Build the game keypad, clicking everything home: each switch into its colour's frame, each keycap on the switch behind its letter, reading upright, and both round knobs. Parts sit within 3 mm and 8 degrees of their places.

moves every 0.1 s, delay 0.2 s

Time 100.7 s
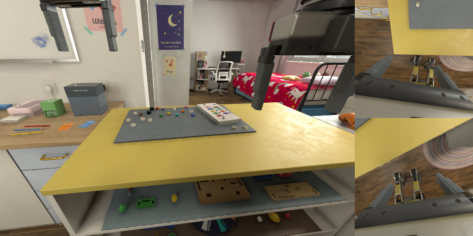C525 R549522303500600500599500490110e595482250 L449498335500600500599500490110e429478275 E505525

hold
B500500496
B500500484
B500500468
L502500500 B500500454
R501500499 B500500443
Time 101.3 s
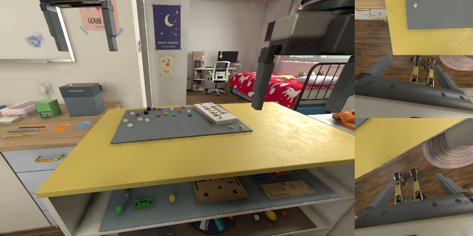C525 R549522303500600500599500490110e596482250 L449498335500600500599500490110e429478275 E506525

B500500435
R501500500 B500500431
B500500430
L500500501 B500500434
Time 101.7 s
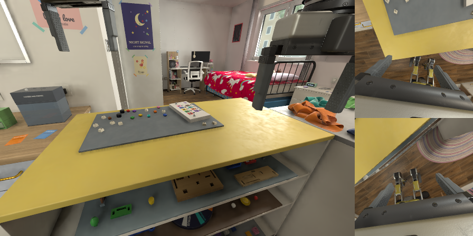C525 R549522303500600500599500490110e595482252 L449498335500600500599500490110e427478273 E505525

B500500441
L500500500 B500500451
B500500464
R499500500 L499500499 B500500479
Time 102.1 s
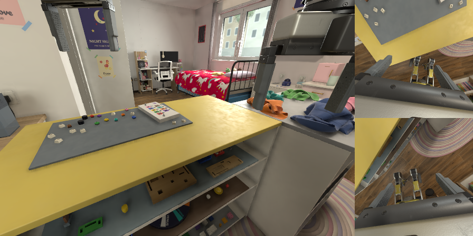C525 R549522303500600500599500490110e595482251 L449498336500600500599500490110e428478274 E505525

B501500491
L498500500 B506500489
B514500476
B522499461
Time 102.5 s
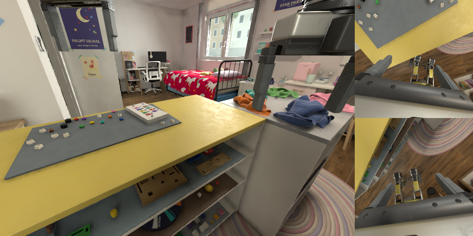C525 R549522303500600500599500490110e596482250 L449498335500600500599500490110e429478275 E505525

L502501501 B529499448
L502500501 B534498438
R501500500 B538498432
B539497429
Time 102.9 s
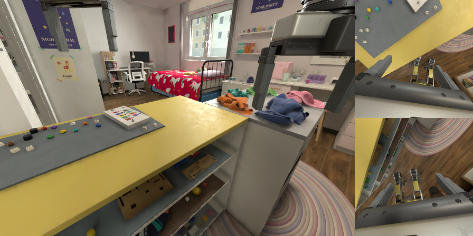C525 R549522303500600500599500490110e595482250 L449498335500600500599500490110e427478272 E505525

B539497429
B537497432
B534498438
B528499448
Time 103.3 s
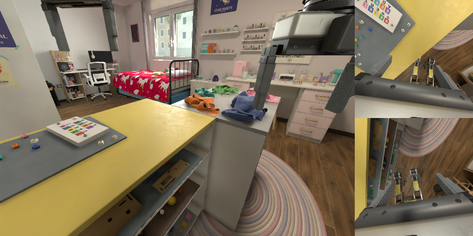C525 R550522303500600500599500490110e595482250 L449498335500600500599500490110e427478272 E505525

B522499460
B514499473
R499500500 L499500499 B507500487
L498500498
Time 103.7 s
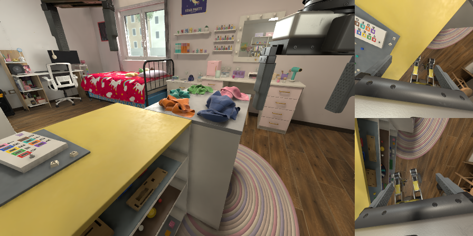C525 R549522303500600500599500490110e595482250 L449498335500600500599500490110e428478274 E505525

hold
hold
hold
hold
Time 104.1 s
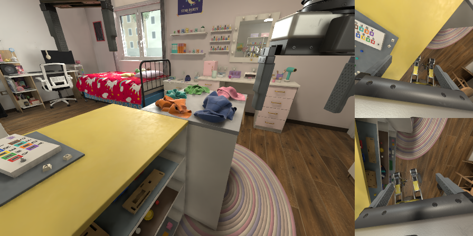C525 R549522303500600500599500490110e596482250 L449498335500600500599500490110e428478275 E505525

hold
R500496500e500496500 L500496500e500496500
R500489500e500489500 L500489500e500489500
R500481500e500482500 L500481500e501482501
R500476500e499479500 L500476500e502479501
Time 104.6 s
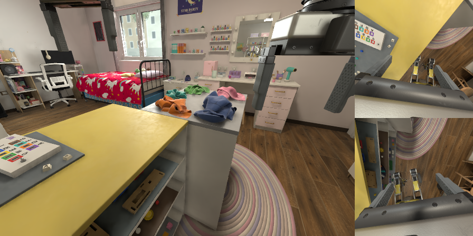C525 R549522303500600500599500490110e596482250 L449498335500600500599500490110e428478275 E505525

R500475500e499478500 L500475500e505478500
R500477500e499479500 L500478500e503479500
R500483500e501481500 L500483500e496481500
R500492500e502486500 L500492500e493486499
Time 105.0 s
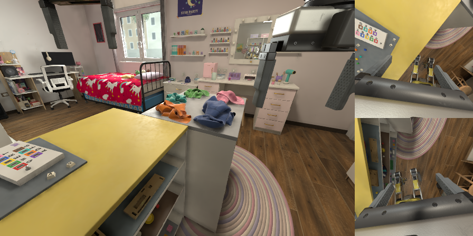C525 R549520303500600500599500490110e595482250 L449497335500600500599500490110e430478275 E505525

hold
hold
hold
hold
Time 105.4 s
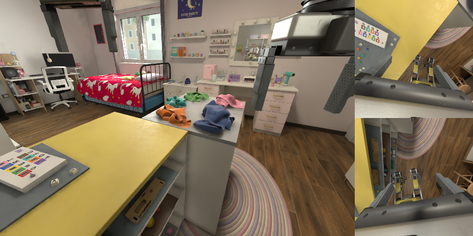C525 R549522303500600500599500490110e596482250 L449499335500600500599500490110e428478275 E505525

E501500
E514501
E541503
E575506
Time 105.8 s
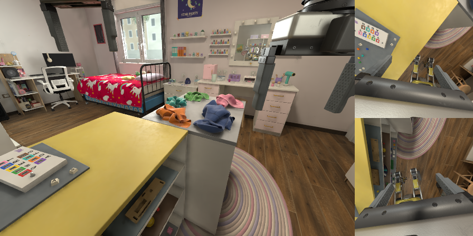C525 R550522303500600500599500490110e596482249 L449499335500600500599500490110e428478275 E506525

E603509
E616510
E610509
E587507
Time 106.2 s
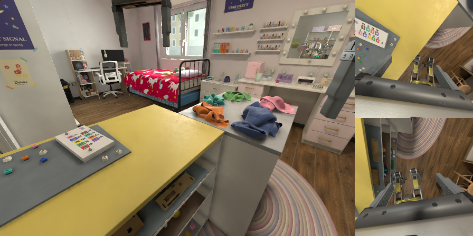C527 R575521278500600500588500452110e597481211 L495498346500600500588500453110e453477299 E528527

E553504
hold
hold
hold
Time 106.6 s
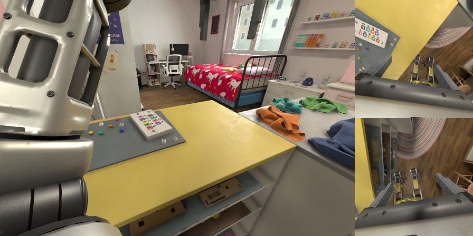C529 R587520254500600500571500429110e589480183 L529497342500600500571500429110e475476309 E545528

hold
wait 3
L502501500500500499500
L505503499498499498500
L510505497497499496500
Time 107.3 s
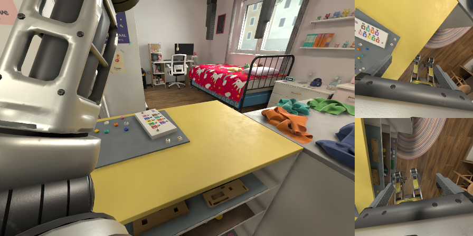C529 R587520252500600500569500428110e588480182 L532497342501600500569500428110e477476310 E546529

L516507496495498494500
L521509493493496492500
L526510491491495489500
L529510488488494488500
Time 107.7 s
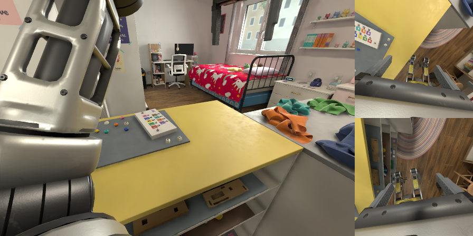C529 R587520252500600500569500428110e588480182 L537500340507600494571491430110e477478311 E546529

L533508484485493487500
L536507481482491486500
L538503478478488485500
L539496476473486485500
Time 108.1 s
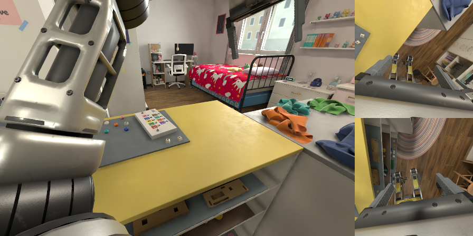C529 R587520252500600500569500428110e588480182 L553504333530592474574460445110e478482317 E546529

L538490475469484487500
L537483476464483488500
L535475479458482490500
L531467486453482493500
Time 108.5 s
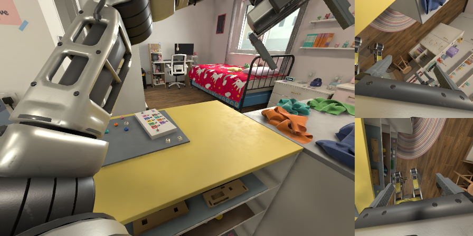C529 R587520252500600500569500428110e588480182 L567501324552570450572433481110e477487322 E546529

L526461494448482496500
L521457505443483499500
L516457518439485502500
L511459531435487504500
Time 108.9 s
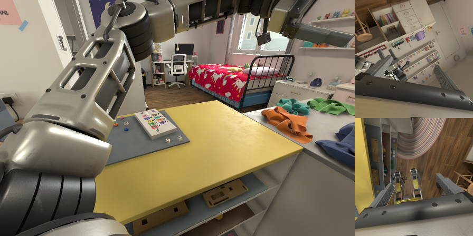C529 R587520252500600500569500428110e588480182 L580486319573520434562440551110e476495328 E546529

L506465542431490507500e489528516
L501475553428494508500
L498487561426497508500
L495499564425500509500
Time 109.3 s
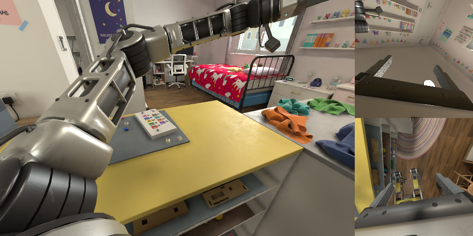C529 R587520252500600500569500428110e588480182 L584470333584468456551520584110e473505335 E546529

L493513562424503508500
L492526557424505508500
L491539549426507508500
L488547538428506507500
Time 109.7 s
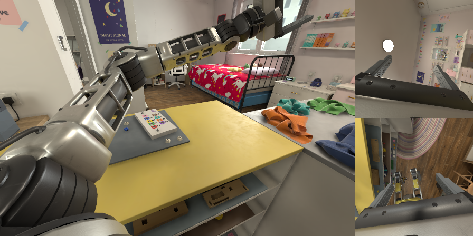C529 R587520252500600500569500428110e588480182 L582472360590457503543590511110e467516339 E546529

L486553528432505509500e485524504
L482556521439502511500e481512501
L476553513449499513500e480510500
L469554512458496516500e479509499
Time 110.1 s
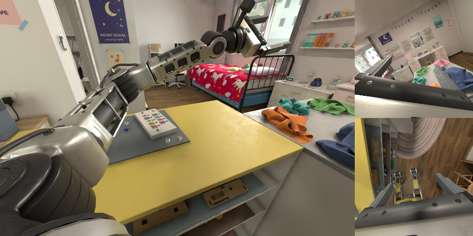C529 R587520252500600500569500428110e588480182 L575496376596493528528548417110e459527342 E546529

L461553515467493519500e479506498
L452552519475491521500
L444551522480489523500
L437549522484488524500
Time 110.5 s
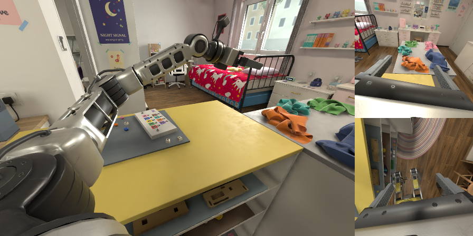C529 R587520252500600500569500428110e588480182 L559520383589534531531507405110e449530341 E546529

L431546519486487524500
L428542515486487523500
L428537510487488522500
L429533505487488521500
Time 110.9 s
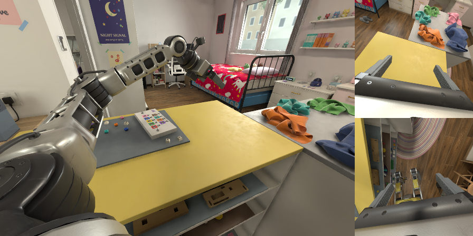C529 R587520252500600500569500428110e588480182 L529540391564569533548498412110e438531338 E546529

L431529500487489520500
L434524495487489518500
L439519492487490516500
L444515490488491515500
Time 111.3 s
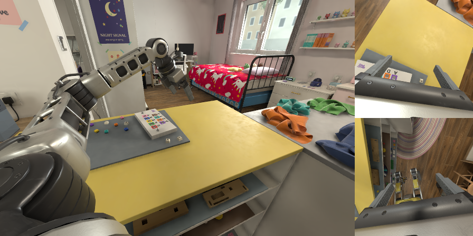C529 R587520252500600500569500428110e588480182 L499553392536590526563498422110e429532334 E546529

L449513488489492514500
L455510487490492512500
L461507487491493510500
L467505488492495508500
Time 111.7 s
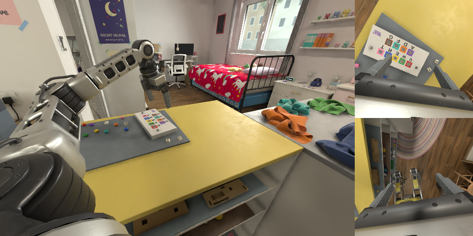C529 R587520252500600500569500428110e588480182 L478558387516598515572499430110e424533332 E546529

L473504489493495507500
L478503491494496506500
L484502493495497505500
L489501495497498503500
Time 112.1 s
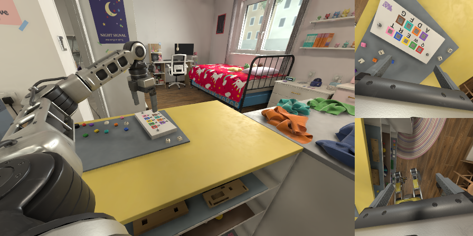C529 R587520252500600500569500428110e588480182 L465560382504600504577500437110e420534329 E546529

L494500497
L498500499
hold
hold
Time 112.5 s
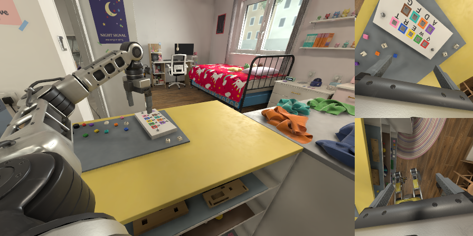C529 R587520252500600500569500428110e588480182 L460560380500600500579500439110e419534328 E546529

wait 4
L497506501499500500500
L491513502499501500500
L476524505499504500500
L463533508500506500460
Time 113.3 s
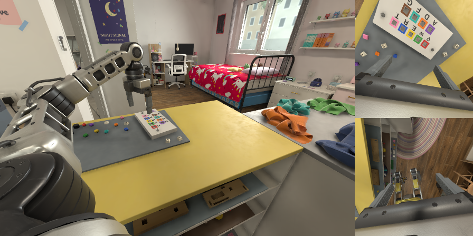C529 R587520252500600500569500428110e588480182 L460561380500600500579500438110e418534328 E546529

L458537509500506500460
L463535508500506500460
L477527505501504500460
L491517502501501500474
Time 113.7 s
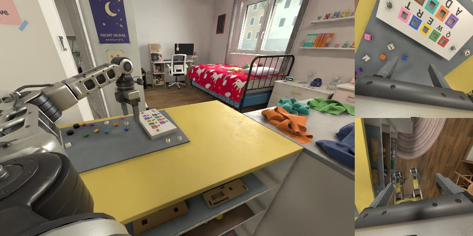C529 R587520252500600500569500428110e588480182 L446575383500600499574499433070e412536323 E546529

L498508501
hold
hold
hold
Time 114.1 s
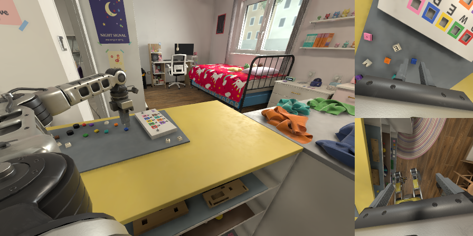C529 R587520252500600500569500428110e588480182 L440583385500600500572500430029e409536320 E546529

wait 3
L500504499500501500482
L501508499500502500500
L501509499
L500508499
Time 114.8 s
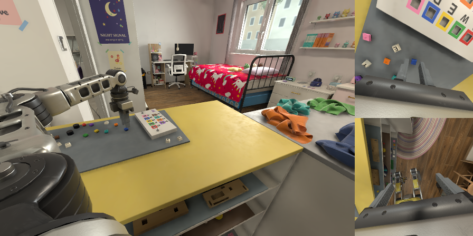C529 R587520252500600500569500428110e588480182 L440584385500600500571500430013e409536320 E546529

L500505500
L500502500
hold
L500500500500500500489
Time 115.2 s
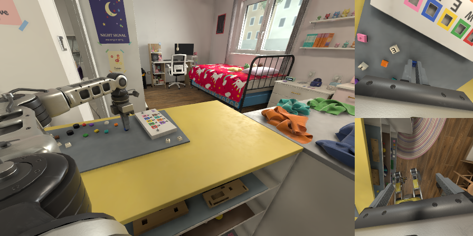C529 R587520252500600500569500428110e588480182 L440587385500600500571500429011e409536320 E546529

hold
hold
hold
hold
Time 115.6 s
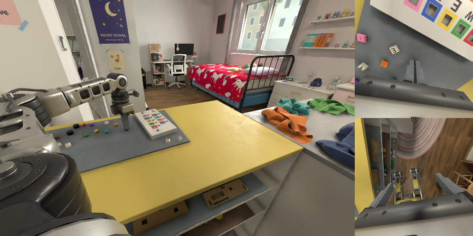C529 R587520252500600500569500428110e588480182 L440587385500600500571500429003e409536320 E546529

hold
L507491507500502500500
L517482515500505500500
L530477527500510501500
L539476536500513501500
L540486536500513500500e552494532
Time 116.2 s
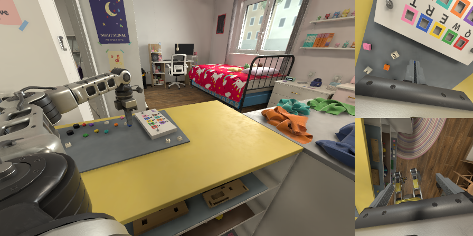C529 R587520252500600500569500428110e588480182 L445582389500600500567500425003e412536323 E546529

L533498529500510500500e545493522
L519505518501506500500
L507508508
L501508502
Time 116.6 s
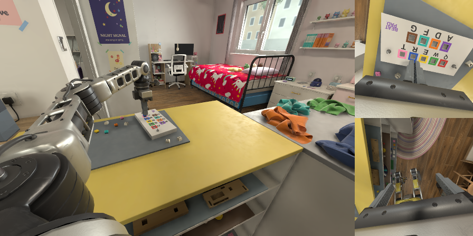C529 R587520252500600500569500428110e588480182 L461578403500600499552499415003e435534337 E546529

L500506501
L500503500
hold
hold
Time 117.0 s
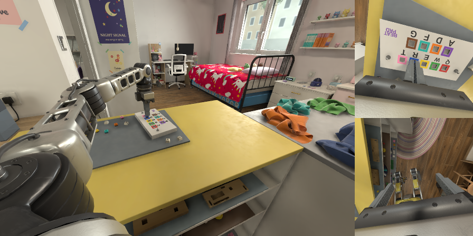C529 R587520252500600500569500428110e588480182 L462580404500600500552500415003e436535338 E546529

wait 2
L500501500
L500503500
L500504500
L499504500
hold
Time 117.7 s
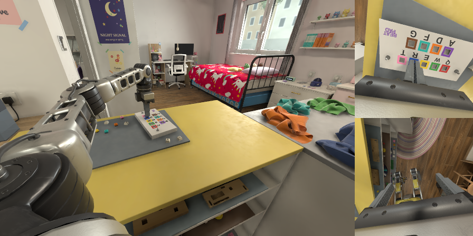C529 R587520252500600500569500428110e588480182 L462581404500600500552500415003e435535337 E546529

L499502500500499500500
L501502500500501500500
L502502499500503501500
L501504499500500500500
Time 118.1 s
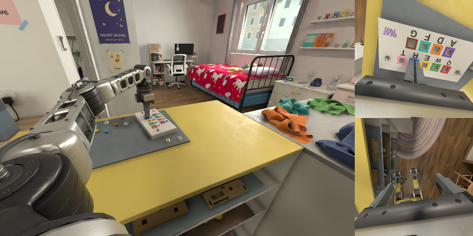C529 R587520252500600500569500428110e588480182 L461582404500600500553500415003e435535337 E546529

L500505498500497500500
L500510500500500500500
L500515501499503500500
L500516500
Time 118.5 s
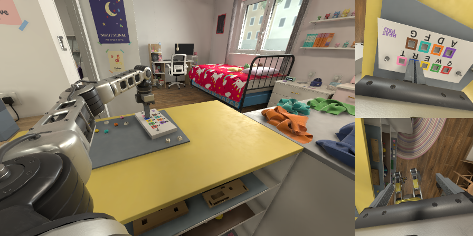C529 R587520252500600500569500428110e588480182 L462582404500600501553501415003e434535337 E546529

L500515500499499500500
L500509500
L500502499
L500500499
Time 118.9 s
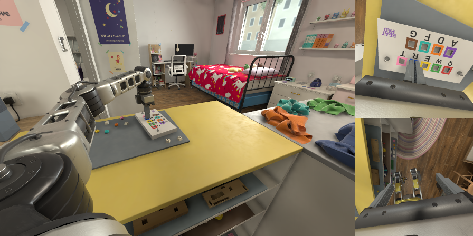C528 R587520252500600500569500428110e588481183 L461583405500600502552501414003e435536338 E546529

L500498499
hold
hold
hold
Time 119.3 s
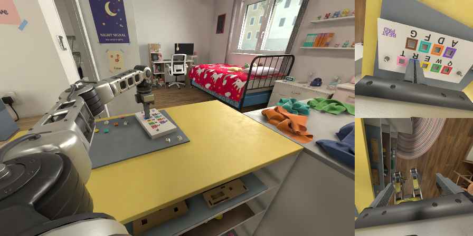C529 R587520252500600500569500428110e588480182 L461582404500600501552501415003e434536337 E546529

L501498500499500500510
L500498500499500500509
hold
L500500500
L496498499
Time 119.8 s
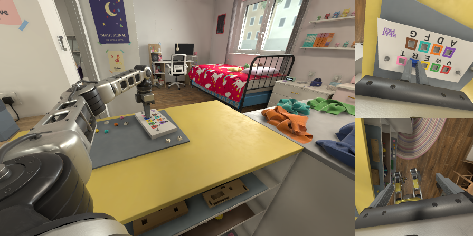C529 R587520252500600500569500428110e588480182 L461582404500600500552500415012e435535337 E546529

L488494497
L474493494500500500517
L459497490500499500500
L447500487
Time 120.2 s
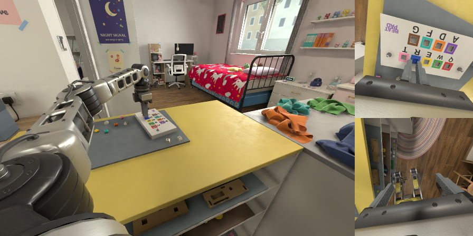C529 R587520252500600500569500428110e588480182 L456580403500600500552500415018e431535336 E546529

L442502486500499500500
L447503487500499500500
L457506489
L471506493
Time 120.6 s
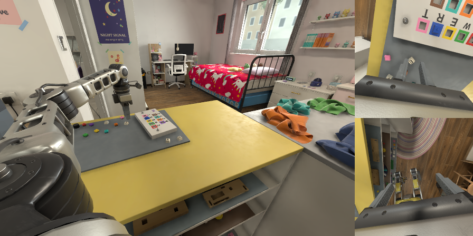C529 R587520252500600500569500428110e588480182 L435580398500600500553500415029e420536329 E546529

L486504497
L496502499
hold
hold
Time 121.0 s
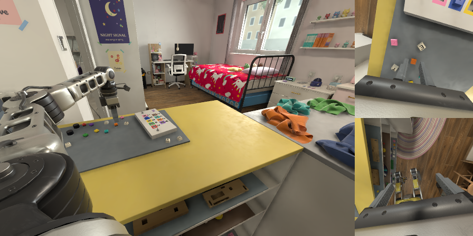C529 R587520252500600500569500428110e588480182 L424582395500600500553500415029e413536324 E546529

L500501500
hold
L500500500
hold
hold
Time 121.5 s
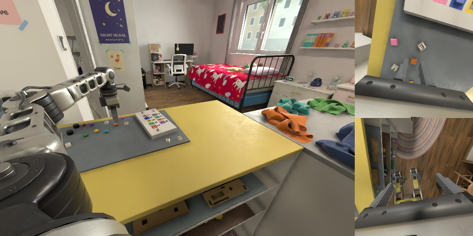C529 R587520252500600500569500428110e588480182 L424583395500600500554500416029e413536324 E546529

L500504500500499500482
L500509499
L499510499500499500500
L499508500
L500505500
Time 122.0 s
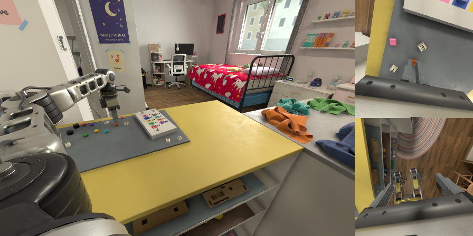C529 R587520252500600500569500428110e588480182 L424585395500600500555500416011e413536324 E546529

hold
hold
L500500500500500500489
hold
hold
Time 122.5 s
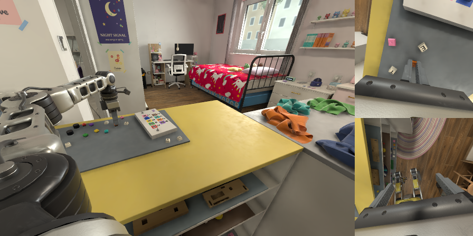C529 R587520252500600500569500428110e588480182 L424587395500600500555500416011e413536324 E546529

hold
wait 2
L509491501
L521482503
L537477504
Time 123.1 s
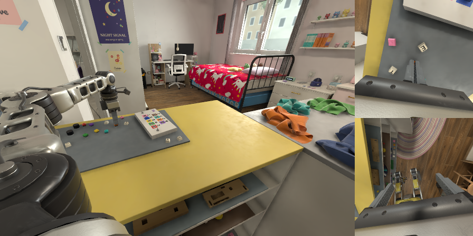C529 R587520252500600500569500428110e588480182 L424586395500600500555500416003e413536324 E546529

L551476505500501500500
L560484506
L563495507e531496519
L564501507e534495518
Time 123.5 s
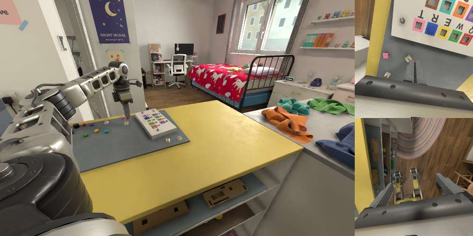C529 R587520252500600500569500428110e588480182 L442577397500600500554500416003e419536328 E546529

L562503507500501500500
L552505506
L539507504
L522507502
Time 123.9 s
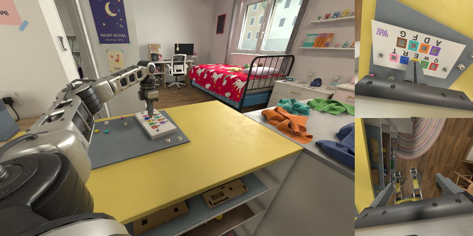C529 R587520252500600500569500428110e588480182 L470577399499600500553500415003e433535337 E546529

L509506501
L502504501
hold
L500501500
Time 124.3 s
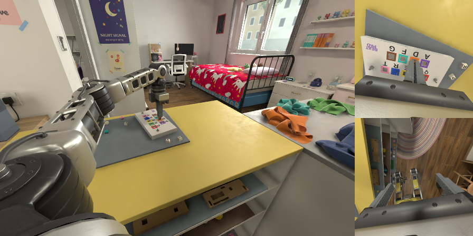C529 R587520252500600500569500428110e588480182 L478580400499600500553500415003e441535339 E546529

hold
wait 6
L499500500
hold
hold
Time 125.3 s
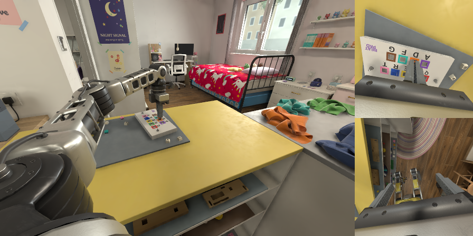C529 R587520252500600500569500428110e588480182 L478581400499600500553500415003e441536339 E546529

hold
L501501499
L501503499500501499500
L500504499
L499504500
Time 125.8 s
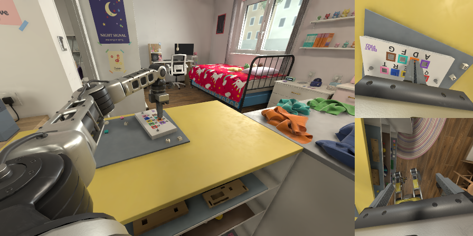C529 R587520252500600500569500428110e588480182 L478581400500600500553500415003e441536339 E546529

L499502500500499500500
L499502500500498500500
L500502500500500500500
L502503500500503500500
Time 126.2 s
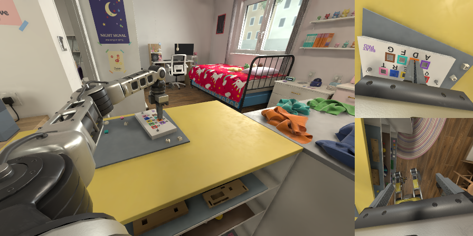C529 R587520252500600500569500428110e588480182 L478582400500600500553500415003e440536339 E546529

L501504499500501500500
L500505499500498500500
L499510500499499500500
L500516501499502500500
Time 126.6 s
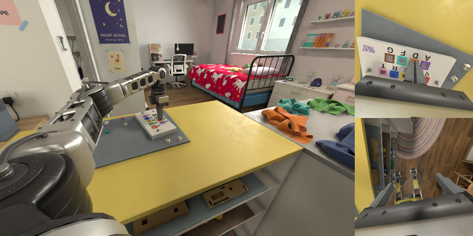C529 R587520252500600500569500428110e588480182 L478583400501600501553500415003e440536339 E546529

L500516500
L500515500499500501500
L500509500
L500503500
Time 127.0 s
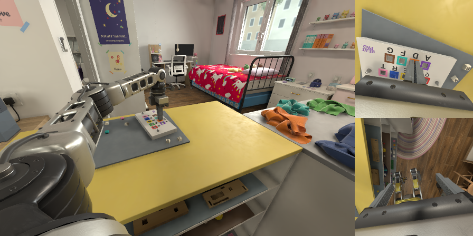C528 R587521252500600500569500428110e588481183 L478583401501600501552501415003e440537340 E546529

L500500500
L500498500
hold
hold
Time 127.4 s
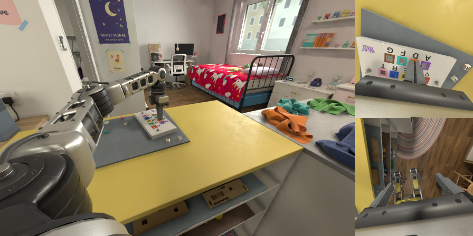C529 R587520252500600500569500428110e588480182 L478583400500600500552500415003e440537339 E546529

hold
L500498500500500500510
L500498500500500500509
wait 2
L498497499
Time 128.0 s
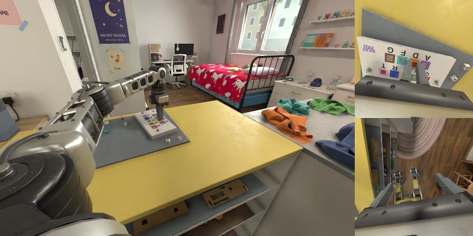C529 R587520252500600500569500428110e588480182 L478582400500600500552500415012e440536339 E546529

L495490498
L485488494500501500500
L470493489500502500500
L456498485500503500517
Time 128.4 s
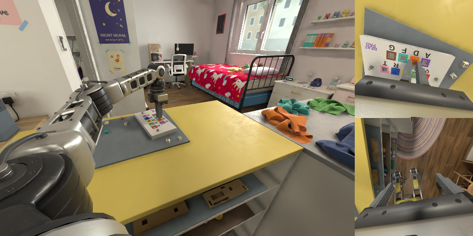C529 R587520252500600500569500428110e588480182 L475579399500600500552500414012e437536338 E546529

L446500481500505500500
L441501479500507500500
L440502478499507500500
L441504479499507500500
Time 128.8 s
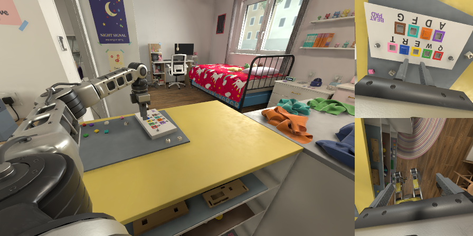C529 R587520252500600500569500428110e588480182 L453579391500600501545501411029e419536328 E546529

L441507479500506500500e466501468
L446508481500505500500e472502470
L456508484500504500500e480501476
L471506490e488501484
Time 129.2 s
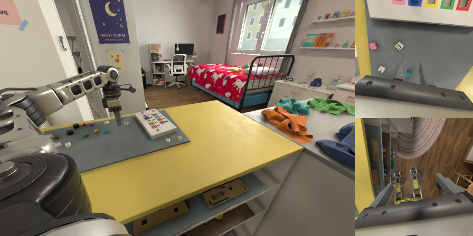C529 R587520252500600500569500428110e588480182 L430580383500600500538500407029e407535318 E546529

L486504495
L495502498
L499501500499500500500
hold
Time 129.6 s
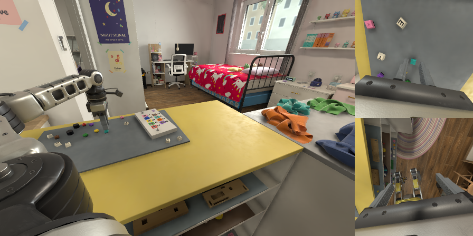C529 R587520252500600500569500428110e588480182 L419583379500600501535500406029e401536310 E546529

hold
hold
hold
L500504500501500501482
L500508500
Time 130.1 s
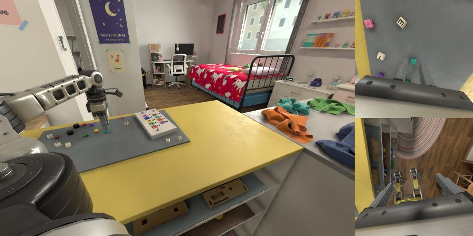C529 R587520252500600500569500428110e588480182 L419583379501600500535500406029e401536310 E546529

L499509500
L500508501
L500505500
L500502500
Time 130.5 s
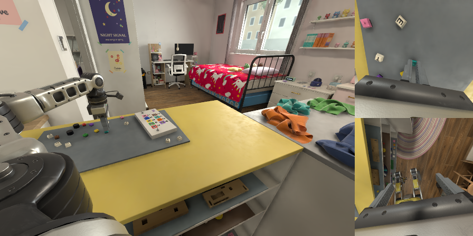C529 R587520252500600500569500428110e588480182 L419586380500600501535501406011e401536310 E546529

hold
L500500500500500500489
hold
hold
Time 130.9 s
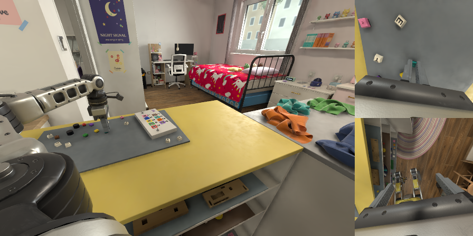C529 R587520252500600500569500428110e588480182 L419587380500600501535501406010e400536310 E546529

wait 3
L500492501
L503482502500499500500
L515473507
L528470514500498500500
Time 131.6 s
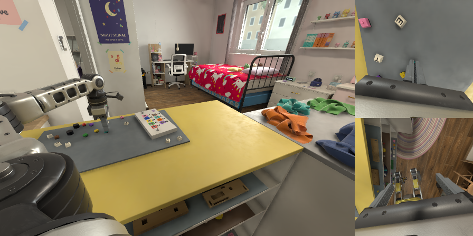C529 R587520252500600500569500428110e588480182 L419586380500600501535501406003e401536310 E546529

L543480522499496500500
L554492527500494500500
L559499530500493500500
L559501530500493500500
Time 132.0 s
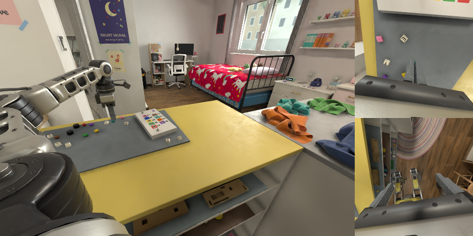C529 R587520252500600500569500428110e588480182 L431575386500600500539500408003e408535319 E546529

L559504530501493500500e550497531
L558506529501494500500e553496526
L549508525501495500500e550497521
L538509519501497500500
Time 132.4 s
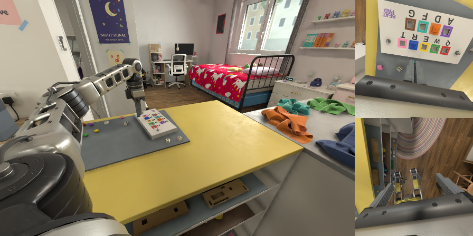C529 R587520252500600500569500428110e588480182 L457575398500600500548500412003e428536334 E546529

L522509511
L508508505
L501505502
L500503500500500500500
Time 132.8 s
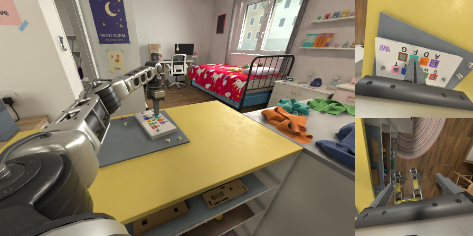C529 R587520252500600500569500428110e588481182 L474580407500600500553500415003e446535341 E546529

hold
hold
hold
hold
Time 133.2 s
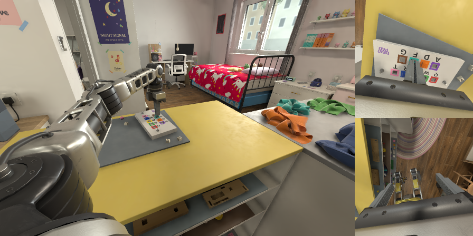C529 R587520252500600500569500428110e588481182 L474581407500600500553500415003e446536341 E546529

hold
L500501501500499500500
L501502501
L501503501
L500504500
L500503500500499500500
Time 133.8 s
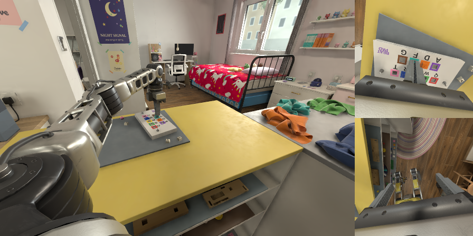C529 R587520252500600500569500428110e588481182 L474581407500600500553500415003e447536341 E546529

L499502500500498500500
L500501500500501500500
L501501500500503500500
L501502499500500500500
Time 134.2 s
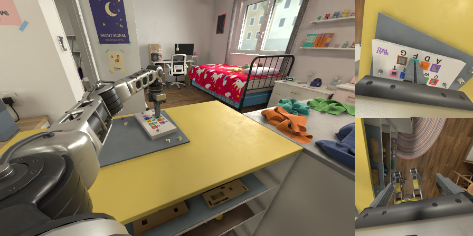C529 R587520252500600500569500428110e588481182 L474582407500600500554500416003e447536341 E546529

L500504499500498500500
L500510500499500500500
L500515502499502500500
L500516501
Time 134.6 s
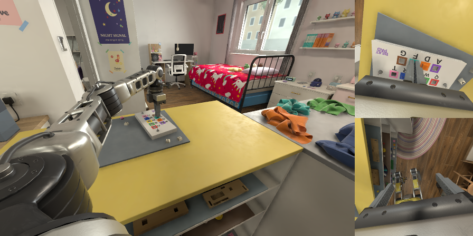C529 R587520252500600500569500428110e588481182 L474583407500600501554501416003e446537341 E546529

L500515500499500500500
L500509500499499500500
L500502500
L500499500
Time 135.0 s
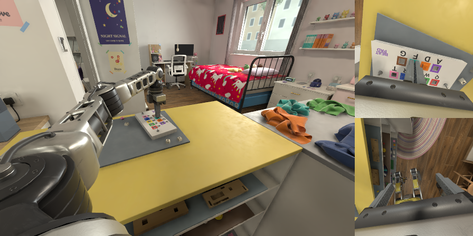C528 R587521252500600500569500428110e588481182 L474583408500600501553501415003e447537342 E546529

L500498500
hold
hold
hold
L500498500500500500510
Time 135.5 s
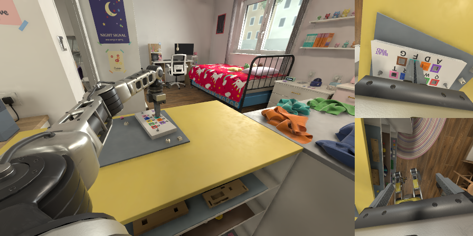C529 R587520252500600500569500428110e588481182 L474583407500600500553500415003e447537341 E546529

L500498500500500500509
hold
L500500500
L500497500
L499490500
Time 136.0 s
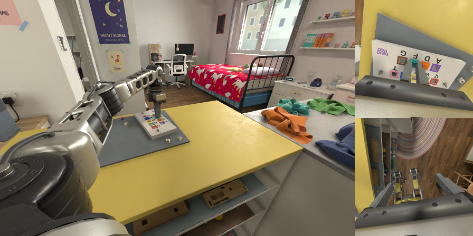C529 R587520252500600500569500428110e588481182 L474582407500600500553500416012e447537341 E546529

L492488497500499500500
L480493492500497500500
L464498486500494500517
L451499481500491500500
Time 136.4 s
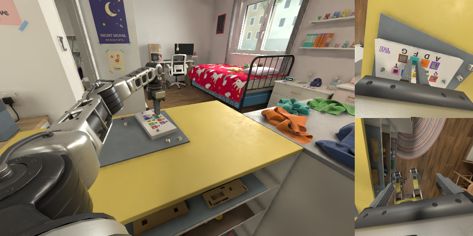C529 R587520252500600500569500428110e588481182 L473579407500600500554500416012e446535341 E546529

L444500478500489500500
L441501476500486500500
L441502476500484500500
L441503477499483500500
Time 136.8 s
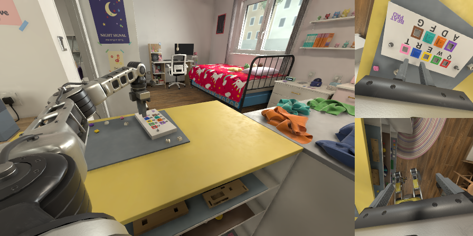C529 R587520252500600500569500428110e588481182 L453578399500600501564500423029e426536333 E546529

L441505477499484500500e467499470
L441507477500487500500e470501470
L447507479500490500500e476500473
L457506483499493500500e484500479
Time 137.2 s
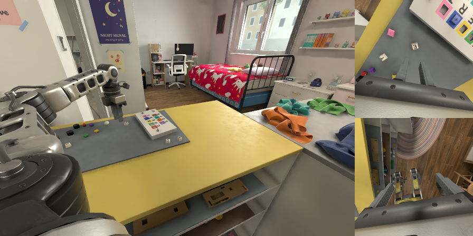C529 R587520252500600500569500428110e588480182 L427579389500600500581500441029e409535320 E546529

L472505489500496500500
L486504495500498500500
L495502498
hold
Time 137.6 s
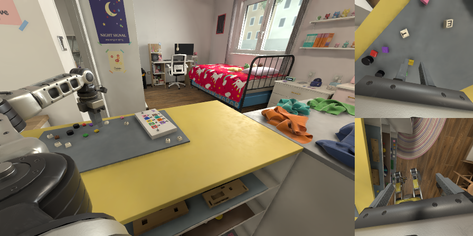C529 R587520252500600500569500428110e588480182 L408582382500600500587500451029e401535310 E546529

hold
hold
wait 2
L501504500500501500482
L501509500500502500500
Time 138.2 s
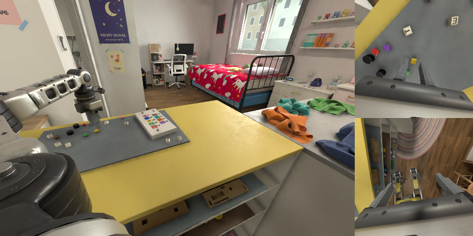C529 R587520252500600500569500428110e588480182 L407583381500600500587500452029e400535310 E546529

L500510500
L499508500
L500505500
L500502500
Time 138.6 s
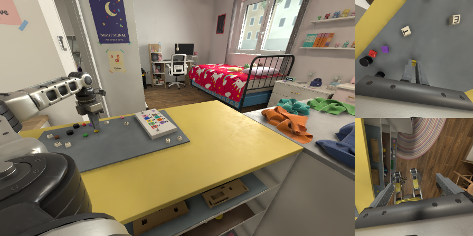C529 R587520252500600500569500428110e588480182 L407586381500600500587500450011e400535309 E546529

hold
L500500500500500500489
hold
hold
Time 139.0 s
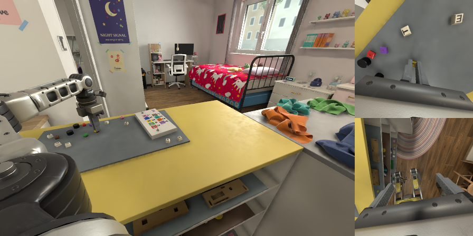C529 R587520252500600500569500428110e588480182 L407587381500600500587500450010e400535309 E546529

hold
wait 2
L500491501
L504482501500501500500
L516477504500503500500
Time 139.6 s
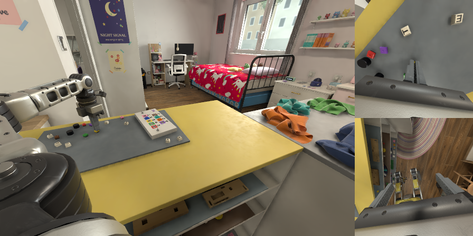C529 R587520252500600500569500428110e588480182 L407587381500600500587500450003e400535309 E546529

L530476509500506500500
L546484514500510501500
L558495516500513501500
L563500517499517500500
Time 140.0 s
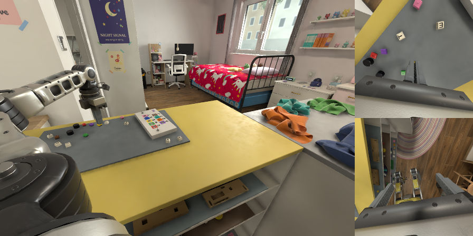C529 R587520252500600500569500428110e588480182 L414578383500600500584500446003e403535313 E546529

L563501518500519499500
L563503518500518499500
L561504517500515500500
L553506514500511500500e534500523
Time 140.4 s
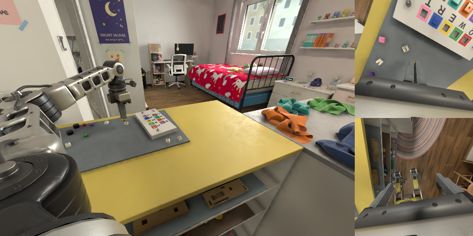C529 R587520252500600500569500428110e588480182 L440576390500600500568500427003e414536325 E546529

L541507511501508500500e527499516
L523506507501505500500e516500509
L509505503e506502504
L502503501e501501501
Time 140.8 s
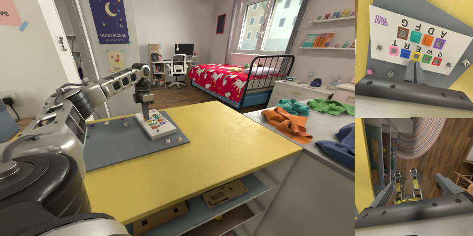C529 R587521252500600500569500428110e588481182 L464580397499600500554500416003e429537335 E546529

Le499500501
hold
hold
L499501500
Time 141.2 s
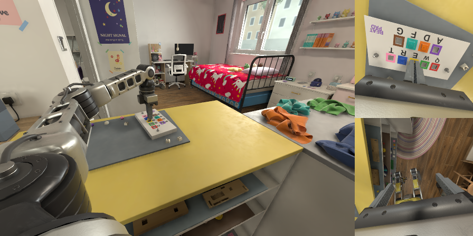C529 R587520252500600500569500428110e588481182 L466581397500600500552500415003e431537336 E546529

hold
hold
hold
L499501499
L499502499500500499500
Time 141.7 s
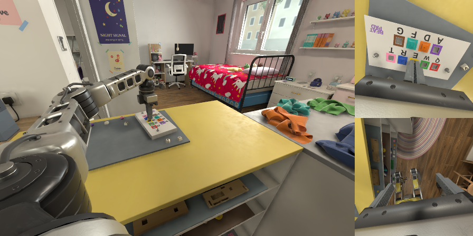C529 R587520252500600500569500428110e588480182 L466581397500600500553500415003e431537335 E546529

L500503499
L500503500
L500502500500499500500
L499502500
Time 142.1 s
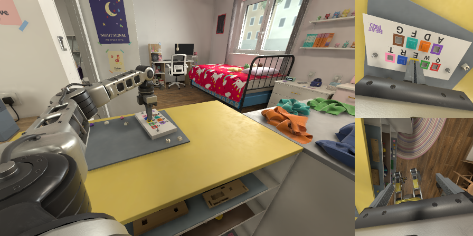C529 R587520252500600500569500428110e588480182 L466582397500600500553500415003e430537335 E546529

L500502500499501500500
L501502500499503500500
L501503499500501500500
L500504499500498500500
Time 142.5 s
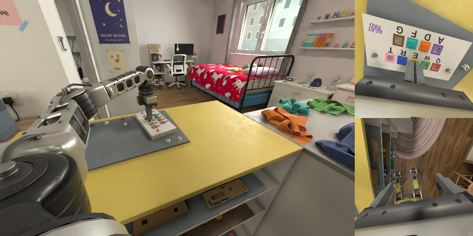C529 R587520252500600500569500428110e588480182 L466582397501600500552499415003e430537335 E546529

L499509500500499500500
L500515501499502500500
L500516501
L500515500499500501500
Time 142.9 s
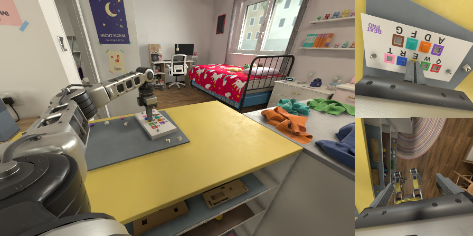C529 R587520252500600500569500428110e588481182 L466583398501600501552500415003e430538336 E546529

L500509500499499501500
L500502500
L500499500
L500498500
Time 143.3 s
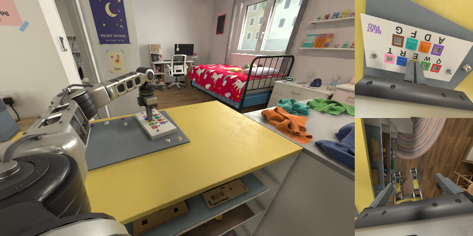C529 R587521252500600500569500428110e588481182 L466583397500600500552500415003e430538335 E546529

hold
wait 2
L500498500500500500510
L500498500500500500509
hold
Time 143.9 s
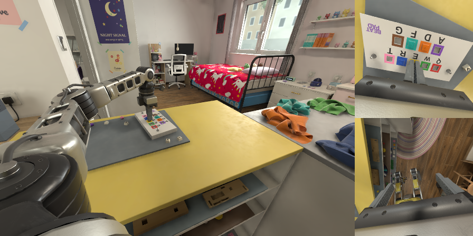C529 R587520252500600500569500428110e588480182 L466583397500600499552499415003e430538335 E546529

hold
L495495498500499500500
L487487495500497500500
L472482490500494500517
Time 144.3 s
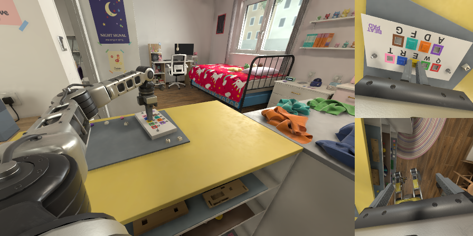C529 R587520252500600500569500428110e588480182 L466582397500600500552499415012e430537335 E546529

L456481484500490500500
L444486479500485500500
L440494478500480500500
L439501477499477500500
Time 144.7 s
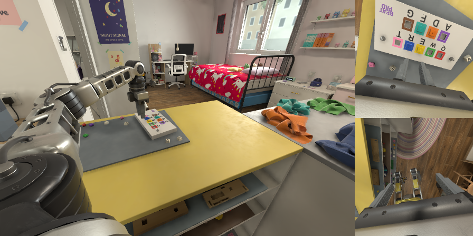C529 R587520252500600500569500428110e588480182 L454575393500600500560500420029e421536330 E546529

L438504477499476500500e468500467
L438508477500478500500e472502467
L439513478500480500500e475503466
L444515479500484501500
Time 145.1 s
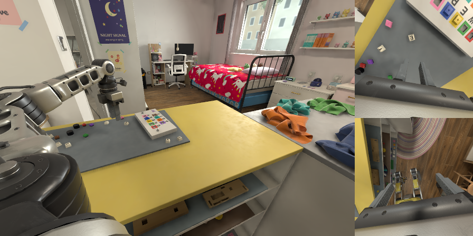C529 R587520252500600500569500428110e588480182 L427574383500600500583499444029e405535316 E546529

L454516483500489501500
L469513488499493500500
L485508495
L495504499500499500500
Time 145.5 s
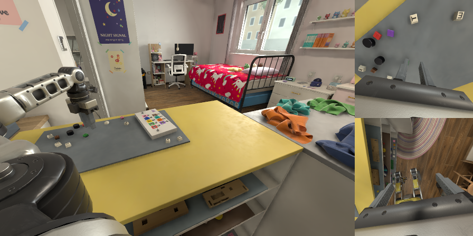C529 R587520252500600500569500428110e588480182 L403581374500600500594500466029e397535303 E546529

hold
hold
hold
hold
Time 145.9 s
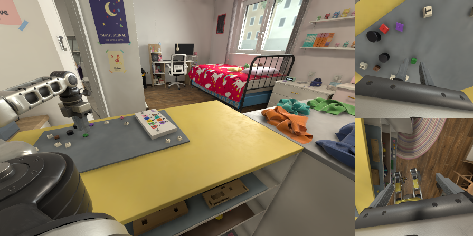C529 R587520252500600500569500428110e588480182 L399583373501600500595499469029e396535301 E546529

hold
L500504500500502501482
L501509500500504501500
L500510500
L500507500501501500500
L500504500
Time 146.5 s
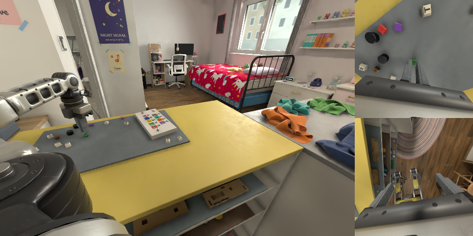C529 R587520252500600500569500428110e588480182 L399585373500600500594500466011e396536301 E546529

L500502500
L500501500
hold
L500500500500500500489
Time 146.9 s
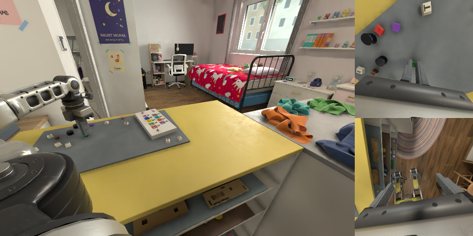C529 R587520252500600500569500428110e588480182 L399587373500600500594500465011e395536301 E546529

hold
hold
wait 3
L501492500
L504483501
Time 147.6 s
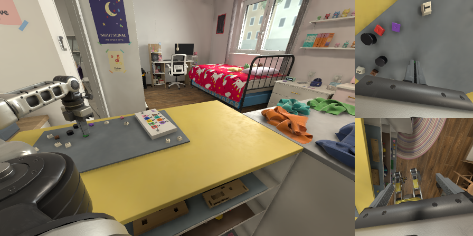C529 R587520252500600500569500428110e588480182 L399587373500600500594500465003e395536301 E546529

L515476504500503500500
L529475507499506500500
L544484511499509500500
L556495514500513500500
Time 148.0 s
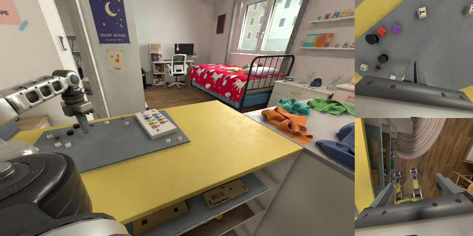C529 R587520252500600500569500428110e588480182 L402581374500600501593500463004e396535302 E546529

L562500516500517500500
L563501516500520500500
L562502516500521500500
L562502516500521499500
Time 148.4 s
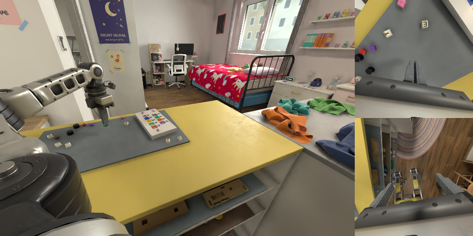C529 R587520252500600500569500428110e588480182 L424576379499600500584501446003e402534312 E546529

L562503515500519499500
L560505515500516500500
L551506513501511500500
Re500500499 L539506509501508500500e525499516
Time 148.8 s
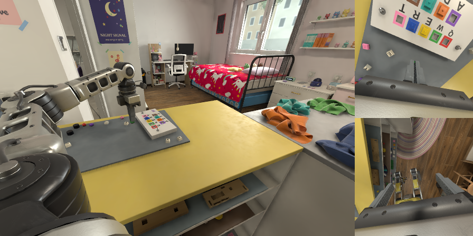C529 R587520252500600500569500428110e588480182 L452577386500600500564500423003e415536326 E546529

L522505505
L509503503500501499500
L501503501
hold
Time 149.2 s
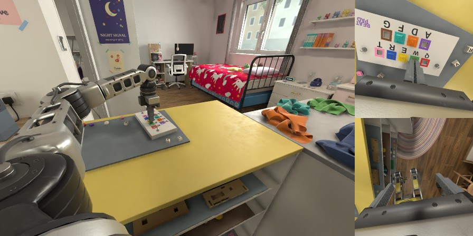C529 R587520252500600500569500428110e588480182 L469580390499600500553501415003e426536333 E546529

L500500500
hold
hold
hold
hold
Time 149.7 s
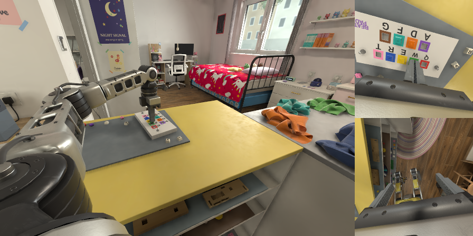C529 R587520252500600500569500428110e588480182 L470581390500600500553500415003e427536334 E546529

L500501500
L500502500500501500500
L500503500
L499504500500500500500
L499503500500499500500
L499502500500498500500
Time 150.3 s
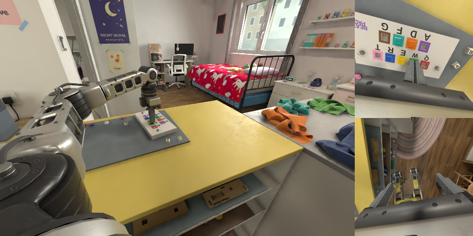C529 R587520252500600500569500428110e588480182 L470582390500600500553500415003e427537334 E546529

L501502500500500500500
L502501500500503500500
L501502499500501500500
L500504499500498500500
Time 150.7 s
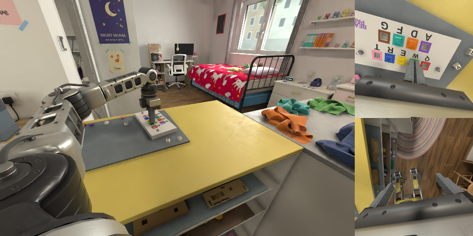C529 R587520252500600500569500428110e588480182 L470582390500600500552500415003e427537333 E546529

L500510500500500500500
L500516501499502500500
L500516501
L500515500499500500500
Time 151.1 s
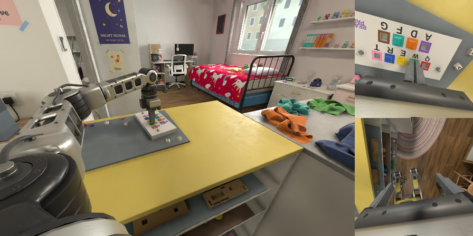C529 R587520252500600500569500428110e588481182 L470583391500600501553501415003e426537334 E546529

L500509500499499500500
L500503500
L500500500
L500498500
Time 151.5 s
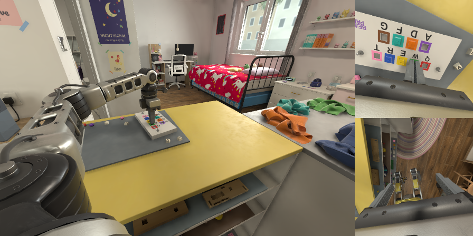C529 R587520252500600500569500428110e588480182 L470583391500600500553500415003e426537334 E546529

hold
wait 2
L500498500500500500510
L500498500500500500509
hold
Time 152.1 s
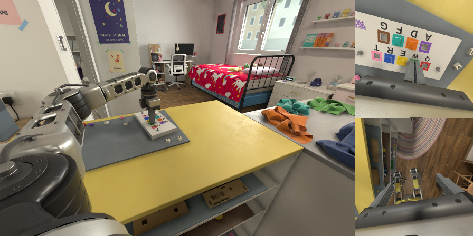C529 R587520252500600500569500428110e588480182 L470583390500600500553500415003e426537333 E546529

hold
L499497500
L496490500500501500500
L484489500500504500500
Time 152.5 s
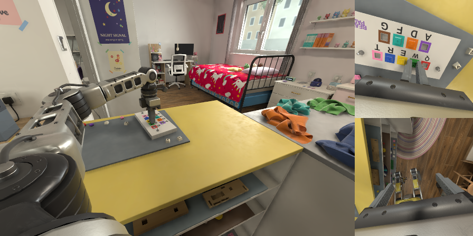C529 R587520252500600500569500428110e588480182 L470582390500600500553500415012e426537333 E546529

L468493501500508500500
L453497503500514500517
L443499503500519500500
L438501503500523500500
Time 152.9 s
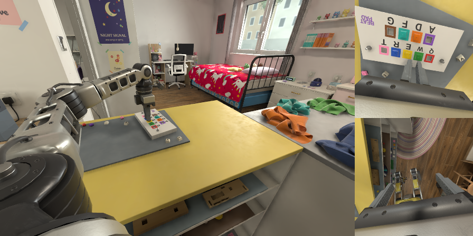C529 R587520252500600500569500428110e588480182 L462578391500600500547500412012e423536331 E546529

L436501503500526501500
L436502503500527501500
L436503503500528500500
L436505503500527500500
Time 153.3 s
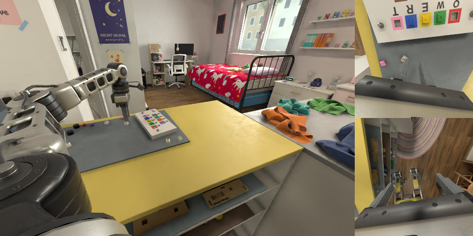C529 R587520252500600500569500428110e588480182 L436578392500600500516500401029e414536325 E546529

L437507503501524501500
L443508503501519501500
L454507503500514501500
L470505503500509500500
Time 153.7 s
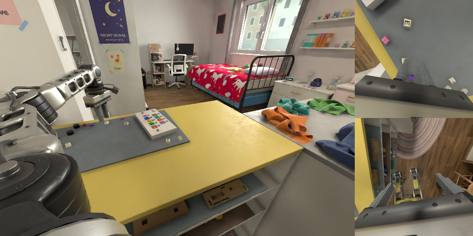C529 R587520252500600500569500428110e588480182 L408580393500600500477500403029e411535322 E546529

L486503502
L496501501500502501500
hold
L500500501
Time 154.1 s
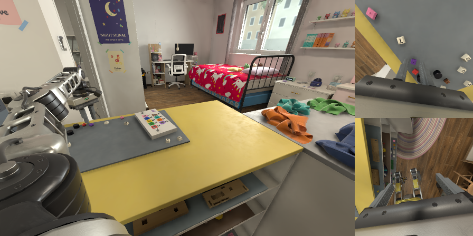C529 R587520252500600500569500428110e588480182 L394583394501600500464500407029e415536326 E546529

hold
hold
hold
L500505500501498500482
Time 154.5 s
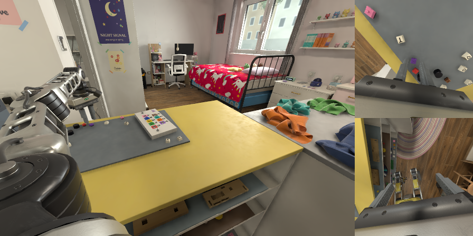C529 R587520252500600500569500428110e588480182 L393583394500600500463500407029e416536326 E546529

L500509500501496500500
L500510500500497500500
L500508500
L500505500
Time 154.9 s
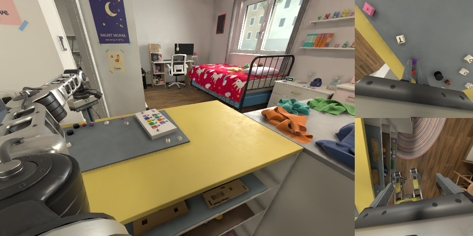C529 R587520252500600500569500428110e588480182 L393586394500600501466500406011e415536325 E546529

L500502500
hold
hold
L500501500500500500489
hold
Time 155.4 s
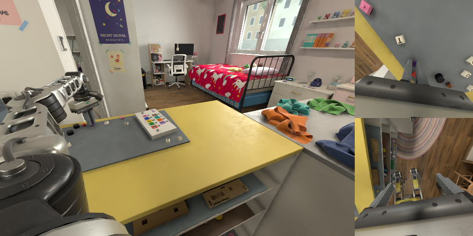C529 R587520252500600500569500428110e588480182 L393587394500600501466500406011e414536325 E546529

hold
hold
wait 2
L501492500
L504483500500499500500
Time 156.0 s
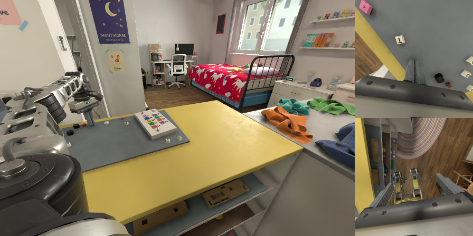C529 R587520252500600500569500428110e588480182 L393587394500600501466500406003e414536325 E546529

L516476500500497500500
L530475500500494500500
L547484500500490500500
L559495500500486499500
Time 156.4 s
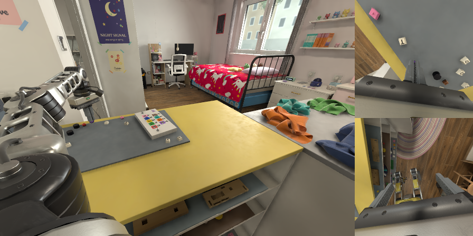C529 R587520252500600500569500428110e588480182 L398579394500600501469501405003e413535324 E546529

L565500500499481499500
L566501500499478499500
L567501500500476499500
L566500499500475499500
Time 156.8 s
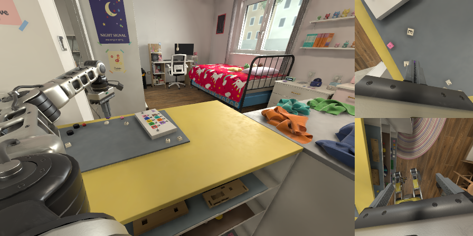C529 R587520252500600500569500428110e588480182 L420576394500600501489501401003e413535323 E546529

Re500500499 L565500500500475500500e522500516
L565501500500476500500
L566499500500479499500
L563501500499483499500
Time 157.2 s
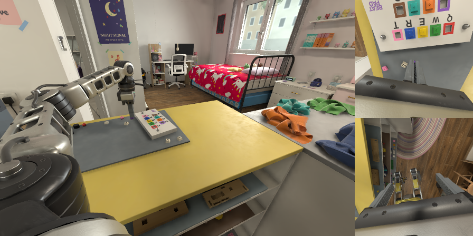C529 R587520252500600500569500428110e588480182 L449577394499600500525501403003e420536329 E546529

L554501500500487500500
L541500500500491500500
L524500500500495499500
L510503500
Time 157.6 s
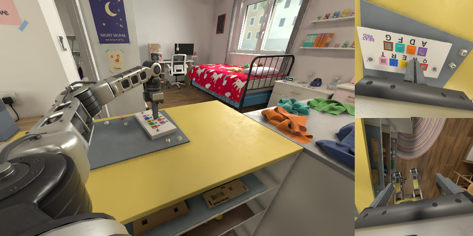C529 R587520252500600500569500428110e588480182 L476577394499600500549500413003e434536337 E546529

L502509500
L500512500
L499509500
hold
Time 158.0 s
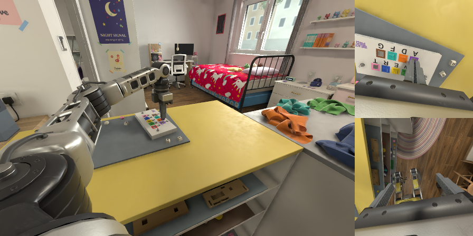C529 R587520252500600500569500428110e588480182 L483578394500600500553500415003e438537339 E546529

hold
hold
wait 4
L499501500500499501500
L499503500
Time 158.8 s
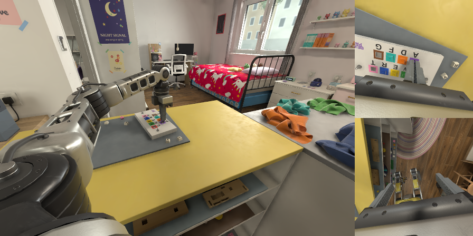C529 R587520252500600500569500428110e588480182 L483581394500600500553500415003e438538338 E546529

L500504500
L500503500
L499502500500499500500
L500502500500500500500
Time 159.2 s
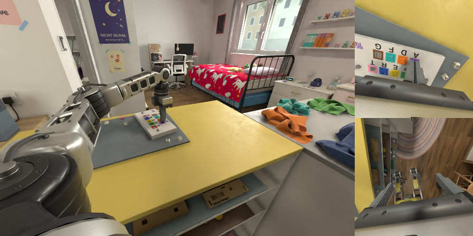C529 R587520252500600500569500428110e588480182 L482582394499600500554500416003e438538338 E546529

L501502500500503500500
L501504499500501500500
L500506499500498500500
L500512501500500500500
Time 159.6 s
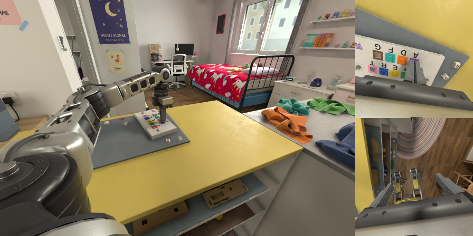C529 R587520252500600500569500428110e588480182 L483582394500600500553501415003e437538338 E546529

L500515502500502500500
L500515502
L500514501499500500500
L500508501499499500500
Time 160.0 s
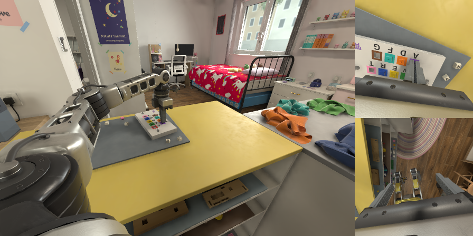C528 R587520252500600500569500428110e588481183 L483583394500600501553501415003e437539339 E546529

L500502501
L500499501
L500498501
hold
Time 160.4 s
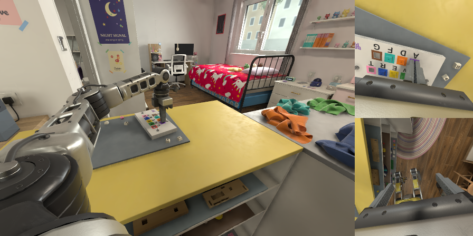C529 R587520252500600500569500428110e588480182 L482583393500600500553500415003e437538338 E546529

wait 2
L500497501500500500510
L500497501500500500509
L500498500
hold
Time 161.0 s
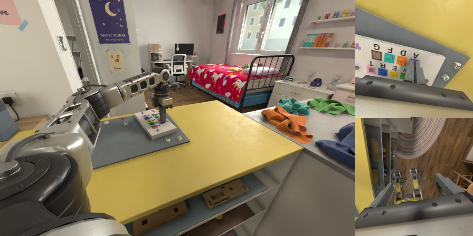C529 R587520252500600500569500428110e588480182 L482583393500600500553500415009e437538338 E546529

L500497500
L500490500e500494501
L496488501501497500500
L489493503501490499500
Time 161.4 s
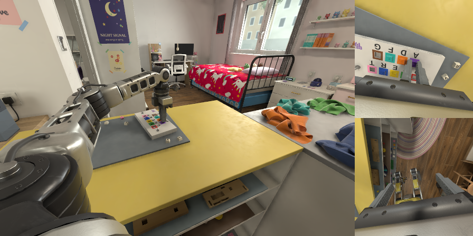C529 R587520252500600500569500428110e588480182 L482582394500600500553500415012e438538338 E546529

L476498508502479498517
L462499513504467496500
L451499516505459496500
L446500518506455497500
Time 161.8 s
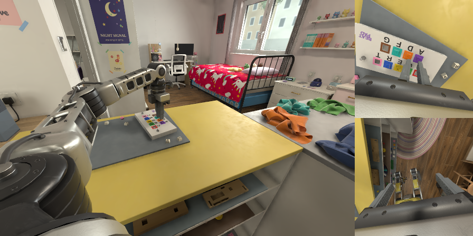C529 R587521252500600500569500428110e588480182 L477579395501600502567501425029e434537337 E546529

L444501519507453498500
L443502519507452499500
L443504519507452500500
L444506519507453502500
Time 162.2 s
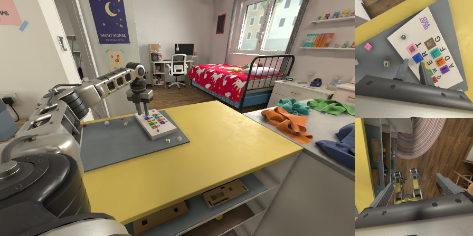C529 R587521252500600500569500428110e588480182 L454579403501599512598501483029e424537332 E546529

L450507517507458503500
L461506513505465503500
L474504509503476502500
L488503504502489501500
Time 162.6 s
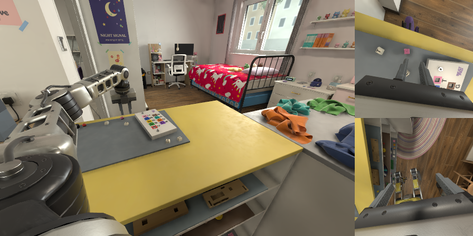C529 R587521252500600500569500428110e588480182 L428581412487597519583500556029e423537331 E546529

L497502501501497501500
hold
L500500501
L500500500500500500500
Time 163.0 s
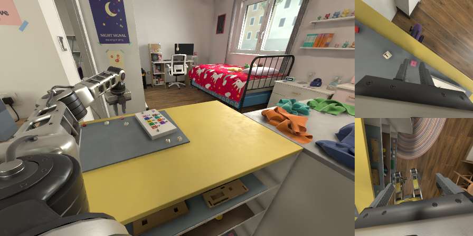C529 R587521252500600500569500428110e588480182 L423582413482597519573500569029e424537332 E546529

hold
L500500500
hold
hold
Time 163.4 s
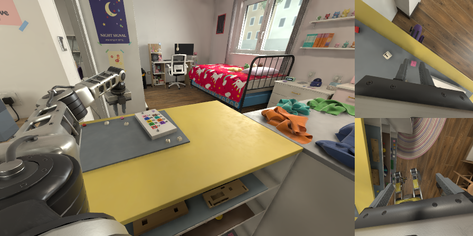C529 R587521252500600500569500428110e588480182 L423582413482597519573500569029e424537332 E546529

hold
L501504501500501500482
L501509502500502500500
L501510501500502500500
L500508500
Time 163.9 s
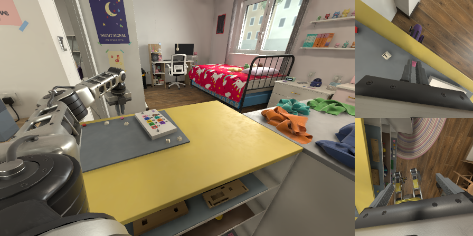C529 R587521252500600500569500428110e588480182 L423584414482597519573500568011e424538332 E546529

L500505500
L500503500
hold
hold
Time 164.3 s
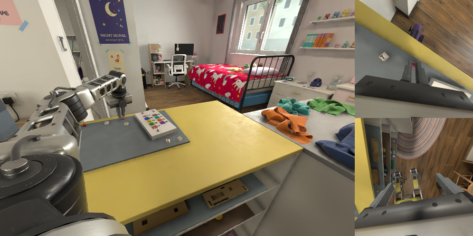C529 R587521252500600500569500428110e588480182 L423587414483597519574500567011e424538332 E546529

L500500500500500500489
hold
hold
hold
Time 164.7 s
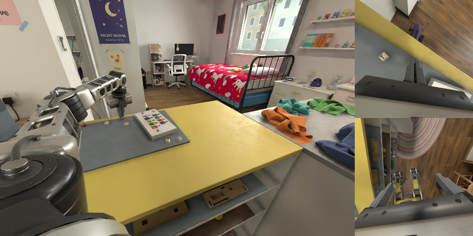C529 R587521252500600500569500428110e588480182 L423587414483597519574500567003e424538332 E546529

L501491500
L504483500500501500500
L517480499500503500500
L531482498500505500500
L548489497500507500500
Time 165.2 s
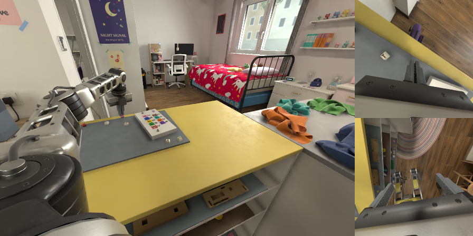C529 R587521252500600500569500428110e588480182 L424583414483597519575500566003e424538332 E546529

L559497496500509500500
L555502496500509500500
L542503496499507499500
L524504498499504499500
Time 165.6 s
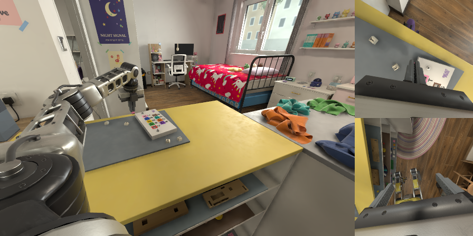C529 R587521252500600500569500428110e588480182 L446578412485596522582500557003e429538335 E546529

L511504500
L503503500
L500502500
hold
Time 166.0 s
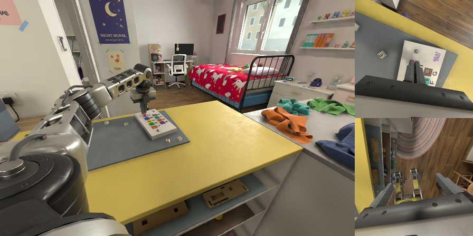C529 R587521252500600500569500428110e588480182 L456579412487597522585500553003e432539336 E546529

hold
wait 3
L500501500
L500503500
L500504500
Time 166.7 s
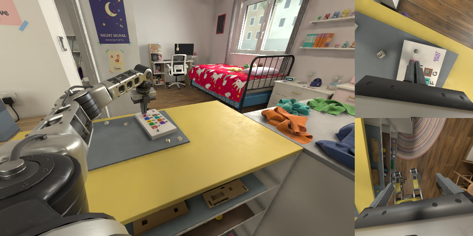C529 R587521252500600500569500428110e588480182 L456580412487597522585500553003e431539336 E546529

L500504500
L500503500501499501500
L500502499
L500501500500501500500
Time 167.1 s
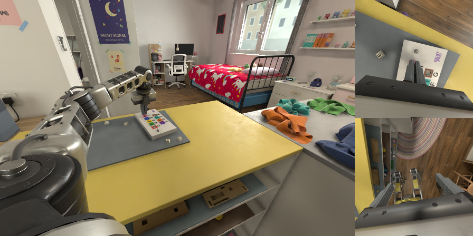C529 R587521252500600500569500428110e588480182 L456582412486597522585500553003e431539336 E546529

L500501502499503500500
L501502501500500500500
L501504500501497500500
L499509501500500500500
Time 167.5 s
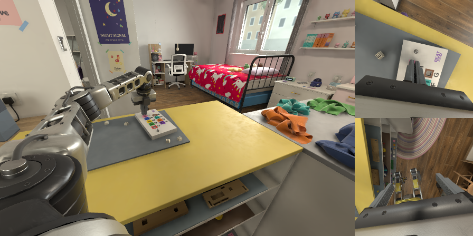C529 R587521252500600500569500428110e588480182 L456582412486597522586501552003e431539336 E546529

L498515502499503500500
L498516502
L499514502499499500500
L499508501
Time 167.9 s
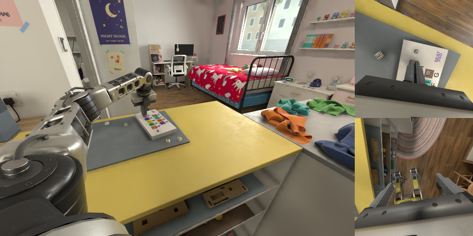C528 R587521252500600500569500428110e588481183 L455583413487596523586499552003e431540337 E546529

L500502500
L500499500
L500498500
hold
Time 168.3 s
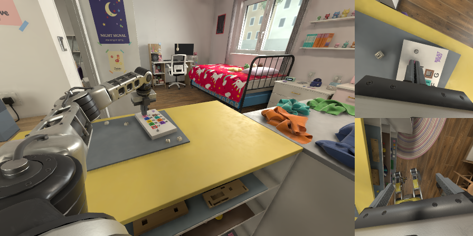C529 R587521252500600500569500428110e588480182 L455582412486597522585500553003e431539336 E546529

hold
hold
L500497500500500500510
L500497500500500500509
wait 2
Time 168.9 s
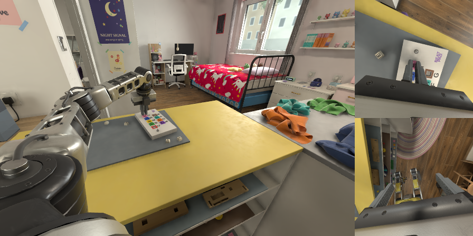C529 R587520252500600500569500428110e588480182 L455582412487597522585500553013e431539336 E546529

L496497498
L488491494
L475489488499499500517
L460493480498499499500
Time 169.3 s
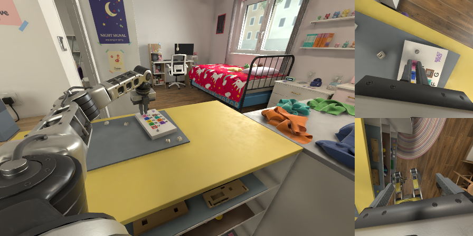C529 R587521252500600500569500428110e588480182 L454581411487597522585500553012e431539335 E546529

L449497475498498498500
L444499472498498498500
L444500472498497499500
L443501472498496499500e468493468
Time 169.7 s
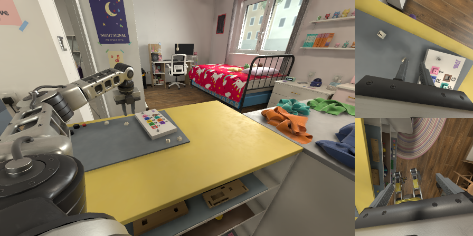C529 R587521252500600500569500428110e588480182 L436578402488597520584500555029e417537327 E546529

L443501472498496499500
L443502472498496498500
L443503471497496498500
L443505471497496499500
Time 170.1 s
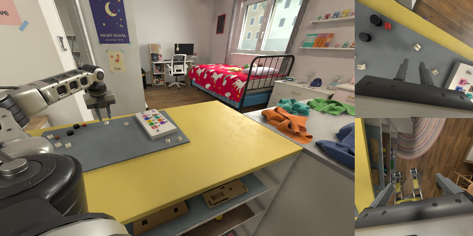C529 R587521252500600500569500428110e588480182 L411578390488598516581500559029e403533313 E546529

L443506472498497499500
L443507472498497499500e489503478
L448507475498498499500e493503482
L458506480498499499500e496502490
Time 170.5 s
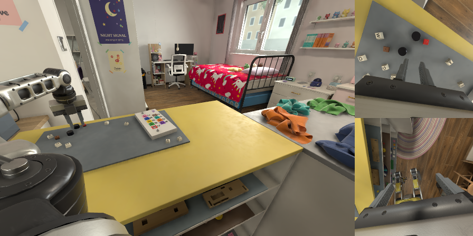C529 R587521252500600500569500428110e588481182 L385581377490599512578500563029e395530300 E546529

L472503486499499499500e498501494
L487502493e499499496
L496501498e499501500
hold
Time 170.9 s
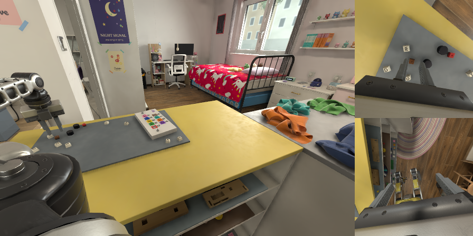C529 R587520252500600500569500428110e588480182 L369582369492599510576499565029e393531294 E546529

L500501500
L500501500
hold
hold
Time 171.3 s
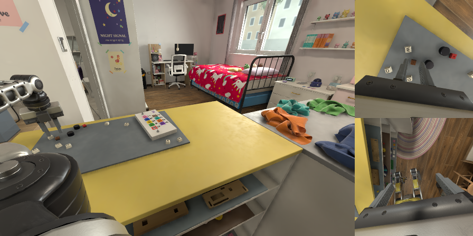C529 R587522252500600500569500428110e588481182 L369584369492599510576500565029e393533294 E546529

L501504500499500500482
L502508499499501500500
L501509499
L500508499
L500505500
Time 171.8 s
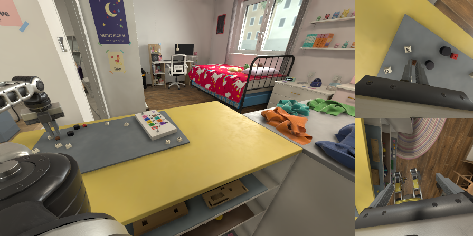C529 R587521252500600500569500428110e588481182 L369586369492599510577500564011e393533294 E546529

hold
L500501500
L500500500500500500489
hold
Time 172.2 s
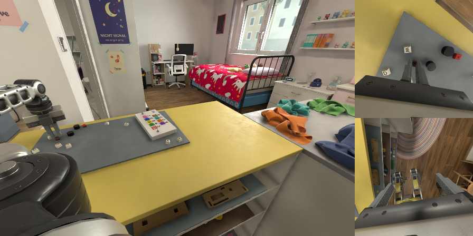C529 R587521252500600500569500428110e588481182 L369588369492599510577500564011e393534294 E546529

hold
hold
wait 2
L500492500
L501482501
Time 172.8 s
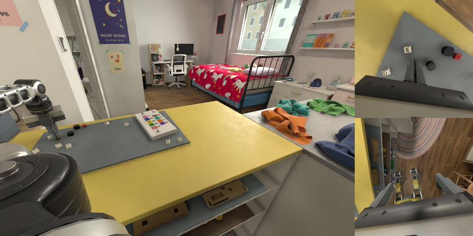C529 R587521252500600500569500428110e588481182 L369588369492599510577500564003e393534294 E546529

L507476503
L518476508
L533484515500501500500
L546495521500502500500
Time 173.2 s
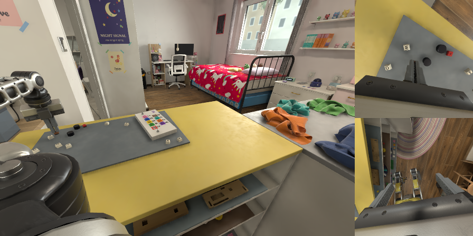C529 R587521252500600500569500428110e588481182 L371580370492599510577500564003e393532295 E546529

L554500525
L557500527500502500500
L557501526500503500500
L558501526500503500500
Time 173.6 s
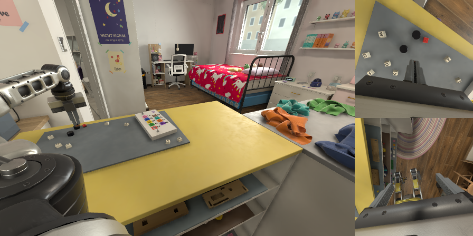C529 R587521252500600500569500428110e588481182 L395577381492599510578501562003e397531304 E546529

L558500527500503500500
L557500527500504500500
L557500526500504499500
L557501526500504500500
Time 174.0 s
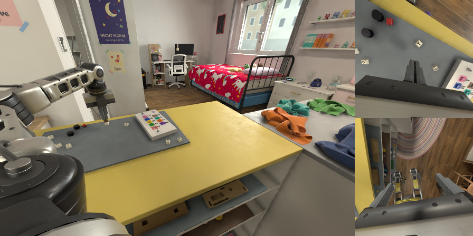C529 R587521252500600500569500428110e588481182 L418577391492599510581501559003e404533314 E546529

L557501527501503500500
L558500526501503500500
L557500526
L555500526500502500500
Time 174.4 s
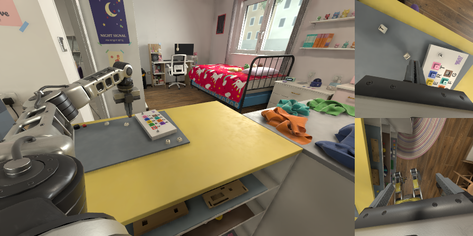C529 R587521252500600500569500428110e588481182 L443578402493599510584500554003e419537329 E546529

L547500522
L536500516501501500500
L520501509
L508503504
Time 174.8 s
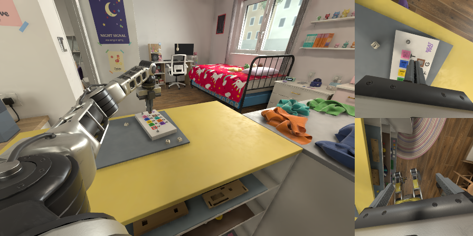C529 R587521252500600500569500428110e588481182 L465578412493599510585501552003e443538340 E546529

L501508502
L500512500
L500509500
hold
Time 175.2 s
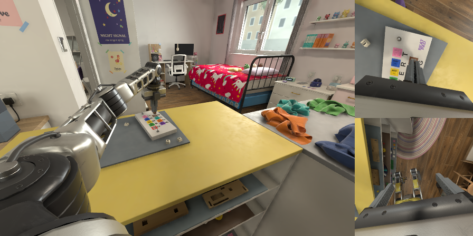C529 R587521252500600500569500428110e588481182 L469580414493599511585500552003e449538341 E546529

hold
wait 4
L500501499
hold
L500503499
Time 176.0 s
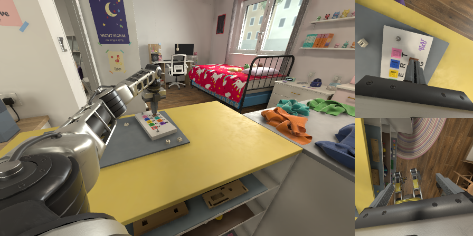C529 R587521252500600500569500428110e588481182 L469582414493599511585500552003e449539341 E546529

L500503500
L499503499500499500500
hold
L500501500500501500500
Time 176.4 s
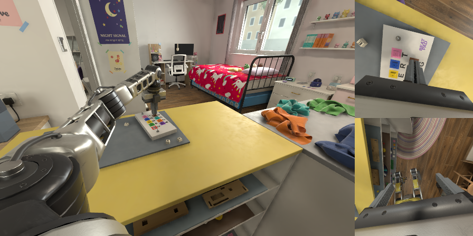C529 R587521252500600500569500428110e588481182 L469583414493599511585500552003e448540341 E546529

L501502502500503500500
L501503501500500500500
L501505500500497500500
L499509500500500500500
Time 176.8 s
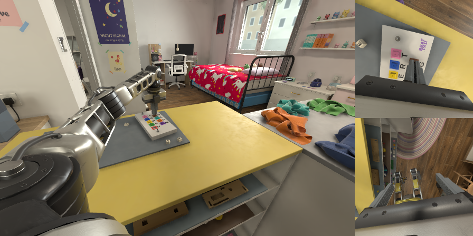C529 R587521252500600500569500428110e588481182 L469583414493599511586500551003e448540341 E546529

L498515501500503500500
L499515501499502500500
L499514501498499501500
L500508500
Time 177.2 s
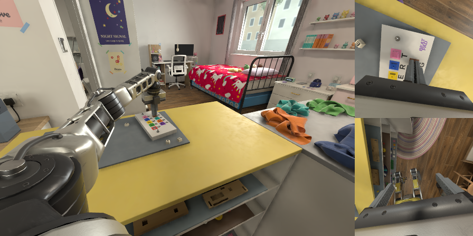C528 R587522252500600500569500428110e588481183 L469584415494599513586499551003e447541342 E546529

L500502500
L500499500
L500497500
hold
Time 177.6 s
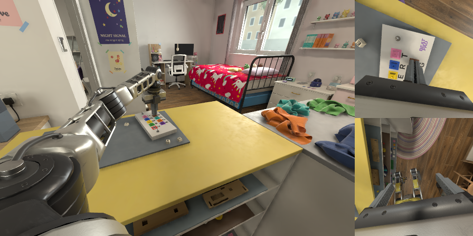C529 R587521252500600500569500428110e588481182 L469584414493599511585500552003e448541341 E546529

hold
hold
L500497500501500500510
L500497500501500500509
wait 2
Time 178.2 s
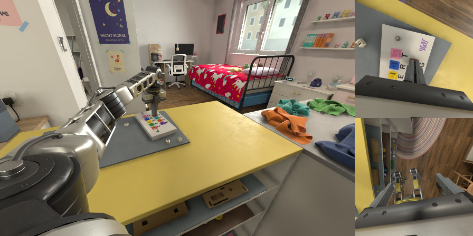C529 R587521252500600500569500428110e588481181 L469584414493599511585501552003e448541341 E546529

hold
L500500499
L500498499
L499491499
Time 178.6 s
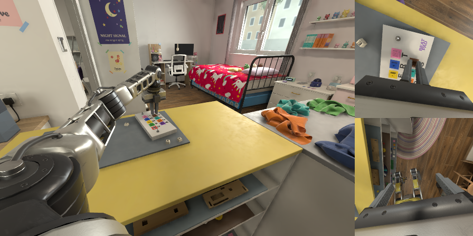C529 R587521252500600500569500428110e588481182 L469583414493599511585500552012e448540341 E546529

L491488498
L478493496
L462497492500499500517
L448499488500497500500
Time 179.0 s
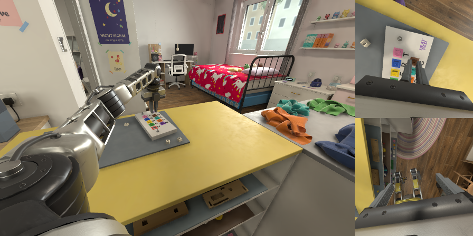C529 R587522252500600500569500428110e588481182 L466579413493599511586500552012e444539340 E546529

L439500486500497500500
L437500486500497499500
L437501486499496499500
L437502486499495500500
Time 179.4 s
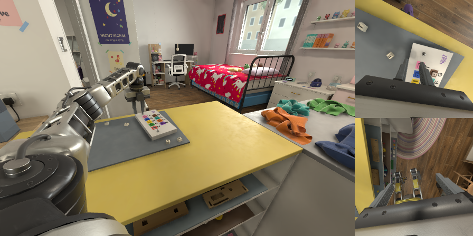C529 R587521252500600500569500428110e588481182 L446579409492599511584500555029e430539335 E546529

L437503486500495500500
L437505486500495500500e478495482
L437506486500495500500e483497486
L437507486500496501500e488498489
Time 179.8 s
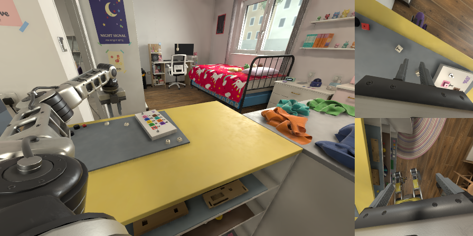C529 R587521252500600500569500428110e588481182 L415580402492599510579500561029e413536324 E546529

L443506487
L454505490500499500500
L469504494500499500500
L485503497
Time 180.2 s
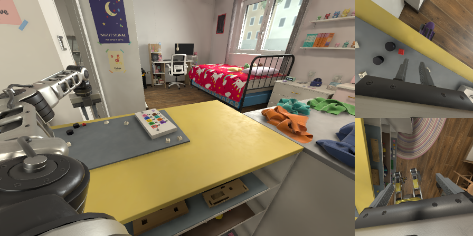C529 R587520252500600500569500428110e588480182 L391581397492599510577500564029e410533321 E546529

L495501499
hold
hold
hold
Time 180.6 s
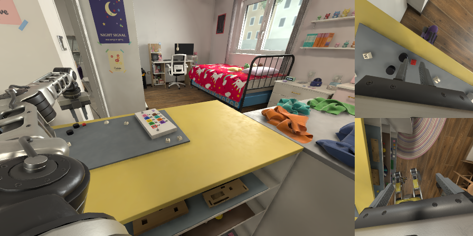C529 R587520252500600500569500428110e588480182 L382582395492599510576500565029e411534322 E546529

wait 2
L500500500500499500482
hold
L500500500500500500500
hold
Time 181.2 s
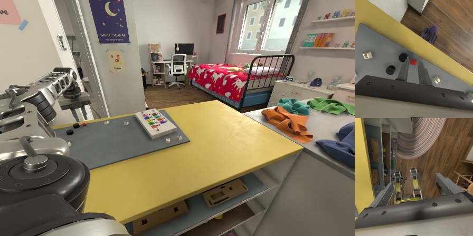C529 R587520252500600500569500428110e588480182 L382582395491599510575500566012e411534322 E546529

L501502500
L502507500
L501509500
L500509499
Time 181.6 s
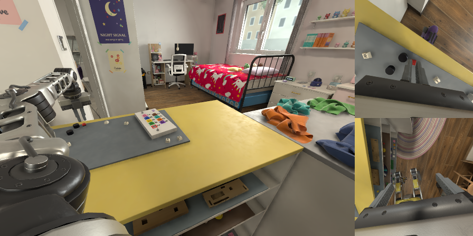C529 R587520252500600500569500428110e588480182 L383583395491599510576500565011e411534322 E546529

L500506500
L500503500
hold
hold
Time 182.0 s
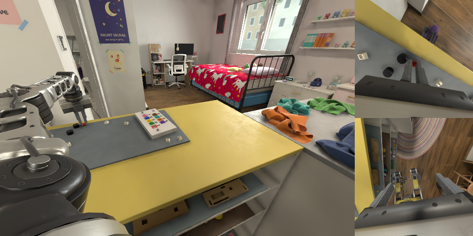C529 R587520252500600500569500428110e588480182 L383586395491599510576500565011e410534321 E546529

L500500500500500500489
hold
hold
hold
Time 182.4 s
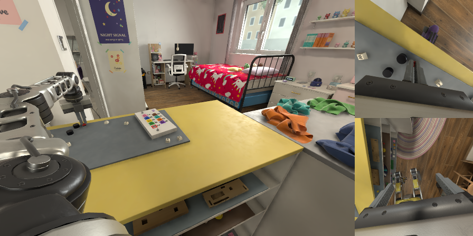C529 R587520252500600500569500428110e588480182 L383586395491599510576500565003e410534321 E546529

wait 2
L503492500500501500500
L509482499500504500500
L524476497500511500500
L540476495500519500500
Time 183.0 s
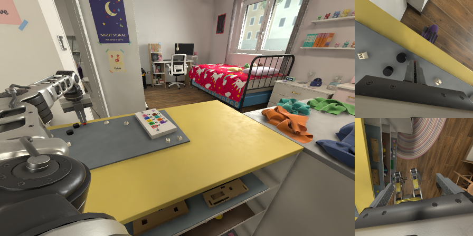C529 R587520252500600500569500428110e588480182 L385583395492599510577500563003e409533320 E546529

L553484493500527500500
L561494492499533499500
L564500492499536499500
L565501493499538499500
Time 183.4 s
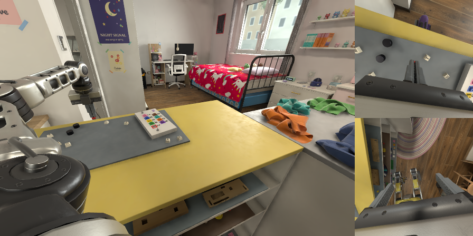C529 R587520252500600500569500428110e588480182 L403575393494599513593501536003e405530315 E546529

L565501493500538499500
L565501492500538499500
L565501492500537500500
L564500493500537500500
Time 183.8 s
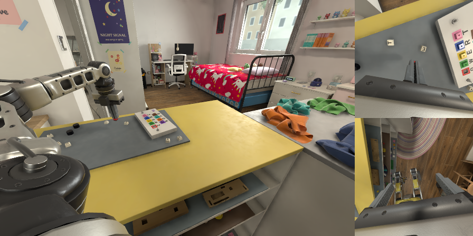C529 R587520252500600500569500428110e588480182 L431576389502599513598500480003e404530314 E546529

L564500493499536500500
L562500493499534500500
L552500494500527499500
L539500495500519499500
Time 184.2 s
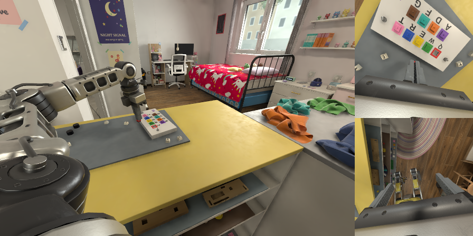C529 R587520252500600500569500428110e588480182 L459576386508599509573500431003e411534322 E546529

L523501497500510500500
L510504499500504500500
L502508500
L500512500
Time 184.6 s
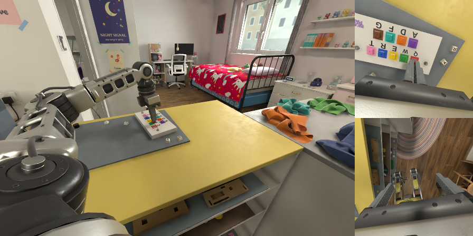C529 R587520252500600500569500428110e588480182 L474576384511599507553500415003e420538329 E546529

L500509500
hold
hold
hold
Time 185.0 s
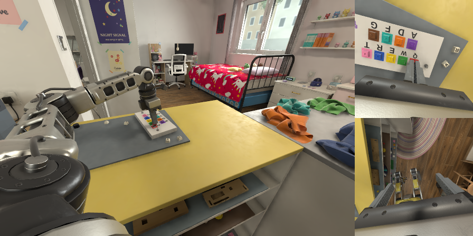C529 R587520252500600500569500428110e588480182 L474580384511599507553500415003e419539329 E546529

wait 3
L499502499
L499503499500501500500
L499504499
L499504500
L499503500500499500500
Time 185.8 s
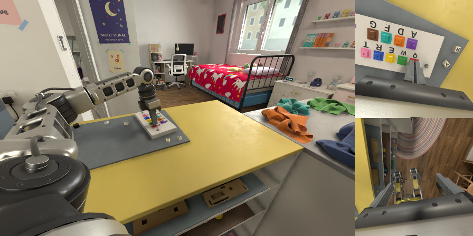C529 R587520252500600500569500428110e588480182 L474580384511599507552500415003e419538329 E546529

L499502500500498500500
L500502500500500500500
L501501500500503500500
L501502500500501500500
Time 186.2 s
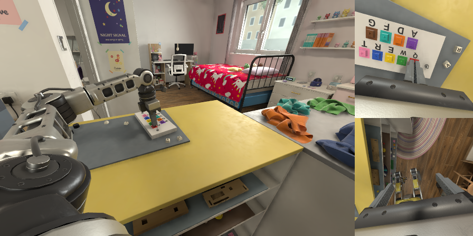C529 R587520252500600500569500428110e588480182 L474582383511599507553500415003e418538328 E546529

L500504499500497500500
L500510501500499500500
L501516502500503500500
L501516502499502501500
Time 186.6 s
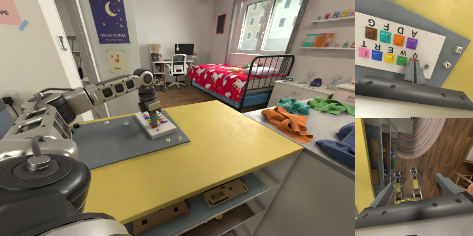C529 R587520252500600500569500428110e588480182 L474582384512599507553500415003e418538328 E546529

L500515501499500501500
L500509500499499501500
L500503500
L500500500
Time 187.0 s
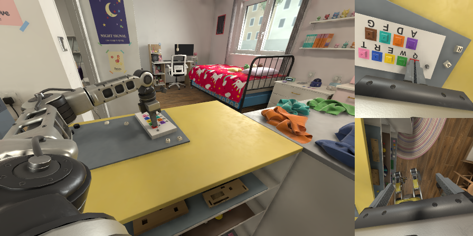C529 R587520252500600500569500428110e588480182 L474582384512599508552500415003e418538329 E546529

L500498500
hold
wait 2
L500498500500500500510
L500498500500500500509
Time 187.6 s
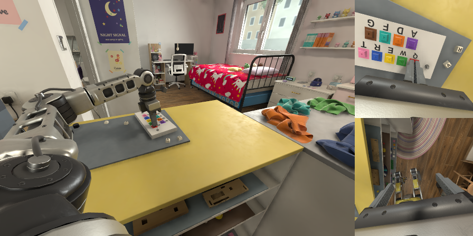C529 R587520252500600500569500428110e588480182 L474582383511599507553500415003e419538328 E546529

hold
hold
L500497500
L501490499
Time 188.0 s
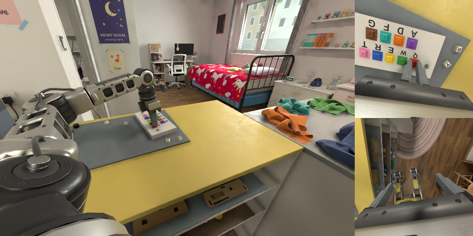C529 R587520252500600500569500428110e588480182 L474581383511599507553500415012e419538328 E546529

L509488495
L521493488499499502500
L536500479497498504517e519505513
L549503472496497506500
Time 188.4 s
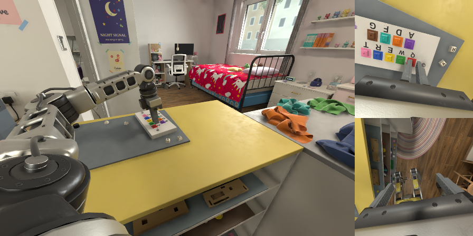C529 R587520252500600500569500428110e588480182 L477578382510599507553500415012e420539329 E546529

L551506470496497506500
L544511473497498505500
L529511482498498503500
L514508491
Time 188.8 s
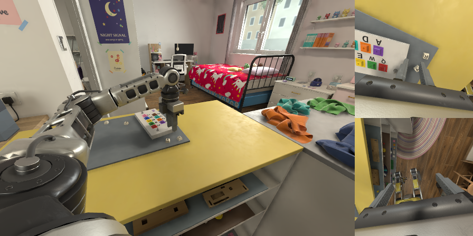C529 R587520252500600500569500428110e588480182 L496580370502600502556500417029e432542336 E546529

L505504498499500500500
hold
hold
hold
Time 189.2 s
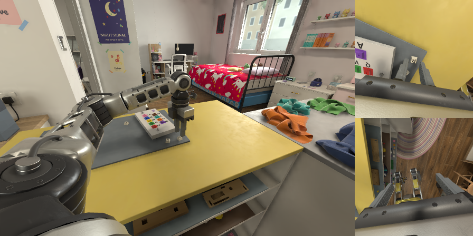C529 R587520252500600500569500428110e588480182 L503583366500600500557500418029e438545338 E546529

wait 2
L500507500
L500514499
L499516499
L499513500
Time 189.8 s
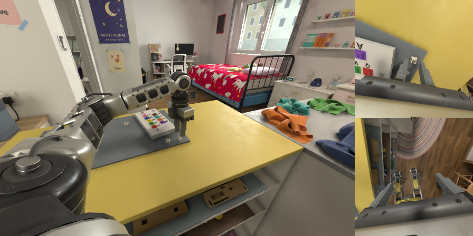C529 R587520252500600500569500428110e588480182 L503585367500600500557500418029e438546338 E546529

L500508500
L501503500
L500501500
L500500500500500500471
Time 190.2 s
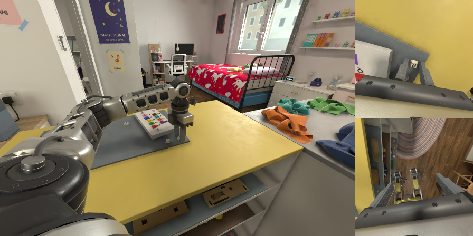C529 R587520252500600500569500428110e588480182 L502589366500600500557500418029e437546338 E546529

L500500500
hold
hold
hold
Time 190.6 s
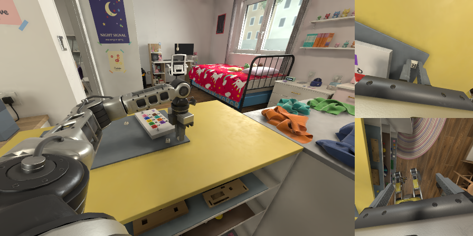C529 R587520252500600500569500428110e588480182 L502589366500600500557500418017e437546338 E546529

hold
L493492506
L484482514500501500500
L471470526
L460465535500501500500
L454473540500502500500
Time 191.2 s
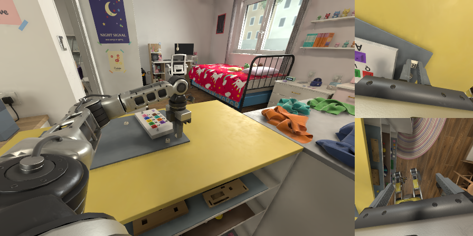C529 R587520252500600500569500428110e588480182 L499586369500600500557500418016e436545337 E546529

L452487542501502501500
L451498543501502501500
L452503542
L460507536501501500500
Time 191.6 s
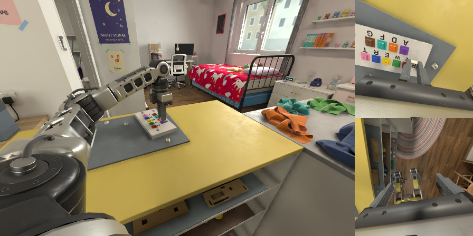C529 R587520252500600500569500428110e588480182 L477574388500600500554499416016e433541336 E546529

L470510528e507497503
L482511517501501501500e504496502
L493509507e501500500
L499507502
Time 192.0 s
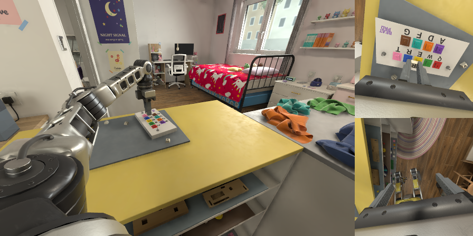C529 R587520252500600500569500428110e588480182 L463577401501600500553499415016e435540337 E546529

L500505501
hold
hold
hold
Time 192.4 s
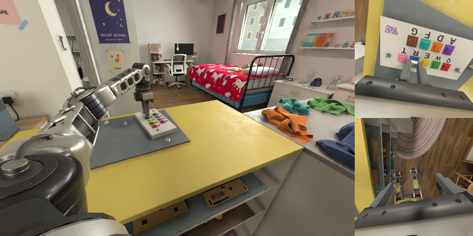C529 R587520252500600500569500428110e588480182 L460580403500600500553500415016e435540337 E546529

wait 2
L501501500
L501502500
L501503500
L501503500
L500504500
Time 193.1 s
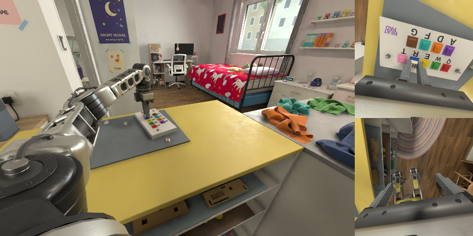C529 R587520252500600500569500428110e588480182 L461580403500600500553500415016e435540337 E546529

L500506500
L500511500
L500515500499500500500
L500516500
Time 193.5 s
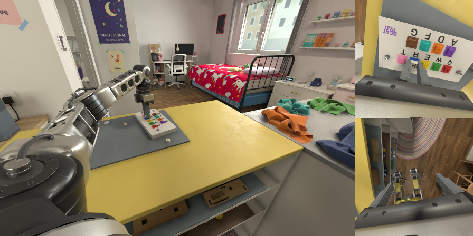C529 R587520252500600500569500428110e588480182 L461582404500600501553501415016e435541337 E546529

L501514500
L501508500
L501502500
L501499500
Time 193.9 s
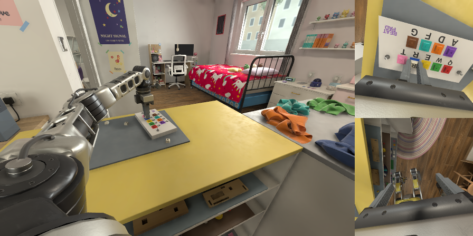C528 R587520252500600500569500428110e588480183 L461582404500600501553501415016e435541338 E546529

L501498500
hold
hold
hold
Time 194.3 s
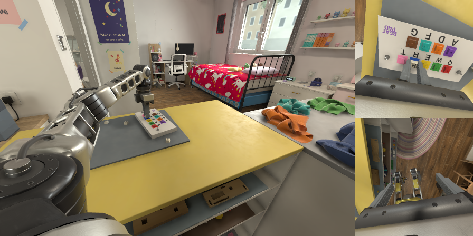C529 R587520252500600500569500428110e588480182 L461582403500600500553500415016e436541337 E546529

L501498500500500500510
L501498500500500500506
L500498499
hold
L494496499500504500500
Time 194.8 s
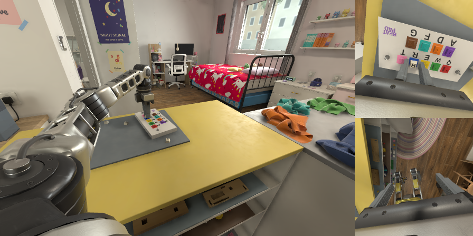C529 R587520252500600500569500428110e588480182 L461581403500600500553500415022e436540338 E546529

L487488498500510500500
L472482494500521500507
L455481491500534500500
L450491490500538499500
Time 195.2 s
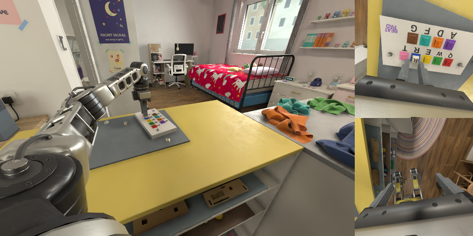C529 R587520252500600500569500428110e588480182 L457578403500600500543500410024e434540337 E546529

L456508491500534500500
L469520493500525500500
L484522496500513500500
L495516499500505500500
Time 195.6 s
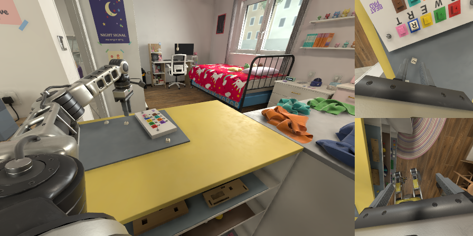C529 R587520252500600500569500428110e588480182 L437577399500600500493500400029e422537331 E546529

L500508500
hold
hold
hold
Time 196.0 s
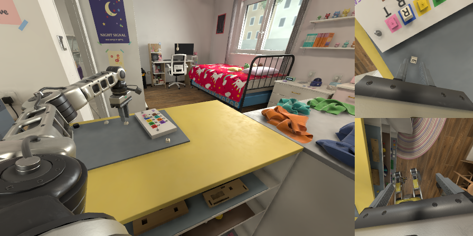C529 R587520252500600500569500428110e588480182 L435583398500600500485500401029e419538328 E546529

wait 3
L500507500500499500500
L500513500500498500500
L500515500
L500513500
L500508500
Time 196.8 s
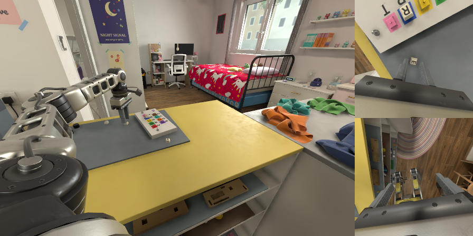C529 R587520252500600500569500428110e588480182 L435585398500600500487500401029e418538328 E546529

hold
hold
L500500500500500501471
hold
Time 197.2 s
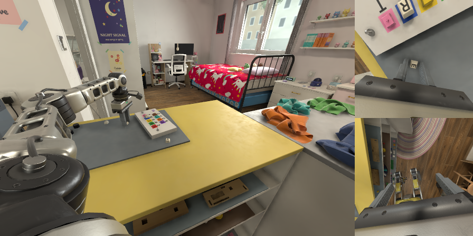C529 R587520252500600500569500428110e588480182 L435589398500600500487500401029e418538328 E546529

hold
hold
hold
hold
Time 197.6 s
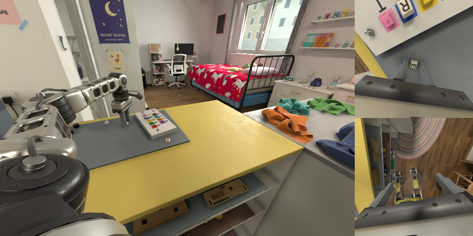C529 R587520252500600500569500428110e588480182 L435589398499600500487500401029e418538328 E546529

hold
hold
hold
hold
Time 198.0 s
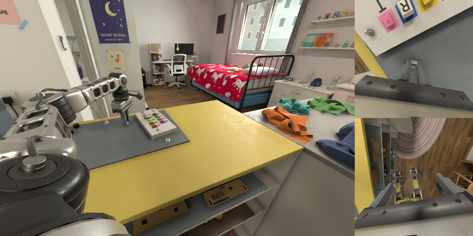C529 R587520252500600500569500428110e588480182 L435589398499600500487500401016e418538328 E546529

L502492500500502500500
L507482500500507500500
L521473499500518500500
L534469498499529500500
L546478498499538500500
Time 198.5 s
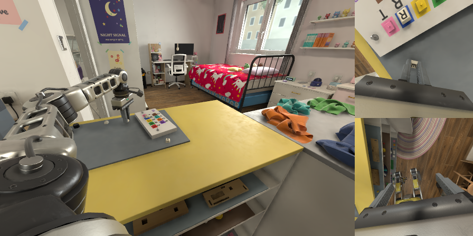C529 R587520252500600500569500428110e588480182 L439582398500600500474500404016e420538329 E546529

L553492498500542500500e520501513
L547501498500538500500e518501510
L535505498500529499500
L519508499500517499500
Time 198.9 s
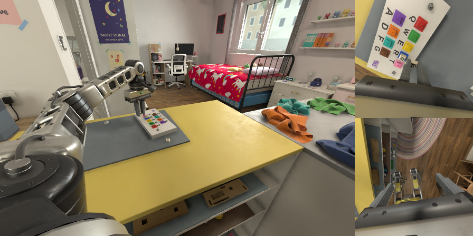C529 R587520252500600500569500428110e588480182 L460576397499600500425499434016e429539334 E546529

L508508500500507500500
L502506500
L500504500
hold
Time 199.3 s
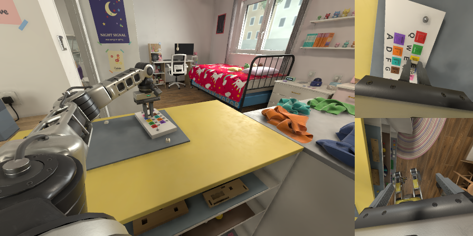C529 R587520252500600500569500428110e588480182 L465579397499600500415499447016e431540335 E546529

hold
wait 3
L499501499500501499500
L499502498
L499503499
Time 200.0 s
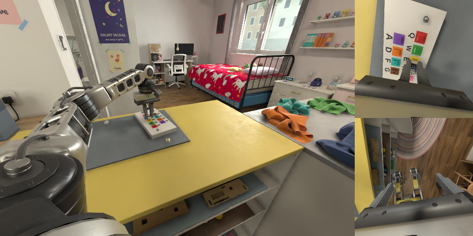C529 R587520252500600500569500428110e588480182 L465580397500600500415500447016e430540335 E546529

L500504500
L500505500
L500507500
L500510500
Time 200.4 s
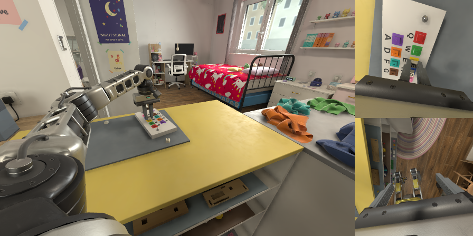C529 R587520252500600500569500428110e588480182 L465581396500600500415500447016e429540335 E546529

L500516500
L500516500
L500515500
L499509500
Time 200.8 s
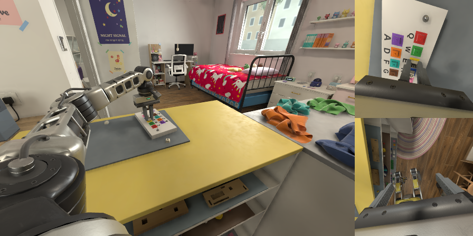C528 R587520252500600500569500428110e588480183 L465582397501600501415502447016e429540335 E546529

L499502500
L500500500
L500498500
hold
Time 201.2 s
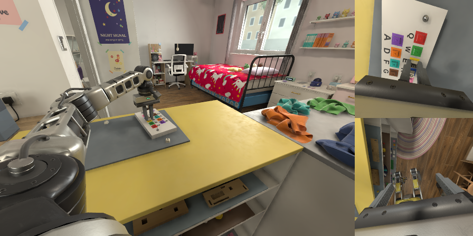C529 R587520252500600500569500428110e588480182 L465582396500600500415501448016e429540335 E546529

hold
hold
L500498500500500500510
L500498499500500500506
hold
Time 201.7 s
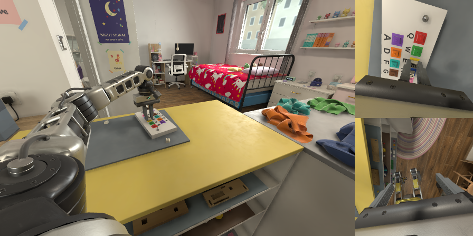C529 R587519252500600500569500428110e588480182 L465582396500600500415500448016e430540335 E546529

hold
L500497500
L500490500
L496489498
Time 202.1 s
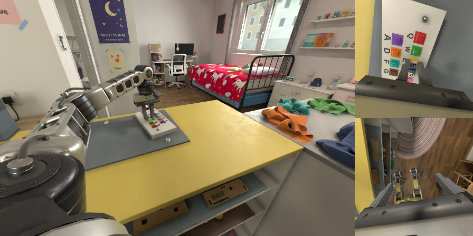C529 R587520252500600500569500428110e588480182 L465581396500600500415500447022e429540335 E546529

L488493494
L474497486500499500507
L458499478500498500500
L448500472500497500500
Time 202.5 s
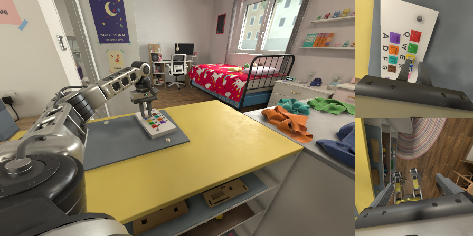C529 R587520252500600500569500428110e588480182 L461577394500600500415500447022e428539334 E546529

L444500470500496500500
L443501469499495500500
L443502469499494500500e467484457
L443504469500494500500e472487457
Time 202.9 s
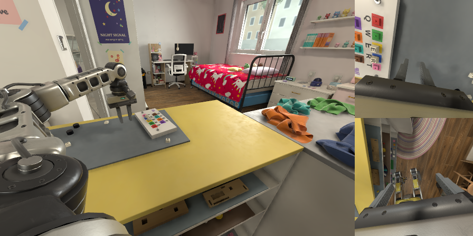C529 R587520252500600500569500428110e588480182 L435577380500600500418500442029e405531315 E546529

L443505469500495499500e476490456
L442506469499495500500e481493458
L443507469499496500500
L448507472500497500500
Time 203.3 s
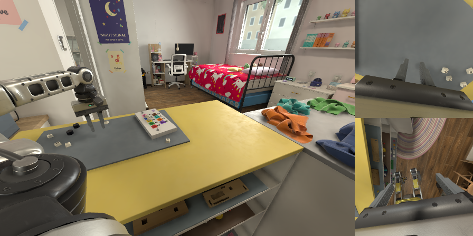C529 R587520252500600500569500428110e588480182 L413579368501600500423501436029e396527301 E546529

L457506477500498500500
L471504484500498501500
L486503493500499501500
L496502498
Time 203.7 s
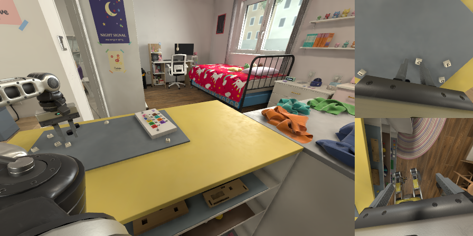C529 R587520252500600500569500428110e588480182 L392582357501600500426501433029e391526286 E546529

hold
hold
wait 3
L500506500
L500513500
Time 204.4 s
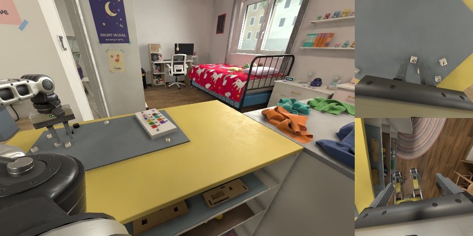C529 R587520252500600500569500428110e588480182 L390583356500600500426500433029e390525284 E546529

L500515500
L500512500
L500507500
L500503500
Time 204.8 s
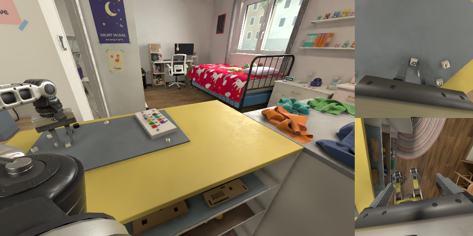C529 R587520252500600500569500428110e588480182 L390587356500600500426500433029e390526284 E546529

hold
hold
L500500500500500500471
hold
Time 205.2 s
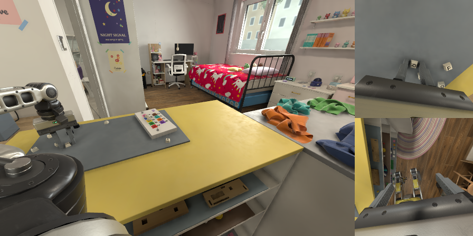C529 R587520252500600500569500428110e588480182 L390589356500600500426500433029e390527284 E546529

hold
hold
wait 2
L501492500
L504482501
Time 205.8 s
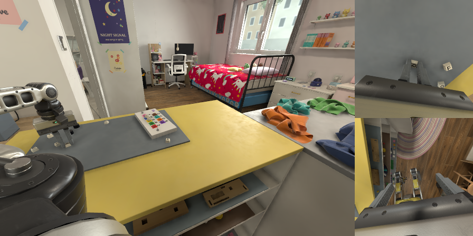C529 R587520252500600500569500428110e588480182 L390589356500600500426500433016e390527284 E546529

L515472505500501500500
L528469509
L544478515500502500500
L555491519500503500500
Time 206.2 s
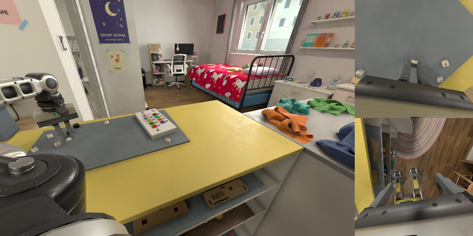C529 R587520252500600500569500428110e588480182 L397578358500600500425500433016e391524286 E546529

L560498520499504499500
L561500520500504499500
L561500520500505500500e516512537
L561501520500506500500
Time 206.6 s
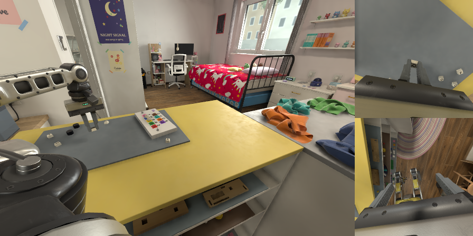C529 R587520252500600500569500428110e588480182 L418576365500600499422500437016e394524296 E546529

L561502521500505500500
L561503520500504500500
L561504520501504499500
L559505519501504499500
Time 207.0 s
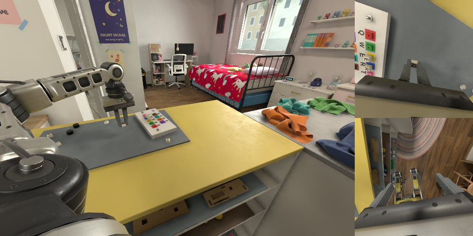C529 R587520252500600500569500428110e588480182 L446576374500600499418499443016e404530313 E546529

L550505516
L538505513500501500500
L522504508
L509503503
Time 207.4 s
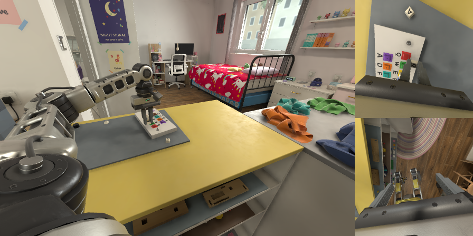C529 R587520252500600500569500428110e588480182 L469578382500600500415500447016e419538329 E546529

hold
L500502500
hold
hold
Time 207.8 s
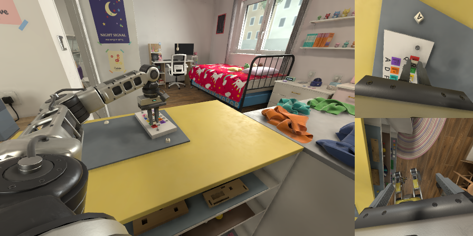C529 R587520252500600500569500428110e588480182 L473579383500600500415500447016e425540332 E546529

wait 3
L500501499500501500500
L499503499
L499504499
L500504499
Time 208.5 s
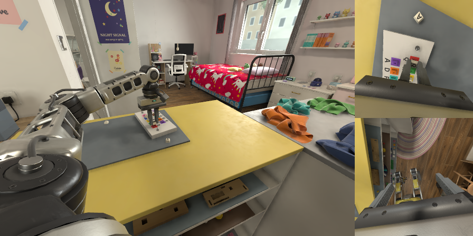C529 R587520252500600500569500428110e588480182 L473580383500600500415500448016e424540332 E546529

L500504500
L500506500
L500510500500500501500
L500515500
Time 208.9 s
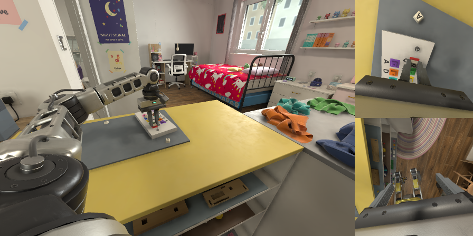C529 R587520252500600500569500428110e588480182 L473581383501600500415500448016e424540332 E546529

L500516500
L499514500
L499508499
L499502499
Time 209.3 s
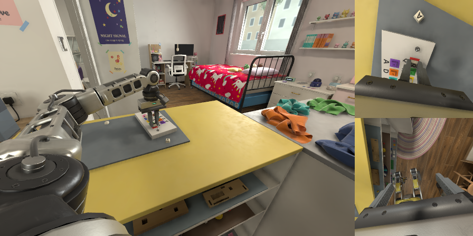C529 R587520252500600500569500428110e588480183 L473582383500600501415501448016e424540332 E546529

L500499499
L500498500
hold
hold
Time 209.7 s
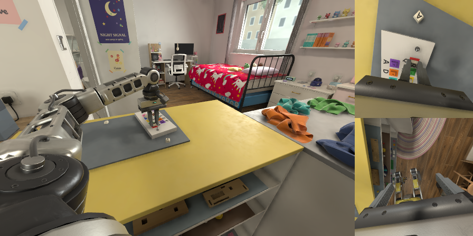C529 R587520252500600500569500428110e588480182 L473582383500600500415500448016e424540332 E546529

hold
L500498499500500500510
L500498499501500500506
hold
hold
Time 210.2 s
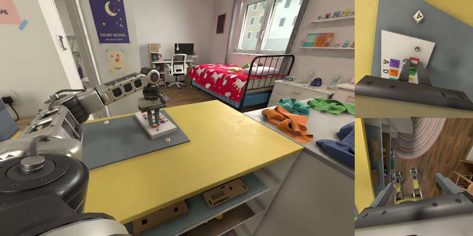C529 R587520252500600500569500428110e588480182 L473581383500600500415500448025e424540332 E546529

L502496497499503500500
L508488490499509500500
L518485478500518500507
L528489465500529500500e500496501
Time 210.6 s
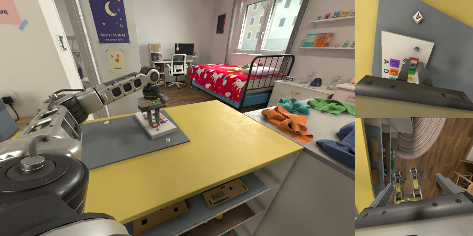C529 R587520252500600500569500428110e588480182 L473580382500600500414500449022e424540332 E546529

L531498461500533500500
L528510464500530500500
L520517474499521500500
L510515488499510500500
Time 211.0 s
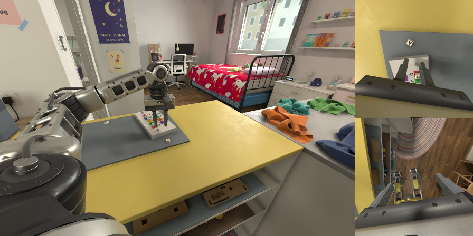C529 R587520252500600500569500428110e588480182 L484576369500600501401500485029e425539332 E546529

L504510496
hold
L500501500
hold
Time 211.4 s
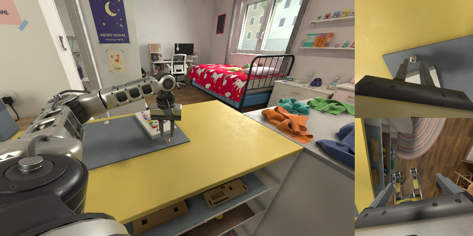C529 R587520252500600500569500428110e588480182 L490582362499600500400499505029e425541333 E546529

hold
hold
L500500500500501500500
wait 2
L500507501500501499500
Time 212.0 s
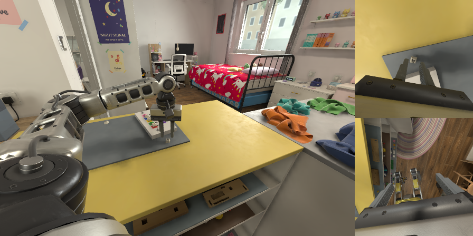C529 R587520252500600500569500428110e588480182 L490582362500600500400500505029e425541332 E546529

L501514501500502499500
L500516501500502500500
L500513500
L500508500
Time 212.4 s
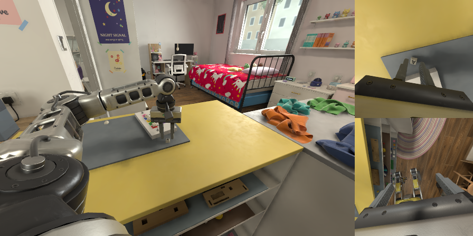C529 R587520252500600500569500428110e588480182 L490586362500600500400500507029e425541332 E546529

L500503500
hold
hold
L500500500500500500471
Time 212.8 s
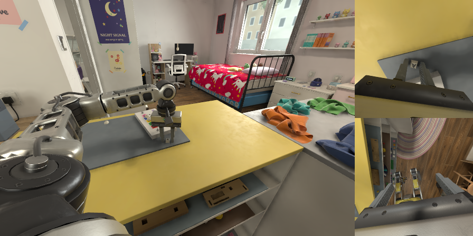C529 R587520252500600500569500428110e588480182 L490589362500600500400500508029e424542332 E546529

hold
hold
hold
hold
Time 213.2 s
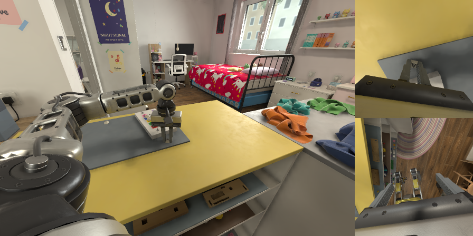C529 R587520252500600500569500428110e588480182 L490589362500600500400500508017e424542332 E546529

hold
L500492500
L500483501500497500500
L499475504500489500500
L498474507500479500500
L497483512500467500500
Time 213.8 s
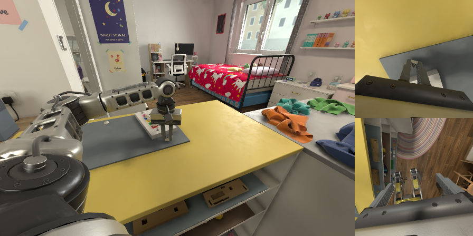C529 R587520252500600500569500428110e588480182 L490586362500600500400500506017e425541332 E546529

L496494517500458500500
L494499522500454500500
L493500526500453500500
L493500528500453500500e509499505
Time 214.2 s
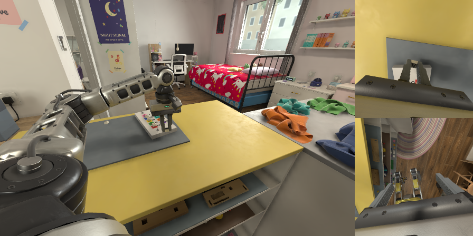C529 R587520252500600500569500428110e588480182 L488578367500600500408500460017e427541333 E546529

L493500530500453500500e510498505
L492501530500453500500
L492502528500453500500
L493502524501453501500
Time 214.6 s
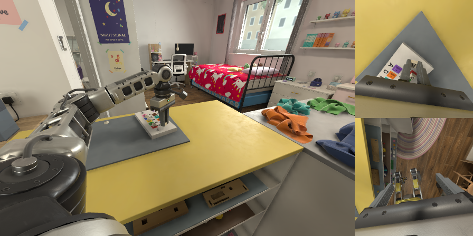C529 R587520252500600500569500428110e588480182 L485578380501600500457500410017e431541336 E546529

L495502519501455501500
L496503514500462500500
L498503510500471500500
L499502506500483500500
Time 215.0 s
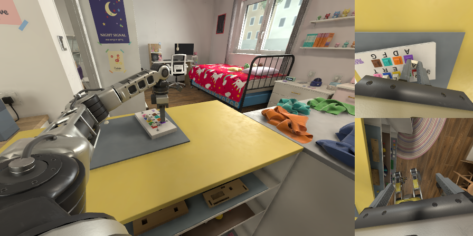C529 R587520252500600500569500428110e588480182 L482579390500600500526500403017e436542338 E546529

L500501502501493500500
hold
L499501500500500500500
L500501500
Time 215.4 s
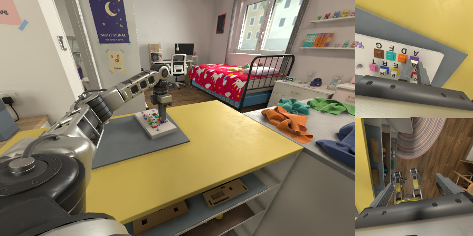C529 R587520252500600500569500428110e588480182 L482580393500600500553500415017e438543338 E546529

hold
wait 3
L501501500
L501502500
L501503500
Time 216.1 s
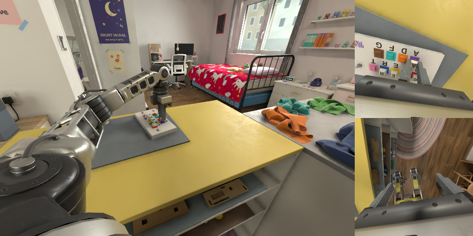C529 R587520252500600500569500428110e588480182 L482580393500600500553500415016e438543338 E546529

L500504500
L500505500
L500505500
L500510500
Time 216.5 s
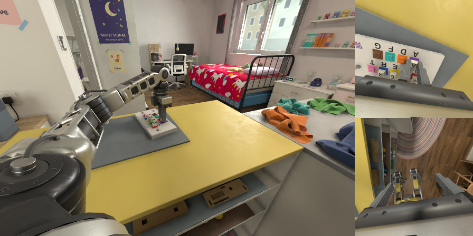C529 R587520252500600500569500428110e588480182 L482582393500600500553500415016e438543338 E546529

L500515500
L500516500
L501514500
L501508500
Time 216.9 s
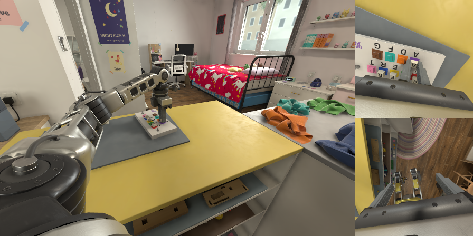C529 R587520252500600500569500428110e588480183 L482582394501600501553501415016e437543339 E546529

L501502500
L501499500
L501498500
hold
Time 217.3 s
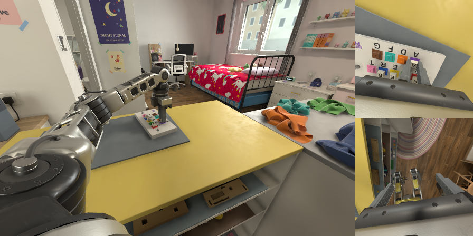C529 R587520252500600500569500428110e588480182 L482582393500600500553500415016e438543338 E546529

hold
hold
L501497500500500500510
L501497500500500500506
hold
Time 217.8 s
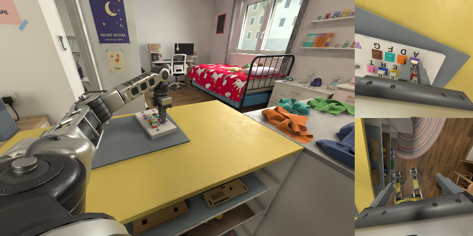C529 R587520252500600500569500428110e588480182 L482582393500600500553500415026e438543338 E546529

L499501500
L499497500
L498490500
L490488501500497500500
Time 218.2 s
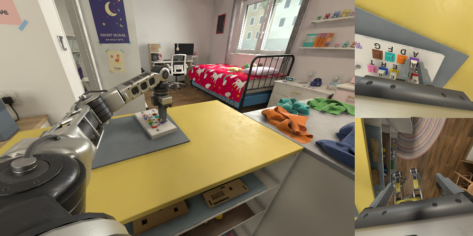C529 R587520252500600500569500428110e588480182 L482581393500600500553500415022e438543338 E546529

L477493502499492500500
L462498504500485500507
L447500505500479500500
L438500506500473500500
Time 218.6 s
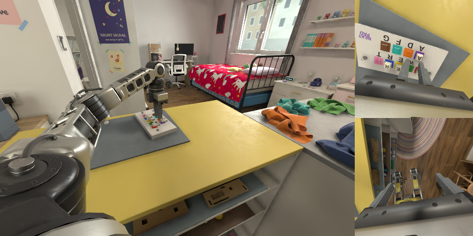C529 R587520252500600500569500428110e588480182 L475577394500600500560500420024e436542338 E546529

L436501507500469500500
L436502507500468500500
L436504506500467500500
L436506506500468500500
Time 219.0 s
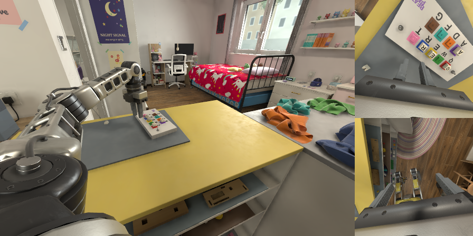C529 R587520252500600500569500428110e588480182 L448578397500600500587500451029e424539332 E546529

L436508507500471501500
L442508506500476501500
L453507505500482501500
L468505504500488501500
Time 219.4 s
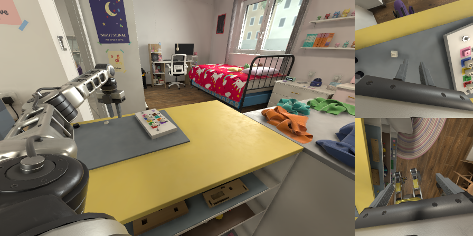C529 R587520252500600500569500428110e588480182 L420580399500600499600500496029e419538329 E546529

L485503502
L496502501501499500500
hold
hold
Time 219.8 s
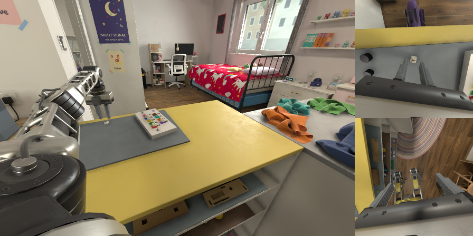C529 R587520252500600500569500428110e588480182 L408583401500600500599500511029e422538331 E546529

hold
hold
hold
L500507501
L501514501500500501500
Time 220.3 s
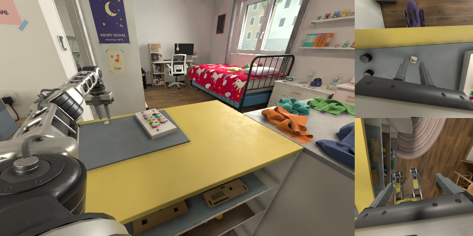C529 R587520252500600500569500428110e588480182 L408583401500600500599500511029e422538330 E546529

L501515500
L500512499
L500508500
hold
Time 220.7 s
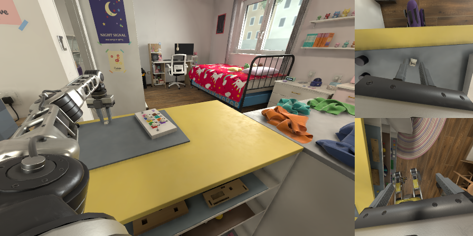C529 R587520252500600500569500428110e588480182 L409588401499600500599501511029e421539330 E546529

hold
L500500500
L500500500500500500471
hold
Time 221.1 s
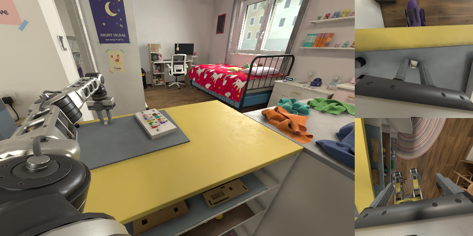C529 R587520252500600500569500428110e588480182 L408589401499600500599501511029e421539330 E546529

hold
hold
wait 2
L503491501500499500500
L509482502500498500500
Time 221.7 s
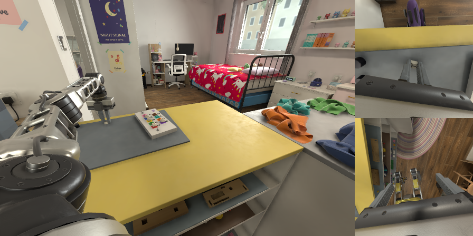C529 R587520252500600500569500428110e588480182 L408589401499600500599501511017e421539330 E546529

L524473505500495500500
L539470508500491500500
L552479511499486500500e521496513
L559491512499483500500e526497514
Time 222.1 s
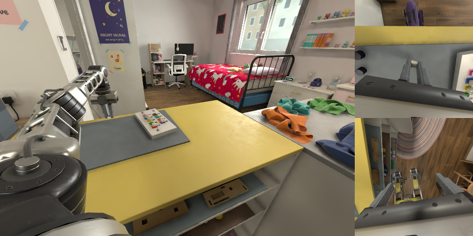C529 R587520252500600500569500428110e588480182 L416580402500600500599500517016e423538331 E546529

L562499513500482500500
L561503513500483500500
L552506511500486500500
L539507508501490500500
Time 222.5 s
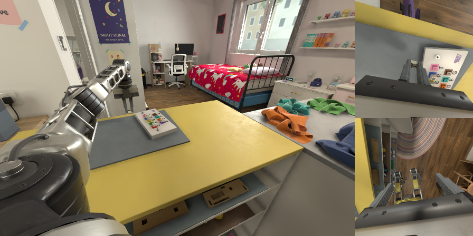C529 R587520252500600500569500428110e588480182 L442577408499600500591501541016e434538337 E546529

L521507505501495500500
L508506502500498500500
L502505501
hold
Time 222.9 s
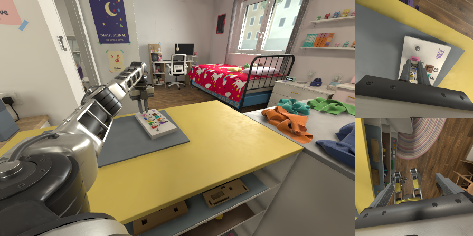C529 R587520252500600500569500428110e588480182 L456579411499600500585501552016e445538341 E546529

L500501500
hold
hold
hold
hold
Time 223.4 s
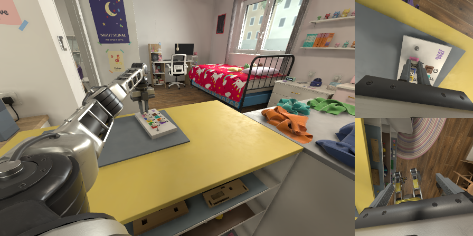C529 R587520252500600500569500428110e588480182 L456581411499600500585501553016e446539341 E546529

L499500500500500499500
L499501500
L499503500
L500504500
L500505500
L500506500
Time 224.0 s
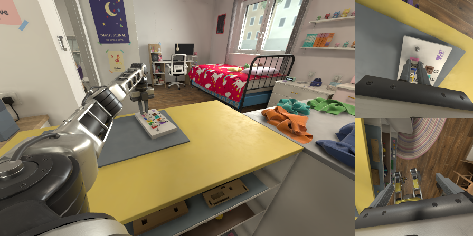C529 R587520252500600500569500428110e588480182 L456581411500600500585500553016e445539341 E546529

L500510500
L500515500500500500500
L500516500
L500515500
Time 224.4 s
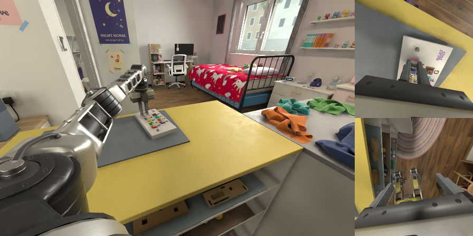C529 R587520252500600500569500428110e588480182 L456582411500600501585499553016e445540341 E546529

L500508500
L500502500
L500499500
L500498500
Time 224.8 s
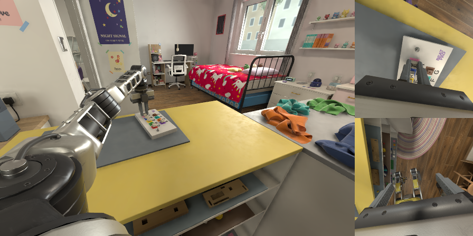C529 R587520252500600500569500428110e588480182 L456582411501600501585499553016e444540341 E546529

hold
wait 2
L500498500500500500510
L500498500500500500506
hold
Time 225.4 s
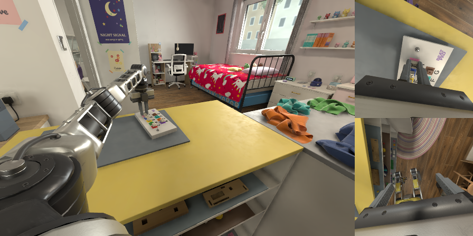C529 R587520252500600500569500428110e588480182 L456582411500600500585500552016e445540340 E546529

hold
hold
hold
L500496500
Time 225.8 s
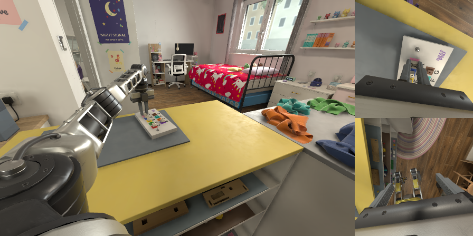C529 R587520252500600500569500428110e588480182 L456582411500600500585500552019e445540340 E546529

L500490500
L496489497500501500500
L489493492500502500500
L476498485500504500507
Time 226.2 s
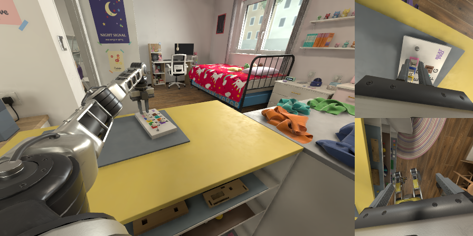C529 R587520252500600500569500428110e588480182 L456579411500600500585500553022e446539341 E546529

L462500476500508500500
L452500468500511500500
L448500465500514499500
L447500464499518499500
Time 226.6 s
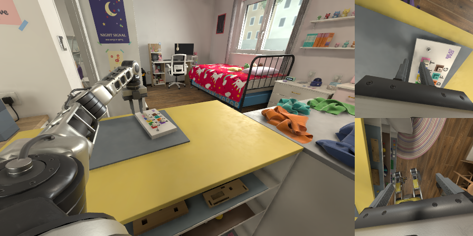C529 R587520252500600500569500428110e588480182 L446578404500600500589500546029e431540336 E546529

L446500464499520500500e457474460
L446500464500521500500e464478458
L447502464500522499500e470482458
L447503464499522500500e476486459
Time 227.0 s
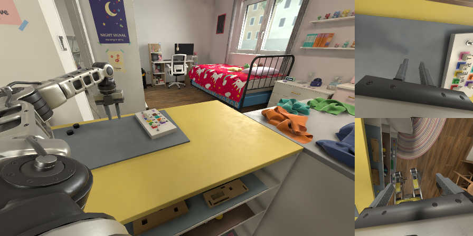C529 R587520252500600500569500428110e588480182 L420578387500600500598500518029e404529314 E546529

L446504464499522500500e481489463
L446505465500522500500
L446505465500520500500
L447505465500518500500
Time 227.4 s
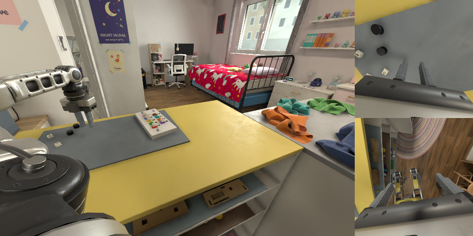C529 R587520252500600500569500428110e588480182 L399579373501600500599499489029e397525301 E546529

L447506465500516501500
L452505468500512501500
L461504474500508500500
L474503482499505500500
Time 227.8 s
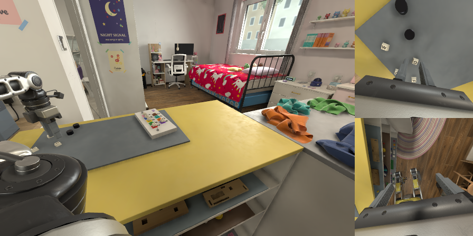C529 R587520252500600500569500428110e588480182 L375581358501600500593500462029e391524287 E546529

L487502491499503501500
hold
L500500500500500500500
hold
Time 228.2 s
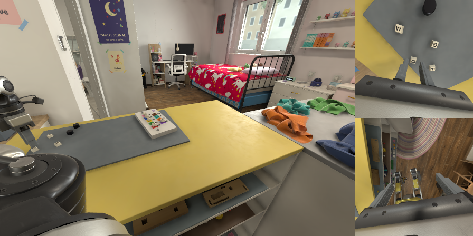C529 R587520252500600500569500428110e588480182 L363583349501600500589499454029e390525283 E546529

hold
hold
hold
L500506500
L500513500500500501500
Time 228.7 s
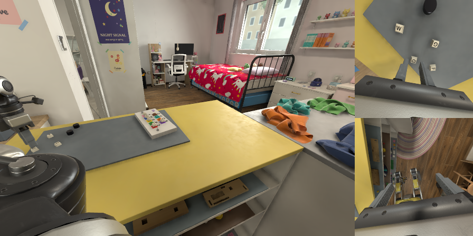C529 R587520252500600500569500428110e588480182 L363583349501600500589499454029e390525283 E546529

L500515501
L500512500
L500507500
L500503500
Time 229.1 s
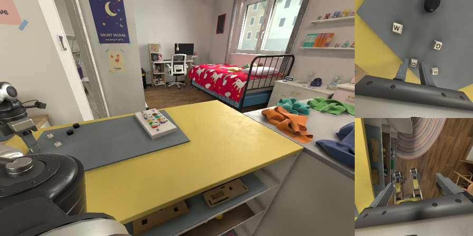C529 R587520252500600500569500428110e588480182 L363588349500600500589500454029e390527283 E546529

hold
hold
L500500500500500500471
hold
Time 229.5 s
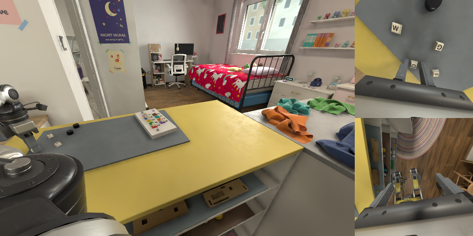C529 R587520252500600500569500428110e588480182 L363589349500600500589500454029e390527283 E546529

hold
hold
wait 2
L508492503500499500500
L518482508500498500500
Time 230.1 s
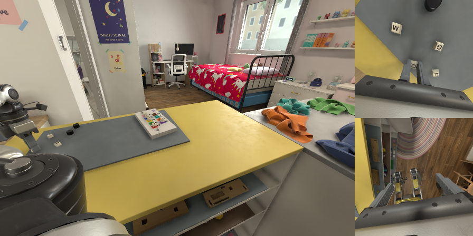C529 R587520252500600500569500428110e588480182 L363589350500600500589500454016e390527283 E546529

L533472515500495500500
L547469522500492500500
L555479525500490500500
L558491526500487499500
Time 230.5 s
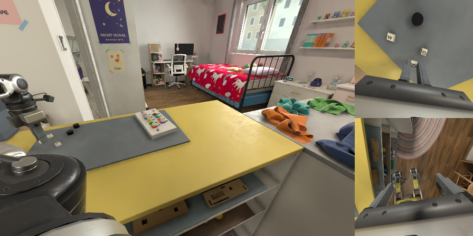C529 R587520252500600500569500428110e588480182 L374580354499600500591501460016e391524283 E546529

L559498526500484499500
L558500526500482499500
L558500526500481500500
L558500526500480500500
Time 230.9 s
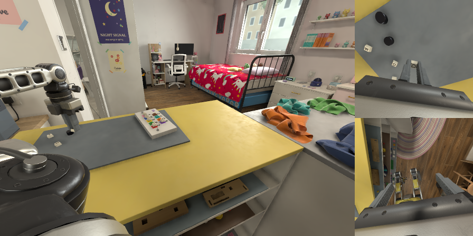C529 R587520252500600500569500428110e588480182 L400576366499600500598500479016e394521292 E546529

L558501526501480500500
L558501527501480499500
L558500527500480499500
L558500526500480500500
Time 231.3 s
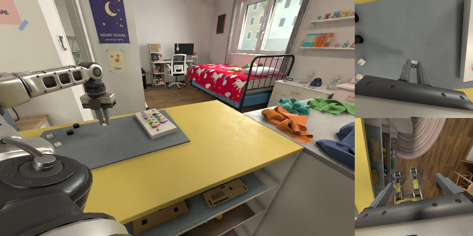C529 R587520252500600500569500428110e588480182 L425576377499600500600501509016e400524307 E546529

L558501526501481500500
L558501526501483500500
L558500526500486500500e552522536
L557500526500489500500e556514530
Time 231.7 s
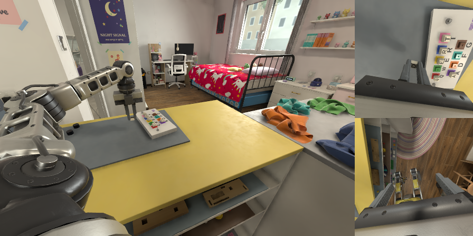C529 R587520252500600500569500428110e588480182 L451576388500600500593500537016e414535325 E546529

L549499522501493500500
L537501516501495500500
L521501510
L508503504
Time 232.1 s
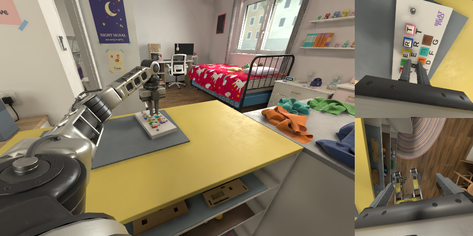C529 R587520252500600500569500428110e588480182 L473576398500600500586500551016e437543338 E546529

L501509501500500500500
L500513500
L500509500
L500503500
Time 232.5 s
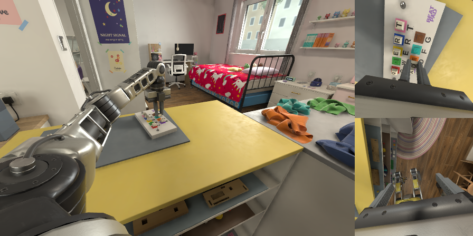C529 R587520252500600500569500428110e588480182 L477579400500600500585500552016e443544340 E546529

hold
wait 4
L500501500
L500502500
L500503500
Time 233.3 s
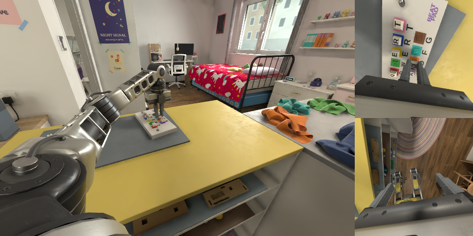C529 R587520252500600500569500428110e588480182 L477580400500600500585500552016e443544340 E546529

L500503500
L500504500
L500506501
L500510501
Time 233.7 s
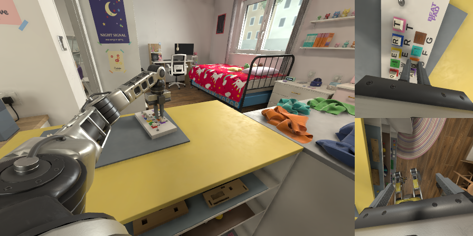C529 R587520252500600500569500428110e588480182 L477582400500600500585500552016e443545339 E546529

L500516500500499500500
L500517500
L500515500
L500509500
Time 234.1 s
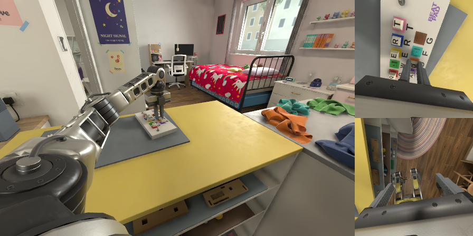C528 R587520252500600500569500428110e588480183 L477582401501600502585498553016e442546340 E546529

L500502500
L500500500
L500498500
hold
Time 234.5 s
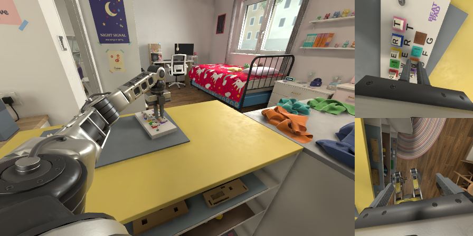C529 R587520252500600500569500428110e588480182 L477582400500600500585500553016e443545339 E546529

hold
hold
L500498500500500500510
L500498500500500500506
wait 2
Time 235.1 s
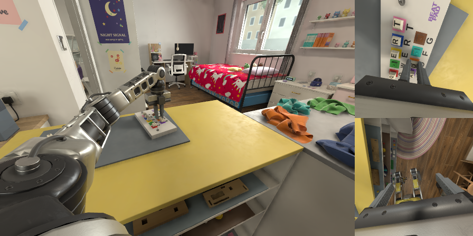C529 R587520252500600500569500428110e588480182 L477582400500600500585500553018e443545339 E546529

L500497500
L500490500
L499488499
L496493497500501500500
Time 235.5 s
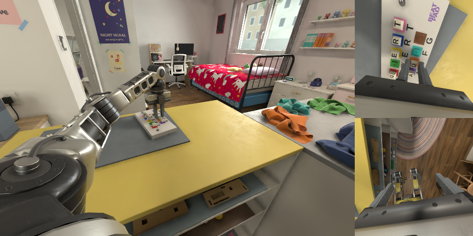C529 R587520252500600500569500428110e588480182 L477581400500600500585500553022e443545339 E546529

L486497492500502500500
L472500483500503500500
L459501475500505500507
L450500470500507500500
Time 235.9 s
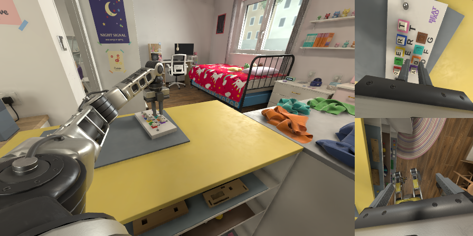C529 R587520252500600500569500428110e588480182 L473577397500600500586500551022e435544337 E546529

L445499467500509500500
L444499465499510500500e446463456
L445500465499512500500
L445501466499514499500
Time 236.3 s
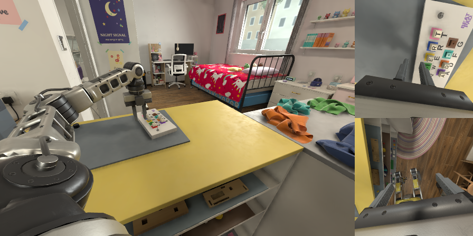C529 R587520252500600500569500428110e588480182 L454577386500600501591500542029e416537326 E546529

L444502466499516500500
L444502466500517500500
L445503466500516500500
L445504467499515500500e485494457
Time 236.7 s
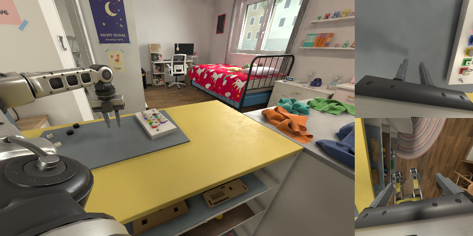C529 R587520252500600500569500428110e588480182 L429578371500600500597500523029e400522305 E546529

L445505467499514500500
L444506466500512500500
L445505466500510501500
L446505467499508501500
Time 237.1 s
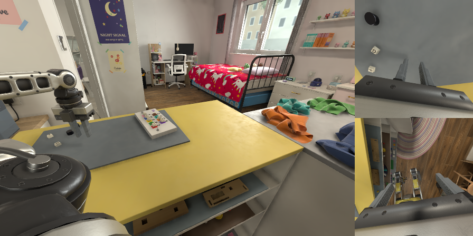C529 R587520252500600500569500428110e588480182 L405580356501600500600499500029e393517286 E546529

L453504472499507500500
L464503479500505500500
L478502487
L490501494
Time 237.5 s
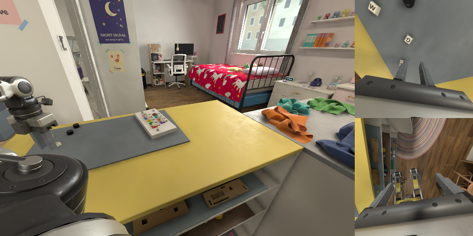C529 R587520252500600500569500428110e588480182 L382582343501600500599499487029e390518271 E546529

L498501499
hold
hold
hold
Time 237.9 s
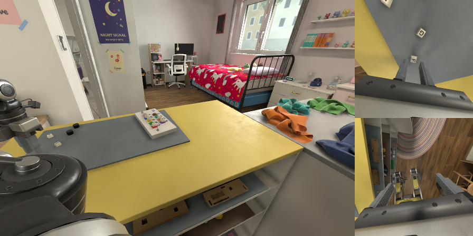C529 R587520252500600500569500428110e588480182 L376583339500600500599500485029e390519269 E546529

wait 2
L500507501500501500500
L500513501
L500515501
L500513500
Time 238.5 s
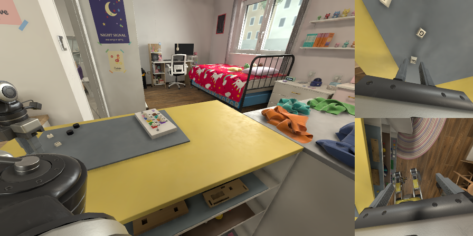C529 R587520252500600500569500428110e588480182 L376585339500600500599500484029e390520269 E546529

L500508500
hold
hold
L500500500500500501471
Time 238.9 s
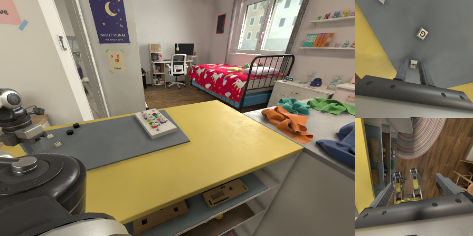C529 R587520252500600500569500428110e588480182 L376589339500600500599500484029e389521269 E546529

hold
hold
hold
hold
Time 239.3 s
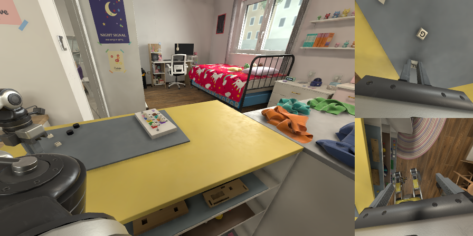C529 R587520252500600500569500428110e588480182 L376589339499600500599501484016e389521270 E546529

hold
L502492502500502500500
L507482505500505500500
L520473513500512500500
L533469522499520500500
L543479530499529500500
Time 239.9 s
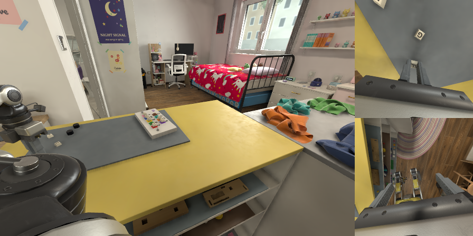C529 R587520252500600500569500428110e588480182 L377585340499600500598501481016e390520270 E546529

L550491535500536499500
L552498536500538499500
L552500536500539500500
L552501536500539500500
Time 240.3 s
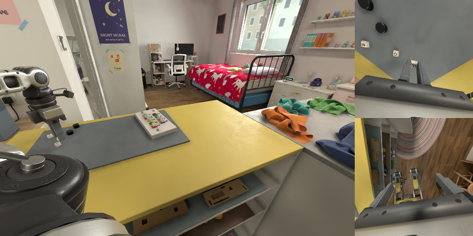C529 R587520252500600500569500428110e588480182 L398576354500600500577500437016e392518285 E546529

L553501536500539500500
L553501536500539500500
L552500536501539499500
L552500536501539499500
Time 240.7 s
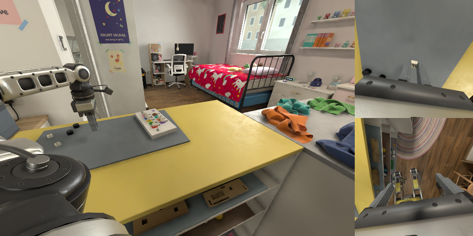C529 R587520252500600500569500428110e588480182 L418576368499600499535500406016e397522300 E546529

L552500536500539500500
L552501536500539500500
L553501536501538500500
L553501536501538500500e556517537
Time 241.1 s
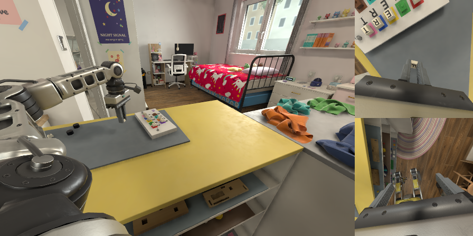C529 R587520252500600500569500428110e588480182 L444576386500600499469499405016e415536325 E546529

L551500535501536500500e560507531
L543498531501530500500
L533501523501522500500
L519501514501512500500
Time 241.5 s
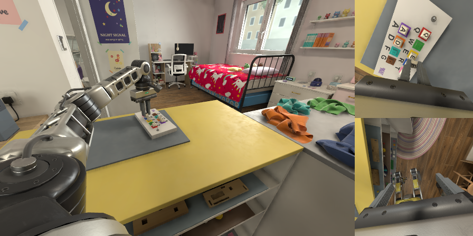C529 R587520252500600500569500428110e588480182 L467576401500600499424500435016e441541339 E546529

L507502506501505500500
L501507502
L499513501
L499509500
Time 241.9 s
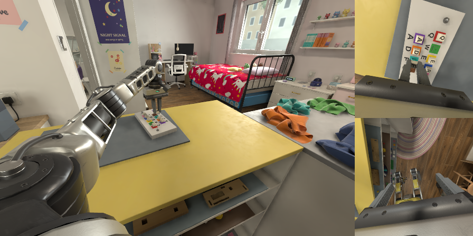C529 R587520252500600500569500428110e588480182 L474577406500600499414500448016e448540341 E546529

hold
L500500500
hold
hold
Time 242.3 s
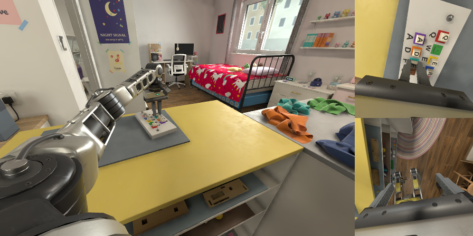C529 R587520252500600500569500428110e588480182 L474580406500600500414500449016e447542341 E546529

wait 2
L499500501500499500500
hold
L499502501
L499503501
L500505500
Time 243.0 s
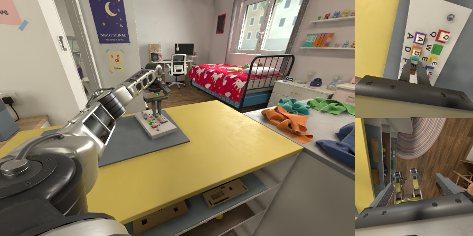C529 R587520252500600500569500428110e588480182 L474581406500600500415500448016e447541341 E546529

L500506500
L500510500
L500515500
L500516500
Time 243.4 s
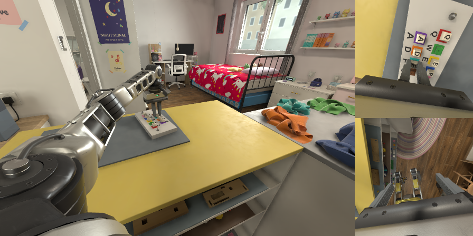C529 R587520252500600500569500428110e588480182 L474582407500600500415501448016e447542341 E546529

L500514500
L500508500
L500502500
L500499500499500501500
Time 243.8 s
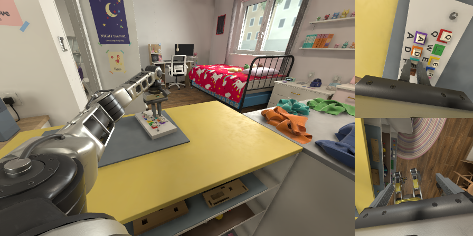C528 R587520252500600500569500428110e588480183 L474582407501600501415501448016e447543341 E546529

L500498500
hold
L500497500
hold
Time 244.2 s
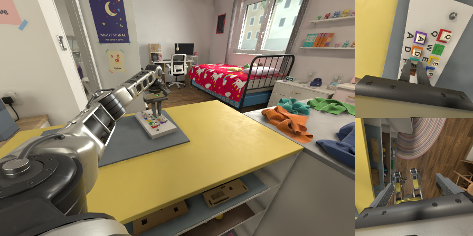C529 R587520252500600500569500428110e588480182 L473582406500600500415500448016e447542341 E546529

hold
L500497500500500500510
L500497500500500500506
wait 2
L500497500
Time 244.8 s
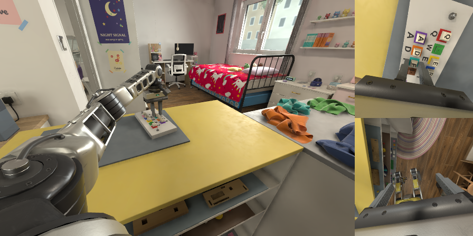C529 R587520252500600500569500428110e588480182 L474581406500600500415500448025e448542341 E546529

L499490499500499500500
L492487495500497500500
L480491489500493500500
L466496483500486500507
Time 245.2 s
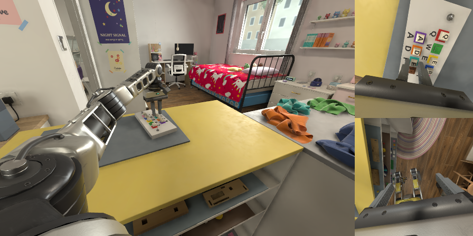C529 R587520252500600500569500428110e588480182 L473579406500600500415500447022e448541341 E546529

L453499476500480500500
L445499471500475500500
L443499470500470500500
L443500470500468500500
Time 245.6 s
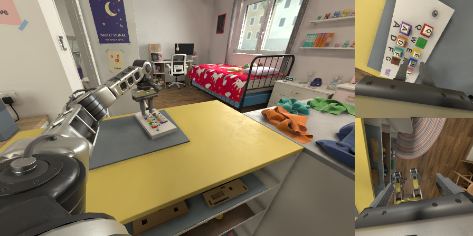C529 R587520252500600500569500428110e588480182 L459577399500600500427500431029e431541335 E546529

L443500470499468500500e457473460
L443501470499468499500e465476460
L443502470500468499500e470479459
L443503470500468500500
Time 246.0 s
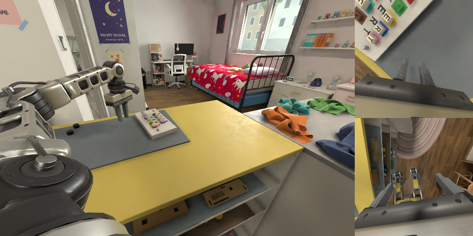C529 R587520252500600500569500428110e588480182 L434576386499600500466500406029e409531319 E546529

L443504470500468500500
L443505470500470500500
L443504471500472500500
L448504474499476500500
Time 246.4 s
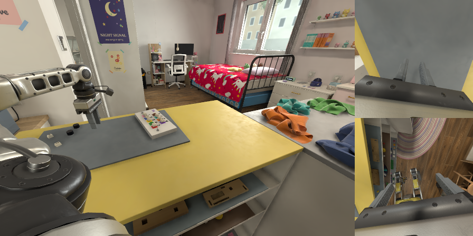C529 R587520252500600500569500428110e588480182 L409578373500600500515500401029e397523301 E546529

L458504478499483500500
L472503485500490501500
L487501493500495501500
L496500498
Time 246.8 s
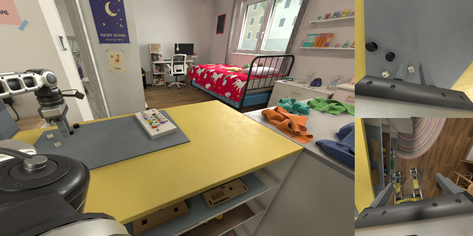C529 R587520252500600500569500428110e588480182 L385580361500600500550500413029e393520288 E546529

hold
L500500500500500500500
hold
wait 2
L498502500501493499500
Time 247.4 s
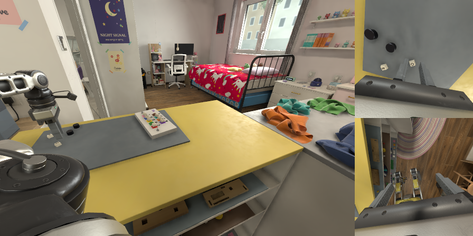C529 R587520252500600500569500428110e588480182 L383580359500600500553500415029e392520288 E546529

L497504499502485497500
L494506498505476494500
L493508498507470493500
L494506498506473495500
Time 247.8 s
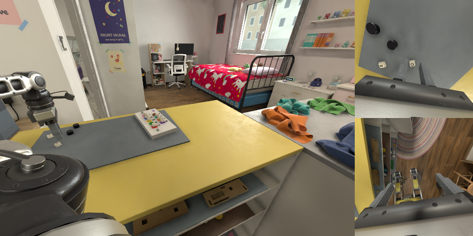C529 R587520252500600500569500428110e588480182 L382581359503600503565500424029e392520287 E546529

L496505499504481497500
L498508499502491499500
L499511500
L500511500500500500500
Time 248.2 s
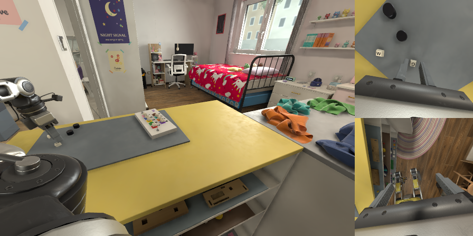C529 R587520252500600500569500428110e588480182 L380584359507599513587500451029e391522282 E546529

L500510500
L500507500
L500503500500500500471
hold
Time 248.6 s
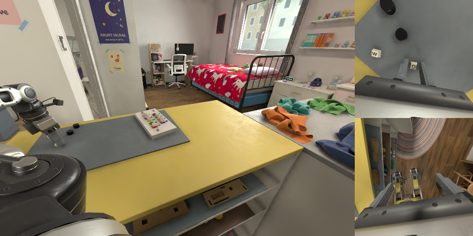C529 R587520252500600500569500428110e588480182 L380589359507599513588500452029e390524282 E546529

hold
hold
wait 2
L503491502
L508481505500501500500
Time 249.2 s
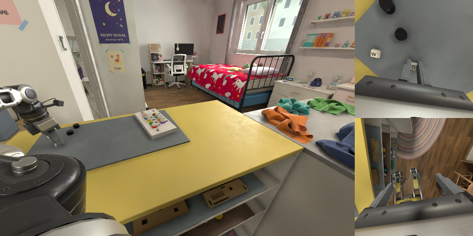C529 R587520252500600500569500428110e588480182 L380589358507599513588500452017e390524282 E546529

L521473513500502500500
L534471521500503500500
L546480528500505500500
L552491532500507500500
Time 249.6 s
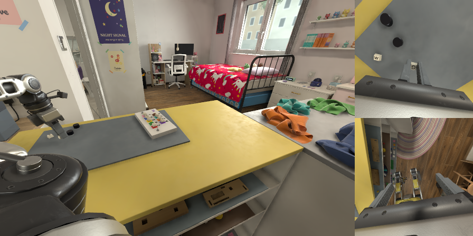C529 R587520252500600500569500428110e588480182 L386580363507599513587500450017e391521283 E546529

L555498535500509500500
L555500535500510500500
L555501534500511499500
L554501534500513499500
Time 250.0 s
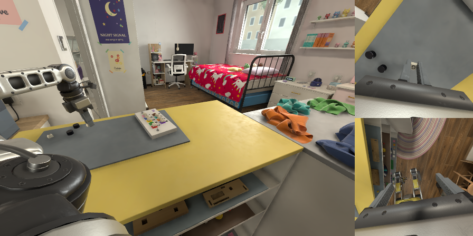C529 R587520252500600500569500428110e588480182 L409576377508599511580500441017e395521296 E546529

L554500534501514500500
L555500534501513500500
L555501534501511500500
L555501535500510500500
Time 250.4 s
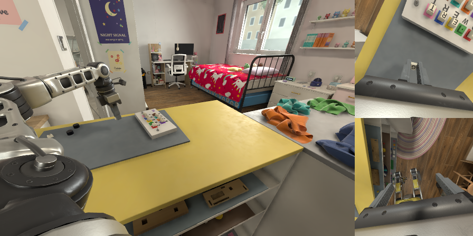C529 R587520252500600500569500428110e588480182 L433576391511599510567500426017e405528315 E546529

L555501535500508500500
L554501533501507500500e562509533
L546500528501505501500
L535498522501503501500
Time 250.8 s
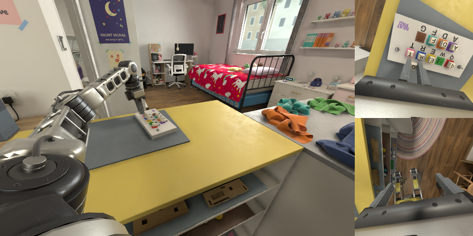C529 R587520252500600500569500428110e588480182 L458577406513599507556499417017e428541334 E546529

L520500513501502500500
L507503506
L501508502
L500512501
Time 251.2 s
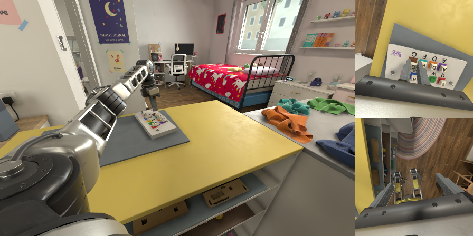C529 R587520252500600500569500428110e588480182 L470577414513599507552500415017e448539341 E546529

L500509500
hold
hold
hold
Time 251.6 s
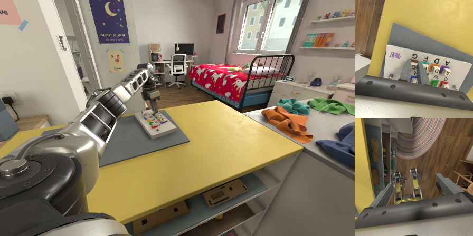C529 R587520252500600500569500428110e588480182 L471581414513599507552500415017e448541341 E546529

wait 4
L499501501
L499503501
L500504500
L501505500
L500505500
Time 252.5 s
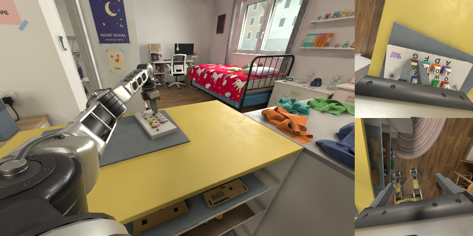C529 R587520252500600500569500428110e588480182 L470581414513599507552500415017e448541341 E546529

L501510501
L501516501500500500500
hold
hold
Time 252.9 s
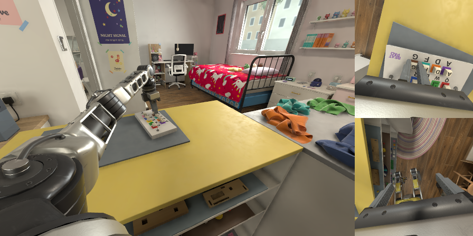C529 R587520252500600500569500428110e588480182 L470582415513599508553500415017e448542341 E546529

L500509501
L500502500
L500499500
L500498500
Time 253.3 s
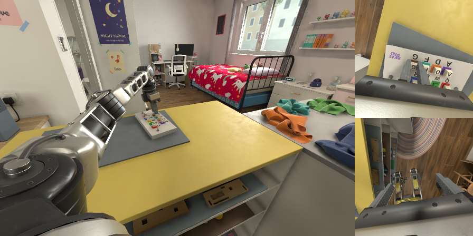C529 R587520252500600500569500428110e588480182 L470582415513599508553500415017e447542341 E546529

hold
hold
hold
L500498500500500500510
L500498500500500500506
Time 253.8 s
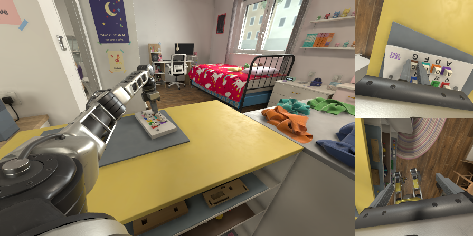C529 R587520252500600500569500428110e588480182 L470582414513599508552500415017e448542341 E546529

hold
hold
hold
L500500500
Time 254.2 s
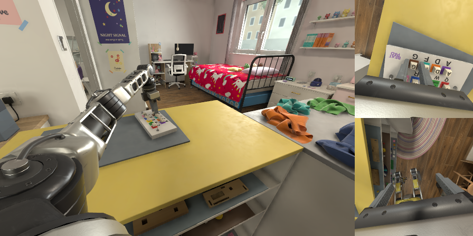C529 R587520252500600500569500428110e588480182 L470582414513599508552500415027e448541341 E546529

hold
hold
L500496500
L500488500
L498485499
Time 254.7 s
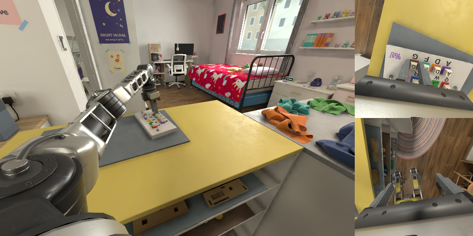C529 R587520252500600500569500428110e588480182 L470581414513599508552500415023e448541341 E546529

L496488498500498500500
L485493495500493500500
L470497489500487500500
L455499483500480500507
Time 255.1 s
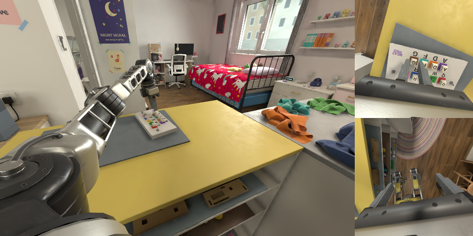C529 R587520252500600500569500428110e588480182 L469576414513599508555500416023e448539341 E546529

L446500479500474500500
L441500477500469500500
L440500477500467500500
L441500477500466499500
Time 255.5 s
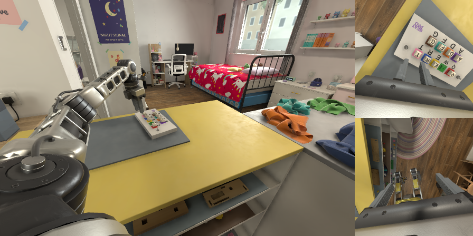C529 R587520252500600500569500428110e588480182 L448576406509599512579501439030e428541334 E546529

L441500477500465499500e464474465
L439501476500465500500
L439504477499466500500
L440505477499466500500
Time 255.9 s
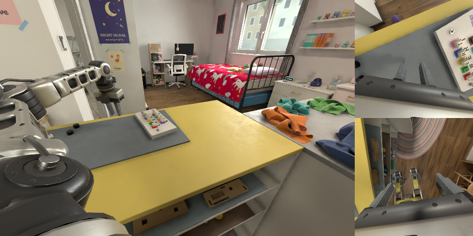C529 R587520252500600500569500428110e588480182 L419576395501599516600500493030e405528315 E546529

L440505477500466500500
L440506477500466500500
L440507477500466500500
L440507477500467500500
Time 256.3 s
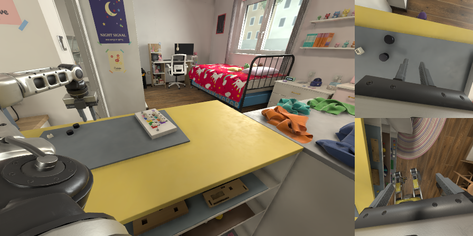C529 R587520252500600500569500428110e588480182 L395578386494599514592500538030e400523307 E546529

L441506477500468500500
L447505480500473500500
L457504484500480500500
L471503489500488501500
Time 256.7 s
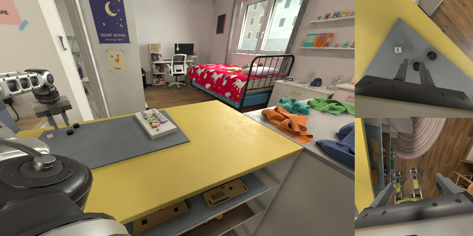C529 R587520252500600500569500428110e588480182 L367581375488599510560499580030e398523302 E546529

L485502494499494501500
L495501498
hold
hold
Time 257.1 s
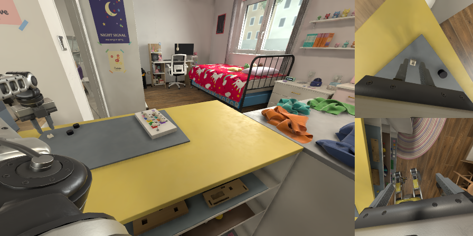C529 R587520252500600500569500428110e588480182 L358582372487599507549500587030e398524303 E546529

hold
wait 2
L500507500501501500500
L501515501
L501516501500501500500
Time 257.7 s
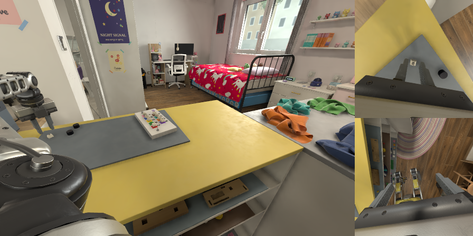C529 R587520252500600500569500428110e588480182 L358582372487599507550500587030e398524303 E546529

L501513500
L500508500
hold
hold
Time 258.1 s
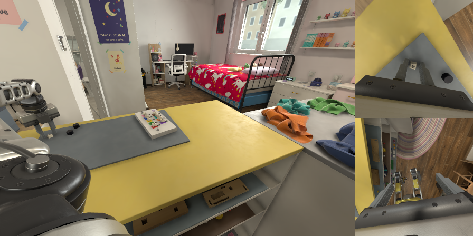C529 R587520252500600500569500428110e588480182 L359589372487599508551500586030e398526303 E546529

L500500500500500500471
hold
hold
hold
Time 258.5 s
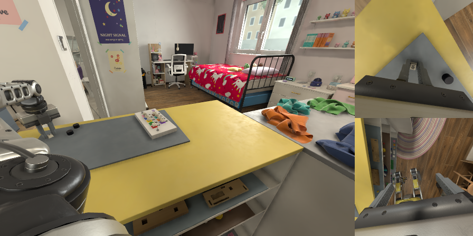C529 R587520252500600500569500428110e588480182 L359589372487599508551500586017e398526303 E546529

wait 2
L501491500500501500500
L503482500500503500500
L509473501500511500500
L519469502500521500500
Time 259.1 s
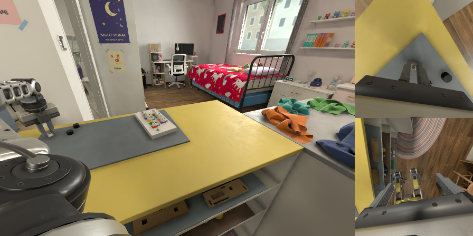C529 R587520252500600500569500428110e588480182 L359586372487599508552500585016e398526303 E546529

L532478504500532500500
L542491507500541500500
L548498508500546499500
L551500508500547499500
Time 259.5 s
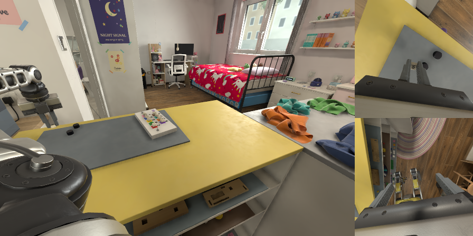C529 R587520252500600500569500428110e588480182 L372576374491599513585500553016e396521297 E546529

L552500508500547500500
L552500508500547500500
L551500508499546500500
L551500508500546500500
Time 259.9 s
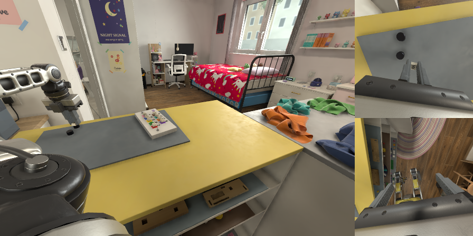C529 R587520252500600500569500428110e588480182 L392576377501599516600501493016e395522296 E546529

L552501508500547500500
L552501508500547500500
L551500508500547500500
L551500508500547500500
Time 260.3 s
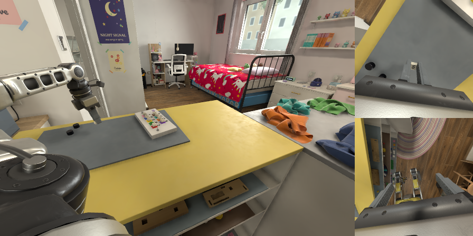C529 R587520252500600500569500428110e588480182 L418576381511599510564501423016e398526304 E546529

L551500508500546500500
L551500508500546500500
L551500508500547500500
L551501508500547500500
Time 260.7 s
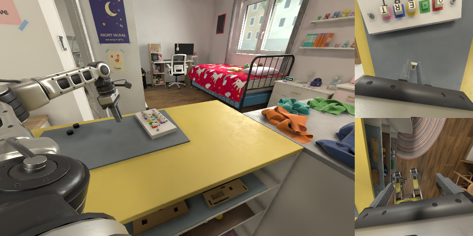C529 R587520252500600500569500428110e588480182 L437576384515599502507501400016e404529313 E546529

L550500507500546500500
L547500507501545500500
L538500506501538500500
L527500504500529501500
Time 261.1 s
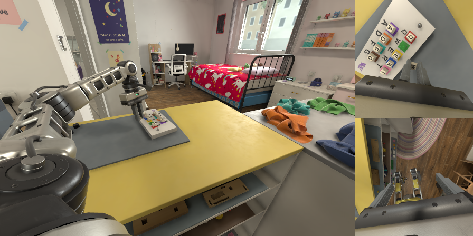C529 R587520252500600500569500428110e588480182 L460576387512599491440500420016e418537328 E546529

L515501502500517500500
L506503501500507500500
L500508501
L500513500
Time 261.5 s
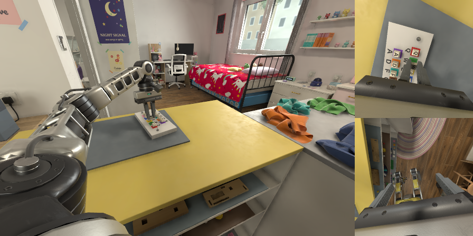C529 R587520252500600500569500428110e588480182 L470576388508599488415500447016e430541335 E546529

L500509500
hold
hold
L500500500
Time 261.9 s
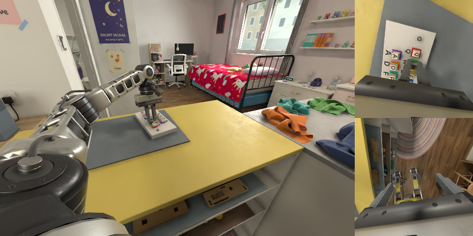C529 R587520252500600500569500428110e588480182 L470580388508599488415500447016e430542335 E546529

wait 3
Le498494500
hold
Le497493499
hold
Le497492500
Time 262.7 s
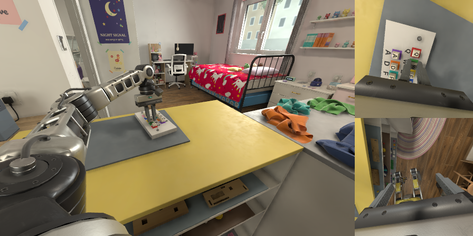C529 R587520252500600500569500428110e588480182 L470580388508599488415500447016e429540335 E546529

hold
Re500501500 Le498492499
hold
hold
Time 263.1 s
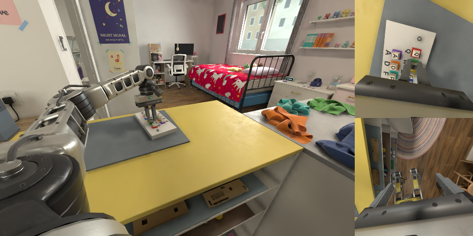C529 R587520252500600500569500428110e588481182 L470580388508599488415500447016e428537334 E546529

hold
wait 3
L499502500500501500500
L499503500
L500503500
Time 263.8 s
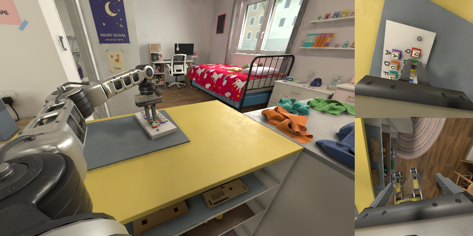C529 R587520252500600500569500428110e588480182 L470580388508599488415500447016e428536334 E546529

L500504500
L500505500
L500506500
L500511499
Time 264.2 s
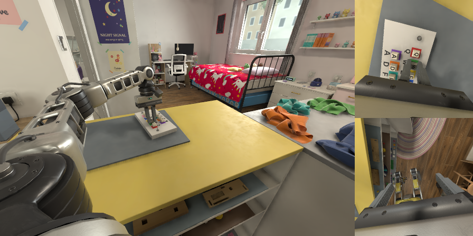C529 R587520252500600500569500428110e588480182 L470581388508599488415500448016e428536334 E546529

L500516499
L500517499
L500515499
L500509499
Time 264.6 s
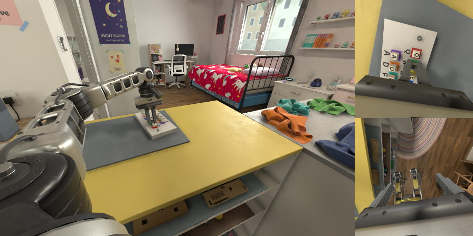C529 R587520252500600500569500428110e588480183 L470582389509599489415502448016e427537335 E546529

L499502500
L499500500
L500498500
hold
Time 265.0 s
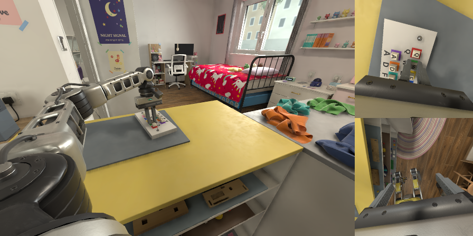C529 R587520252500600500569500428110e588480182 L470582388508599488415501448016e428537334 E546529

hold
hold
L500498500500500500510
L500498500500500500506
hold
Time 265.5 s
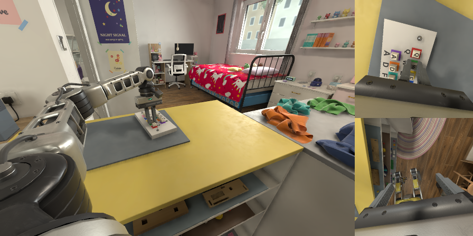C529 R587520252500600500569500428110e588480182 L470582388508599487415500448016e428537334 E546529

hold
L500497500
Re499500500 L500490500e500494500
L498488499500499500500
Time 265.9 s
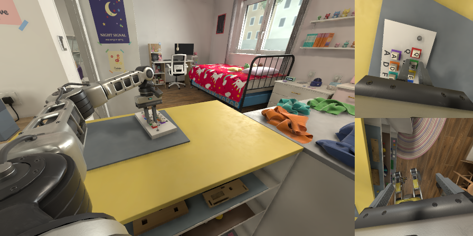C529 R587520252500600500569500428110e588480182 L470581388508599487415500448022e428537334 E546529

L495493499500497500500
L483498498500491500500
L467499496500483500500
L452500494500473500515
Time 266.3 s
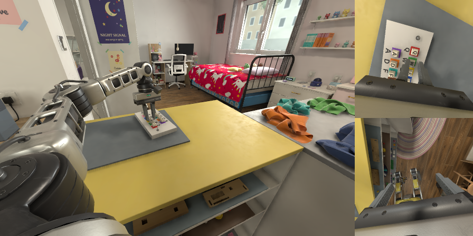C529 R587520252500600500569500428110e588480182 L468577388508599488417500445022e427535334 E546529

L442501493500465500500
L437501492500460500500
L436500492500459500500
L436501492500459500500
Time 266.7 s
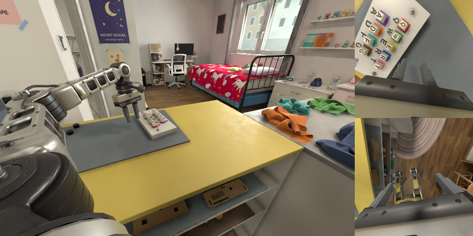C529 R587520252500600500569500428110e588480182 L446577385513599493449500414037e415536325 E546529

L436503492499459500500
Re500500499 L436505492500459500500e482505475
L436506492500459500500
L436506492500459500500
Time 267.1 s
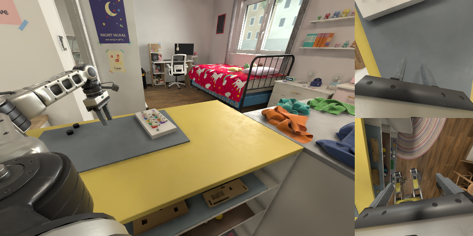C529 R587520252500600500569500428110e588480182 L414578382515599503517500402037e400537309 E546529

L437506492500460500500
L443505492500465501500
L453505494500473501500
L468503497500482500500
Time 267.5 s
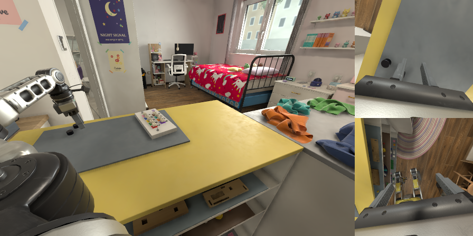C529 R587520252500600500569500428110e588480182 L390581379512599510565500424037e397538303 E546529

L484502498500491500500
hold
L500501500
hold
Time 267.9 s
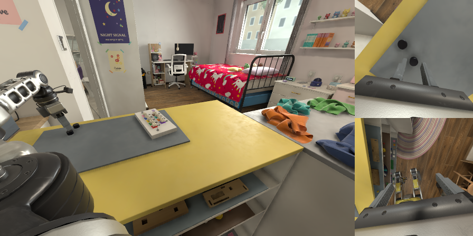C529 R587520252500600500569500428110e588480182 L378582377509599512581500441037e396537303 E546529

hold
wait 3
L500506499
L500511498
L500512498
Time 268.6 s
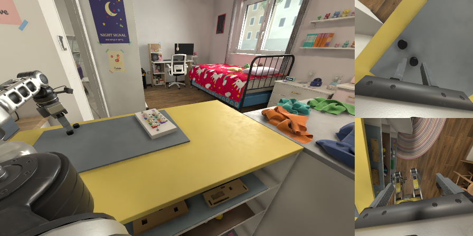C529 R587520252500600500569500428110e588480182 L378582377509599512581500441037e396537303 E546529

L500511499
L500507500
hold
hold
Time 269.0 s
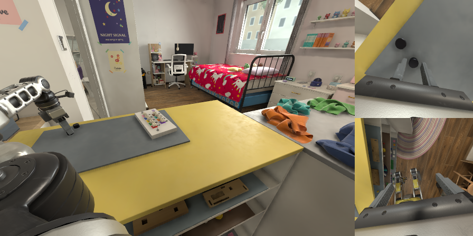C529 R587520252500600500569500428110e588480182 L378587377509599512581500441037e396539301 E546529

L500500500499500501463
hold
L500500500500500500500
hold
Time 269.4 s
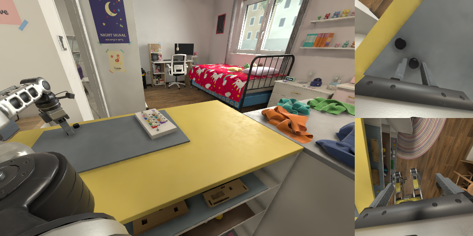C529 R587520252500600500569500428110e588480182 L378588376508599512581500441024e396539302 E546529

hold
hold
L508492505500499500500
L518482511500498500500
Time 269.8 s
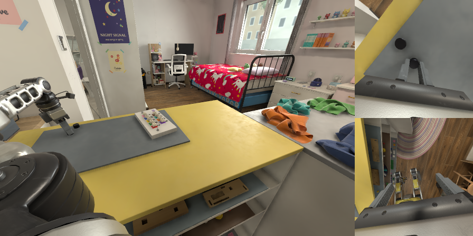C529 R587520252500600500569500428110e588480182 L378588376508599512581500441024e396539301 E546529

L533472519500496500500
L546468526500493500500
L553477531500491500500
L556489532500489500500
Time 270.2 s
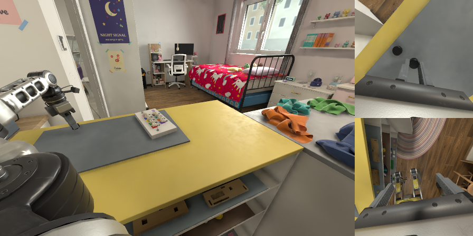C529 R587520252500600500569500428110e588480182 L386580381508599512583500444024e398537305 E546529

L556497532500486500500
L556500532500484500500
L556502533500485500500
L556503533500486500500
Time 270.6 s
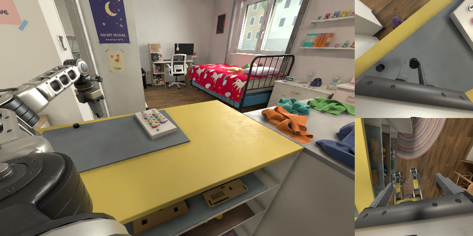C529 R587520252500600500569500428110e588480182 L410574395506599513591500459024e406535317 E546529

L556503532501488500500
Re500500500 L555504531501490500500e547496529
L546505527501493500500
L535504521501495500500
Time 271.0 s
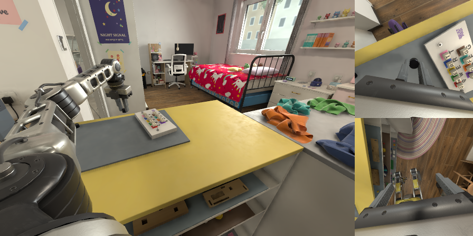C529 R587520252500600500569500428110e588480182 L435575409503599514598500479024e423536331 E546529

L520505511
L508504505
L501503501
hold
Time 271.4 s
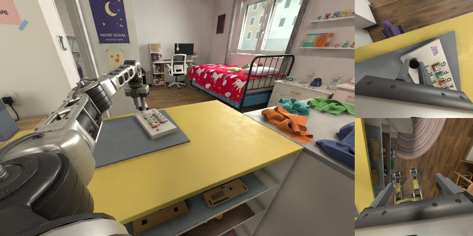C529 R587520252500600500569500428110e587480182 L451577418501599515599500487024e440534339 E546529

L500501500
hold
hold
hold
hold
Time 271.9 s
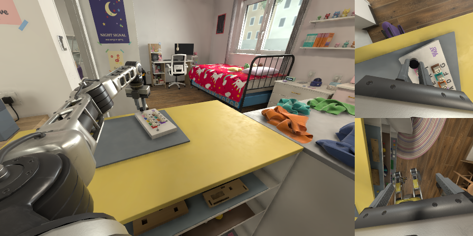C529 R587520252500600500569500428110e588480182 L451578418502599515599500487024e440534339 E546529

hold
L500501500
L500503500
L500504500
L500505501
L500508501
L500513501
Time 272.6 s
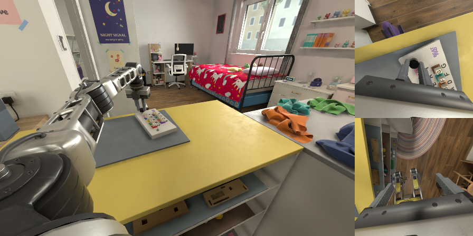C529 R587520252500600500569500428110e588480182 L451580418502599515599500487024e440535339 E546529

L500517501
L500516501
L500515501498500500500
L500513501
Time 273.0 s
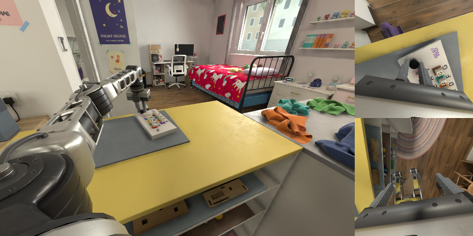C528 R587520252500600500569500428110e588480183 L451582419502599516599500487024e440536340 E546529

hold
hold
L500506501
L500501500
L500499500
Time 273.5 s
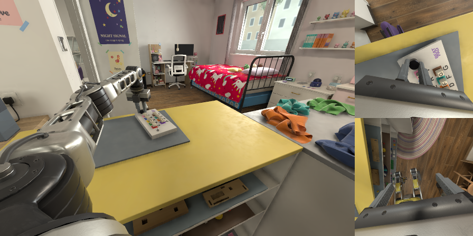C528 R587520252500600500569500428110e588480183 L451583419502599516599500487024e440536340 E546529

L500498500
hold
L500497500
hold
L500497500
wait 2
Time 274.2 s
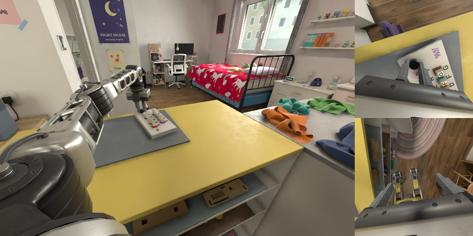C529 R587520252500600500569500428110e588480182 L451582418502599515599500487024e440536339 E546529

L500498500500500500510
L500498500500500500508
hold
hold
L500496499
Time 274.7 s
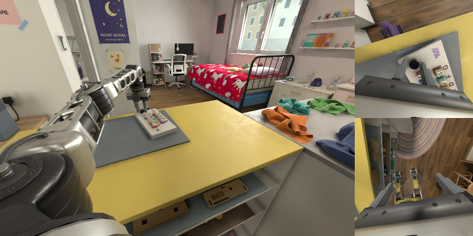C529 R587520252500600500569500428110e588480182 L451582418502599515599500487033e440536339 E546529

L500488499
L495485498500499500500
L488488496
L475493491500497500506
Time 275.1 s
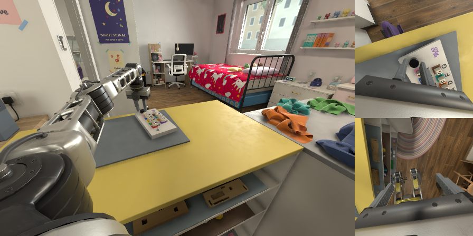C529 R587520252500600500569500428110e588480182 L451579418502599515599500487032e441535339 E546529

L460497485500495500500
L448500480500494500500
L443501479500492500500
L442501478500490500500
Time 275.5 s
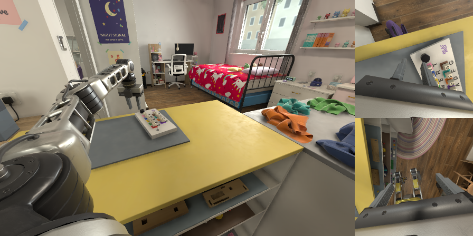C529 R587520252500600500569500428110e588480182 L441576414501599515600500491038e431535336 E546529

L442502478500489500500
L442504478500488500500
L442506478499488500500
L442508478499490500500e482501483
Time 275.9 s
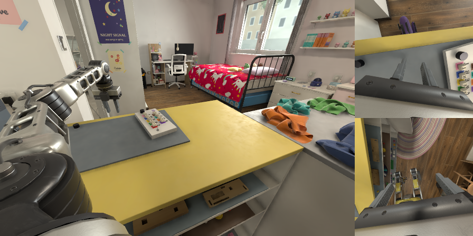C529 R587520252500600500569500428110e588480182 L415576405499599515600500505038e415535326 E546529

L442509478500492500500e485502485
L448509480500494500500e489501489
L458507484500495500500e494501494
L472505490500497501500
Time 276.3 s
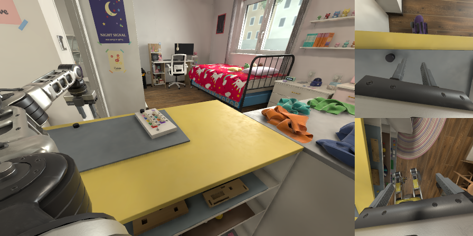C529 R587519252500600500569500428110e588480182 L390579395497599514598500521038e407535318 E546529

L486503495
L496502499500499500500
L499501500
hold
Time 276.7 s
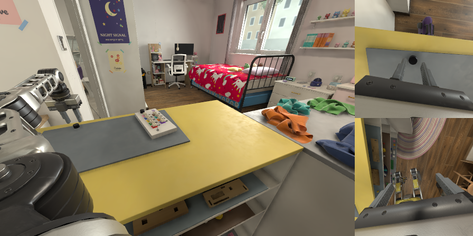C529 R587520252500600500569500428110e588480182 L376582390496599514597500525038e405536316 E546529

hold
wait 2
L500506501500500501500
L500511502
L500513501
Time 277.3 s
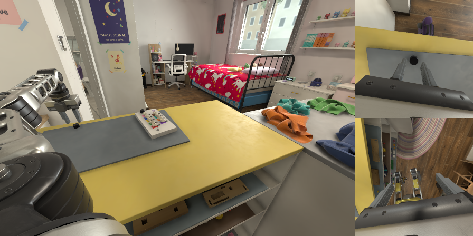C529 R587520252500600500569500428110e588480182 L376582390496599514597500526038e405536316 E546529

L500511500
L500507499
L500503500
hold
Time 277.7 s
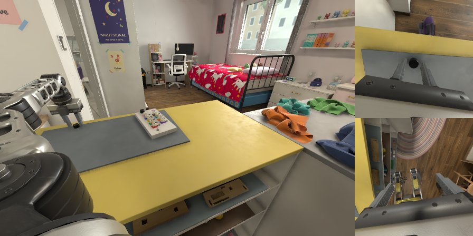C529 R587520252500600500569500428110e588480182 L376587391496599514597501526038e405536316 E546529

hold
L500500500500500500463
hold
hold
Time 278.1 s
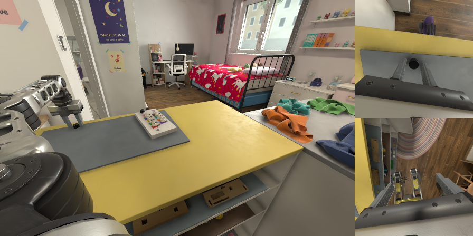C529 R587520252500600500569500428110e588480182 L376588391496599514596500526038e405536316 E546529

hold
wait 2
L504491500
L509481499
L523470496
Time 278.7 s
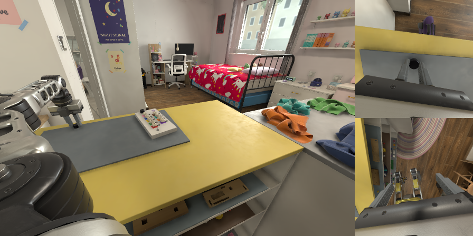C529 R587520252500600500569500428110e588480182 L376588391496599514596500526024e405536316 E546529

L538464494
L551472492
L559486491
L563496491
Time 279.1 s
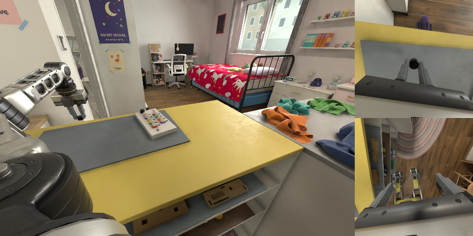C529 R587520252500600500569500428110e588480182 L392573388495599515596501526024e401535310 E546529

L563500491e499504500
L564501490e503504505
L564502490
L564503491
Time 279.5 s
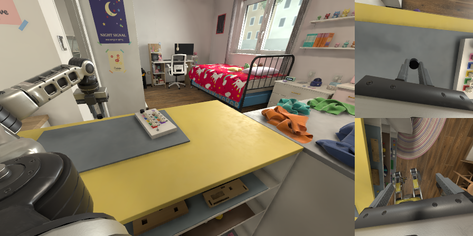C529 R587520252500600500569500428110e588480182 L416572385495599515596501526024e400536309 E546529

L563504491
L563505491
L563505490
L563506490
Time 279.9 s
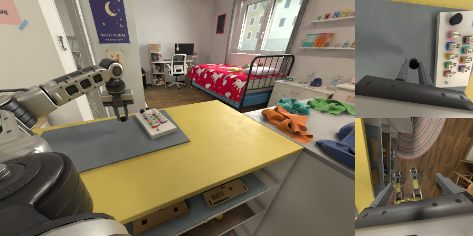C529 R587520252500600500569500428110e588480182 L443573380495599515596501526024e404536314 E546529

L560507491
L550507493
L538507495
L522505497
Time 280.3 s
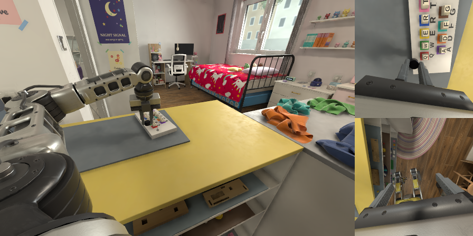C529 R587520252500600500569500428110e588480182 L470576376495599514596501526024e414536325 E546529

L509504499
L502503500
L500502500
hold
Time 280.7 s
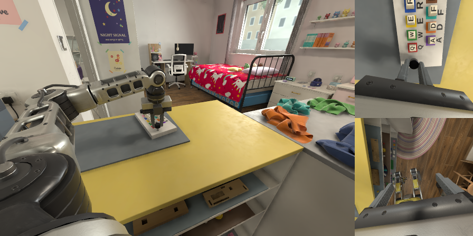C529 R587520252500600500569500428110e588480182 L478578375496599514596500526024e420536330 E546529

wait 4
L499500500
hold
L499502500
L500504500
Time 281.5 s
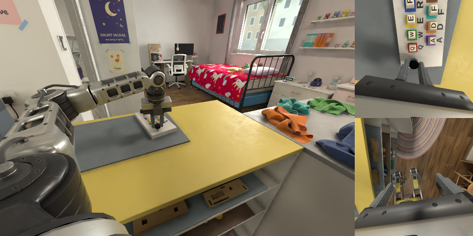C529 R587520252500600500569500428110e588480182 L478579375496599514596500526024e420536329 E546529

L500506500
L500508500
L500513501
L500516501
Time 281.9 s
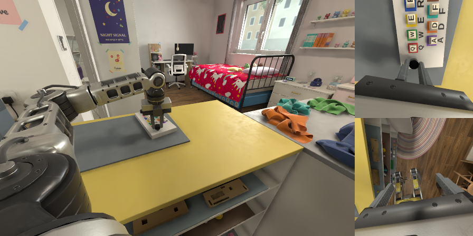C529 R587520252500600500569500428110e588480182 L478580375496599514597500526024e420536329 E546529

L499516501
hold
L499513501
hold
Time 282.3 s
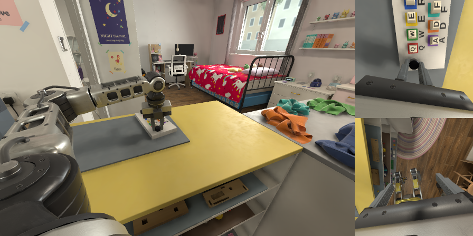C529 R587520252500600500569500428110e588480182 L478583376496599516596499527025e419537329 E546529

hold
L499506501
L500502500
L500499500
L500498500
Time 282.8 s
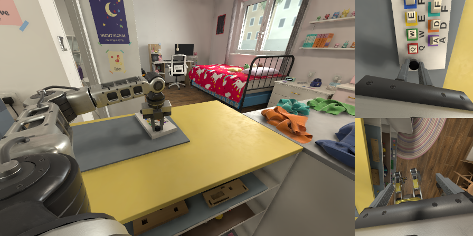C529 R587520252500600500569500428110e588480182 L478583375496599515596500526024e419537329 E546529

hold
hold
hold
L500498500500500500510
L500498500500500500507
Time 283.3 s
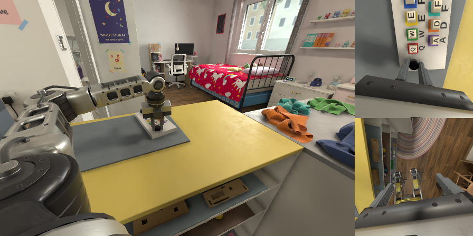C529 R587520252500600500569500428110e588480182 L478583375496599514596500526024e420537329 E546529

hold
L500500500
L500495500
L500487500
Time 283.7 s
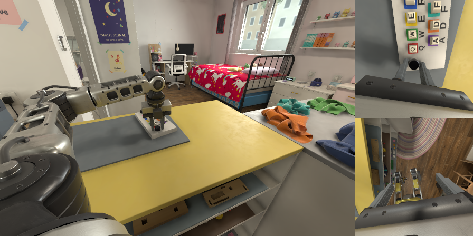C529 R587520252500600500569500428110e588480182 L478582375496599515596500526031e419537329 E546529

L501475500498500500500
L502462501496500499500
L504455502493500498540e516491509
L505455503490500497540e522488512
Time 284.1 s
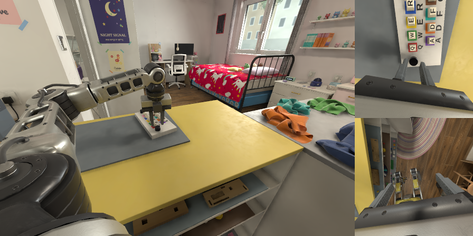C529 R587520252500600500569500428110e588480182 L478574375496599512596500526031e421536330 E546529

L505463503491500498540e520489510
L503477501495500499529e513490506
L501489500e505493502
L500496500
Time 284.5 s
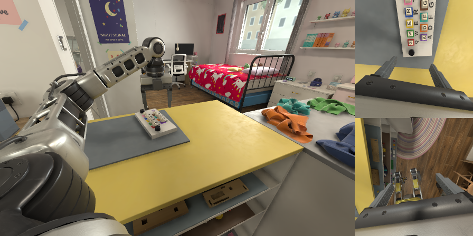C529 R587520252500600500569500428110e588480182 L480556376500600500597500526099e429532334 E546529

hold
hold
hold
hold
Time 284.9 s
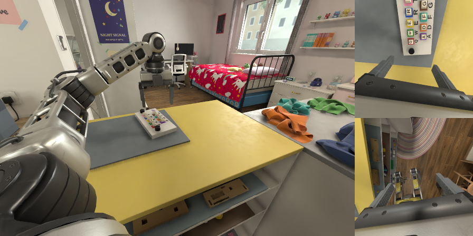C529 R587520252500600500569500428110e588480182 L480554376500600500596500526100e430530335 E546529

hold
hold
hold
hold
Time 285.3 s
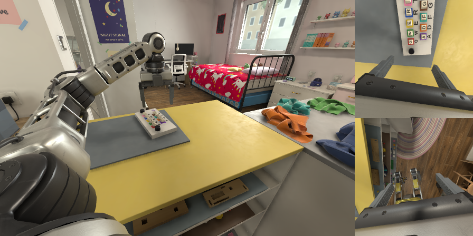C529 R587520252500600500569500428110e588480182 L480554376500600500596500526100e430530335 E546529

hold
hold
hold
hold
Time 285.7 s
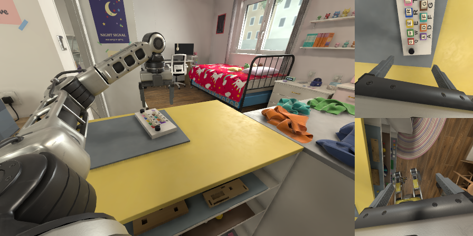C529 R587520252500600500569500428110e588480182 L480554376500600500596500526100e430530335 E546529

done
